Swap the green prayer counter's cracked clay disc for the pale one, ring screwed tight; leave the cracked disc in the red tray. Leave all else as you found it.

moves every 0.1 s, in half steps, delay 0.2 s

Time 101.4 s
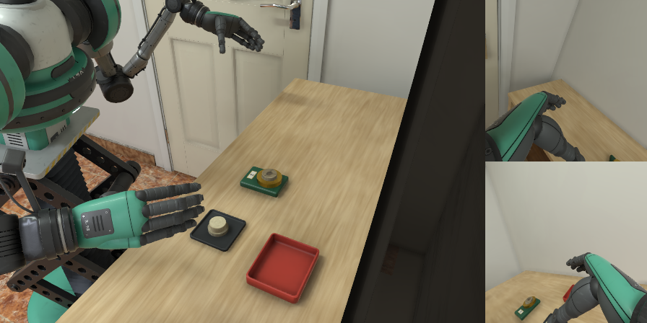C536 R468598360548544576586460468096t515488623i521606624m504606625r487607622l472604602e359627366 L497591504541551425413497450096t515512623i521394624m504394625r487393622l472396602e396627528

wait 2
Li501500500r500511501l500502501
Li502500500m501500500r500542494l502524507
Li502500500m502500500r502563467l506554496
Lr503550448l507560468
Ll505537455
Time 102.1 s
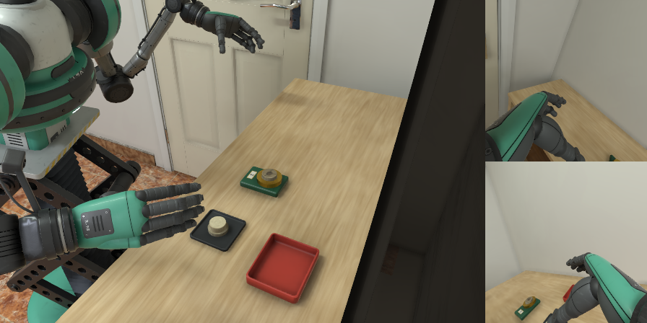C536 R468598360548544576586460469096t515488623i521606624m504606625r487607622l472604602e359627366 L497591504541551425413497450096t515512623i523395624m505394625r488439612l474425609e396627528

Ll501510466
Ll500500486
Lr500499495l500499494
Rm500498500
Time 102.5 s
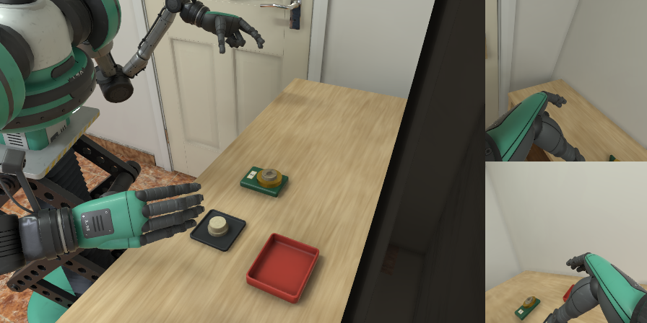C536 R468598360548544576586460469096t515488623i521606624m504606625r487607622l472604602e359627366 L497591504541551425413497450096t515512623i523394624m506394625r490461570l478462563e396627528

Ri498500500m500481499r500489501l500498501
Ri496500500m500456485r500458494l502476507
Ri495500500m502446462r502437467l506446496
Rm502460457r503451448l507440468
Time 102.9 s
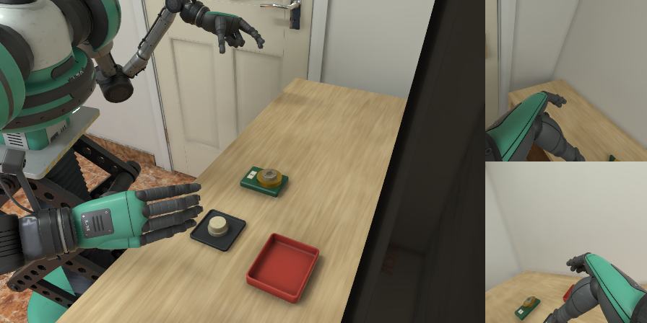C536 R468598360548544576586460469091t515488623i519605624m504583622r487589622l472597606e359627366 L497591504541551425413497450096t515512623i523394624m506394625r490460566l479461560e396627528

Ri498500500m502483470l505463455
Rl501490466
Rm500499494l500500486
Rm500500495r500500495l500501494
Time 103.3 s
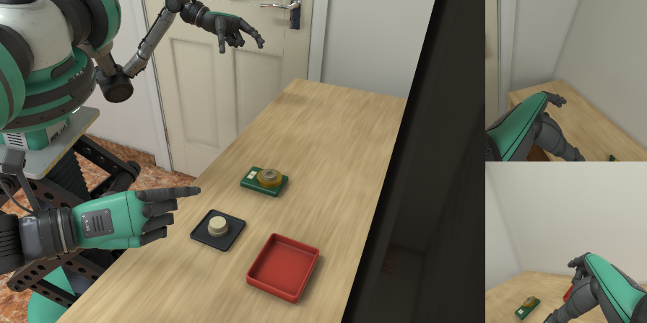C536 R468598360548544576586460468072t515488623i515605624m506543579r490540571l479538566e359627366 L497591504541551425413497450096t515512623i523394624m506394625r490460566l479461560e396627528

B500501495
Rr500500498 B501504482
Rr500500499 B501508464
B502512447
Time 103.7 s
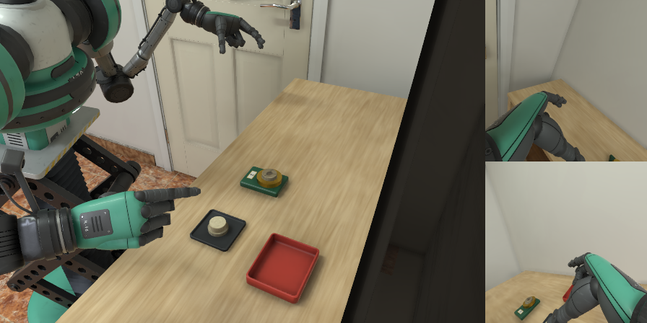C536 R466598359549544575586460467072t515488623i515606624m506543574r490540567l479539560e358627367 L498591502540551424412497452096t515512623i523394624m506394625r490460566l479461560e398627529

B503514436
B504516431
B503515432
B502514439
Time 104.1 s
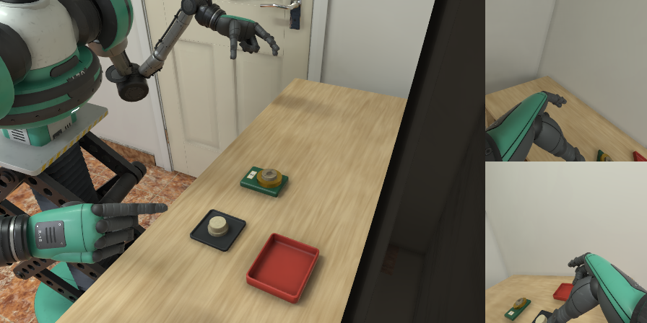C536 R453598351561544566579460453072t515488623i515606624m506543574r490540566l479539560e347627376 L509591487527551418406497467096t515512623i523394624m506394625r490460566l479461560e414627529

B502510451
B502507468
B501503486
hold
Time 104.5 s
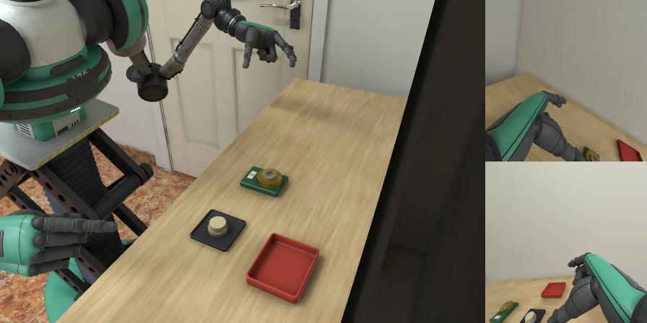C536 R441598346570544556571460442072t515488623i515606624m506543574r490540566l479539560e340627386 L515591472515551415402497481096t515512623i523394624m506394625r490460566l479461560e428627528

hold
hold
hold
hold
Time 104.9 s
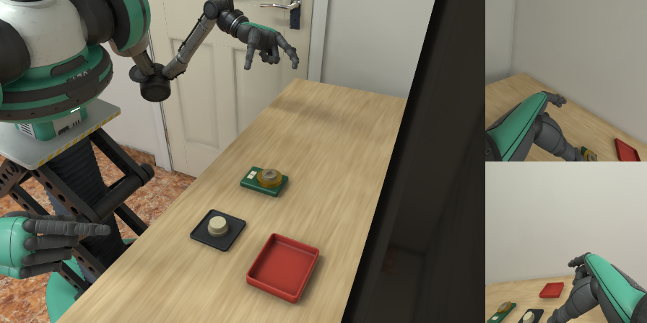C536 R440598345570544556571460442072t515488623i515606624m506543574r490540566l479539560e340627386 L515591472514551415402497481096t515512623i523394624m506394625r490460566l479461560e428627528

R513508510488496499500t500503501i500497501 L489508471507526501500t500497501i500506501m500503500
R527518521477492497500t500505501i500496501 L476518440514552501500t500491501i500508501m500509500
R538524530470490496500i500496501 L466524420521572499500t500489501i501507501m500511500
R544528535467490497500t500505501i500496501 L462528419522580497500t500494500i501505500m500505500
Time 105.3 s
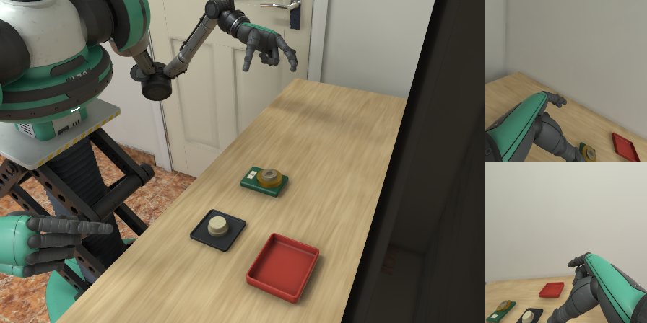C536 R443600347569548554572455447068t515490624i515603625m506543574r490540566l479539560e340628386 L513593466500555417400497498094t515508624i523400625m506398625r490460566l479461560e432625530

R548530543464488497500t500509502i500490502r500501499l500500499 L455530424523588493500t500499500i500501500
R550532550462488496500t500502500i500498500r500501500 L453530430521594489500t500489501i499506500m500506500r500500498l500500499e589462504
R550532552462488496500t500507501i500493501m500500499r500500499 L453532440521598483500t500498500i500501500m500502500r500499500e594462487
R551532555462488496500t500497499i500504499m500500501r500500501 L458532449519598482500t500492500i500504500m500504500r500500499e594464475
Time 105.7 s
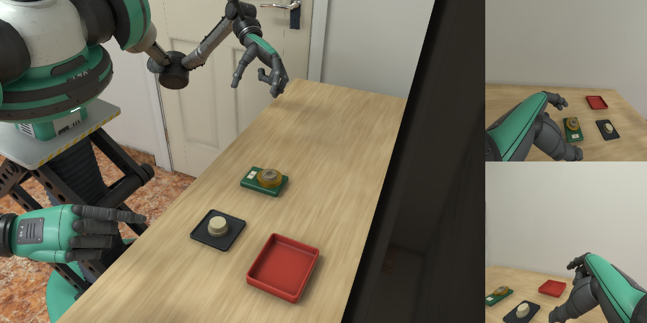C536 R453606355566559547575444466056t515498625i515595626m506543574r490540566l478539559e343629386 L502599451459568439416497554080t515500625i523405626m506405625r490460566l479461560e448618534

R550532560462488496500m500500501l500500501 L465532460516598477500t500504500i500498500m500499500r500500501e588466462
R549530561464488497500 L475530467511598476500t500504500l500500501e580470446
R545526563465488496500 L481528475505598474500i500498500e576464448
R542526566465490496500 L487528477503596474500e575446463
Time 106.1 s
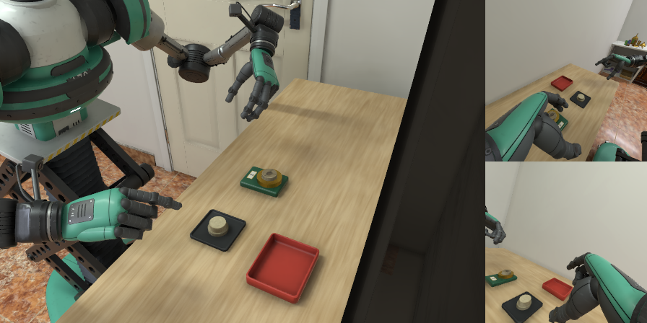C536 R463614366563569535576436488060t515496625i515598625m506543575r490540567l478539560e346630385 L494606444443581484469498595077t515499625i523406626m506407625r490460566l478461559e465611526

R540524569467490497500 L498530480498596473500e573434471
R538520571467490497500 L508528483493596474500e569426468
R534520573467488497500 L515528484487596477500e562426460
R532518576465488496500 L522528482483594479500e554424454
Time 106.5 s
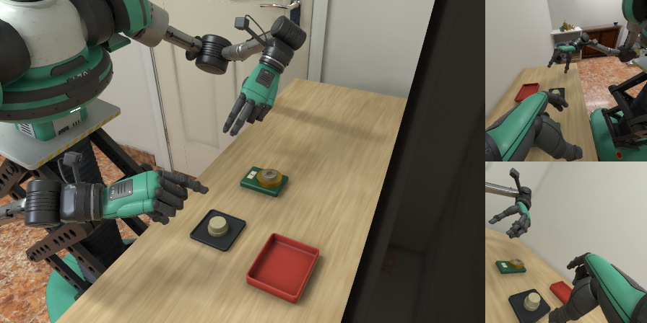C536 R472619379562575522575435509061t515495624i515599625m506543575r490540567l478539560e350631386 L493612441460590518537498593079t515500625i523406626m506406625r490460566l478461560e480599518

R527518579465488496500 L529528477479596481500e549426444
R523514581464488494500 L533526475475596483500e543424439
R518512583462486496500 L536526470474596487500e534428430
R514510582460486496500e521502493 L540526468473596489500e527430424
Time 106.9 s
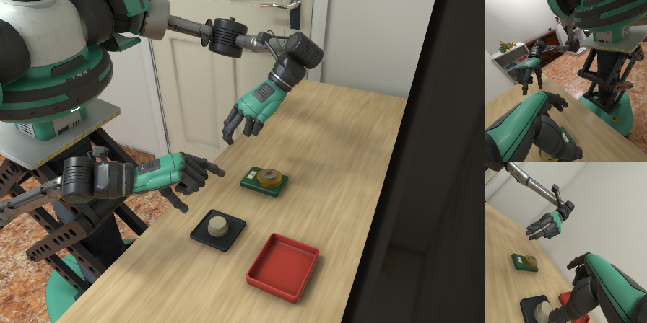C536 R478623395563577508572438532061t515495624i515599625m506543575r490540567l478539560e355633389 L500618437487596523587500550079t515500625i523406626m506406625r490460566l478461560e490584507

R509510579460486496500e520502490 L540524465474592495500e519436421
R505508575458486495500 L539522467476588499500e509448421
R500504571458486495500e522504505 L536518467478578503500e502456423
R496504566458486495500e525502484 L531516474482566504500e496468433
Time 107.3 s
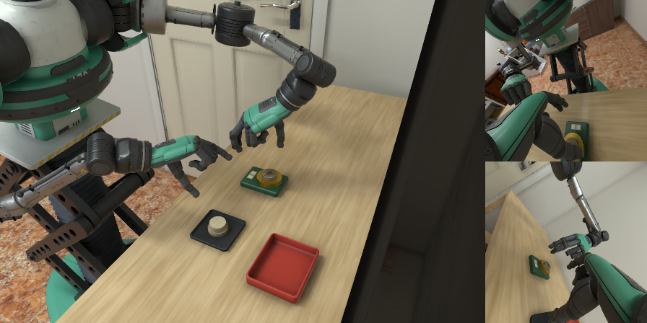C536 R481625410564576492566450555061t515495624i515599625m506543575r490540567l478539560e359633390 L508623429501600509599500488079t515500625i523406626m506406625r490460566l478461560e494571491

R495504558458486495500e528500481 L519508482488542503500
R499506553457486497500e531502494
R514512554457486497500e542502498
R526520554460486496500e561498484
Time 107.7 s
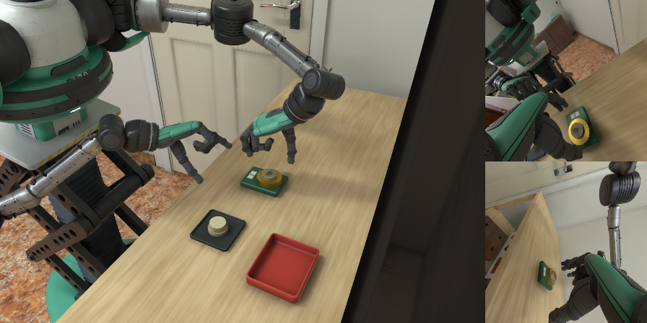C536 R481626422568570476559468574061t515495624i515599625m506543575r490540567l478539560e364634388 L512625425499600500590501457079t515500625i523406626m506406625r490460566l478461560e493567482

R534524550462486496500e571494474
R532522543464486497500e570492476
R527518539468488498500e560492491
R524516534474490497500
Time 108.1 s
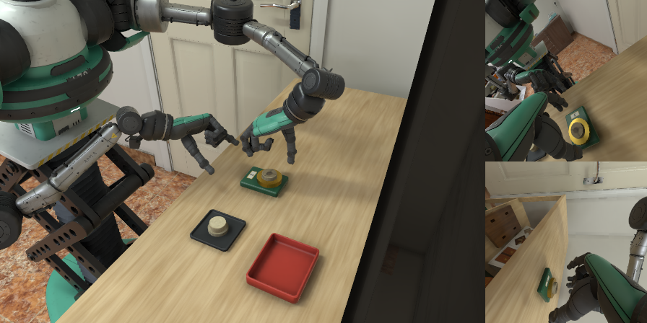C536 R488630431572560464551489585061t515495624i515599625m506543575r490540567l478539560e377633384 L512625425500600500590500457079t515500625i523406626m506406625r490460566l478461560e493567482

R515510522484494498500
hold
hold
R498498499
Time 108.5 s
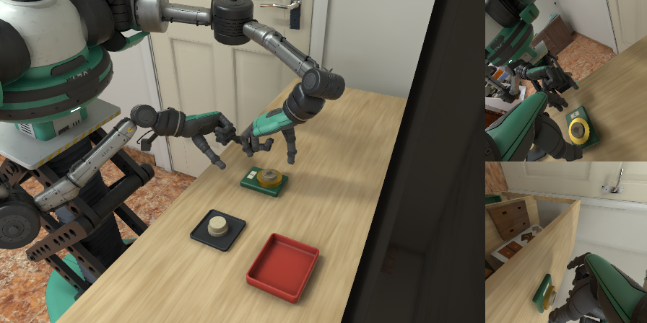C536 R491632436574554460547500588061t515495624i515599625m506543575r490540567l478539560e383632385 L512625425500600500590500457079t515500625i523406626m506406625r490460566l478461560e493567482

hold
hold
R509526495t500502500i500498500 L500530497t500499500i500502500m500503500
R521550489500502500500t500507501i500492501m500500499r500500499l501500499 L498560493500502500500t500497500i500504500m500505500
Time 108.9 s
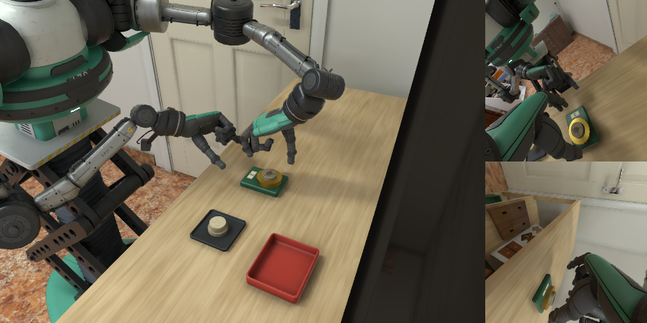C536 R491632436574554460547500588061t515495624i515599625m506543575r490540567l478539560e383632385 L512625425500600500590500457079t515500625i523406626m506406625r490460566l478461560e493567482

R531562484t500502500i500498500l501500500 L498570493i500504500
R531554484t500509501i500492501m500500499r500500498l500500499 L499556494t500497500i500504500m500504500
R529538482t500500499i500501499m500500501r499500500l500500501 L498536499t500497500i500504500
R526520487t500507501i500493501m500500499r500500499l500500499 L498522499
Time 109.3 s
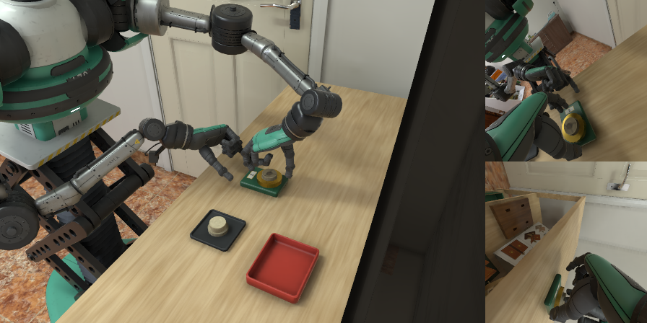C536 R497642433573554460548500588053t515501625i515593626m506543574r490540566l479539559e383632384 L512637424499600500590501457071t515497625i523410626m506411625r490460566l478461560e492573479

R516506492t500498499i500502499m500500501r500500501l501500500 Lt500501500i501500500
R505504497t500504500i500496500 Lt500491500i500504500m500505499r500500499l501500499
Rt500498500i500496500 L500502500t501479499i499510500m500511499r500500497l501500497
R500500500t500518500i500482500m500500498r500500499l500500499 Lt502467495i499517499m500516497
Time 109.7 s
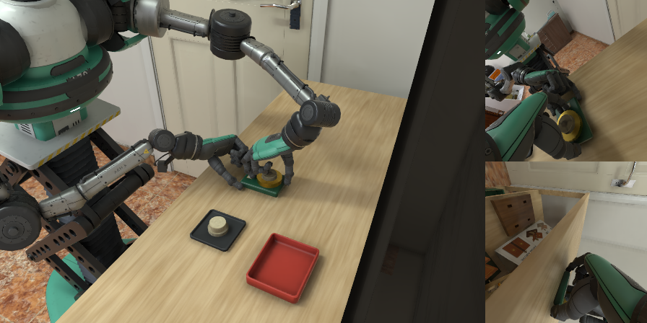C536 R500645431574554460548500588049t515503625i516590626m506543574r490540566l479539559e385632383 L512640423499600500590501457066t515494625i524413626m506413625r490460566l479461560e491574478

Rt502535496i502467496m500500497r500500497l500500497 Lt500507500i500498500m500495501r500500501l500500501
Rt503546490i504457490m500500497 Lt499510500i501493500m501493501l500500502
Rm500500497r500500497l501500497 L500502500500500497500t499511499i500492500m501492501
Ri504457489m500500497r500500497 Lt500505499i500494499
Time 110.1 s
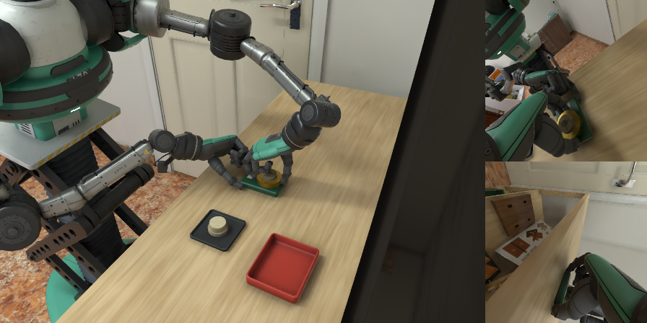C536 R500645431574554460548500588044t515506625i515586626m506543572r490540563l479539557e385632383 L512640423499600500590501457060t515491625i524416626m506415625r490460565l479461559e491574478

Ri504456489m500500497l501501498 Lt500500499
Rm500500497r500500497l500500498 L499502502t500494500i500505500m500505500
L497500500t500489500i500512500m500512500
Rm500500497r500501497l500500498 Lt500487500i500514500
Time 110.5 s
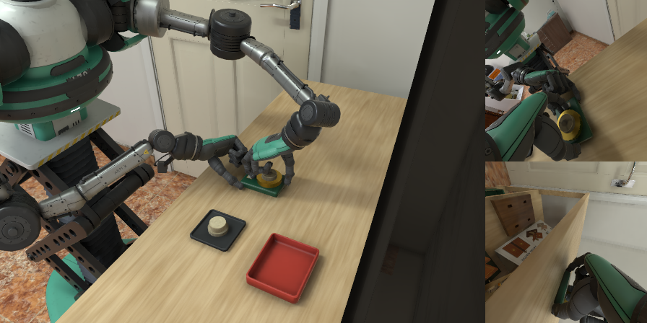C536 R500645431574554460548500588044t515507625i516586626m506543568r490540560l479540554e385632383 L512640423500600500590500457066t515494624i524411625m507414625r490460566l479461559e491574478

L501502498500498500500t500495500i500502500m500501500
Rm500500497l500501498 L501504498500494500500t501480497i499506499m499507498r500500498l500500498
Rm500501498r499501498 L501504498500494500500t503464492i498515498m499515496r500500497
L500504500498468499500t504458487i498520497m499521494l501500497e505498522
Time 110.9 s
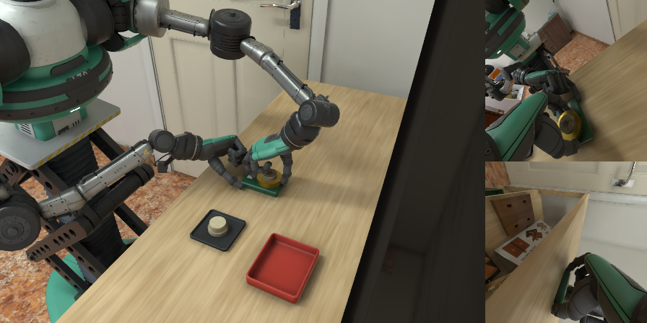C536 R500645431574554460548500588044t515506625i516586626m506543565r490541558l479540552e385632383 L511640423499600500591501458053t515487624i524419625m507419625r490460565l479461559e491574478

L498504499498424499500i498520497r500500497
Ri503457489m500501499r500502499l500501500 L498504499498388499500t506456486i497523496m499524494r500500497l501499497
L498504499500374500500t511457486m499525493r500500497e505510616
L500504497500370500500r500500497l500500498
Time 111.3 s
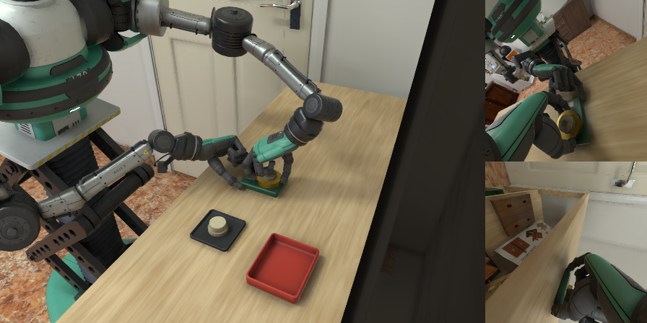C536 R500645431574554460548499588045t515505625i516585626m506545563r490542556l478541551e385631383 L512640423500600500600500500050t509484624i526421625m507419625r490460562l479461556e493575488

L501504498500370500500t511458486i496520496m499522494r500500497l500500498e487496630
L502504501497372500500t507460488i496519497m500519495l500500498
L500502503497376500500t504462489r499499498l500499498
L499502502498386499500t501476496i498512499m501511498r500499499l500500499e476476585
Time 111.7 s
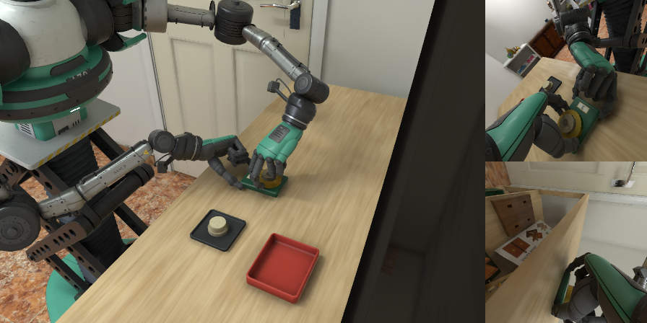C536 R500645431574554460548500588045t515506625i516585626m506545563r490543556l478541551e385632383 L512640423500600501564499577050t517486625i525420625m505421625r491460558l479460553e492575512

L497502500498402499500t499496500i500502500m500502500r500500501l500500501
L497502500497414500500t499500500i501501500m500501500
L497502500499418502500
L497502500500418500500t501485499i498504500m501504500r500500507l500501506e488516519
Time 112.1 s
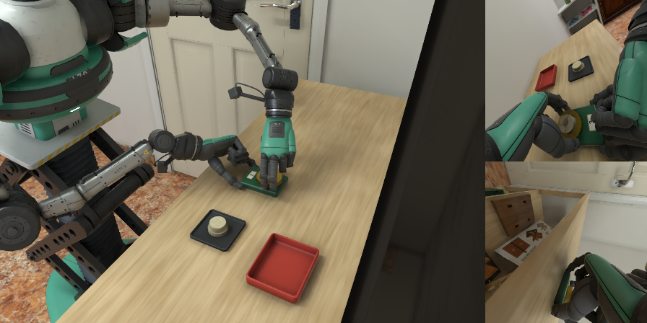C536 R500645431574554460548500588045t515506625i516586626m506545563r490543556l478541551e385632383 L512640423500600500499500600053t515488625i525420625m505420625r490460558l479460553e488570525

L496504499500418500500t502470494i497512499m501511498r500500505l500501504e486548512
L497504500500412500500t505456487i497519497m501519495r499499501l500500501e486570499
L500504500503398500500t507451483i497523495m500522493r500500497l501499498e494572475
L500504500503382500500t508453483m500523493r500500497l501499498
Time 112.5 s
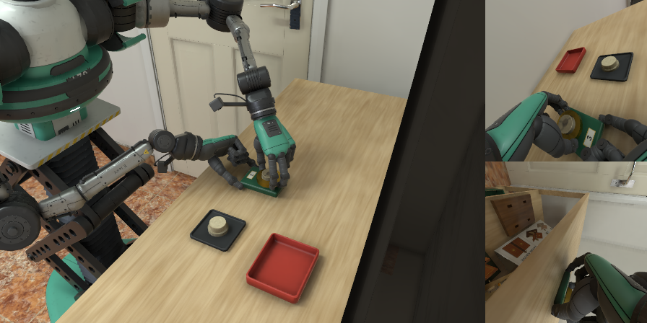C536 R500645431574554460548500588045t515506625i516585626m506545563r490543556l478541551e385632383 L511639423500600500445500583051t513486624i524420625m506419625r490460563l478461557e485577528

L500502500503374500500t508455485i497521496m500522494r500500497l501499498
L500502500501382498500t505469493i498514498m500514497r500500498
L500500500503424500500t500491499i499504500m500504500r500500501l500500501
L500498500503480500500t499500500i500499500m500499500
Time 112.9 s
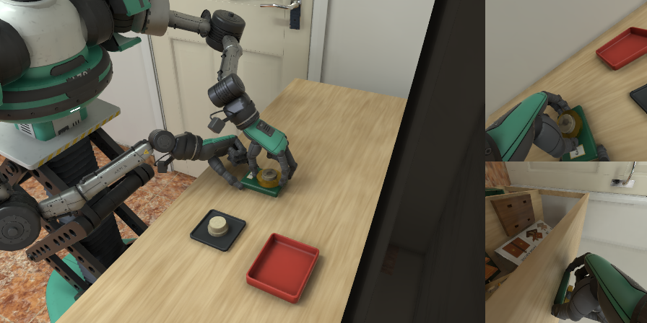C536 R500645431574554460548500588045t515506625i516586626m506545563r490543556l478541551e385632383 L511639423500600499401500517050t515485625i525420625m505420625r490460559l479459554e487588515

L500496500503548500500t499501500i500499500m500499500
L499494502500598500500t499501500i500498500m500498500e489460575
L499494502499620502500t499501500i500498500m500498500
L499494502499620502500t500507499i500494500m501494500r500500501l500501501e487450569
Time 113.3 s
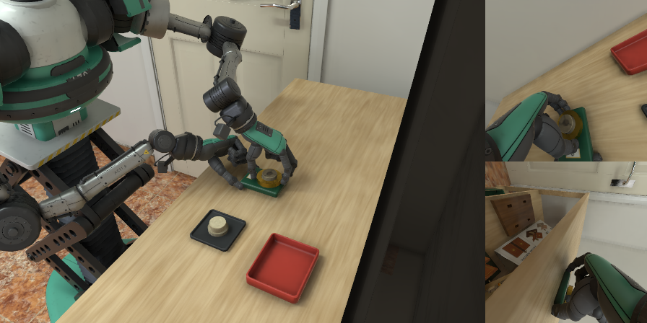C536 R500645431574554460548500588045t515506625i516586626m506545563r490543556l478541551e385632383 L511639423500600500407500536056t514488625i525418626m505417625r490460561l479460555e486586519

L500496500497608500500t501506500i499495500m501494500r500500502l500501502e495446542
L503496500497594500500t501504500i499498500m501497500l500501503e506442518
L504496501497586500500t501500500m500501500r500500502l500500502e510456500
L504496501497584500500m500502500r500500502l500500502
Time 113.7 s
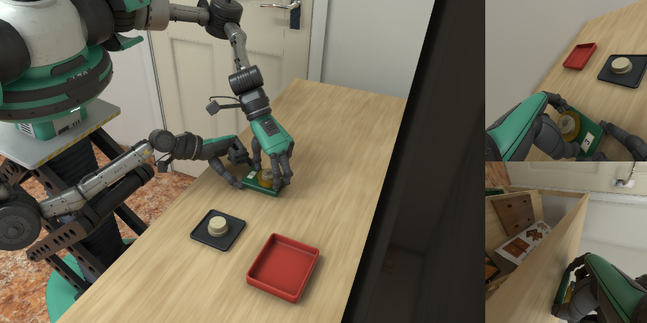C536 R500645431574554460548500588045t515506625i516586626m506545563r490543556l478541551e385631383 L511639423500600501457499590067t514494625i524413626m506412625r490460563l478461557e486576528

L503494500497584500500r500500502
L501498498499586502500r500500502l501500501
L500500497499596502500
Rt504545490 L498500499500608500500e524518425
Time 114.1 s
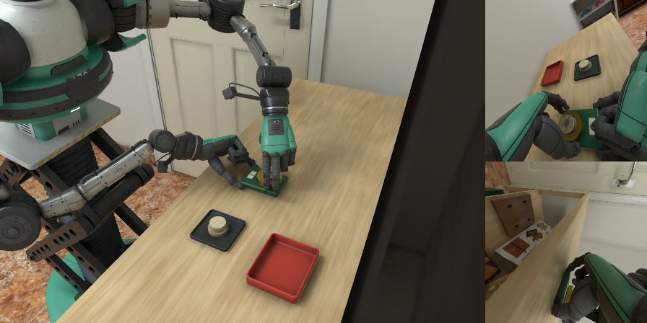C536 R500645431574554460548500588045t515506625i516586626m506545563r490543556l478541551e385632383 L512638423500600501514499599065t515493624i524413626m506413625r490460565l478461559e488575524

L498498499498618499500
L500498497500624500500
L498500499500628500500e519498372
L498502499500628500500e512482372
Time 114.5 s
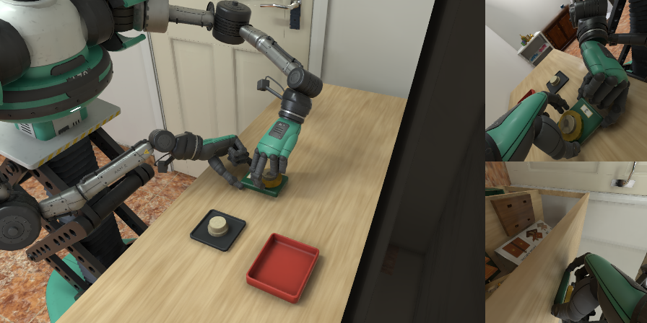C536 R500645431574554460548500588045t515506625i516586626m506545563r490543556l478541551e385631383 L511639423500600500581500559064t515493624i524413626m506414625r490460566l479461560e492578506

L500504500501628498500
L502506501502624497500t500498500i500501500m500502500
L502502501504590498500t500493500i500507500m500507500
L502500501503546500500t500490500i500510500m500505500
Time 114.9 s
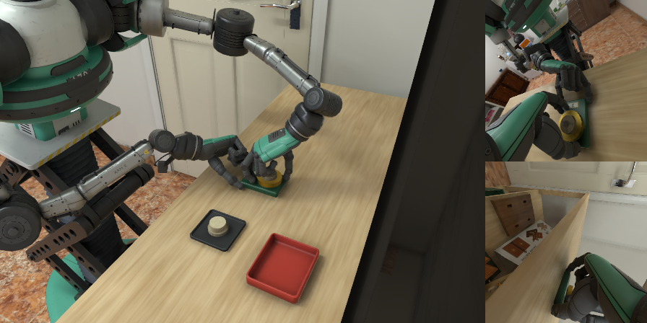C536 R500645431574554460548500588045t515506625i516586626m506545563r490543556l478541551e385632383 L511640423499600499597500476064t515493624i524414626m506414625r490460566l479461560e492576483

L502500501501512498500t500495500i500504500m500505500
L502500501501496498500t500501500m500502500e502492501
L502500501501456498500t501487499i499507499m500506499r500500499l500500499e506498528
L502500501501410498500t502470494i498515498m500514497r500500497l500500497
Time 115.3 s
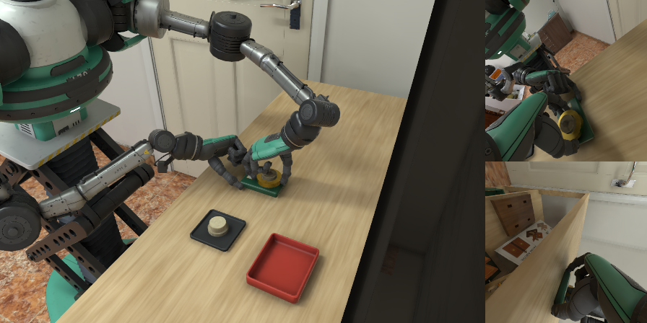C536 R500645431574554460548500588045t515506625i516586626m506545563r490543556l478541551e385632383 L511639423499600500591500458055t515489625i524418626m506419625r490460566l479461560e491575479

L502500501500380500500t505456486i498523495m500521493
L500500503500372500500r500500497l501500497e503508619
L500500503500372500500t505456486i498525495m499523493r500500497
L499500502500372500500t505458487i497523496m499521494l501499498
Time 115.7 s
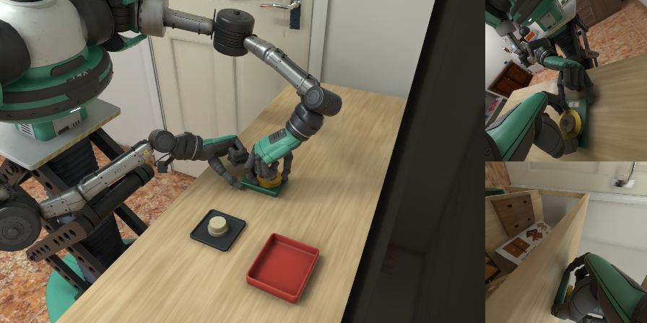C536 R500645431574554460548500588045t515506625i516586626m506545563r490543556l478541551e385632383 L512640423500600500596500528050t514486624i524420625m506421625r491460563l479461557e493577495

L499500502497374500500t505462489i497521496m500519495r500500497l500500498e477490620
L499500502497378500500t504470493i498516498m500515497l500500498
L499500502497390500500t503478496i499512499m500510498r499500497l500500498
L497500500497404500500t503485498i499509499m500507499l500499498
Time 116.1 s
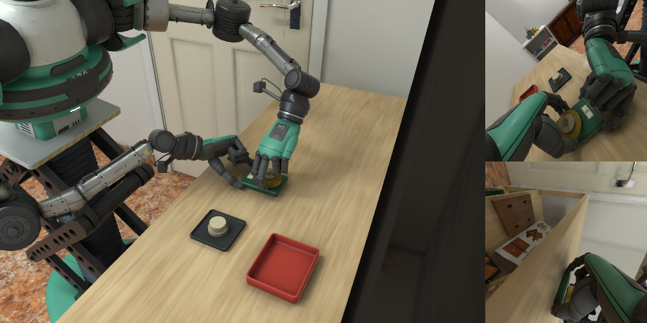C536 R500645431574554460548500588045t515506625i516586626m506545563r490543556l478541551e385631383 L512639423500600501541499591050t514486625i524420625m506421625r491460559l479460554e490575518

L497500500498412499500t503488499i499507499m500506499r500499498
L496502499500414500500i499508499l500499499e485512529
L496502499500414500500t503479497i499511499m500510498r500498499l500499499e484542518
L496502499500412500500t504466492i498517497m500515496l500499500e482564504
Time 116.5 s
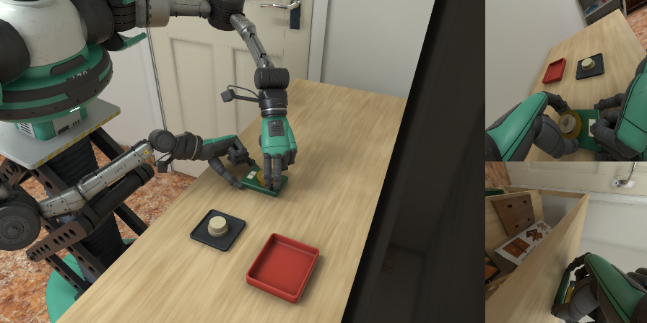C536 R500645431574554460548500588045t515506625i516586626m506545563r490543556l478541551e385631383 L512639423500600501479499598052t514488625i524420625m506421625r490459557l479459552e486573527

L496502499501402498500t506455485i498523495m500521493r499498500e487568484
L497502498501386498500
L497502498501376498500t507457487r500499499l500500499
L500502497501372498500t506463490i497520496m499518495
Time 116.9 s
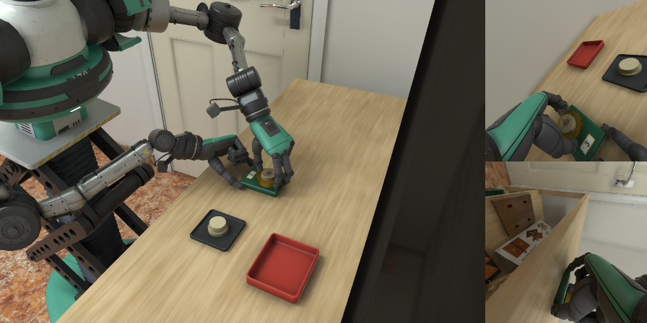C536 R500645431574554460548500588045t516506625i516586626m506545563r490543556l478541551e385632383 L512639423499600500422499563050t513486624i525421625m506421625r490457557l478458552e484585525

L500500497501406498500t503483497i498509499m500508498r500500499l501500500
L498500499501454498500t500499500i500499500m500499500r500500501l500500501
L498500499t500501500i501499500
Lt500501500i501498500m500499500
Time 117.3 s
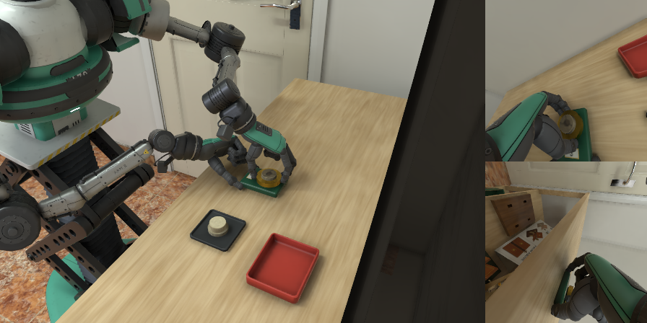C536 R500645431573554459548500588045t516506625i516586626m506545563r490543556l478541551e385632383 L512639423500600499400500504052t513487624i524420625m506420625r490457556l478458551e486593512

Lt500501500i500498500m500498500
Lt501503500i500496500m500497500
Lt502506500i499494500m500493500r500501502l501502503
Lt502504500i499497500m500495500r500502506l501501503
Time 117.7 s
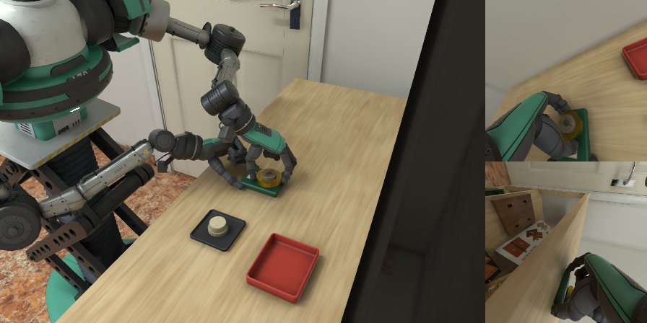C536 R500645431573554459548500588045t516506625i516586626m506545563r490543556l478541551e385632383 L511639423500600500400500504058t513490624i525417625m506417625r490457557l478458552e486593511

Rt503540492i503463492l500501499 L502498501500514500500m500498500r500501504l501503504
Rt502532496i502471496 L503494502500558500500t501500500m500501500r500500504l501502503e498472552
Rt501526497i501476497 L503492502500600500500r500500502l501501503
Rt501522498i501480498 L500494503499620502500t500499500r500500502
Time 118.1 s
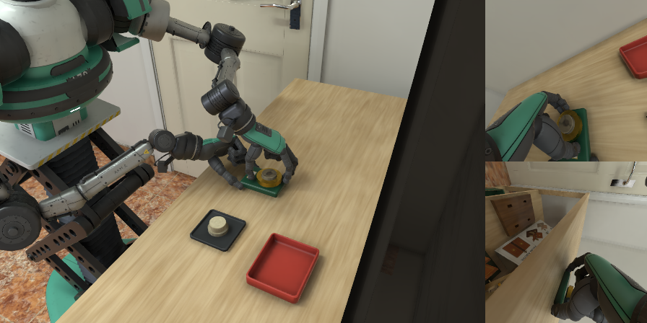C536 R500645431574554460548500588045t516506625i516586626m506545563r490543556l478542551e385632383 L512639423500600500402500519065t515493624i524413625m506413625r490459562l479462556e486591515

Rt501518499i501483499 L499494502497620500500r500500502e488450567
Rt501516499i501485499 L502496501497608500500l500500501e501440541
Rt501514500i501486500 L503496500497594500500r500501501l500500501e508442519
Rt501513500i501487500 L504496498496588502500r500501501
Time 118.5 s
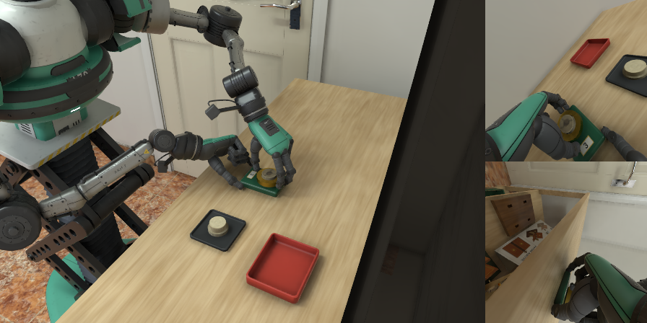C536 R500645431574554460548500588046t515506624i515587626m506545563r490543556l478542550e385632383 L511638423500600501446499584064t515493624i524414625m506413625r490459565l479461558e484581528

Ri501488500 L503496500496588502500
Rt500512500i500488500 L502498501497590500500
L501498498498596499500
L500498497500606500500
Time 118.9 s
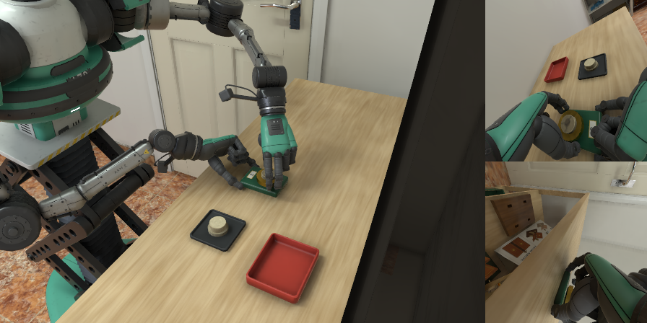C536 R500645431574554460548500588046t516505625i515587626m506545563r490543556l478542550e385632383 L512638424500600501504499600064t515493624i524414625m506413625r490460566l479461559e486577526

Ri501489500 L498500496499618502500
L498500499499624502500e528506390
L498500499500626500500
L498500499501628498500
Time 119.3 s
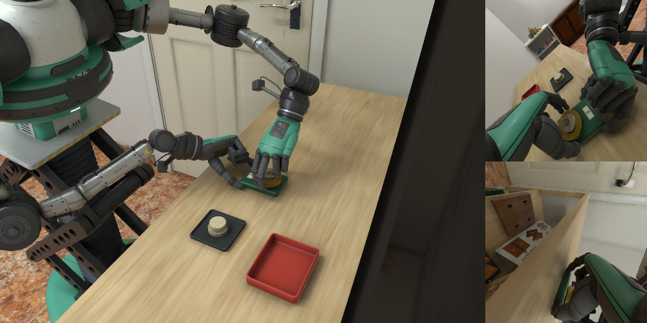C536 R500645431574554460548500588046t515505625i515587626m506545563r490543556l478542550e385632383 L512639423500600500574501568064t515493624i524414625m506413625r490460566l479461559e491581509

L498504499501628498500e505486374
L500506500501628498500
L502504501501610498500t500495500i500505500m500504500
L500502500504568498500m500510500
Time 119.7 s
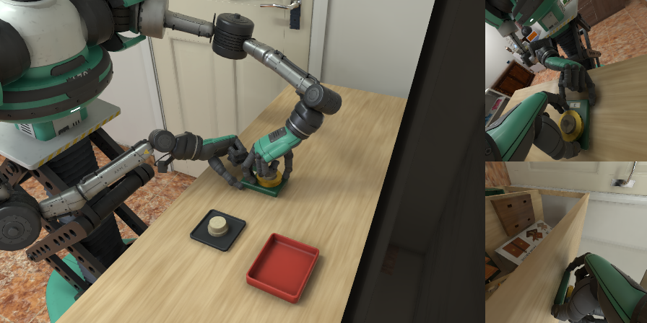C536 R500645431574554460548500588046t515505625i515587626m506545563r490543556l478542550e385632383 L511639423500600499599500486064t515493624i524414625m506413625r490460566l479461559e492579485

L502500501504528498500t500495500i500505500m500505500
Lt500496500i500505500m500505500
Lt500501500i499500500m500501500
L502498501501496498500t500496500i499502500m500503500
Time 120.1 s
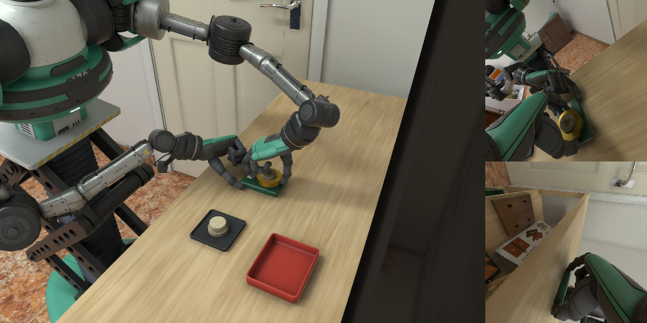C536 R500645431574554460548500588046t515505625i516587626m506545563r490543556l478542550e385632383 L511640423499600500590501457055t515489624i524419625m506419625r490460566l479461559e491578478

L500500500500476497500t501491499i499504500m500505499r500500497l500499498
L500500500498434499500t501487499i500506500m500507499l501500497e507506549
L500500503500394500500r500500497l501500497
L500500503500376500500t501487499i500507500m500508499r500500497l501499497
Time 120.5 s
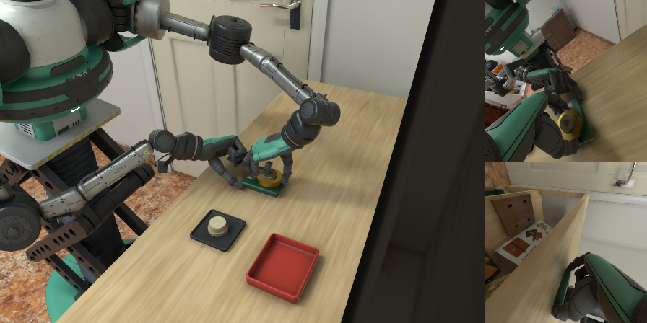C536 R500645431574554460548500588046t515505625i516587626m506545563r490543556l478542550e385632383 L511639423501600500597499475053t515487624i524419625m506420625r490460563l479461557e491578482

L500500503500372500500i499507499l500500498e498512626
L500500503497372500500r500500497l500500498
L500500503497372500500r500500497l500500498
L500498503498374499500e472490613
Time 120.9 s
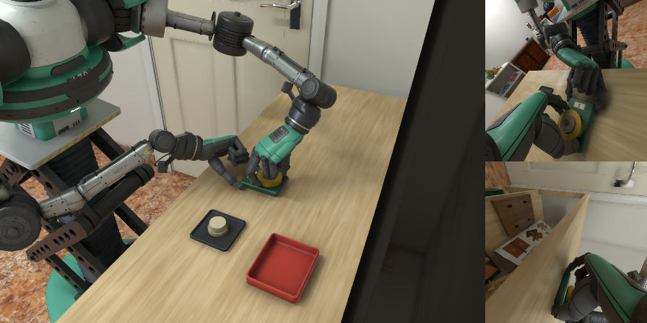C536 R500645431574554460548500588046t515505625i515587626m506545563r490543556l478542550e385632383 L512639423501600501582499557052t514488624i524420625m506420625r491460560l479461554e492581505

L500498500500380500500
L499498502497392500500t502487499r499499498l500499499
L497500500497402500500
L497500500498408499500e483502535
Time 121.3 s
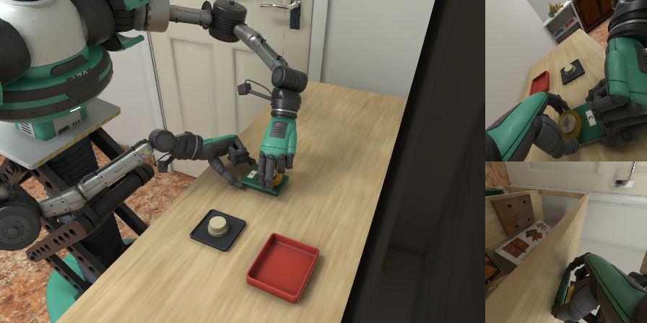C536 R500645431574554460548500588046t515506625i516588626m506545563r490543556l478542550e385631383 L512639423500600501513499599052t514488624i524420625m506420626r490459558l479460552e487578524

L497500498500410500500r500499499l500499499e482532516
L497500498500408500500e480560502
L497500498501398498500e486566482
L498502499501388498500r500498499l500499500
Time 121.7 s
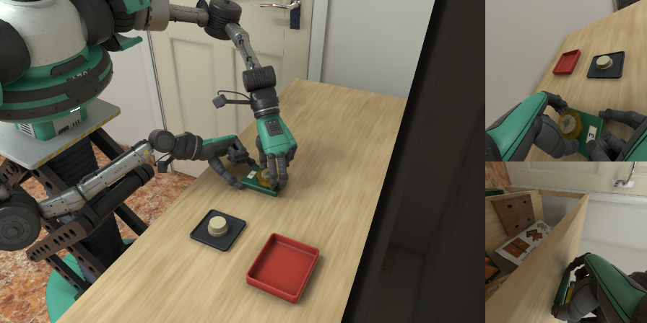C536 R500645431574554460548500588046t515505625i516587626m506545563r490543556l478542550e385632383 L512639423499600500452500588052t514488624i524420625m506421626r490458556l478459551e483583528

L500500497501380498500
L500500497501376498500t503487499i500505500e515548407
L498500499501402498500t501494500i500502500m500503500r500501500e514528417
L498498499503450500500t500499500i500499500m500499500l500501500
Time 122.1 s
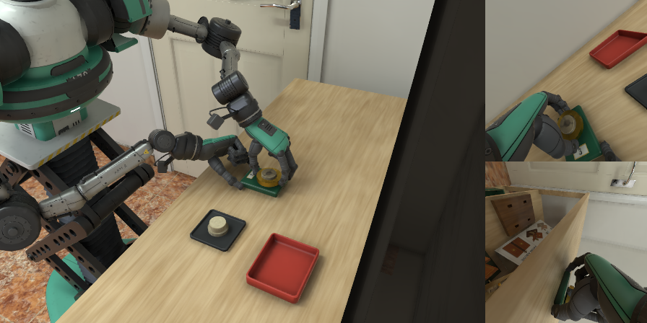C536 R500645431574554459548500588046t515505625i515587626m506545563r490543556l478542550e385632383 L512639423499600499403500525053t514488624i524420625m506421626r490457556l478458551e484594517

L500496500503516500500t500501500m500499500
L499496502502576501500t501501500i500498500m500498500
L499496502500612500500t500502500i500498500m500498500
L499496502499622502500t500503500i500497500m500497500e489450578
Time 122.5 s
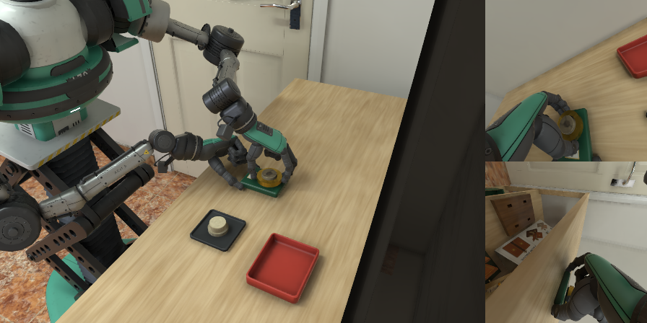C536 R500645431574554460548500588046t515505625i515587626m506545563r490543556l478542550e385632383 L512638423500600500403500526056t514490625i524418625m506419626r490458556l478459551e484593517

L500496500499616502500t500504500i500496500m500495500r500501504l501502502e498442554
L502496501497604500500t501502500l501502505e508432532
L502496501497594500500r500501507l501501505e511442511
L503498502497590500500
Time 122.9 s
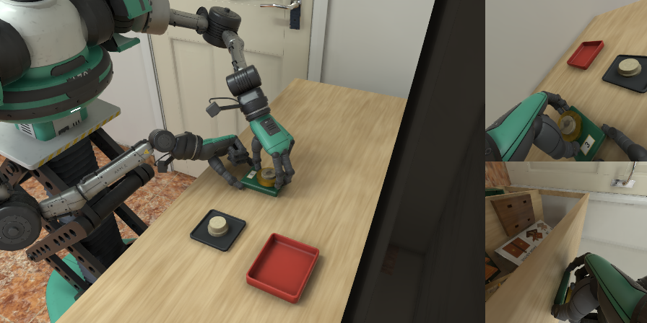C536 R500645431574554460548500588046t515505625i516587626m506545563r490543556l478542550e385632383 L511638423500600501451499587064t514493625i524414625m506414626r490459559l478461553e484582528

L503498500497590500500r500501504
L501500498499592502500r500500502l500500502
L500500497499602502500r500500502
L498500499500614500500l500500502
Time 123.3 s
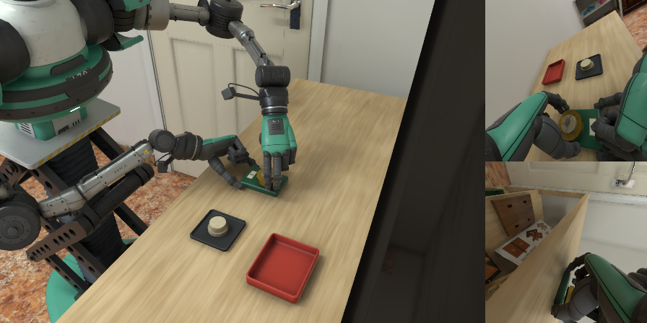C536 R500645431574554460548500588046t515505625i516587626m506545563r490543556l478542550e385631383 L512638423500600501512499599064t515493625i524414625m506413626r490460564l479461557e486579525

L497500498500622500500e529510398
L497502498500626500500l501500501
L498506499500628500500e522488372
L500506500500626500500t500499500i500502500m500502500
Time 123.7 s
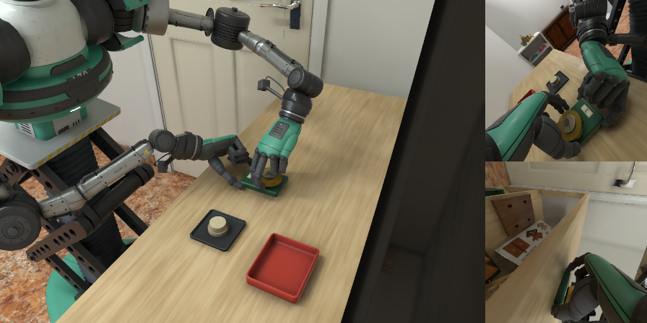C536 R500645431574554460548500588046t515505625i516587626m506545563r490543556l478542550e385632383 L512639423500600500581500559064t515493625i524414625m506413626r490460566l479461559e491582506

L500502500501590498500t500493500i500505500m500507500
L500500500503546500500t500490500i500505500m500505499
Lt500496500i500505500m500506499
Lt500501500i500501500m500501500
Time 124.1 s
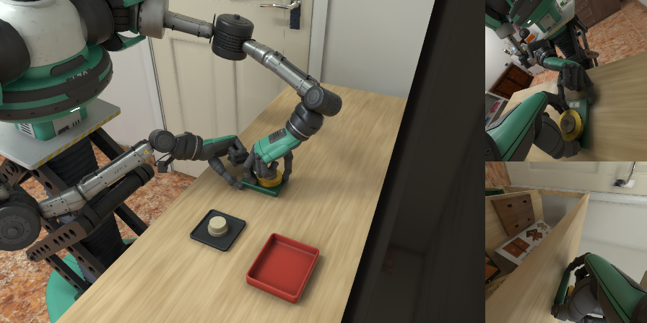C536 R500645431574554460548500588046t515505625i516587626m506545563r490543556l478542550e385631383 L511639423500600499600500500055t515488625i524418625m506418626r490460566l479461559e492580488

L499500502501498498500t500497500i500502500m500503500
L500500500501492498500t500491499i499504500m500504499r500500497l500500498
L500500500500456500500t501487499i499506500m500506499e503500541
L502500501500412500500r500500497l501500497
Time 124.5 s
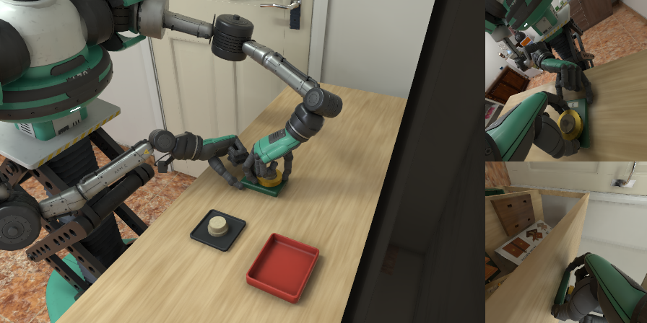C536 R500645431574554460548500588046t515505625i516587626m506545563r490543556l478542550e385631383 L511640423500600500600500501054t515488625i524419625m506419625r490460565l479461559e492580488

L500500503500382500500t501487499i500507500m500507499r500500497
L500500503500372500500l501500498e484502627
L500500503500372500500i499507499r500500497l500500498
L500500503498376499500l500500498
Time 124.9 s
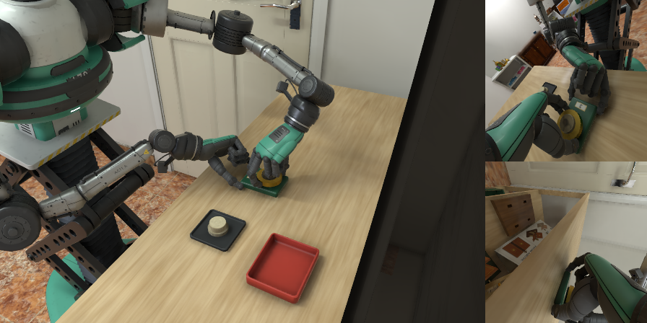C536 R500645431574554460548500588046t515505625i516587626m506545563r490543556l478542550e385632383 L512639423500600501575499566053t514487625i524420626m506419625r490460561l480461555e491581508

L500500500498386499500r500500497l500500498
L500498500497400500500
Rt501509500i500490500 L500500500497410500500t502487499r499499498l500499498
Rt500504500i500496500 L497500500500412500500e483510528
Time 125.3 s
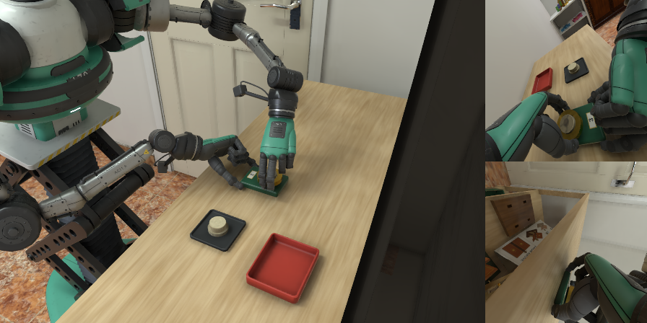C536 R500645431574554460548500588046t515505625i516587626m506545563r490543556l478542550e385632383 L512639423500600501506499600053t514487625i524420625m506420625r491460558l479461553e487578525

Rt500499500i500501500 L496500499500408500500e480540512
Rt500499500i500501500 L498500499500404500500r500499499l500499499
Rt500499500i500502500 L500500500501394498500
Rt500498500i500502500 L501500498503384500500
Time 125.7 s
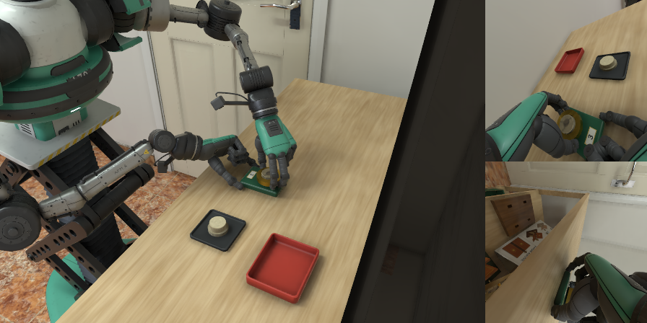C536 R500645431574554460548500588049t515503625i515589626m506545563r490543556l478542550e385631383 L512639423499600500446500584053t514487625i524420625m506420625r490459557l479459551e483583528

Rt500496500i500505500m500500501 L501500498501376498500t503487499r500498499l500499500
Rt500496500m500499505r500499502l500499501 L500500497501380498500
Ri500503500m500500506r500498506l500499504 L498496499501420498500
Ri500502500m500500506r500498504l501498507 L497492500503466500500
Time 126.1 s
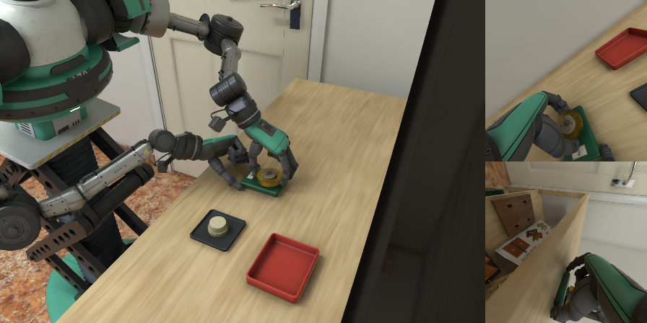C536 R500645431574554460548500588055t515500625i515593626m506545564r490543556l478542551e385631383 L512639423500600499402500518053t516488625i524420625m506420625r490457556l478458551e485592515

Rm500500505r500498506l501499504 L499486502
Rm500499505r500499505 L499482502
Rr500499505l500500502 L500486500t500486498
Rr500500502
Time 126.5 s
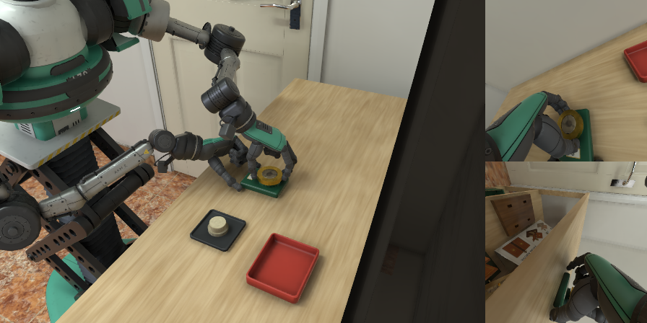C536 R500645431574554460548500588056t515499624i515595626m506544572r490540563l478540556e385631383 L512637423500600499400500503053t516488625i524420625m506420625r490457556l478458551e486593511

Rm500500501r500500501
Rl501500501
hold
L499490502
Rl500499501 L500476500t500487499
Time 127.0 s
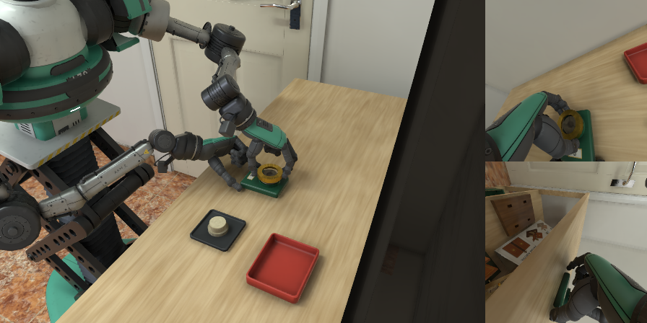C536 R500645431574554460548500588056t515499624i515595626m506544574r490540566l479540558e385631383 L512636423500600500400500503053t516488624i524420625m506420625r490457556l478458551e486593511

R500490500 L507466513500500497500
R500474500 L519468538498500493500
R502460497502496507500t500505500i500496500 L529478563494500482500
R507460495505486519500t500511500i500490500 L535490578489500471500e475474593
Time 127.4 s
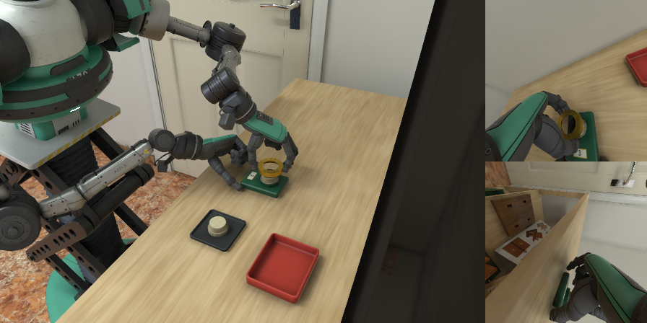C536 R500643431574554460548500588056t515499624i515595626m506544574r490540566l479539559e385631383 L514631426502600499400502503053t515488624i524420625m506420625r490457556l478458551e486590514

R514464488508480529500t500511500i500489500 L536498584487500464500e465470600
R521472483508476535500t500511500i500490500e576454443 L537502585487500462500e456468598
R527474478510476536500t499500500i499500500e579442442 L538502584487500462500e449466590
R530478475510476536500t500504500i500496500m500500499r500500499l500500499 L537504585487500462500e447462583
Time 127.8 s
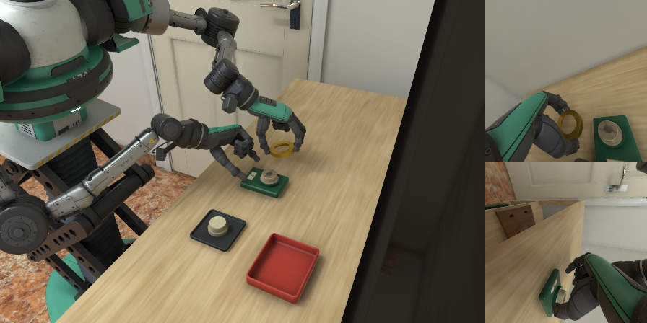C536 R502636430568568471537502593038t515511625i515583626m506544574r490540566l479539559e397626375 L522629442525596491403525502053t515488624i524420625m506420625r490457556l478458551e480585534

R531480474511478534500t500500499i500498500m500499500r500501500l501500500 L529502566489500469500
R531480476513478536500t500503500i500497500r500500501 L516500535
R524484483511482529500t500504500i500496500m500500501r500500501l500500501 L504500508
R513490490i500495499m500501500r500500499
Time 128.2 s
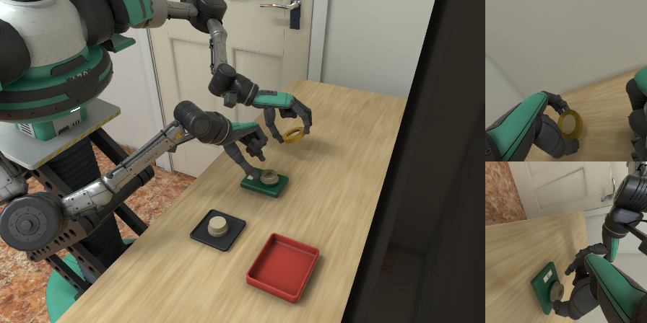C536 R508632425553584487521502598035t515513624i515581626m506543574r490540566l479539559e410615369 L529630455544588483410544500053t515488624i524420625m506420625r490457556l478458551e472579546

R502498497502496504500t500501500i500499500r500500499
Rt500502500i500497500
R499498502t500501500i500501500r500500501
Ri500500499
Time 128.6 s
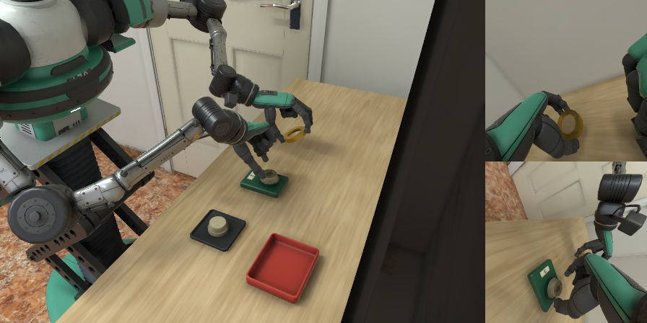C536 R509631424548588492516500599030t515516624i515577626m506544574r490540565l478539560e414612369 L529630454543589483410544499053t515488624i524420625m506420625r490457556l478458551e472579546

Ri500501500
R504508501
R513524500
R516534500t500505500i500495500
R514530498t500511500i500489500
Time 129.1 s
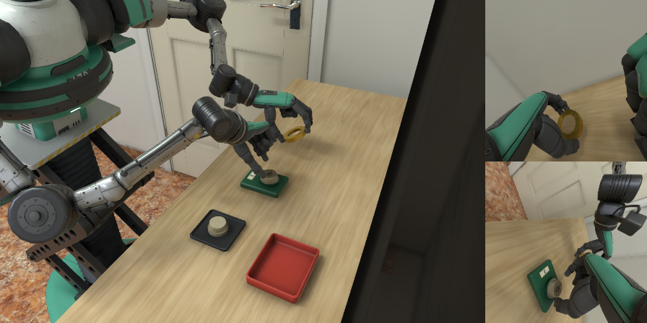C536 R510632425548588492516500599029t515517624i515578625m506544574r490540566l478539560e414613369 L529630454543589484410544499053t515488624i524420625m506420625r490457556l478458551e472579546

R508516499t500512500i500488500
R503506500t500504499i500496499r500500499l501500499 Lt499487498
Rt501505498i501494498m500500498r500500497l501500498
Rt501510497i501490497m500500497l501500497
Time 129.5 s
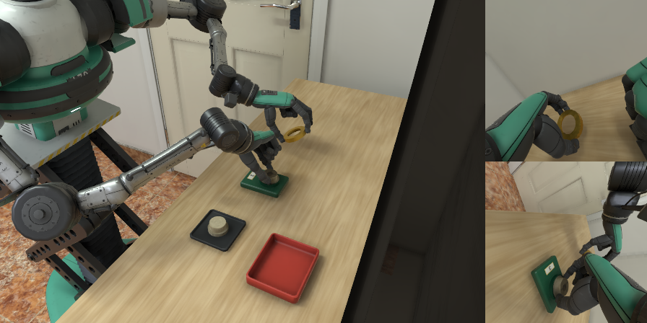C536 R512637424548588492516500599018t515524625i515570626m506544574r490540566l478539560e414613370 L529630454543589483410544499053t515488624i524420625m506420625r490457556l478458551e472579546

Ri501490498m500500497r500500497
R500498500t501511498i501489498m500500497r500500497l501500497
R500492500m500500497r500500497 Lt502487499i500506500
R500482497m500500497r500500497l500500498
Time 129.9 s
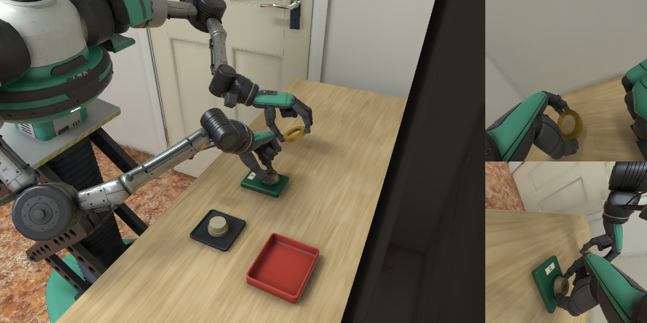C536 R512637424548588492516500599018t515524624i515569625m506544570r490540562l479539556e414613370 L529630454543589483410544499053t514488624i524420625m506420625r490457556l478458551e472579546

R500468490m500500497r500500497l500500498
R501460476500502500500
R503470444500506500500m500500497r500501498l500501498
R505488412498510499500e482486452
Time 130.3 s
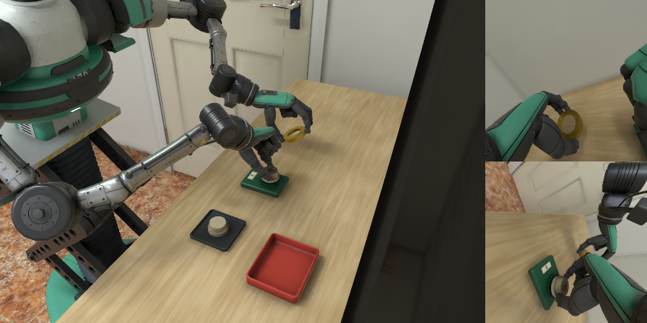C536 R512632422548587492516500599017t515525624i515569625m506544567r491540559l479539554e415611369 L529630454543589483410544499053t514488624i524420626m506420625r490457556l478458551e472579546

R507498388500512497500m500500497r499501498
R508498379500512497500
R508500377498514499500m500501498r499501499l500501499
R508500377498514499500
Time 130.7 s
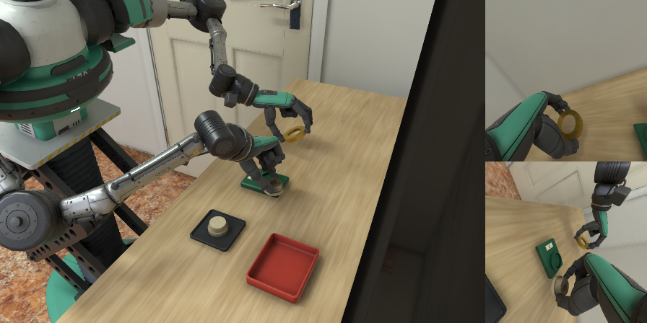C536 R513630402548587488524500597017t515525624i515569625m506544563r490541557l479540552e410609360 L529630454543589483410544499053t514488624i524420626m506420625r490457556l478458551e472579546

R507500378498514499500
R507502378500514497500r500502499l500501499
R506514385498510499500
R505526403498508499500
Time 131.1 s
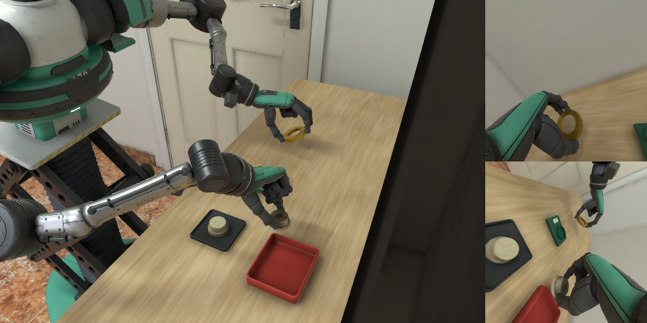C536 R514630377548586483533500594018t515525624i515569625m506545562r490542556l478541551e405607353 L529630454543589483410544499053t514488624i524420626m506420625r490457556l478458551e472579546

R503520441
hold
Lt502487499i498506499
hold
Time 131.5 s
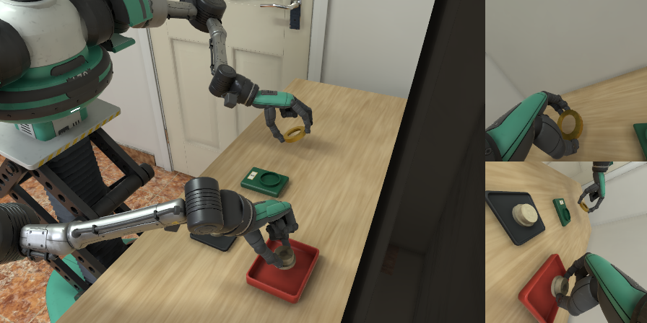C536 R515634363548586482536500593018t515525624i515569625m506545562r490543556l478542551e404606350 L529630454543589484410544499053t514488624i524420626m506420625r490457556l478458551e472579546

R500500500
R500500500
R500508500t501518495i502482495m500500501l501500501
R500524503t502524493i504476492
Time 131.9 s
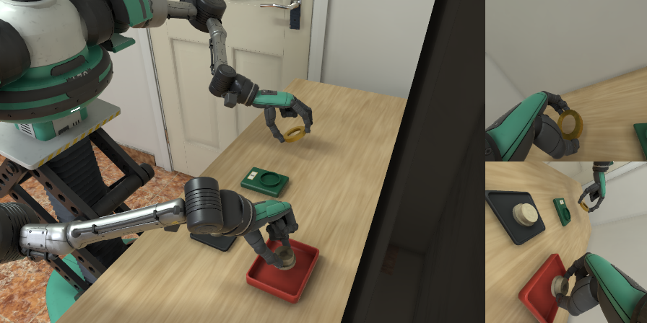C536 R515634363548586481536500593018t515525624i515569625m506545562r490543556l478542551e404606350 L529630454543589484410544499053t515488624i523420625m506420625r490457556l478458551e472579546

R499534502t501513497i502488497l500499500
R499530502t500499500i500501500m500500499l500500499
R500516500i499502500m500500499
Rt500498500i500502500
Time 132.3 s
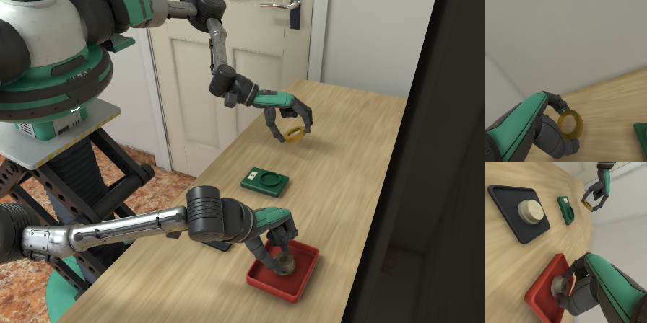C536 R515640363548586481536500593018t515525624i515570625m506545563r490543556l478542551e403607352 L529630454543589483410544499053t515488624i523420625m506420625r490457556l478458551e472579546

Rt500498500i500502500
Rt500497500i500502500
Rt500494500i500505500m500499504r500498503l501498502
Rm500498507r500499503l501498505
Rm500499508r500498507l500499504
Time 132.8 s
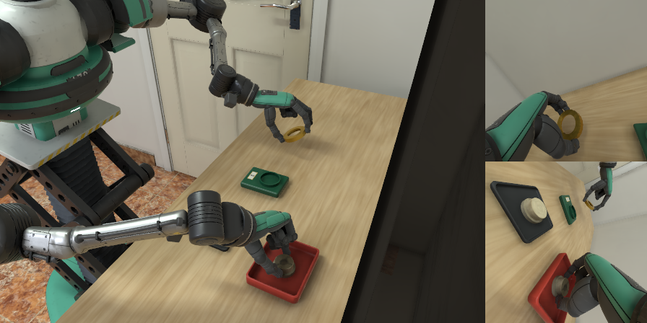C536 R515640363548586481536500593025t515520624i515574625m506545563r490543556l478541551e403607352 L529630454543589483410544499053t515488624i523420625m506420625r490457556l478458551e472579546

R499496502m500500506r500500504l500499506
R493480502m500500505r500500502
R484462508r500500502l501499504
R459458526500498500500
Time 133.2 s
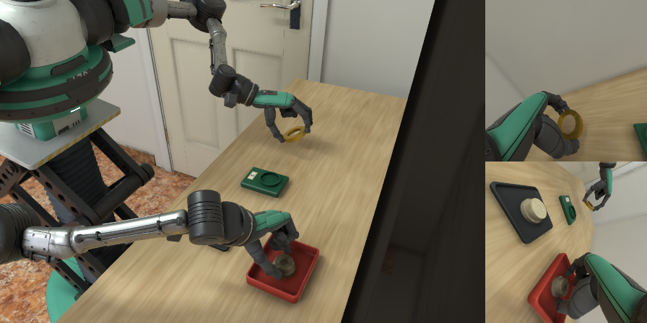C536 R515639364548586481536500593029t515517624i515577625m506544572r490541562l478539558e403607351 L529630454543589483410544499053t515488624i523420625m506420625r490457556l478458551e472579546

R432470548500496500500r500500502 Lt500487499i500506500
R407484567500494500500r500500502
R396494574502492501500
R394500577502492501500r500499501
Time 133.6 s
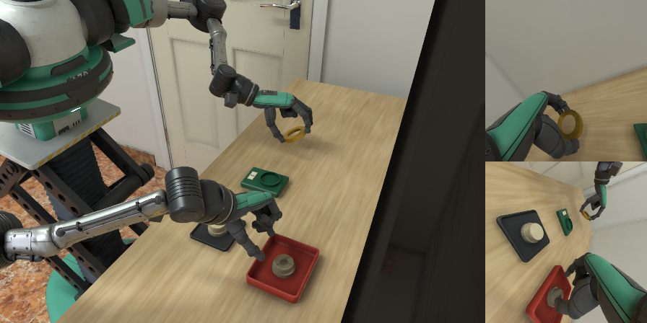C536 R503632372549585482534501594029t515517624i515577625m506543574r490541565l479539560e393610348 L529630454543589483410544499053t515488624i524420626m506420625r490457556l478458551e472579546

R403502571502494501500r500499501
R421504558502494501500
R444506542
R469506524
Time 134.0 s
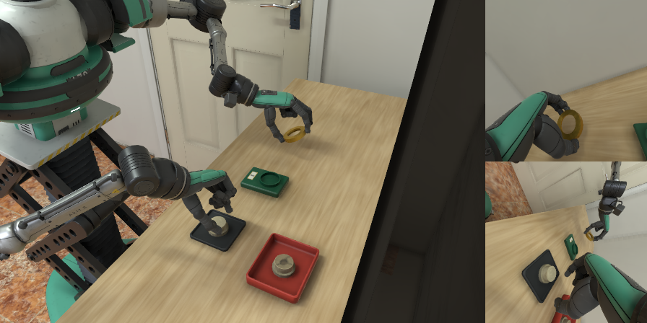C536 R484633386549585484530501595029t515517624i515577625m506543574r490540566l479539560e379612346 L529630454543589483410544499053t515488624i524420626m506420625r490457556l478458551e472579546

hold
hold
hold
hold
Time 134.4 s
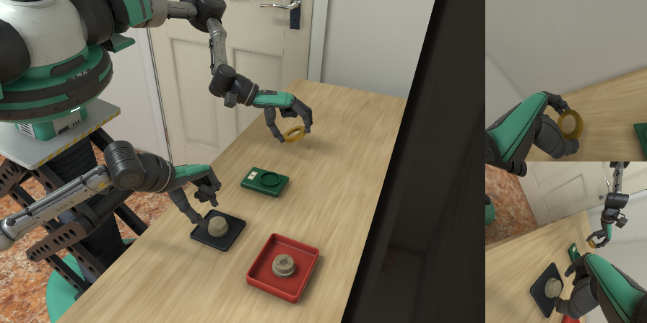C536 R480634389549586485529500596029t515517624i515577625m506543574r490540566l479539560e376613346 L529630454543589484410544499053t515488624i524420626m506420625r490457556l478458551e472579546

R510518500
R518534499t500502500i500497500
R520536498t500508500i500492500
R512524497t500512500i500488500
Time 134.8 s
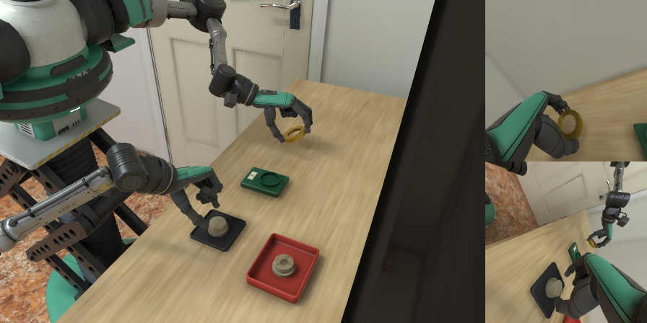C536 R482637389549586485529500596028t515517624i515576625m506543574r490540566l479539560e377614347 L529630454543589484410544499053t515488624i524420626m506420625r490457556l478458551e472579546

R506512499t500501500i500498500
Rt501503499i501496499m500500499r500500499l500500499
Rt501508498i501492498m500500497r500500497l501500497
Rt501512498i501489498
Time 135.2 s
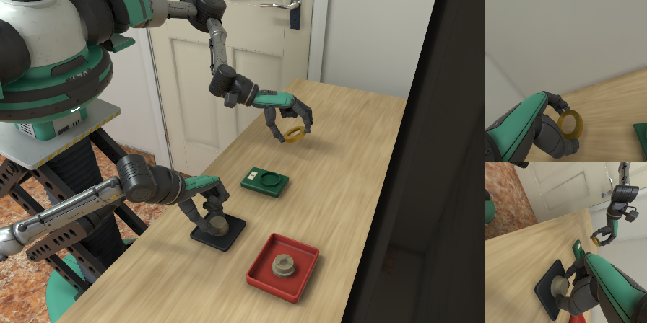C536 R484640389549586485529500596020t515522624i515570625m506543574r490540566l479539560e378614348 L529630454543589483410544499053t515488624i524420626m506420625r490457556l478458551e472579546

Rt501510498i501490498m500500497r500500497l501501497
R498488499t501512498i501489498m500500497r500500497l501500497
R500470500i501489497m500500497r500500497
R511454511500498500500m500500497r500500497l500500498
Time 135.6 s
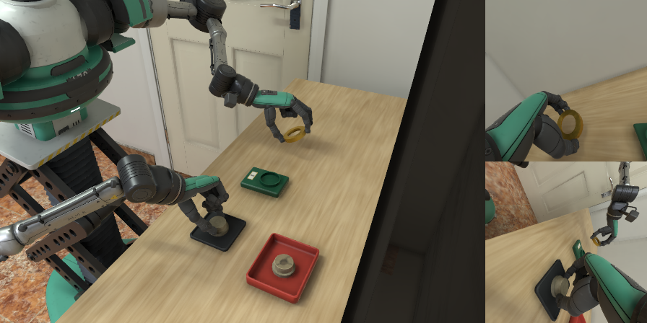C536 R484640389549586485529500596018t515524624i515569625m506543570r490540562l479539556e378614348 L529630454543589483410544499053t515488624i524420626m506420625r490457556l478458551e472579546

R528450532502496504500
R547462557503494510500m500500497r500501497l500501498
R563480578502492514500
R575494589503490515500
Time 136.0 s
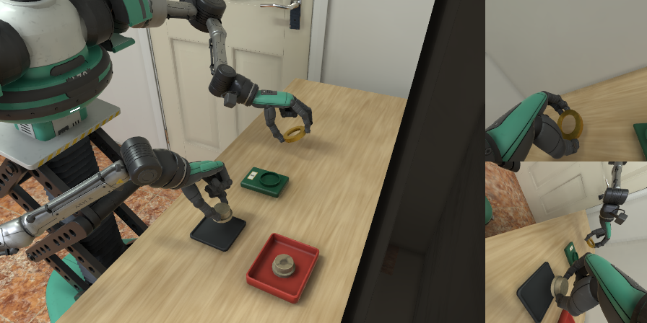C536 R489631395547587487527500596017t515524624i515568625m506543566r490540559l479540553e388613349 L529630454544589484410544499053t515488624i524420626m506420625r490457556l478458551e472579546

R578498592503490515500m500501498r499501499l500501499
R573498588503490515500
R567498583503492512500
R555502569503494510500m500501499r500501499l500501499
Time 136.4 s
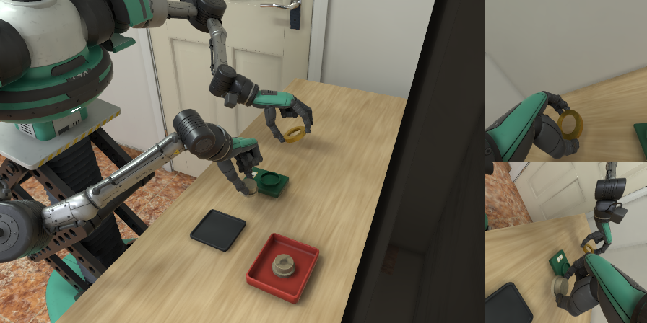C536 R504631413537593492520501598018t515524624i515568625m506544564r490541557l479541552e411610361 L529630454543589484410544499053t515488624i524420626m506420625r490457556l478458551e472579546

R542510551502496507500
R525512530
hold
hold
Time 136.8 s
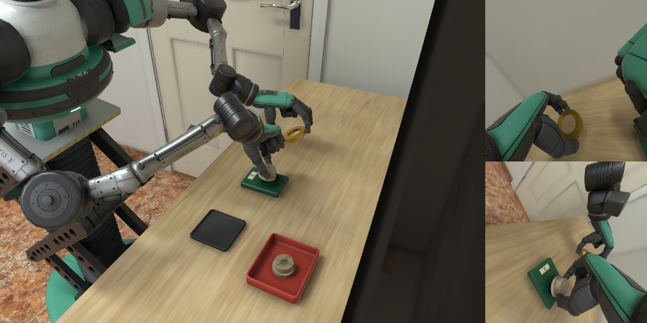C536 R512632424531595494516500599018t515524624i515569625m506545563r490542556l478542551e422606371 L529630455543589484410544499053t515488624i524420626m506420625r490457556l478458551e472579546

hold
hold
R499506502t500514497i502486497r500501500
R500512503t501522493i503479493m500500501
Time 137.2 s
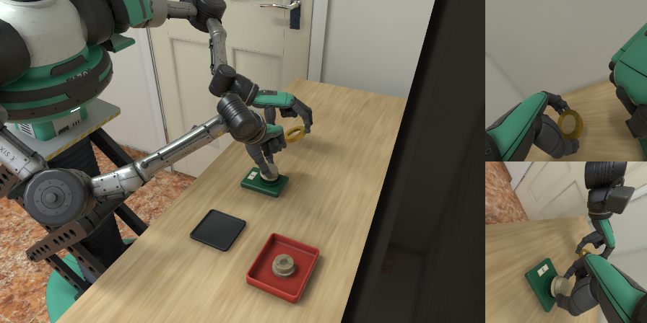C536 R513633424532595495516500599018t515524624i515569625m506545563r490542556l478542551e422606371 L529630454543589483410544499053t515488624i524420626m506420625r490457556l478458551e472579546

R499514502t502524493i504477493
R500508500
R500504500500498497500t502522494m500500499
R503502500499498494500t502521494i502479493
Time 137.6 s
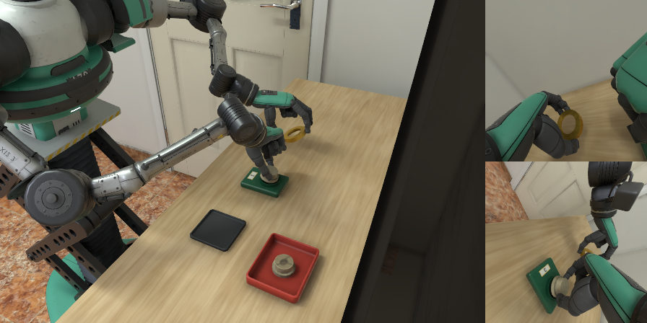C536 R513635425532595495517500599017t514525624i516568625m506545564r490543556l478542551e421607372 L529630454543589483410544499053t515488624i524420626m506420625r490457556l478458551e472579546

R499504502498500486500t502520495i501481494
R494506501497500478500t502519495i501482495
R490508503495500473500t502517496i502484496
R490508503497500475500t502512497i502488497
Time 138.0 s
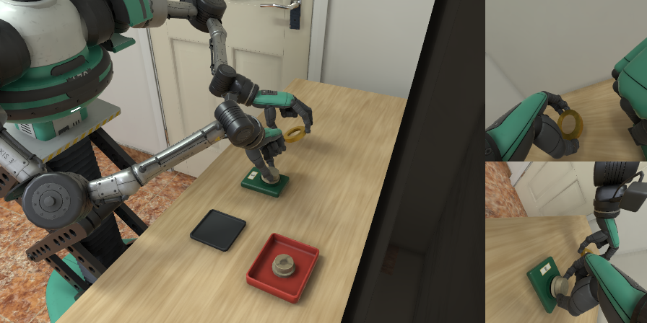C536 R513636425540591493516500599018t514524624i515568625m506545562r490543556l478542551e418609370 L529630454543589483410544499053t515488624i524420626m506420625r490457556l478458551e472579546

R494508501498500483500t501504499i501496499
R498508499t500499500i500500499
Rt499499500i500501500
Rt500498500i500501500
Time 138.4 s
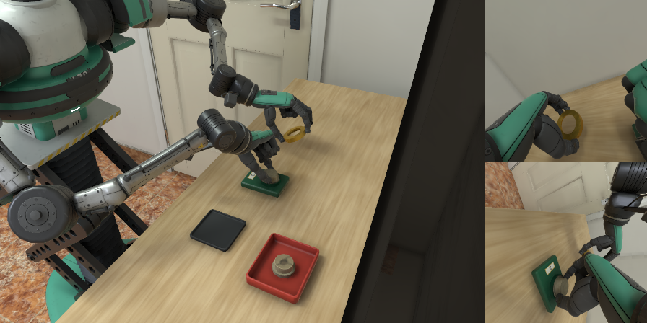C536 R512637425551585492516500599019t515523624i515569625m506545562r490543556l478542551e413613369 L529630454543589483410544499053t515488624i524420626m506420625r490457556l478458551e472579546

R500502500t500498500i500502500
Rt500495500i500505500m500499502r500499501l500499501
Rt500493500i500508500m500499506r500498504
Rr500499503l501498505
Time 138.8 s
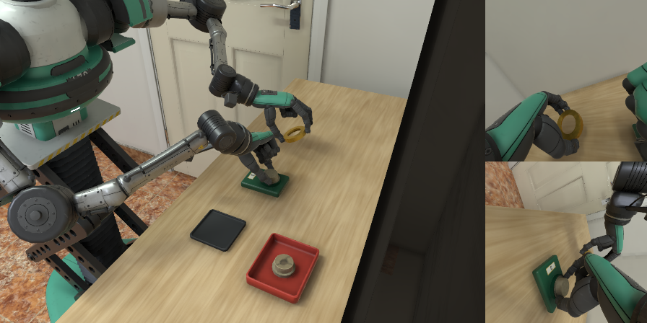C536 R513638425551586492516500599024t514520624i515572625m506545563r490543556l478541551e413613369 L529630454543589484410544499053t515488624i524420626m506420625r490457556l478458551e472579546

Rm500500506r500499507l501499504
Rm500500506
R493488502t501496500i501504500r500499505l501499503 Li499506499m500505500
R481470505500502497500t501490500i501510500m500500503r500500502
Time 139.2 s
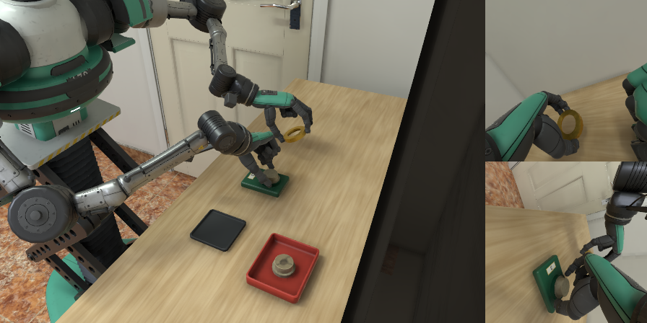C536 R513638425551586492516500599032t514515624i515579625m506544571r490540563l479540556e413613369 L529630454543589483410544499053t515488624i524420626m506420625r490457556l478458551e472579546

R464464513496508486500t500486500i500515500l500499502 L490498480498500509500
R451476523493518474500t500486500i500514500r500500501l500500502 L475498442497500526500
R442490531490524464500 L459498409497500543500
R442500535490528461500 L454498397497502549500
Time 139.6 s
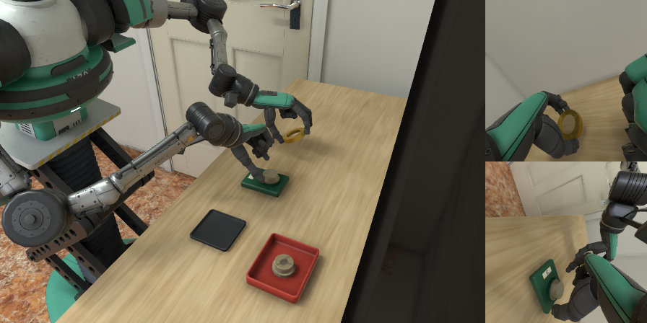C536 R507632427558580486522502598053t515501624i515594625m506544574r490540566l479539558e408615367 L527630450537591483407537499053t515487624i524420625m506420626r490457556l478458551e474581543

R442504538488528460500i500501500 L452500399497502546500e547530415
R443506539488526460500 L456504404498502539500e540526414
R455502531490520467500 L464516426498502529500e526524429
R476498514495512481500 L478528457e508520461
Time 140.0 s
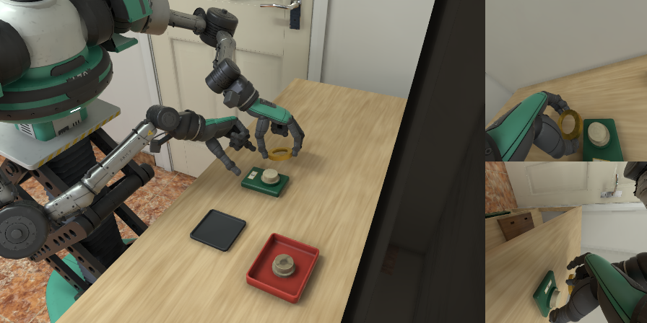C536 R496633434572561467541501591059t515497624i515597625m506544574r490540566l479539559e394626372 L516631430506598481400506500053t515487624i524420625m506420626r490457556l478458551e483588526

L490532484
L498518496
hold
R500500500
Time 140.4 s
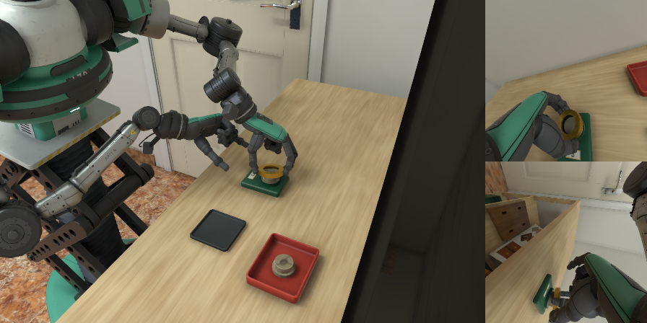C536 R493633435575554462546500589059t515497624i515597625m506544574r490540566l479539559e389628376 L513636424500598481400500501053t515487624i524420625m506420626r490457556l478458551e484591520

R500500500
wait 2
Rt500501500i500499500 L500504500504498498500
L500508500507498495500
L500508497508500496500
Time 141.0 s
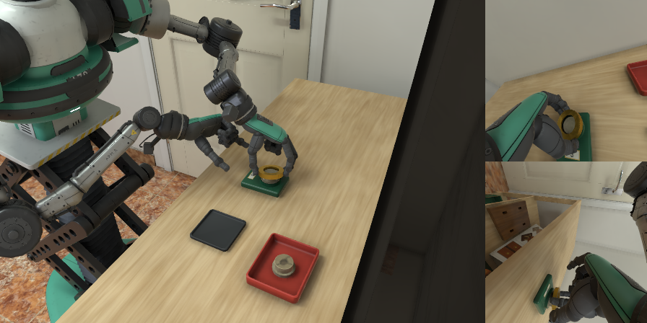C536 R493633435575554462546500589059t515497624i515597625m506544574r490540566l479539559e389628376 L513636424500598482400500500053t515487624i524420625m506420626r490457556l478458551e484591520

L499504494510500497500
L501504493520500500500
L500506490530500501500
L500508490538500500500
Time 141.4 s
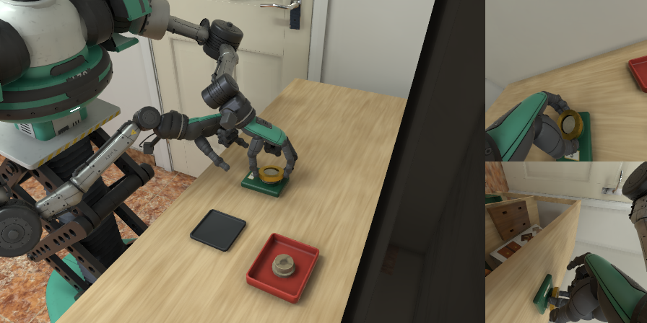C536 R493633435575554462546500589058t515498624i515596625m506544574r490540566l479539559e389628376 L513637424503599490400503500053t514487624i524420625m506420626r490457556l478458551e485592515

R501504498 L499510492538500500500
R509524495 L498510496526500500500t503488499m500507498
R517544491 L499510502509500502500
R526552487 L501510506494500501500
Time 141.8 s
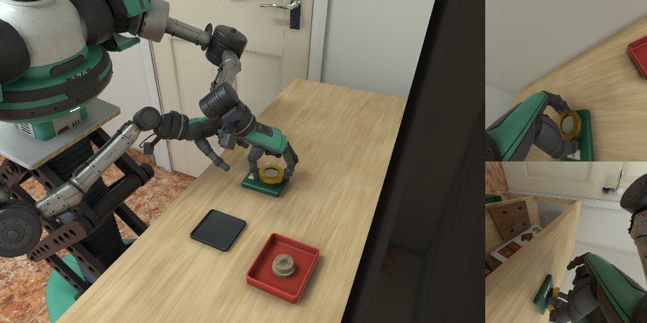C536 R494634435575554462546500589058t515498624i515596625m506544574r490540566l479539559e389628376 L513637423503599513400503500052t513487624i524420625m506419626r490457556l478458551e487592504

R528546487t500501500i500499500 L499510507489500501500
R528532487t500506501i500494501r500500499 L498512506487500500500
R524516489t500503500i500497500r499500500 L498512503488500499500
R516504492t500507500i500493500 Lt501488499i499507499m500507499
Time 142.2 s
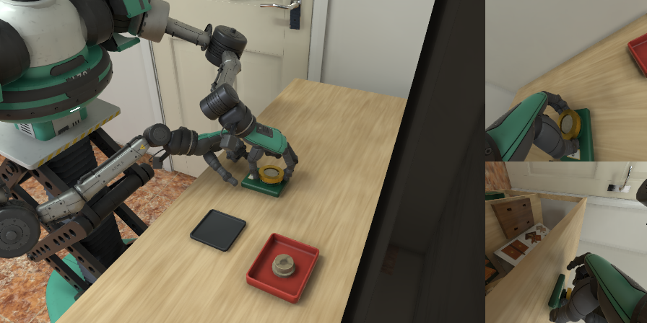C536 R499644432575554461546500589055t515499624i515594626m506544574r490540566l479539559e389628375 L513639424502600507400502500049t516485624i524421625m506421625r490457556l478458551e486593507

R507502498t500499500i500490500 L500504500497500500500
Rt500512501i500489501m500500499r500500499l500500499
Rt501529499i501477499m500500497r501500497l500500498
Rt503546493i503463493l501500497
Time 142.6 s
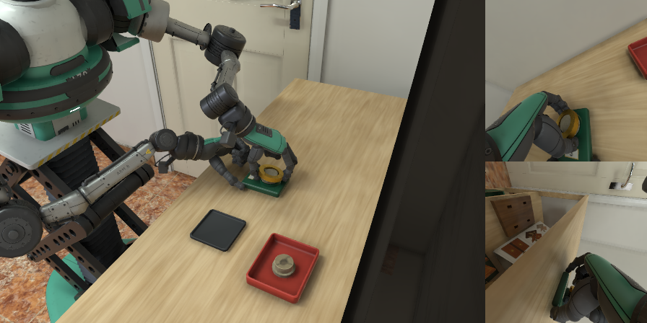C536 R501644431575554462546500589048t515501625i515585626m506544574r489540566l479539559e390628375 L513639424502600504400502500048t515485624i523422625m506421625r490457556l478458551e486593509

Rt503546492i504461491m500500497r500500497
Rt503546490i504459489m500500497r500500497l501501497
Rm500500497r500500497
Rm500500497r500500497l500501498
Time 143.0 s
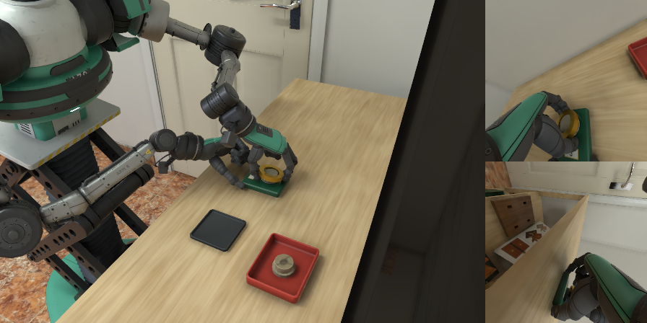C536 R501644431575554461546500589045t515505625i515585626m506544570r490540562l479539556e390628375 L513639424502600504400502500048t515485624i523422625m506421625r490457556l478458551e486593509

Rm500500497r500500497l500500498 L499504502
L498504506
Rm500500497r500501498l500501498
L496504505t500489499m501507499
R501498498500500500500 L496504499
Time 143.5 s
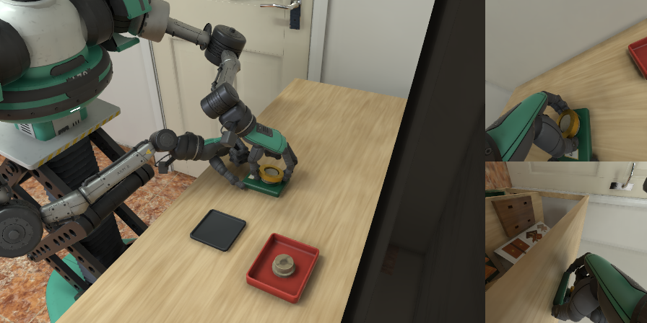C536 R501645431575554462546500589045t514505625i513585626m506544566r490540559l479540553e390628375 L513639424502600504400502500048t516484624i524421625m506421625r490457556l478458551e486593509

Rm500501498r499501499l500501499 L497506498
L500506497
L501504498
Rt502544491r500501499 L503504500
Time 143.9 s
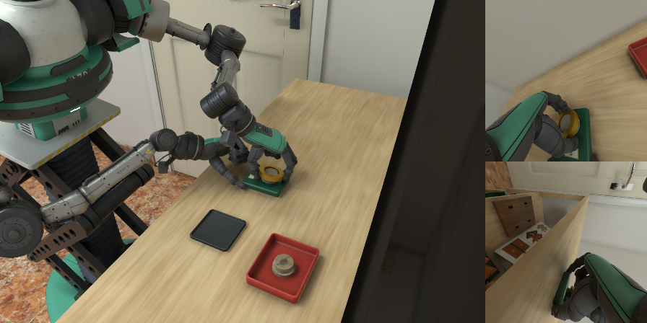C536 R501644431575554461546501589045t515505625i513585626m506545563r490541557l478541551e390628375 L513639424502600504400502500048t515484624i524421625m506421626r490457556l478458551e486593509

L503504502
R500500500 L501504506e502494507
L498504506
hold
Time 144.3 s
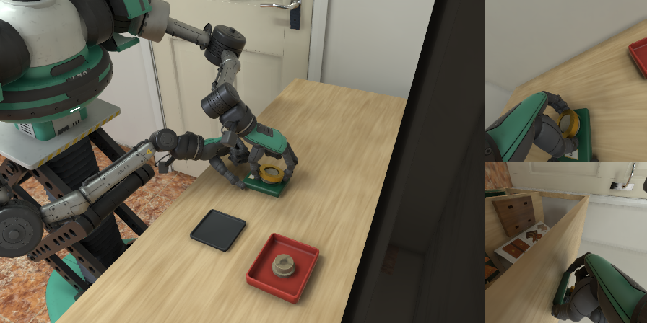C536 R501644431575554461546501589045t515505625i513585626m506545562r490542556l478542551e390628375 L513639424502600504400502500048t515485624i523422625m507422626r490457556l478458551e486593509

L497504500
hold
hold
hold
Rt501523498i504478498 L498498499t498489499i500507500
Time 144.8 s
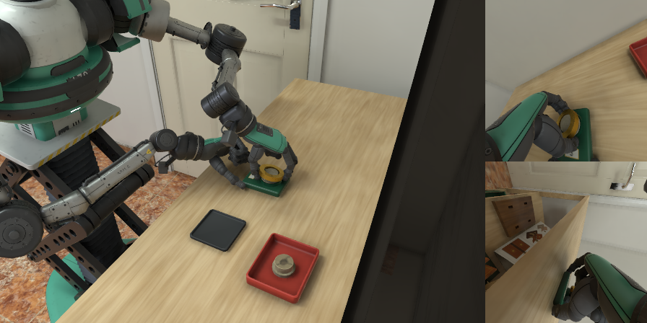C536 R501645431575554462546500589045t514505625i513585626m506545562r490542556l478542551e390628375 L513639424502600504400502500048t516485624i524422625m507421626r490457556l478458551e486592509

Rt501500500i500499500 L500492500498500499500
Rt500499500i500501500 L500488500488500499500
Rt500499500i499501500 L500486503478500498500
Rt499499500i499501500 L499486504473500499500t501489498i499506499
Rt499498500i499502500 L498486506474500500500t502489498i499507499m500508498
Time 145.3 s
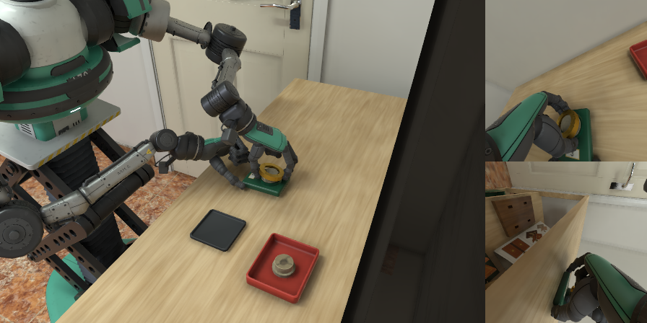C536 R501644431575554462546500589049t515503624i513587626m506545562r490542556l478542551e390628375 L513638424503600499400503500047t514484624i524423625m507422626r490457556l478458551e486592513

Rt500493500i500508500m500499504r500500503l500499503 L498492503483500499500t502495500i499505499m500506499
Rt501495500i502508500m500498507r500499504 Lt501498500i499504499m500505499
Ri502504500m500499508r500497504l501498506 Lt500499501i499503500r500501501l501501501
Ri502501500m500500506r500499505 Lt500498500i500502500m500503499r500501503l501501502
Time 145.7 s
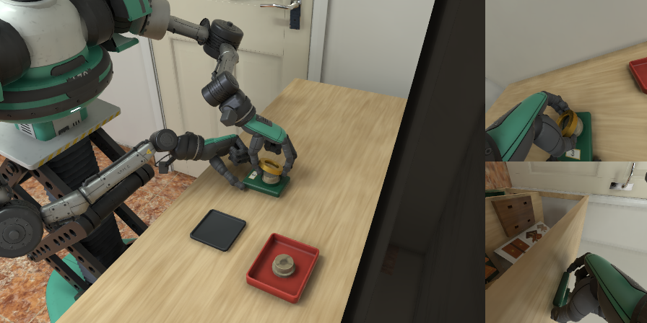C536 R501644431575554462546500589057t514498624i512594626m506544565r490542558l478541553e390628375 L513636424503599484400503500042t515481624i524425625m507424626r490457556l478458551e484592519

Rt500501500m500500505r500500504l500500503 Lt500498500i500501500r500501504l501501503
Rr500501503l500500502 L501500498503500502500t501498500m500502500r500501504l500501503
Rr500500502 L504504498508500509500r500501503l500501503
Rr500500502 L507508495513500513500t500499500r500501503l500501503
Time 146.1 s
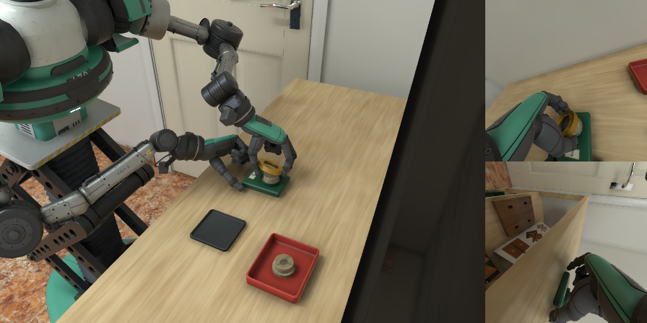C536 R501645431575554462546500589058t515497624i515596626m506543573r490540564l478540558e390628375 L513636424503599484400503500044t515483624i524424625m507424626r490458559l479459554e484592518

Rl500500501 L507510495514502514500i500501500
Rr500500501 L505508494514502514500r500500502
L505506494514500514500l501500501
L504506495511500511500
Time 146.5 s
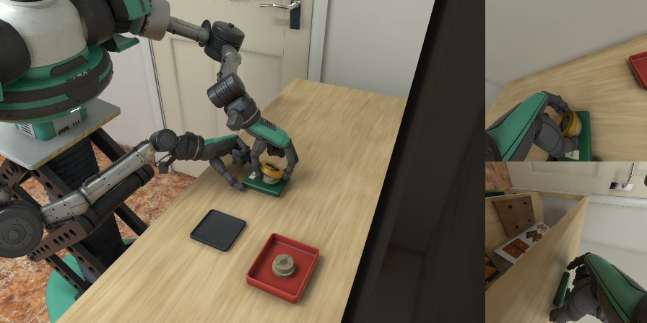C536 R501645431575554462546500589057t515498624i515596626m506543574r490541566l478539559e390628375 L514638424494600493400494500045t515484624i524424625m507424626r490459563l478460557e486592513

Lr500500501
Ll500500501
hold
hold
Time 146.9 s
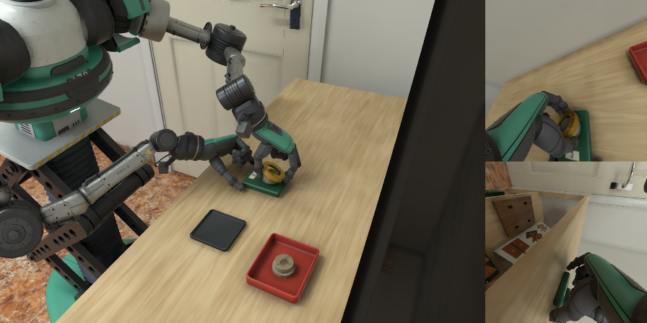C536 R501644431575554462546500589057t515498624i515596626m506543574r490540566l478540559e390628375 L514638423488599500401488500045t515484624i524424625m507424626r490459564l479460558e487592510

Lt500499500m500501500
L497502500t500499500i500501500m500501500
L494502501500500497500t500501500i500499500m500499500
L494502501501500493500
L494504501500500490500t500501500i500499500m500499500
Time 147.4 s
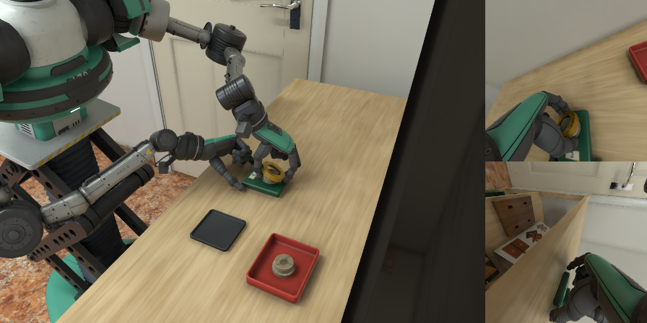C536 R501645431575554462546500589057t515498624i515596626m506543574r490540566l478540559e390628375 L514638423489599500401489500045t515484624i524424625m507423626r490459564l479460558e486592510

L494504501501500488500
L494504501501500488500t500506500i500494500m500493500e502496501
L496502499500500490500t500508500i500493500m500491500r500500501
Li499493500m500491500l500500501
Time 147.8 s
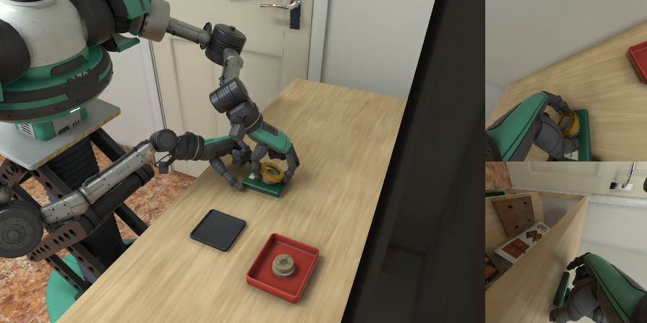C536 R501644431575554462546500589057t515498624i515596626m506543574r490540566l478540559e390628375 L513639423496600500400496500048t515486624i524423625m507422626r490459564l479460558e486592510

Lt500502500m499494500r500501501
L500500500t500499500i500499500m499498500
hold
Lm500501500
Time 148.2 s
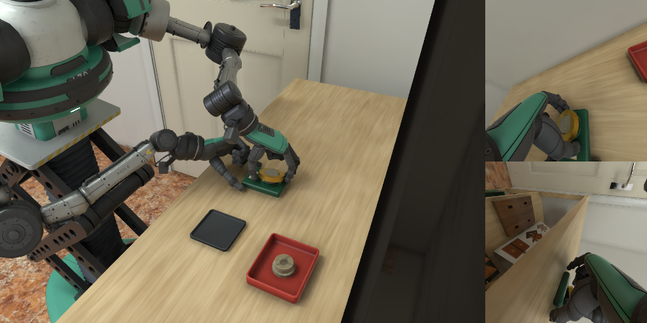C536 R501645431575554462546500589057t515498624i515596626m506543574r490540566l478540559e390628375 L513639423500600500400500500063t515492624i524415625m506413625r490460566l479460559e486592510

L500498503490500503500t500502500i500497500m500498500
L502496507474500510500
L504496511460500515500
L503496512456500517500m501499500
L503498510463500514500t500494500i500506500m501505500
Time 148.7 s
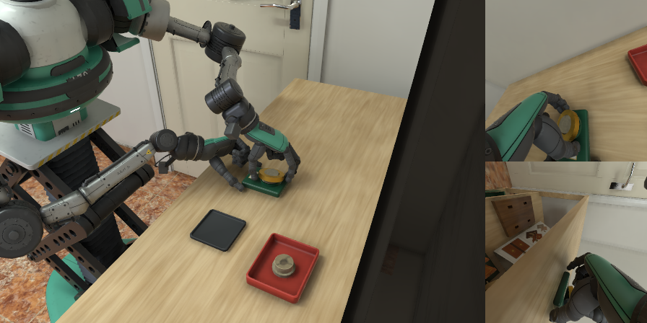C536 R501644431575554462546500589057t515498624i515596626m506543574r490540566l478540559e390628375 L513638423495599489400495500065t515493624i524413625m506412625r490460566l479460559e484592518

Lt500490500i500511500m500511501
Lt500494500i500502500m500503500
Lt501482498i499505500m499506499r500499498l500500498
Lt503466493i498513498m499512497r500500497
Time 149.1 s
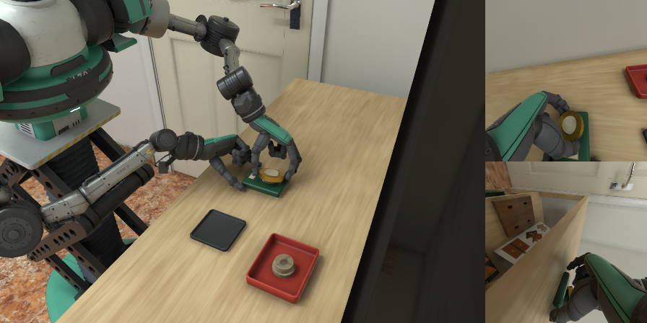C536 R501645431575554462546500589057t515498624i515596626m506543574r490540566l478540559e390628375 L513638424488595470401488502055t515489624i524419626m507419625r490460566l479460559e482591525

Lt504458488i498520497m499518496l501500497
L499500502502500497500t503461488m500519495r500500497
L499498502508498493500t503457485i498525495m500523494r500500497l501499498
L497494498513498487500l500500498
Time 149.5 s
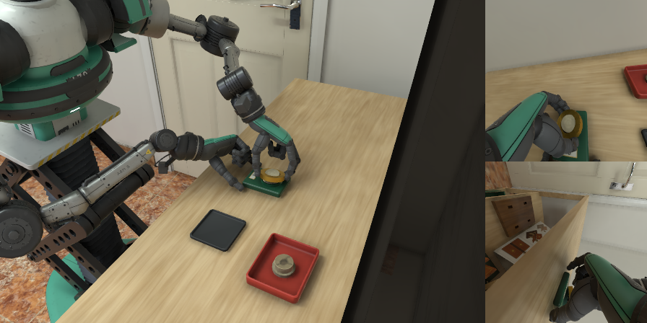C536 R501644431575554462546500589057t515498624i515596626m506543574r490540566l478540559e390628375 L513638424488595470401488502051t516484624i524419625m506418625r491460563l479460557e482591525

L497492495519498482500t503459486i498524495r500500497l500500498
L495492496516500482500t502463489i498522496m500519496l500500498
L497496498t502469492i498517498m500516497r499499497l500499498
Lt501475494i499514498m500513497l500499498
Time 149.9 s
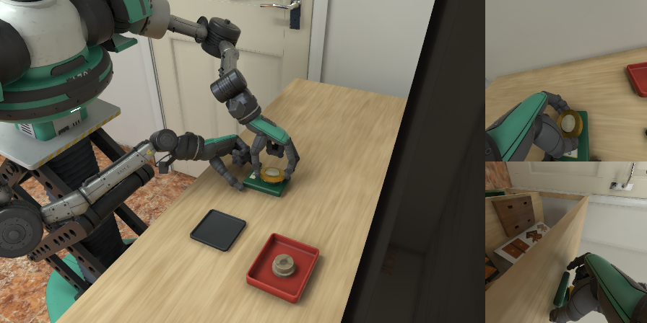C536 R501645431575554462546500589057t515498624i515596626m506543574r490540566l478540559e390628375 L513637424498598479400498500051t515485624i524419625m506419625r491460559l479460554e483592521

Lt501480496i499511499m500511498l500499498
Lt501483497i499510499m500509498r500499499
Lt502479497i498512499m499512498l500499499
L500500500501498498500t502473494i498515498m499515497r500498499
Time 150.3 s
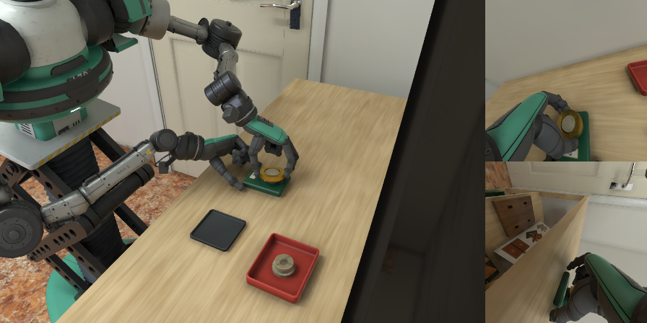C536 R501644431575554462546500589057t515498624i515596626m506543574r490540566l478540559e390628375 L513637424500598481400500500052t514486624i524419625m507418625r490459557l478459551e483592520

L501502498504498498500t504463490i498519497m499519495
L501502498507500498500t504460488i498521496m500520495
L501502496510500500500t504458487i498522496m500521494
L501502493520500500500t504459488
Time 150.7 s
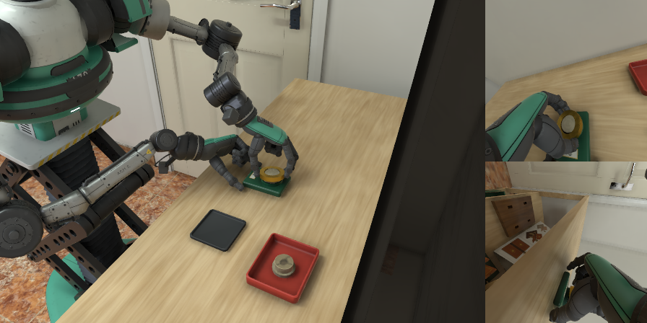C536 R501645431575554462546500589057t515498624i515596626m506543574r490540566l478540559e390628375 L513637424501599483400501500051t515485624i524420625m506419625r490457556l478458551e484593519

L500502490527500501500t504462489i498520496m500519495e518494451
L501502493528500499500t503466491i498517497m500516496
L499504494523500500500t503471494i499514498m500514497
L500504497514500501500t502475495i499512498m500512497
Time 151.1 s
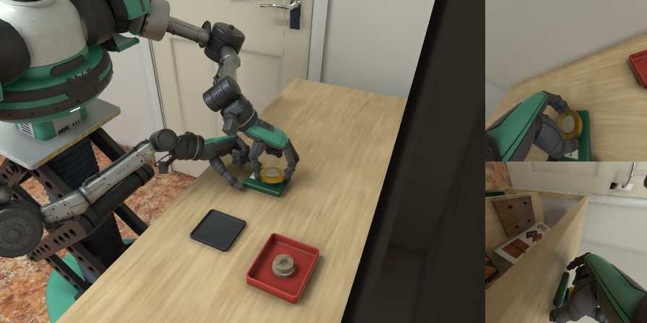C536 R501644431575554462546500589057t515498624i515596626m506543574r490540566l478540559e390628375 L513637423501600498400501500051t514486624i524420625m506420625r490457556l478458551e486592511

Lt502478496i499511499m500511498
Lt502479497
Lt503476496i498512499m500512497
Lt503469493i498516498m499515496
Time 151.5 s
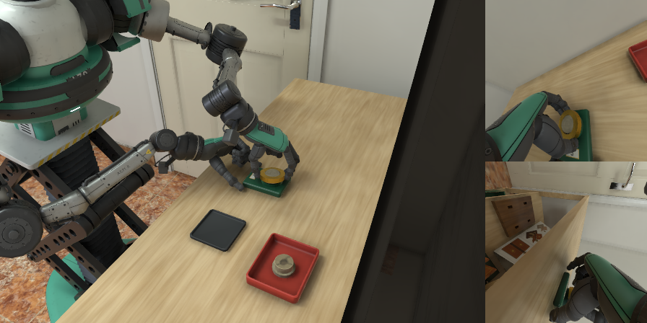C536 R501645431575554462546500589057t515498624i515596626m506543574r490540566l478540559e390628375 L513637423501600505400501500052t514486624i524420625m507419626r490457556l478458551e487592508

L500500500t504463490i498518497m499518495
L500496500504500501500t504461489i498520497m499519495
L498494499509500502500t504460488i498520496m500520494
L500496497510500503500t504461489
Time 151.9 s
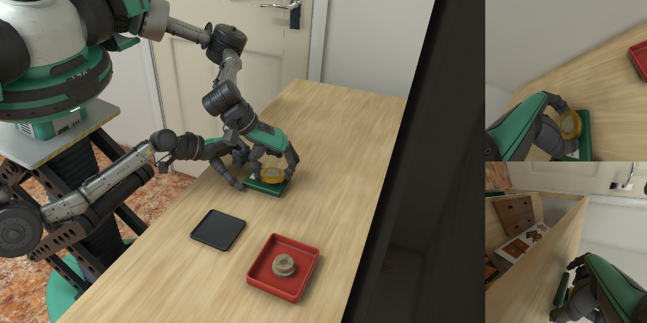C536 R501644431575554462546500589057t515498624i515596626m506543574r490540566l478540559e390628375 L513637423501600506400501500051t515486624i524420625m506419625r490457556l478458551e487592507

L499498494512500501500t504464490i498519497m500518495
L499500494513500500500t503467492i499517498m500516496
L498502496510500500500t503471493i499514498m500514496
Lt502474495i499513498m500512497
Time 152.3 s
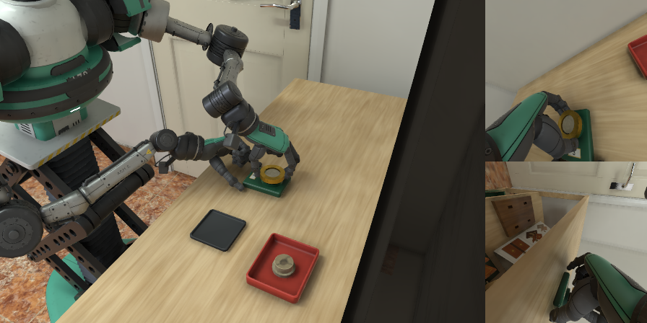C536 R501645431575554462546500589057t515498624i515596626m506543574r490540566l478540559e390628375 L513637423500599514400500500051t515486625i524420625m506420625r490457556l478458551e488591503

Lt502476495i498512498m500511497
L500498500t501478496
Li499512499
Lt502470494i499515498m500515497
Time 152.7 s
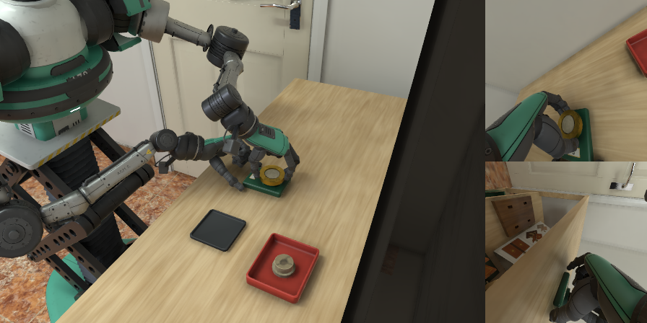C536 R501644431575554462546500589057t515498624i515596626m506543574r490540566l478540559e390628375 L513637422500599516400500500051t515486624i524420625m506419625r490457556l478458551e488591501

L502500501503500502500t503465491i498518497m500517496
L502500501505500504500t503462490i498519497m500518496
L500500503t503463490m500518495
L500500503
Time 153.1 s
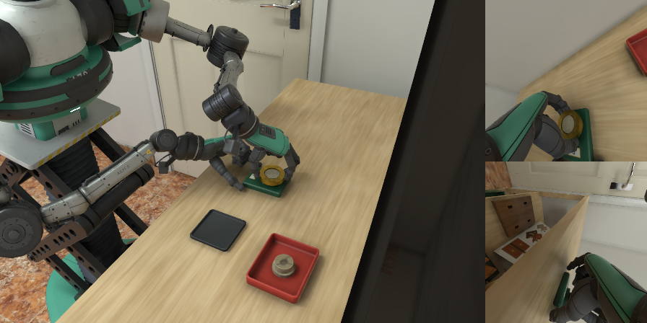C536 R501645431575554462546500589057t515498624i515596626m506543574r490540566l478540559e390628375 L513637423498598518400498500051t515486624i524420625m506420625r490457556l478458551e488591501

L500500503497500500500t503465491i498517497m499517496
L502502501t502467492i498516497m499516496
L500504500497500500500t502469493i498515498m499515497
L500506500t502471494i498514498m500514497
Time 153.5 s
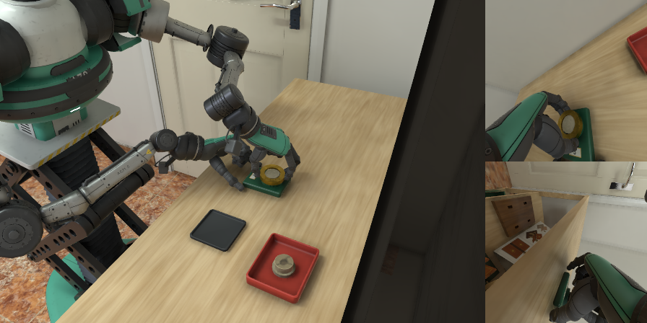C536 R501645431575554462546500589057t515498624i515596626m506543574r490540566l478540559e390628375 L513637423498599517400498500051t515486625i524420625m506420625r490457556l478458551e488591502

L499504502497500500500t502473494i498513498m500513497
L499504502496500499500t502474495
L499504502493500499500
L499504502t502472494i499514498
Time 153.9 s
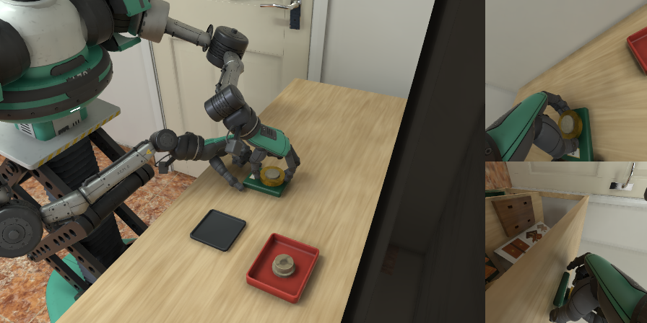C536 R501645431575554462546500589057t515498624i515596626m506543574r490540566l478540559e390628375 L513638423498599515400498500051t515486624i524420625m506420625r490457556l478458551e488592503

L499502502497500500500t502471494m500514497
Lt502469493i499515498m500514496
Lt502468493m500515496
hold
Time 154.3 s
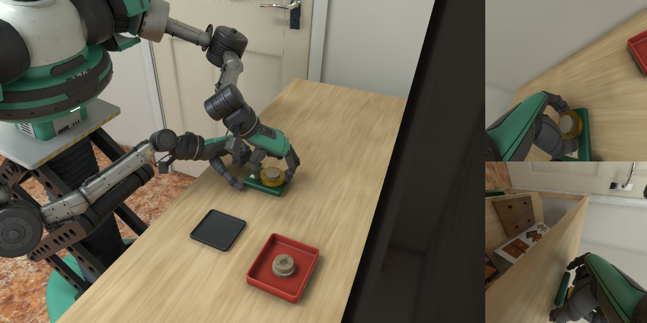C536 R501645431575554462546500589057t515498624i515596626m506543574r490540566l478540559e390628375 L513638423499599512400499500051t515486625i524420625m506420625r490457556l478458551e487592504

L500502500
Lt501484498i499508500m500508499
L501500498t500499500i499500500m500501500
R502498501t500501500 L502500501494500501500t500501500i500499500m500499500
R506498502t500511501i500490501m500500499r500500499l501500499 L500500503490500500500t500501500i500498500m500498500
R508498503t500502500i500499500m500500501r500499500l501500500 L501502506484500498500t500501500i500498500m500498500
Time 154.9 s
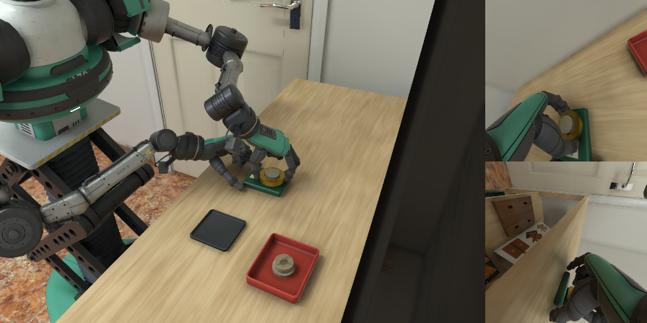C536 R501644431575554462546500589057t515498624i515596626m506543574r490540566l478540559e390628375 L513639423498599511400498500055t515489625i524419626m506419625r490457556l478458551e487592504

Rt500505499i500496499m500500501r500500501 L501502506484500498500t500502500i500497500m500497500
Rt500497499i500494499r500500501 L499504507487500497500t500499500i500505500m500505500r500503510l501503509
R500500500i500491500 Lt500500499i500505500m500505500
Rt501514500i501490500m500500499r500500499 Lm500505500
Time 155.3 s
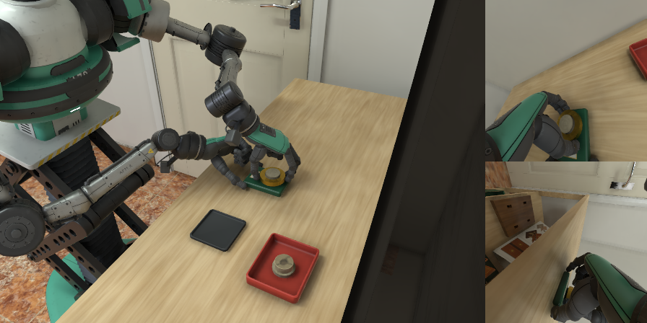C536 R502644431575554462546500589048t515503624i515589626m506543574r490540566l479539559e391628376 L514639424500600501400500500057t515490625i524418626m506417625r490459558l478459553e486593510

Rt501534497i502475498m500500497r500500497l500500498 Lt500491499
Rt503548490i504460491 Lt501473496i499510498m500510497r500499498l500500498
Rt503546490i504458490m500500497r500500497l500500497 Lt503459490i498519496m500518495r500500497
Rt503547489i505455488m500500497r500500497 Lt504456487i498522495m499521493r500500497l501500497
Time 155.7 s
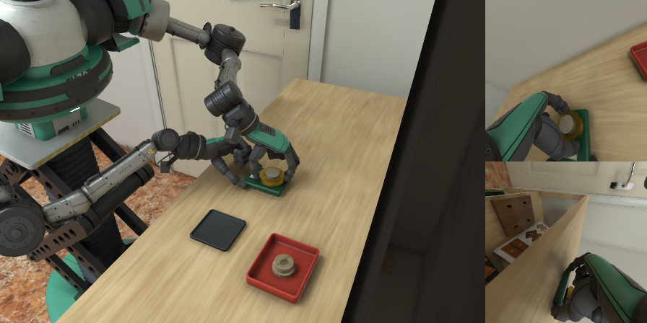C536 R502644431575554462546500589044t515506624i515586626m506543572r490540564l479540558e391628376 L514639424500600500400500500053t515488624i524421625m506420625r490460565l479461559e486593511

Rm500500497r500500497l501501498 Lt504455486i498524495m499523493r500500497l501499497
Rm500500497r500500497l501501498 Lt504456486r500500497
Rm500500497r500500497l500501498 Lt503459488i498522496m501521494r500500497l500500498
Lt502465491i498518497m501517495r500500497l500500498
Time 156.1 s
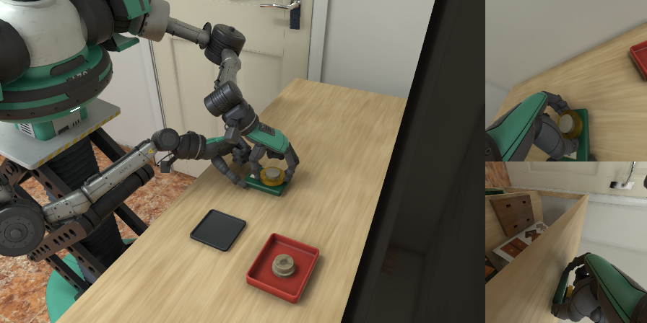C536 R502644431575554461546500589044t516506624i518586626m506543568r490540561l479540555e391628376 L514639424500600500400500500050t515486624i525421625m505421625r490460561l479460555e486593511

Rm500500497r500501497l500500498 L500500500500508500500t502473495i498514498m501514497l500500498
L500500500499550502500t502481498i498510499m500510498r500499497l500499498
Rt503546489m500501497l500501498 L499500502499594502500t502485498i498508499m500508498l500499498e491462579
L498500503499620502500t501486498i499507499m501507498
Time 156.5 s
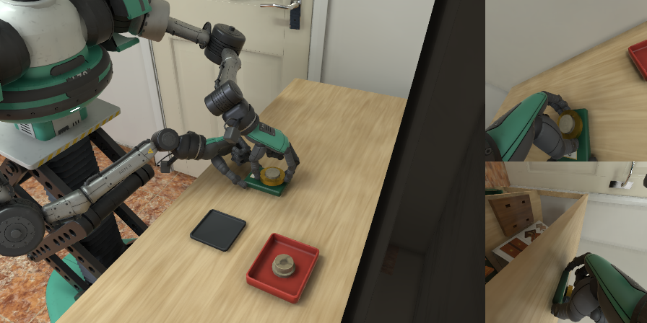C536 R502644431575554461546499589044t516506625i518586626m506543565r490541557l479541553e391628376 L514639424500600500401500512052t515488624i524421625m506421625r490460558l479460553e485592514

Rt503545489i501456488r499501499l500501499 L498500503499622502500t500482498i499509499m501509498r500498499l500499499
L499500502497612500500t500472495i499516498m500515497e496444548
Ri502458490m500501500r500502499 L499500502497598500500t502459489i498523496m500522494r499499500e510434520
Rt504543491i505460491 L500500503499588502500t503456486i498525495m500523493r499499500
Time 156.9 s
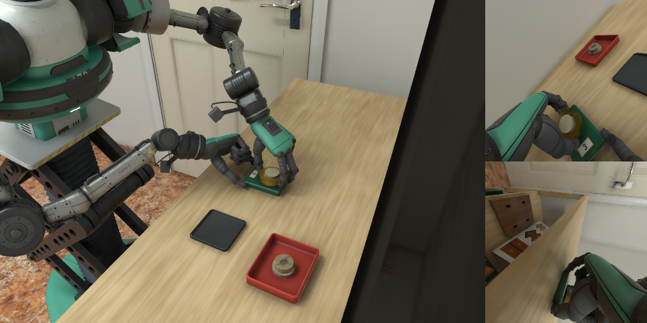C536 R502644432575554461546500589044t515506624i514586625m506544563r490542556l478542551e391628376 L513639424500600501441500581052t516487624i524420625m506420625r490458556l478459551e484582528

Rt504541492i506462492 L502500504499586502500
Rt503539493i505463493 L503500502499586502500t503459488i497523495
Rt503538493i504464493 L503500502499588502500t502463490i497520496m499520495
R501500498 L502500501499598502500t501470493i498517497m500517496e522512443
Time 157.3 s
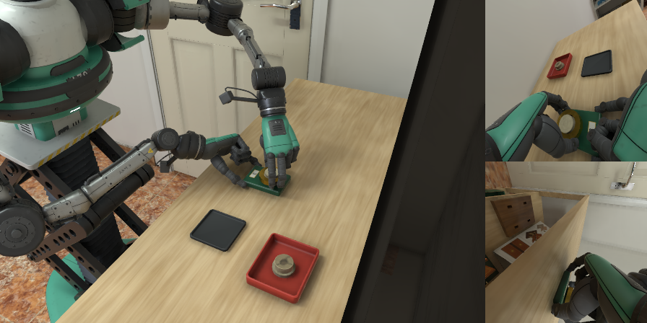C536 R502644432575554461546500589045t516507624i515587626m506545563r490543556l478542551e391628376 L513640424501600500497500600051t516486625i524421626m506420625r490457556l478458551e486577527

L502500501502608501500t500477496i499513498m500513497r500500499
Rt503538492i504460491 L500500500502618501500t499484498i499510499m501510498
Rt503540492i504458491 L500500500500626500500t499487498i499509499m500508498
L500500500500630500500t499485498m500509498e520492371
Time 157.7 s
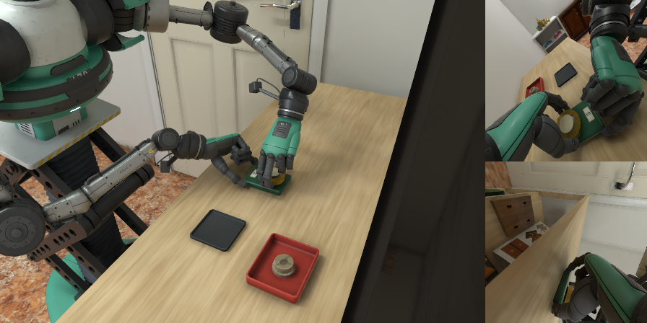C536 R502644432575554462546500589044t516507624i515587626m506545563r490543556l478542551e391628376 L513640424500600500564500576052t516487625i524420626m506420625r490457556l478458551e490580512

Ri503460491 L503500500501630498500t500478496i498513498m500512497
Rt503541491i503457490 L503500500501628498500t501466492i498519497m500518495r500500501e503476373
L503500500503624500500t502463490i498520496m500519494
Ri504459491 L503498500503588500500t500484498i500508499m500508498r500499500
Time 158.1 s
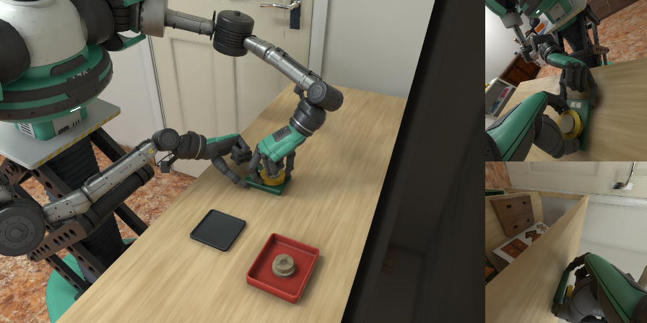C536 R502644432575554462546500589044t515507624i515587626m506545563r490543556l478542551e391628376 L513640424500600499600500498051t516487624i524420625m506420625r490457556l478458551e492578487

Lt500501500i500499500m500499500r500500499
Rt504540492i504461492 L502494501500472497500t500502500i500498500
L499492502500414497500t500503500i500498500m500498500e512504568
L499494502501380498500t500503500i500498500m500498500e511508603
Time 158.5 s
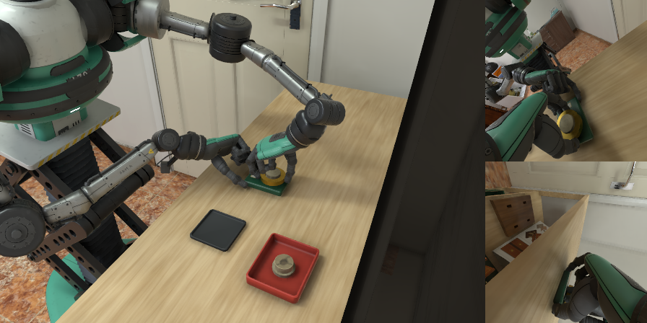C536 R502644431575554462546500589044t515507624i515587626m506545563r490543556l478542551e391628376 L514639424499600500594500467055t516488624i524418626m506418625r490457556l478458551e491577480

Rt504539492 L500496500502372501500t500505500i500496500m500496500
L500498500499372502500m500496500r500503503l500501501
L500498500497372500500t500502500m500498500r500502506l501502505e483500632
L499498502498372499500r500501505l500501504
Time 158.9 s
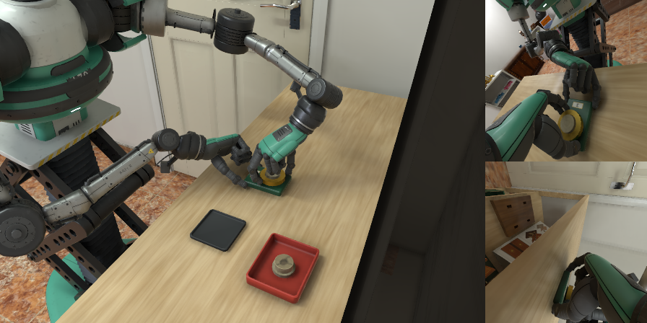C536 R502644431575554462546500589045t515507624i515587626m506545563r490543556l478542551e391628376 L514639424500600501588499548063t516493624i524414626m506414625r490458556l478459551e492579501

L499496502499374502500r500500503l500501503
L497498500497386500500r500500502l500500502
Rt503538493i503462493 L498498499497402500500m501500500r500500502e479474562
L497498498497412500500r500500502l501500502
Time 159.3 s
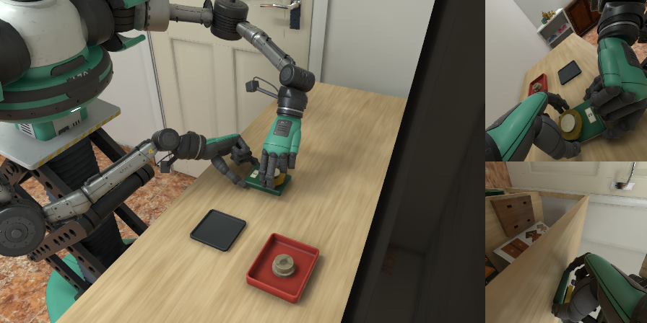C536 R502644432575554462546500589045t515507624i515587626m506545563r490543556l478542551e391628375 L514639424500600502522498598065t516493624i524414626m506414625r490460562l478460556e488576522

Ri504461492 L497498498497416500500t499499500r500500502e486500527
L496500499500416500500r500500502l500500502e485532516
L497500500500412500500r500500502l500500502e485556503
Rt503539492i503460491 L498502499501400498500e489566481
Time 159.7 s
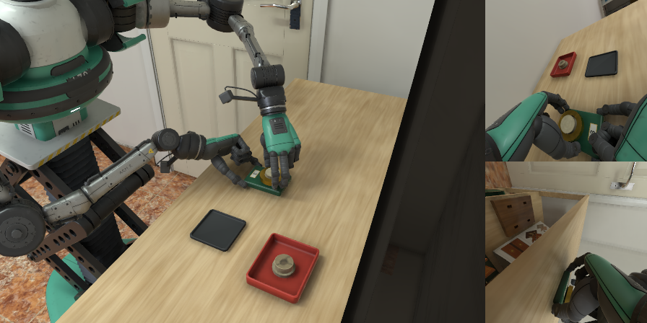C536 R502644432575554462546500589045t515507624i515587626m506545563r490543556l478542551e391628376 L514639424499600501463499593064t515493624i524414626m507414625r490460565l478461558e485576529

L501504498501384498500
L501504498501374498500
Ri506462493 L501504498501374498500t500499500i500501500m500502500
Rt502538493i506463494 L498502499502410497500t500493500i500507500m500505500
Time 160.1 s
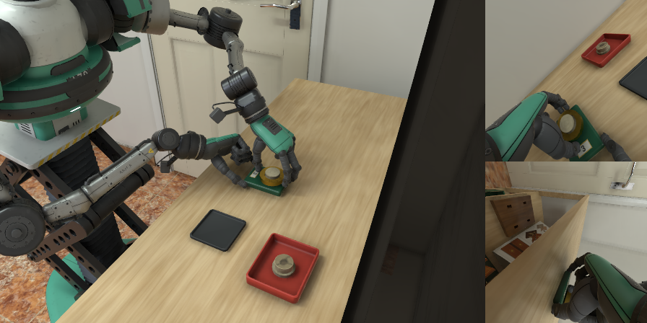C536 R502644432575554462546500589045t516507624i512587625m506545563r490543556l478542551e391628376 L514639424499600499409499541064t515493624i524414626m507414625r490460566l478461560e485588521

Rt502537493i505464493 L497502500504454498500t500498500i500501500m499501500
Rt503538493i504461492 L500502503503488500500t501491500i499504500m499504499r500500499l501500499
Rt503539492i504460491 L502500501502504501500t501491499m500503499r500500498l501500498
L500500500502544501500t501489499i499505499m500505499r500500497l500500498e500478538
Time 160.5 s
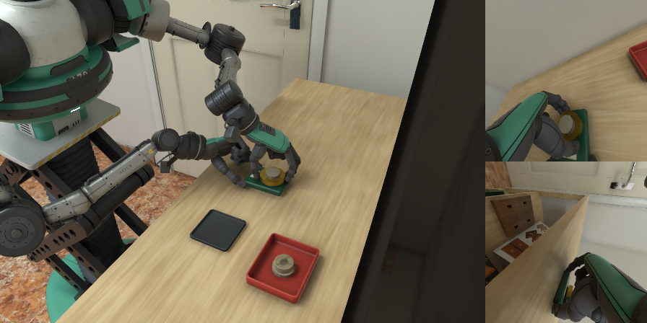C536 R502644431575554462546500589045t515507624i515587626m506545563r490543556l478542551e391628376 L514639424500600500400500501058t515489625i524417626m506416625r490460566l479461559e486593511

Ri503461492 L500500500500590500500t501488499i500505500m500505500l500500498
L500500503499618502500t500487499i500506500m500507500r500499498l500500498
Rt503538493i503463493 L500500503499622502500t499485498m500507499
L500500500499614502500t498483498i500509499e497444549
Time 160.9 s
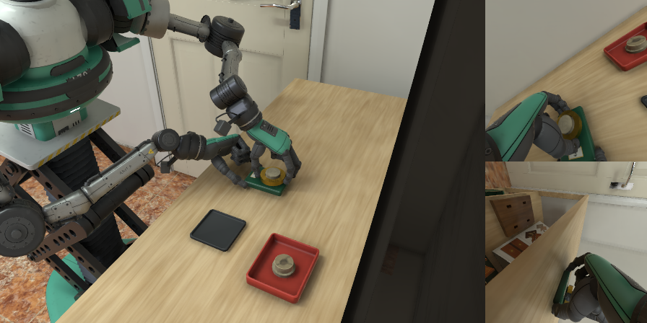C536 R502644431575554462546500589045t515507624i515587626m506545563r490543556l478542551e391628375 L514639424500600501413500549053t517488624i523419626m506420625r490459563l479460557e484587522

L500500500497602500500i500513499r500500499e509434525
Ri503460492 L500498500496592502500t496481497i501517498e512444507
L497498498498590503500t499480497i502516499m500506499r500500499l500499499
Rt501543491i505458490 L494500498498590503500
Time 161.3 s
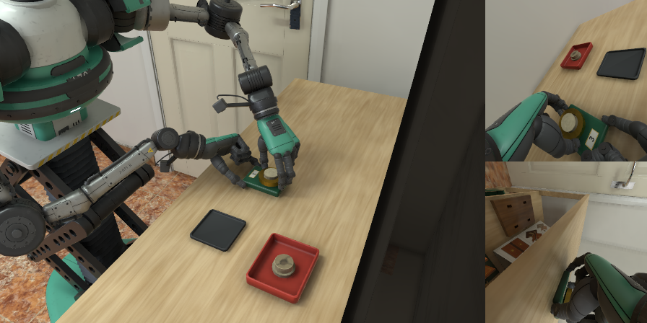C536 R501644431574554460547501588045t518506624i514586626m506545563r490543556l478542551e391628376 L515639424501600501465499594052t516485624i520412626m506424624r490459562l479460556e485576528

Rt499545490i506458490 L491504498498594503500t501483497i503519499m500504499r500500499
L486506499499606504500
Rt497546489i505457489 L483506499500620503500t501489498i504519499m500502500r500499499l500500499
Rt500548488 L482506501502630504500t499513502i506511500m501495502r500501504l501501503e526514399
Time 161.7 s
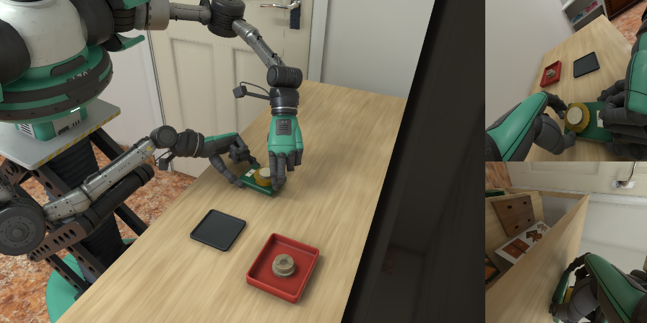C536 R500644433574555460547501588045t520506624i515586626m506545563r490543556l478542551e391629377 L516639424502600500526499597034t516470622i518413625m506429623r490459561l478460555e488578521

L482506504502634504500i508511500r500500504l500500503e524504382
Rt499544489i501454490 L481506508503622505500i509511500l500500503e516498386
Rt498538492i500455493 L483508512506578505500i510508500r500500502l500500502
Rt498529495i499459497
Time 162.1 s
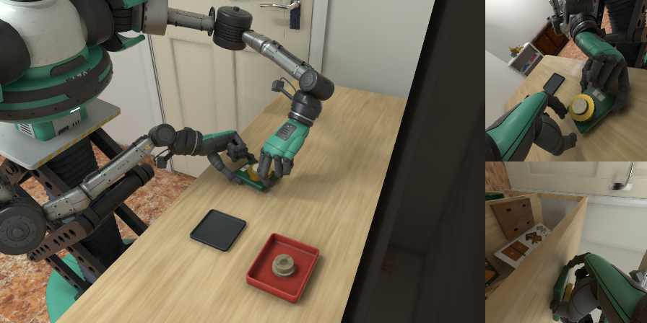C536 R500644433574555461547500588042t520513624i519595624m506545563r490543556l478542551e391628377 L514639422501600498589500546041t515481624i519425625m506425625r490459564l478460558e492579500

Rt501517498i500465500m500500499 Li504508499
Rt502509499i499472501 Li502510499r500500501l500501501
Rt503507499i499479501
R500500500500500500500 L500500500500500500500i499512498
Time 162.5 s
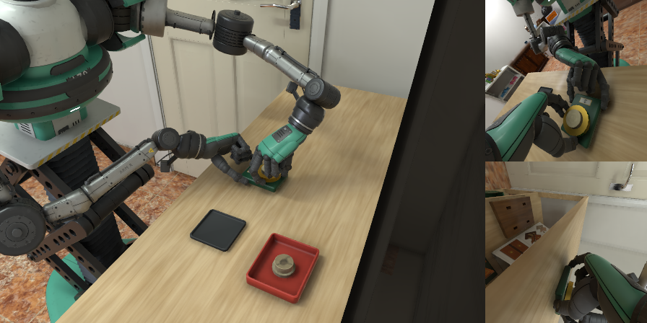C536 R502644433575555463545500589042t515513625i517594624m506545562r490543556l478542551e391628376 L513639424500600500594500534046t514483624i526419626m507424625r490459566l478461559e492579497

Rt504509499i500481501 L498498499t502499500
Lt503498500i498511498
Lt503496501i498511499
Lt503496500
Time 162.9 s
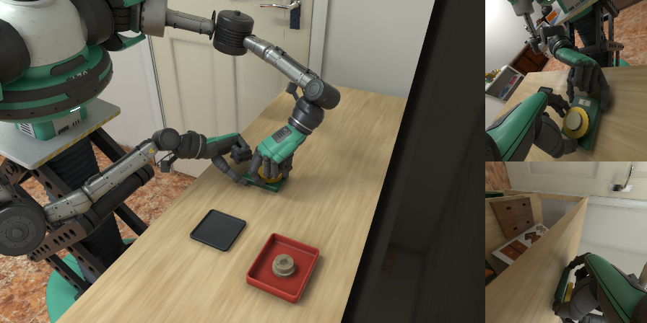C536 R502644433575555463544500590044t516511624i516593625m507545562r490543556l478542551e392627376 L513640423500600500594500535047t514486624i526423625m507424625r490459566l478461560e492579497

Rt504519498i500477500m500500501r499500501 Lt503499500i498506499m500495500
Rt505534493i502462496m500499502l500499501 L501498506t503506500i499499500m500490500
Rt505544488i503452491 L497496510t503509500i499495500m500489500
Ri503452490 L494496513t503510500i499494500
Rt506544487i504452490m500501499r500500499l500500499 L493496512t500505500i499494500
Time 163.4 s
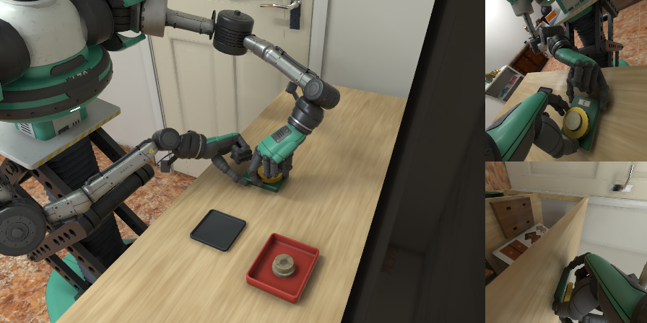C536 R502644433575555463544500590042t516511625i516592625m507544564r490543557l478541552e392627376 L513639424500600500594500534058t516491625i525420626m507415625r490459566l478461560e492579498

Lt498501500i499495500
Rt504541488i505454491 L498498503i500496500
Rt504536491i503457493l501501500
Rt504532493i503462495
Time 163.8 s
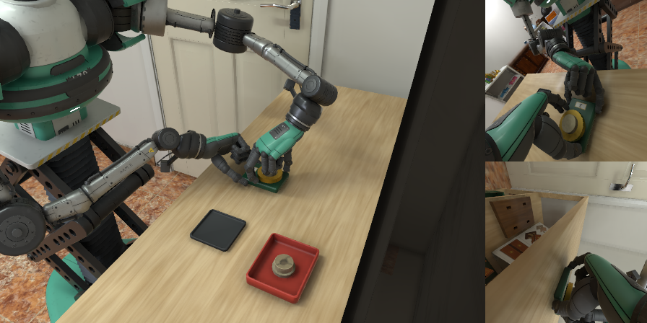C536 R502644432575554462545500589042t517512625i515592625m506545563r490543556l478541551e392627376 L512639426500600500594500534068t515495625i524413626m507412625r490459566l478461560e492579500

Rt503528495i504467497
Rt503524496i502472498 L500498500500476500500m500501500
Rt502522497i501473499 L500498500500434500500t500490500i500505500m500505500r500500499l501500499
Rt503525496i501471498 L500498503500402500500t500499500i500502500m500501501r500501500l501500500e482496598
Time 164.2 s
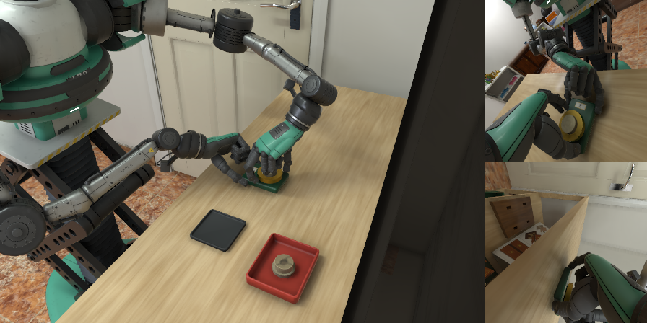C536 R502644432575555462545500589043t517511625i516592625m506545563r490543556l478542551e392627376 L512639426500600500592500539068t515495625i524412625m507412625r490459566l478461560e492579501

Rt503534493i502464496 L499496504500388500500t500492500i500505500m500505500r500500499l500500499
Rt505543489i504456492 L499498504500388500500t500502500i500499500m500499500r500500501l500500501
Rt505545487i504454490 L499498502497392500500
Ri504453490 L498498499497398500500t500504500m500497500
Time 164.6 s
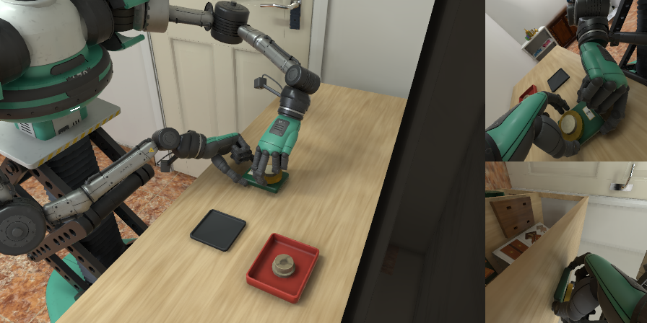C536 R502644433575555462545500589043t517510625i515591625m506545563r490543556l478542551e392627376 L512639426500600501543499590058t515489625i524416626m507416625r490460566l479461559e488578520

L498498499498406499500
Rt504541489i504455492 L498500499500410500500t500501500l500500499e485502529
Rt504536492i503460494 L498500499500410500500e483532515
Rt503531494i502465496 L498502499500402500500e487548500
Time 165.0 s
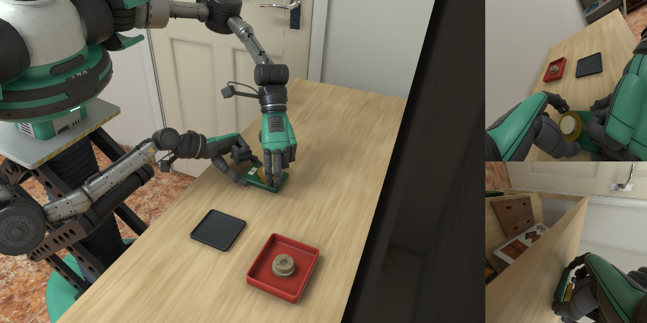C536 R502644432575555462545500589043t517511625i515591625m506545563r490543556l478542551e392627376 L512638426500600501478499598064t515493625i524414625m507414625r490460567l479461560e484576530

Rt503527495i502470497 L500500500501396498500
Rt503524496i502473498 L501502498501390498500
Rt503523497i502474499 L501504498501386498500
Rt503529495i502470498 L501506498501386498500
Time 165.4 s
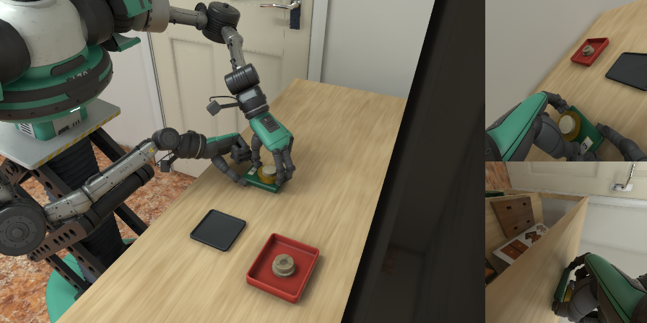C536 R502644433575555462545500589043t517510624i515591625m506545563r490543556l478542551e392628376 L512638426499600500420500560064t515493625i524414625m507414625r490460567l479461559e483585527

Rt504536492i503463495 L502504501502408497500t500496500i500505500m500506500
Rt504543488i504456491 L500504500503446500500t500491500i500511500m500511500
Rt504545487i504454490 Lt500490500m500511500
Rt505546487 L499500502502500501500t500502500i500501500m499500500
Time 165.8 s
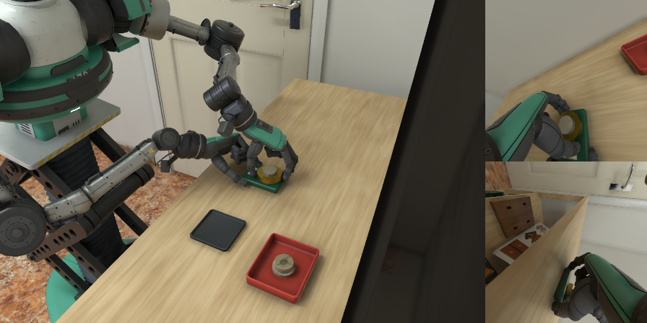C536 R502644432575555462545500589043t517510624i516590625m506545563r490543556l478542551e392628376 L512639426500600499400500502055t515489625i524419626m507419625r490460567l479461559e485593514

Rt504543489i503455491 L499502502502528501500t502485498i499506499m499507498r500500498l500500499e500484523
Rt504539491i503459493 L499502502502568501500t503468493i498514497m499515496r500500497l501500498
Rt503534493i503464495 L499502502502600501500t503456487i498522495m500521494l501500497
Rt503529495i503469497 L498502503499612502500r500500497
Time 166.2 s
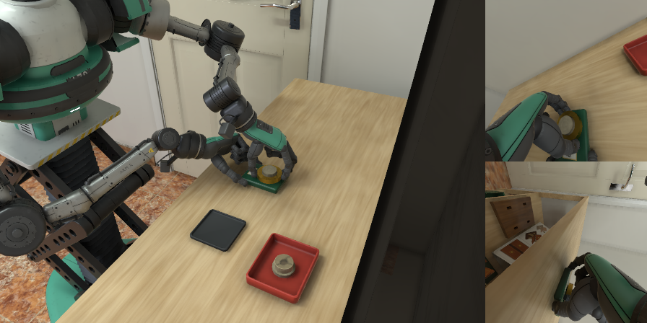C536 R502644432575555462545500589043t516510625i514590625m506545563r490543556l478542551e392628376 L512639426500600500402500521052t517488625i523421625m506421625r490460565l479461558e485590518

Rt503526496i503472498 L499502502499612502500t501456486i498524495m500523493r500500497l501500497e486456560
Rt503525496i503473498 L499502502499608502500r500500497e496450538
Rt503531494i502470497 L502502501499602502500r500500497l500500498e509444515
Rt503538491i503462494 L503500502499594502500t500458487i498523495m500522494r499500497l500500498
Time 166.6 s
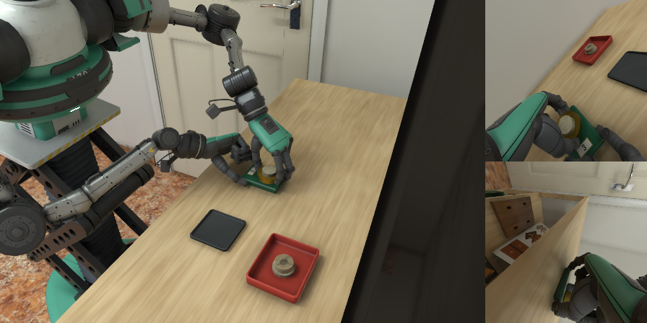C536 R502644433575554462545500589044t517510624i516590625m506545563r490543556l478542551e392627376 L512639426500600501444499583050t517487625i523422625m506421625r491460561l480461555e483581530

Rt503544488i503456491 L504500501499588502500t500461489i499521496m500520495l500499498
L503500500499592502500t499465490i499519496m500519495r500499498
Rt504541489i504456492 L503500500499598502500t498467492i498518497m500517496r500499498l500499499
Rt504539491i505458493 L503502500499604502500t498469493i498517497m500516496l500499499e526514434
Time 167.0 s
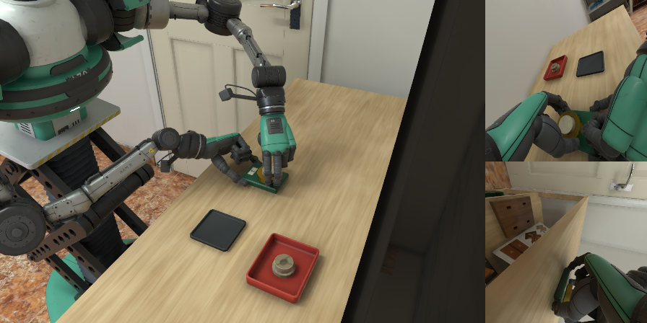C536 R502644433575555462545500589043t516510624i514590625m506545563r490543556l478542551e392627376 L512640426500600501505499600050t517487625i525422625m506421625r490460558l479460553e485577528

Rt504536492i504461494 L501500498499610502500r500499499
Rt503533493i502465495 L501500498500614500500t498469493l500499499
Rt503530494i502467496 L501500498500616500500t498467492m500517496r500499499l500499499
Rt502529495i502469497 L500500497500616500500t499463490i498519496m500519495r499499499e520494384
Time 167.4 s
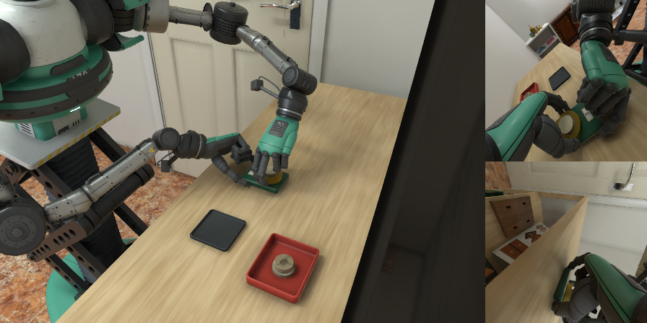C536 R502644432575554462545500589043t517510624i515590625m506545563r490543556l478542551e392628376 L512640426500600500571500571051t516487625i525422625m507421625r490459557l478459551e490580513

Rt502528496i502470498 L500502497500614500500t499460488i497521496m499521494r499499499
Ri502470497 L500500497502614501500t499459488i497522496
Rt503533494i502468497 L500500497503616500500
Rt504542489i503460493 L500500497501592498500t499460488r500499500e498484425
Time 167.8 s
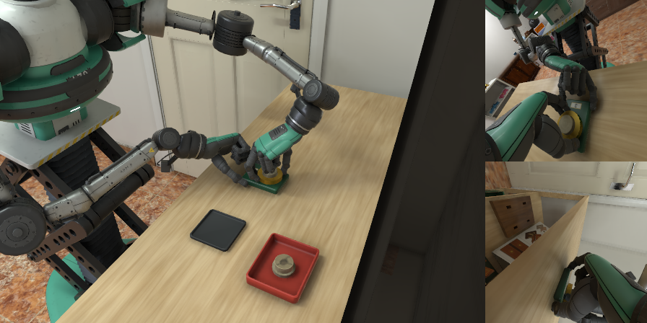C536 R502644432575554462545500589044t517509625i515590625m506545563r490543556l478542551e392628376 L512640426500600499600500500050t516487625i524422625m506421625r490458556l478458551e492579491

Rt504546487i504456491 L500500497500550500500t499461489i498521496
Rt504547486i504455490 Lt498463490i498520496m500519495
Ri504454490 Lt498465491i498519496
Rt504544488i505455490 Lt498466491m500518495
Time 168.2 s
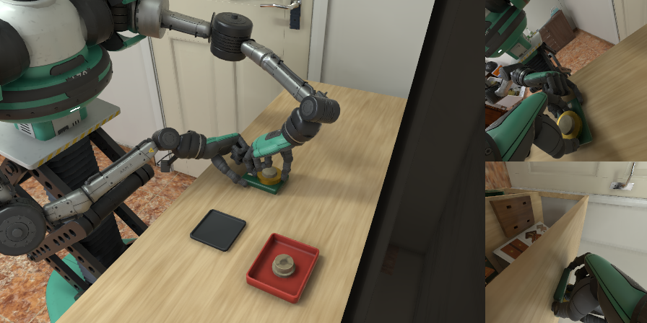C536 R502644432575555462546500589043t517510624i515590625m506545563r490543556l478542551e392628376 L512640426499600500592501460050t515487625i524422626m506421625r490457556l478458551e492577482

Rt503538491i505460493 Lt499474495i499514498m500514497
Rt502534493i503465495 L498500496500490497500t500491499i500505499m500505499
Rt501530495i501469497 L498498493500470497500t501500500i500499500m500499500
Rt501528496i502472498 L499494494498432499500t501501500i499498500
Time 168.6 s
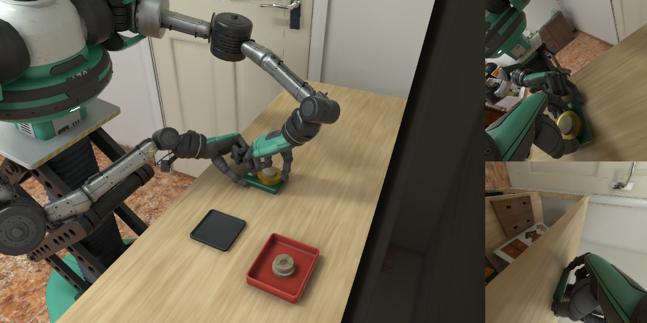C536 R502644432575555462546500589044t517509624i515589625m506545563r490543556l478542551e391628376 L512640426499600500593501462051t514488625i524422625m506421625r490457556l478458551e492577482

Rt502527496i503474498 L501492496498400499500t500501500i499498500m499499500
Rt502532494i503472497 L503494500500382500500t500502500i499499500m500498500e501508605
Rt504542489i504461493 L502496501500376500500t500506500i500496500m500495500r500501501l500501501
Rt504546487i504456491 L500498503499376502500i500492500m500493500r500500503
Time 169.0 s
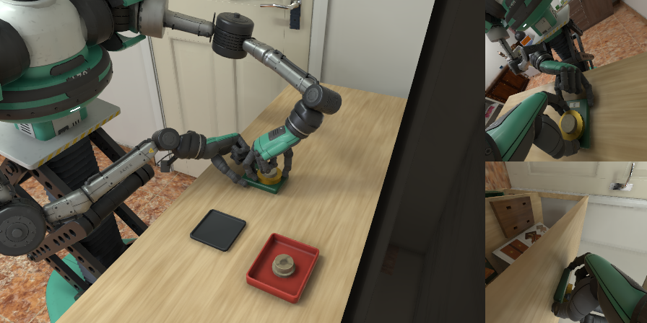C536 R502644432575555462545500589044t516509624i515590625m506545563r490543556l478542551e392628376 L512639425501600501598499521056t515490625i524418625m506419625r490457556l478458551e492579496

Rt504547486i503455490 L499498502497376500500t500503500i500495500m500497500r500502506l501502505
Ri503455490 L499498502498378499500t500499500i500499500m500499500r500501503l501501504e470486609
Rt503541490i504458492 L499498502498382499500r500503504
Rt503536492i506462494 L499496502497392500500r500502503l500500502
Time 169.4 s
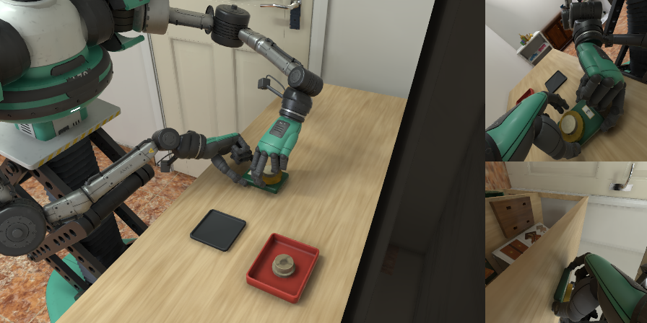C536 R502644433575555463545500589043t517510624i513590625m506545563r490543556l478542551e392628376 L512639426500600501548499587066t515494625i524412626m506413625r490459561l479460555e489579519

Rt502530495i504468497 L497500500497404500500r500501503
Rt502526496i502473498 L498500499497412500500r500500502l500500502
Rt501523497i501476498 L497500498500412500500e484524518
L497498498500408500500r500499502l500500502e482556504
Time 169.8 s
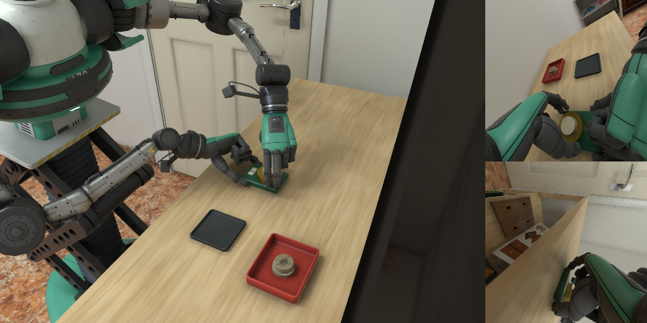C536 R502644433575555462545500589044t517509624i516590625m506545563r490543556l478542551e391627376 L512639426500600501481499598065t515493625i524413626m506413625r490460564l478460557e485576530

Rt503536492i502465495 L500502500501400498500
Rt504544488i503458492 L502506501501388498500
Rt504547487i503456491 L503506500501380498500l501500501
Ri504455491 L501506498501376498500
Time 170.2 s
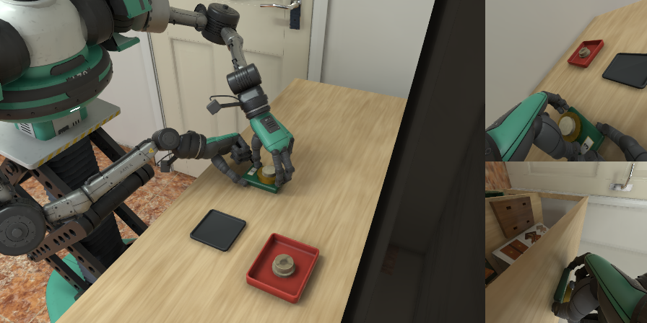C536 R502644433575555462545500589043t516509624i516590625m506545563r490543556l478542551e392628376 L512639426499600500423500564065t515493625i524413626m506413625r490460566l478460559e483586527

Rt504543489i504456491 L501504498501400498500t500495500i500505500m500506500
Rt503539491i503460493 L498502499503442500500t500490500i500510500m500511500
Rt503534493i502465495 Lt500489500i500511500m500499500
Rt503530495i502469497 L498502503504500501500t500501500i500499500m500500499
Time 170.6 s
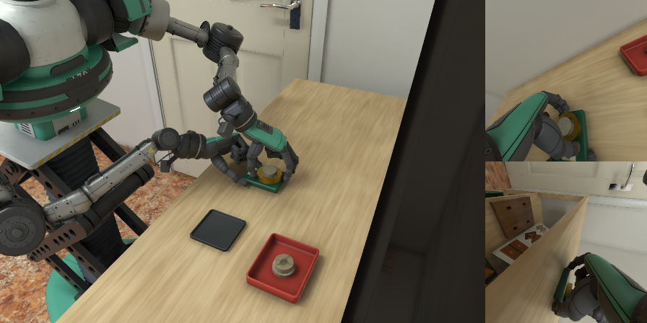C536 R502644433575555463545500589043t516510624i515590625m506545563r490543556l478542551e392628376 L512639425500600499400500502056t515489625i524418626m506418625r490460566l479460559e484594513

Rt503527496i502472498 L499504502502528501500t501485498i499504499m500508498r500500498l500500499
Rt503526496i502474498 L502504501502568501500t502469493i498514497m499517496r500500497l500500497
Rt503529496i502472498 L500502503500600503500t503458487i498521496m499521495e488458580
Rt503537492i503464495 L499502504499612502500t501458487r500500497l501500497
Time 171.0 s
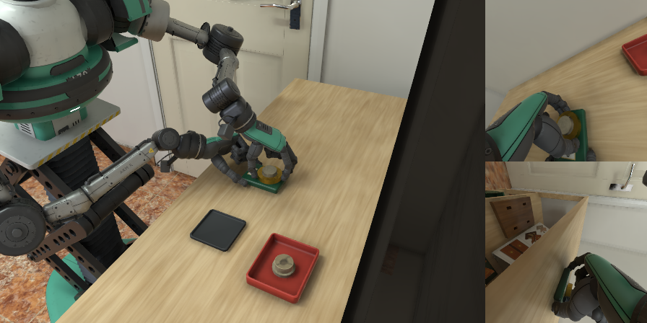C536 R502644432575555463545500589044t517509624i515590625m506545563r490543556l478542551e392627376 L512639425500600500402500521051t517487625i523421625m506419625r490460565l479460558e484593517

Rt503543489i503458492 L500502503499612502500t500456485i499523495m500523494r500500497
Rt504546487i504455491 L502504501499608502500t499457485r500500497l501499498e498452539
Ri504454490 L503504500499604502500r500500497l500500498e512442517
Rt504544488i503455491 L504502501497596500500
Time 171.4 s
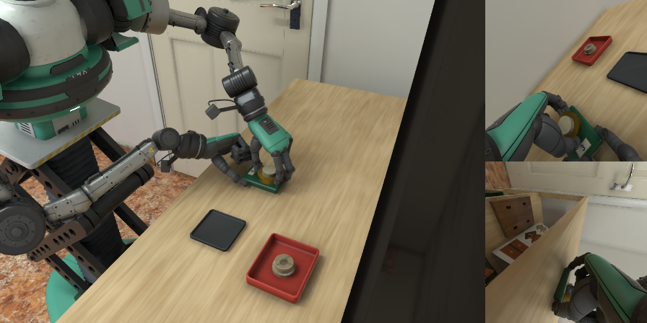C536 R502644432575554462545500589043t517510624i516590625m506545563r490543556l478542551e391627376 L511639426500600501444499583050t519486625i523422625m505421625r490460561l479460555e482584530

Rt503541490i502458492 L504502501499592502500t498455485i498520496m501521494r500499497l500500498
Rt504537492i503461494 L506502499499596502500
Rt503533494i503466496 L504502498499600502500
Rt503529495i503470497 L504504498499606502500t496455485r500499498l500499499e527514427
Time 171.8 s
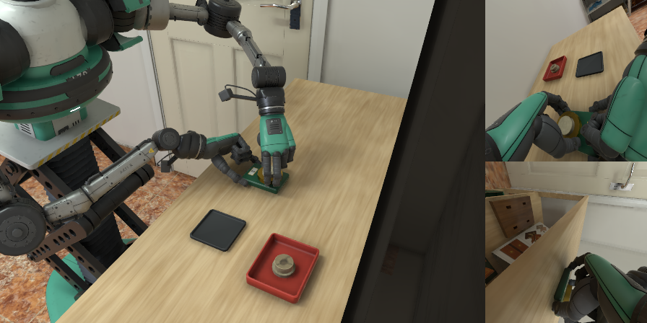C536 R502644432575554462545500589043t516510625i515590625m506545563r490543556l478542551e392628376 L511640426500600501507499600050t519487625i523423625m506421625r490459558l479460553e485579527

Rt502527496i502472498 L502504497500612500500
L501504496500616500500t492456485i499522495m500520494l500499499
Rt502535493i502465496 L500504497500618500500t491456485r499499499l500499499
Rt503543489i504456492 L500504500500620500500t486456485e519492382
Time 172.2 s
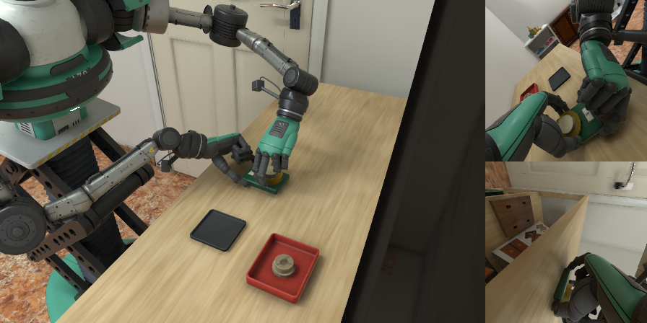C536 R502644432574554461546500589043t517510624i515591625m506545563r490543556l478542551e392628376 L512640425500600500572500570049t526485624i522421625m505422625r490458556l478459551e490582511

Rt504546487i505454490 L502504497500618500500t483460486
Rt504547486 L503502492500590500500t493467489i498516497r500499500
Rt503547487 L501502488500548500500t492478493i499508498m500516496
L501502488t491490497i499501500m500512498
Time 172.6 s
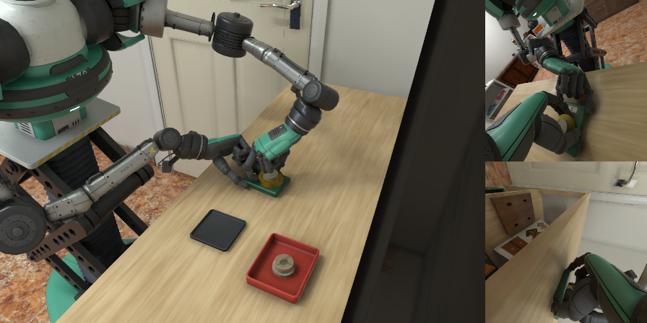C536 R503644430574554460547501588045t517507624i514587626m506545563r490543556l478542551e392627376 L511640427500600501600500504029t527471622i523433624m506422624r490457556l478458551e492580492

Lt488502501i500498500m500507499
Rt503548488i504460491 Lt487507502i500496501m501505500
Rt502546489i504462492 Lt489509503i500495501m501504500
L503500487t492515503i500492501m501500500r500501502l500501501
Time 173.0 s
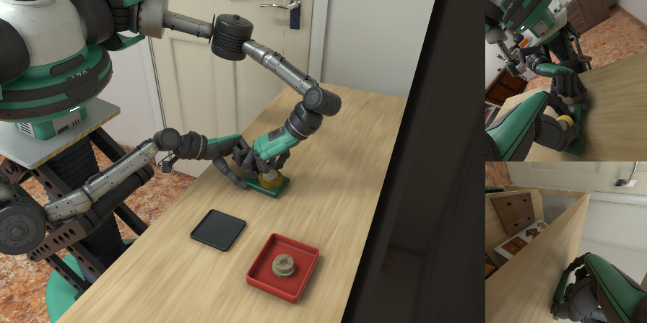C536 R503644431574554460547501588045t517506625i514586626m506545563r490543556l478542551e392627376 L511640427500600501600501497025t530467621i523430624m505423624r490457556l478458551e492580490

Rt503544490i505463493 L502500484t491523504i500487501m501493501r500501504l501502506
L505498481t490528503i500485500m500489500r500502508
L505496481497500500500t487531503i500488500m500489500r500501504
L501496486497484500500t487520499i500494500m500493500r500500502
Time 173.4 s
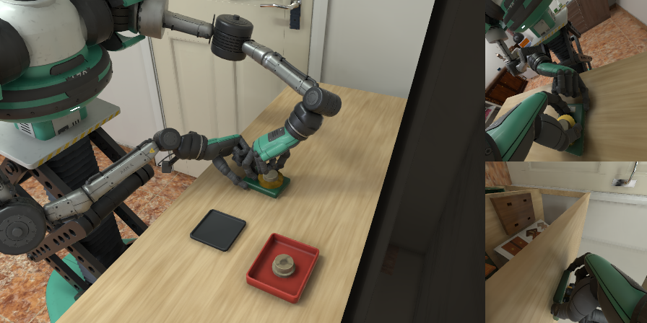C536 R502644431574554461547500588045t516506625i515587626m506545563r490543556l478542551e392628376 L512640425500600501600500498052t529483624i523416626m506416625r490458561l479460555e492580488

L498496496498462499500t491502499i500502500m500501500r500500502l500500502
L499498502500432500500t495496500i500502500m500502500e501506567
Rt503542491i503464493 L500500503500418500500r500500502
Rt503541491i503466494 L502500501499440502500r500500502l500500501
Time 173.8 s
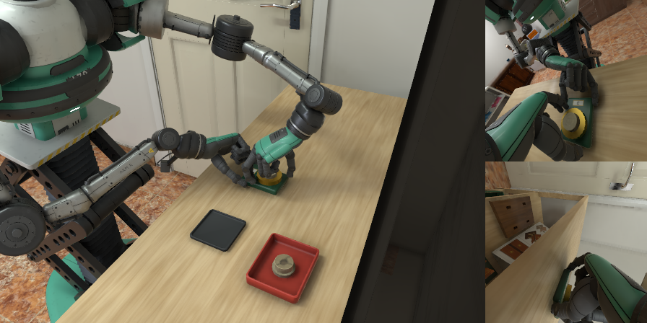C536 R502644432575555462545500589045t516507625i516587626m506545563r490543556l478542551e391628376 L512639423500600500598500522069t515497624i523413625m506412625r490459564l478460558e492581494

Rt503542491i503465494 Lr500501501
Rt502540492i502466494 Lr500501501
Rt503544489i503464493 Ll501501501
Rt503540491 Lt500499500
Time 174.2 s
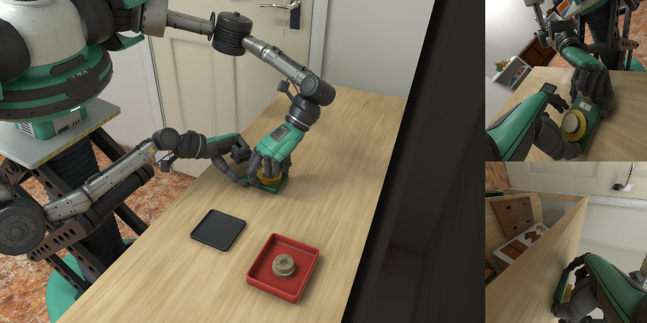C536 R502644433575555463545500589044t517508625i516588626m506545563r490543556l478542551e391627376 L512639423500600500588500547067t515495624i523412625m506412625r490460566l478460559e491582501

Rt503539492i503465494 L499500507500496500500t500496500i500501500m500502500
Rt502537493i502466495 L498502516500488500500t501489500i500505500m500505500r500500498l500500498
L498504516500486500500t500495500m500505500r500499500l500500499
Rt502535494i502468496 Lt500501500i500509500m500509500r500500501l500500501
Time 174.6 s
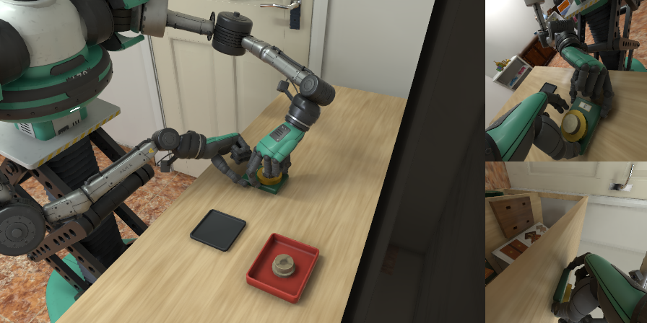C536 R502644432575555463545500589044t517508625i516589625m506545563r490543556l478542551e391627376 L512639424500600500587500550061t515491624i523414625m506414625r490460566l479461559e491582503

Ri502469496 L499502502t501497500i500501500m500501500r500500501l500500501
Rt503541491i502466495 Lt501481498i500507500m500506499r500500498l500500499
Rt503543489i502463493 Lt503464493i499514498m500513497r500500497l501500497
Rt504545488i503460492 Lt504457487i498521496m499519494r500500497
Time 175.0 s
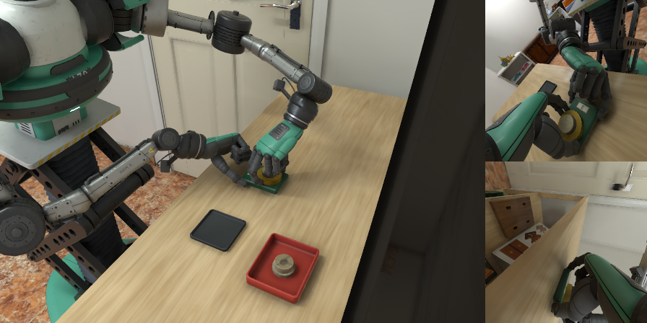C536 R502644432575555463545500589044t517508625i516589625m506545563r490543556l478542551e391627376 L512640426500600500585500553054t515488624i523419626m506420625r490460566l478461559e491582505

Rt504546488 Lr500500497l501499497
Rt504543489 Lt505456486i498524495m500522494r500500497
Rt503541490i503461493 L498502499500508500500m500522494r500500497l500500498
Rt503539492i503464494 L498504499500522500500t505456485r500500497l500500498
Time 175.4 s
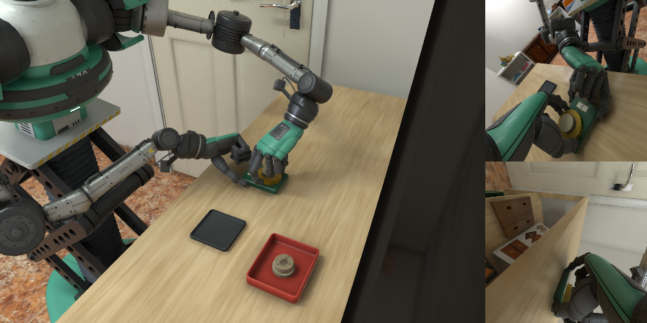C536 R502644432575555462545500589044t517509625i515589625m506545563r490543556l478542551e391627376 L512640426500600500585500553050t514485624i523420625m506421625r490460562l479460555e491582505

Rt503536493i503466495 L498504499500532500500l500500498
Rt502535494i502468496 L497504500500536500500t503457485m500520494r500499497l500499498
Rt502534494i502469496 L499504502500528500500t500457486i499523495m500519494l500499498
Rt501533494 Lt497458487m501518495
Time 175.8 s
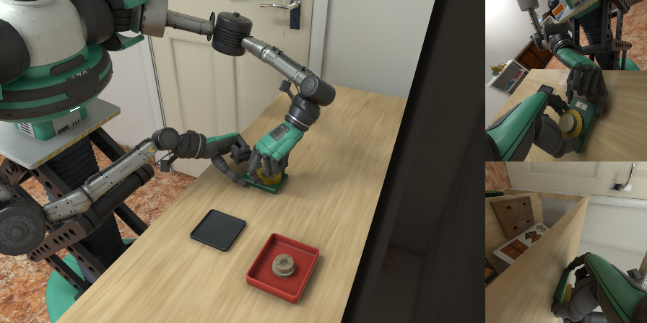C536 R502644433575555462545500589044t517509625i516589625m506545563r490543556l478542551e391628376 L512640425500600500593500537050t520486625i522420625m505423625r490460558l479460553e491582500

Rt502538492i503466495 Lt494458487m501517495r499499499l500499499
Rt502543489i503460492 Lt493459487
Rt502545488i503456491 Lt492460487i500522496m501516495r500499499
Ri504456491 Lt496472494i500516498m501512497
Rt502543489 L499502504t498491499i500505499m500504499
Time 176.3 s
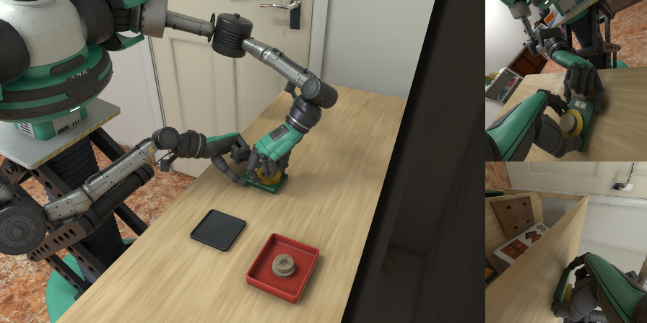C536 R502644433574555462546500589043t517510624i514590625m506545563r490543556l478542551e391628376 L512640425500600500595500533050t521486625i522419625m505423625r490458557l478459551e492582499

Rt501530495i503469497 Lt500501500i500499500m500499500r500501500
Rt500509499i499491500 L499500502t500501500i500498500m500498500
Rt500499500i498501500 L499498502t500501500i500498500m500498500
Rt500499500i499501500 L500496500t500501500i500498500m500498500
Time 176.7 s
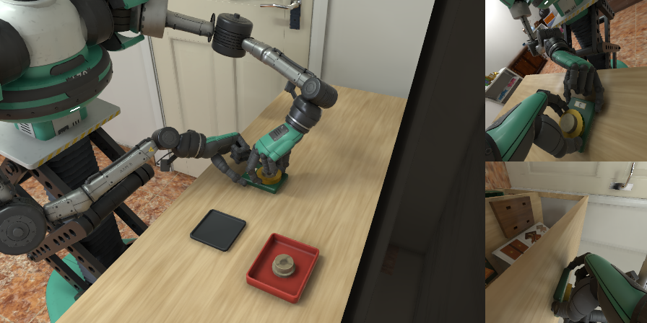C536 R502644433575555462545500589044t517509624i515590625m506545563r490543556l478542551e391628376 L512640425500600500595500532054t522489625i522418625m504421625r490459556l478459551e492582499

Rt500499500i499501500 L500488500500502500500t499506499i500494500m501494500r500500502l500501501e503488500
Rt500499500i499502500 L500472500t496512499i501489500m501488500r500501505l501502503
Rt500493500i500506500m500499502r500499502l500499501 L501452506498500499500t495509500m501490500r500501505l501502505
Rt499486500i501509500m500498506r500500504l500498503 L502434520492500491500t495504500i501496500l500500504
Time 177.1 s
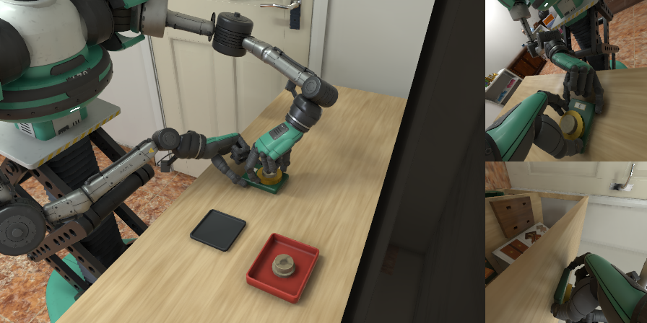C536 R502644432575554462545500589048t517507624i514593625m506545563r490543556l478542551e391627376 L512637425500600500595500531067t520495624i522411625m505414625r490459559l478460553e492580499

R494494501t499490500i501505500m500498507r500499503l501498506 L505424539485500480500t497499500i501501500m501499500r500500502l500500502
R475474509t499496500i501500500m500499507r500498507l500499504 L506422561478500470500i500502500r500500502l500500502
R456452514t499501500i500496501m500500505l500500503 L506428576474500465500i500502500r500500502
R445442508i500499499r500499505 L507434585473500461500r500500502l500500502e454466629
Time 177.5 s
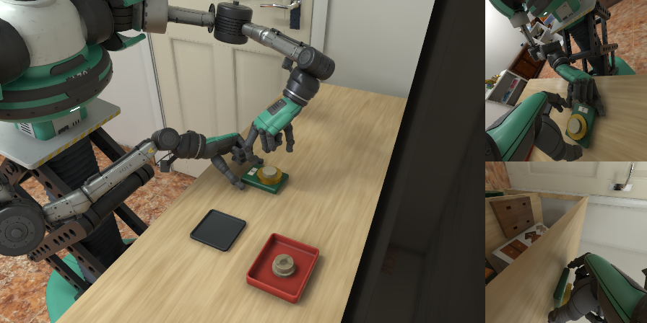C536 R501643433575555463545500589061t516495624i515598626m506543570r490541561l478540556e391627375 L513623432512599490595491531075t516498624i524408625m506409625r490460563l478461557e491575513

R444442497m500501502l501500502 L506440576473500463500r500500502l500500502e447466616
R445442490 L504462547483500476500
R449448488i500504498m500500501 Lr500500501
R469468491i500504498l500499501
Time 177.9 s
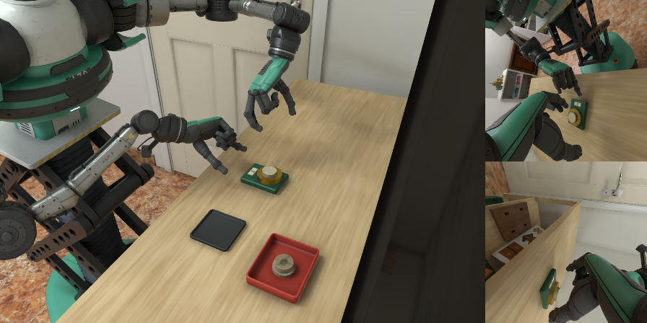C536 R489631434575554463544500590057t515496624i515593627m506544574r490540566l478540558e386628373 L516611446535590473590475535074t516498624i523409625m506409625r490460565l478461559e482569536

Ri500504498
R500498500i500504498 L500500500
Ri500504498
Ri500504498
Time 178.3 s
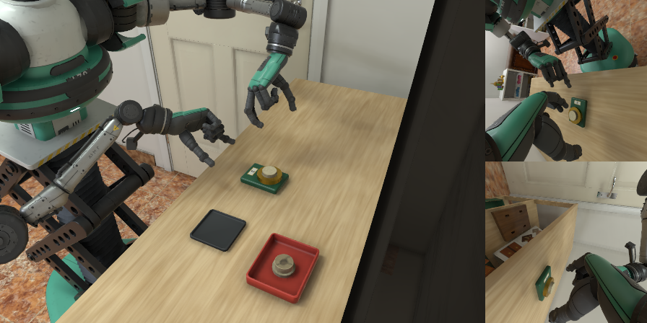C536 R485627432575554463545500590057t515496624i515593627m506544574r490540566l478539559e385628371 L516611446535590473590475534074t516498624i523409625m506409625r490460566l478461559e482569536

Ri500504498
Ri500504498
hold
Ri500505498
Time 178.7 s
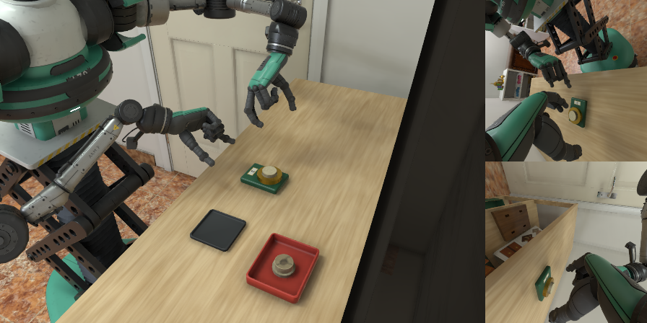C536 R485627432575554463545500589057t515496624i515593627m506544574r490540566l478539559e385628372 L516611446535590473590475534074t516498624i523409625m506409625r490460566l478461559e482569536

Ri500505498
hold
Ri500504498
Ri500504498
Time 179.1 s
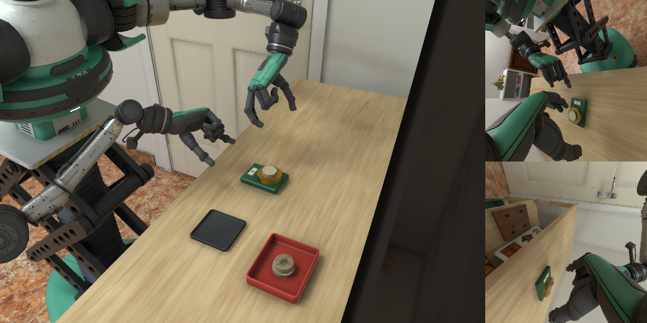C536 R485627433575554463545500589057t515496624i515593627m506544574r490540566l478539559e385628372 L516611446535590473590475534074t516498624i523409625m506409625r490460566l478461559e482569536

Ri500504498
Ri500504498
Ri500504498
Ri500504498
hold
hold
Ri500505498
Ri500505498
hold
Ri500504498
Ri500504498
Ri500504498
Ri500504498
Ri500504498
Ri500504498
Ri500504498
hold
Ri500505498
Ri500505498
hold
Ri500504498
Ri500504498
Ri500504498
Ri500504498
Ri500504498
Ri500504498
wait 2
Ri500505498
Ri500505498
hold
Ri500504498
Ri500504498
Ri500504498
Ri500504498
Ri500504498
Ri500504498
Ri500504498
hold
Ri500505498
Ri500505498
hold
Ri500504498
Ri500504498
Ri500504498
Ri500504498
Ri500504498
Ri500504498
hold
Ri500505498
Ri500505498
hold
Ri500504498
Ri500504498
Ri500504498
Ri500504498
Ri500504498
Ri500504498
Ri500504498
Ri500505498
Ri500505498
hold
Ri500504498
Ri500504498
Ri500504498
Ri500504498
Ri500504498
Ri500504498
Ri500504498
hold
Ri500505498
Ri500505498
hold
Ri500504498
Ri500504498
Ri500504498
Ri500504498
Ri500504498
Ri500504498
hold
Ri500505498
Ri500505498
hold
Ri500504498
Ri500504498
Ri500504498
Ri500504498
Ri500504498
Ri500504498
Ri500504498
Ri500505498
Ri500505498
hold
Ri500504498
Ri500504498
Ri500504498
Ri500504498
Ri500504498
Ri500504498
Ri500504498
Ri500504498
Ri500505498
Ri500505498
hold
Ri500504498
Ri500504498
Ri500504498
Ri500504498
Ri500504498
Ri500504498
hold
Ri500505498
Ri500505498
hold
Ri500504498
Ri500504498
Ri500504498
Ri500504498
Ri500504498
Ri500504498
Ri500504498
Ri500505498
Ri500505498
hold
Ri500504498
Ri500504498
Ri500504498
Ri500504498
Ri500504498
Ri500504498
Ri500504498
Ri500505498
Ri500505498
hold
Ri500504498
Ri500504498
Ri500504498
Ri500504498
Ri500504498
Ri500504498
Ri500504498
Ri500504498
Ri500505498
done
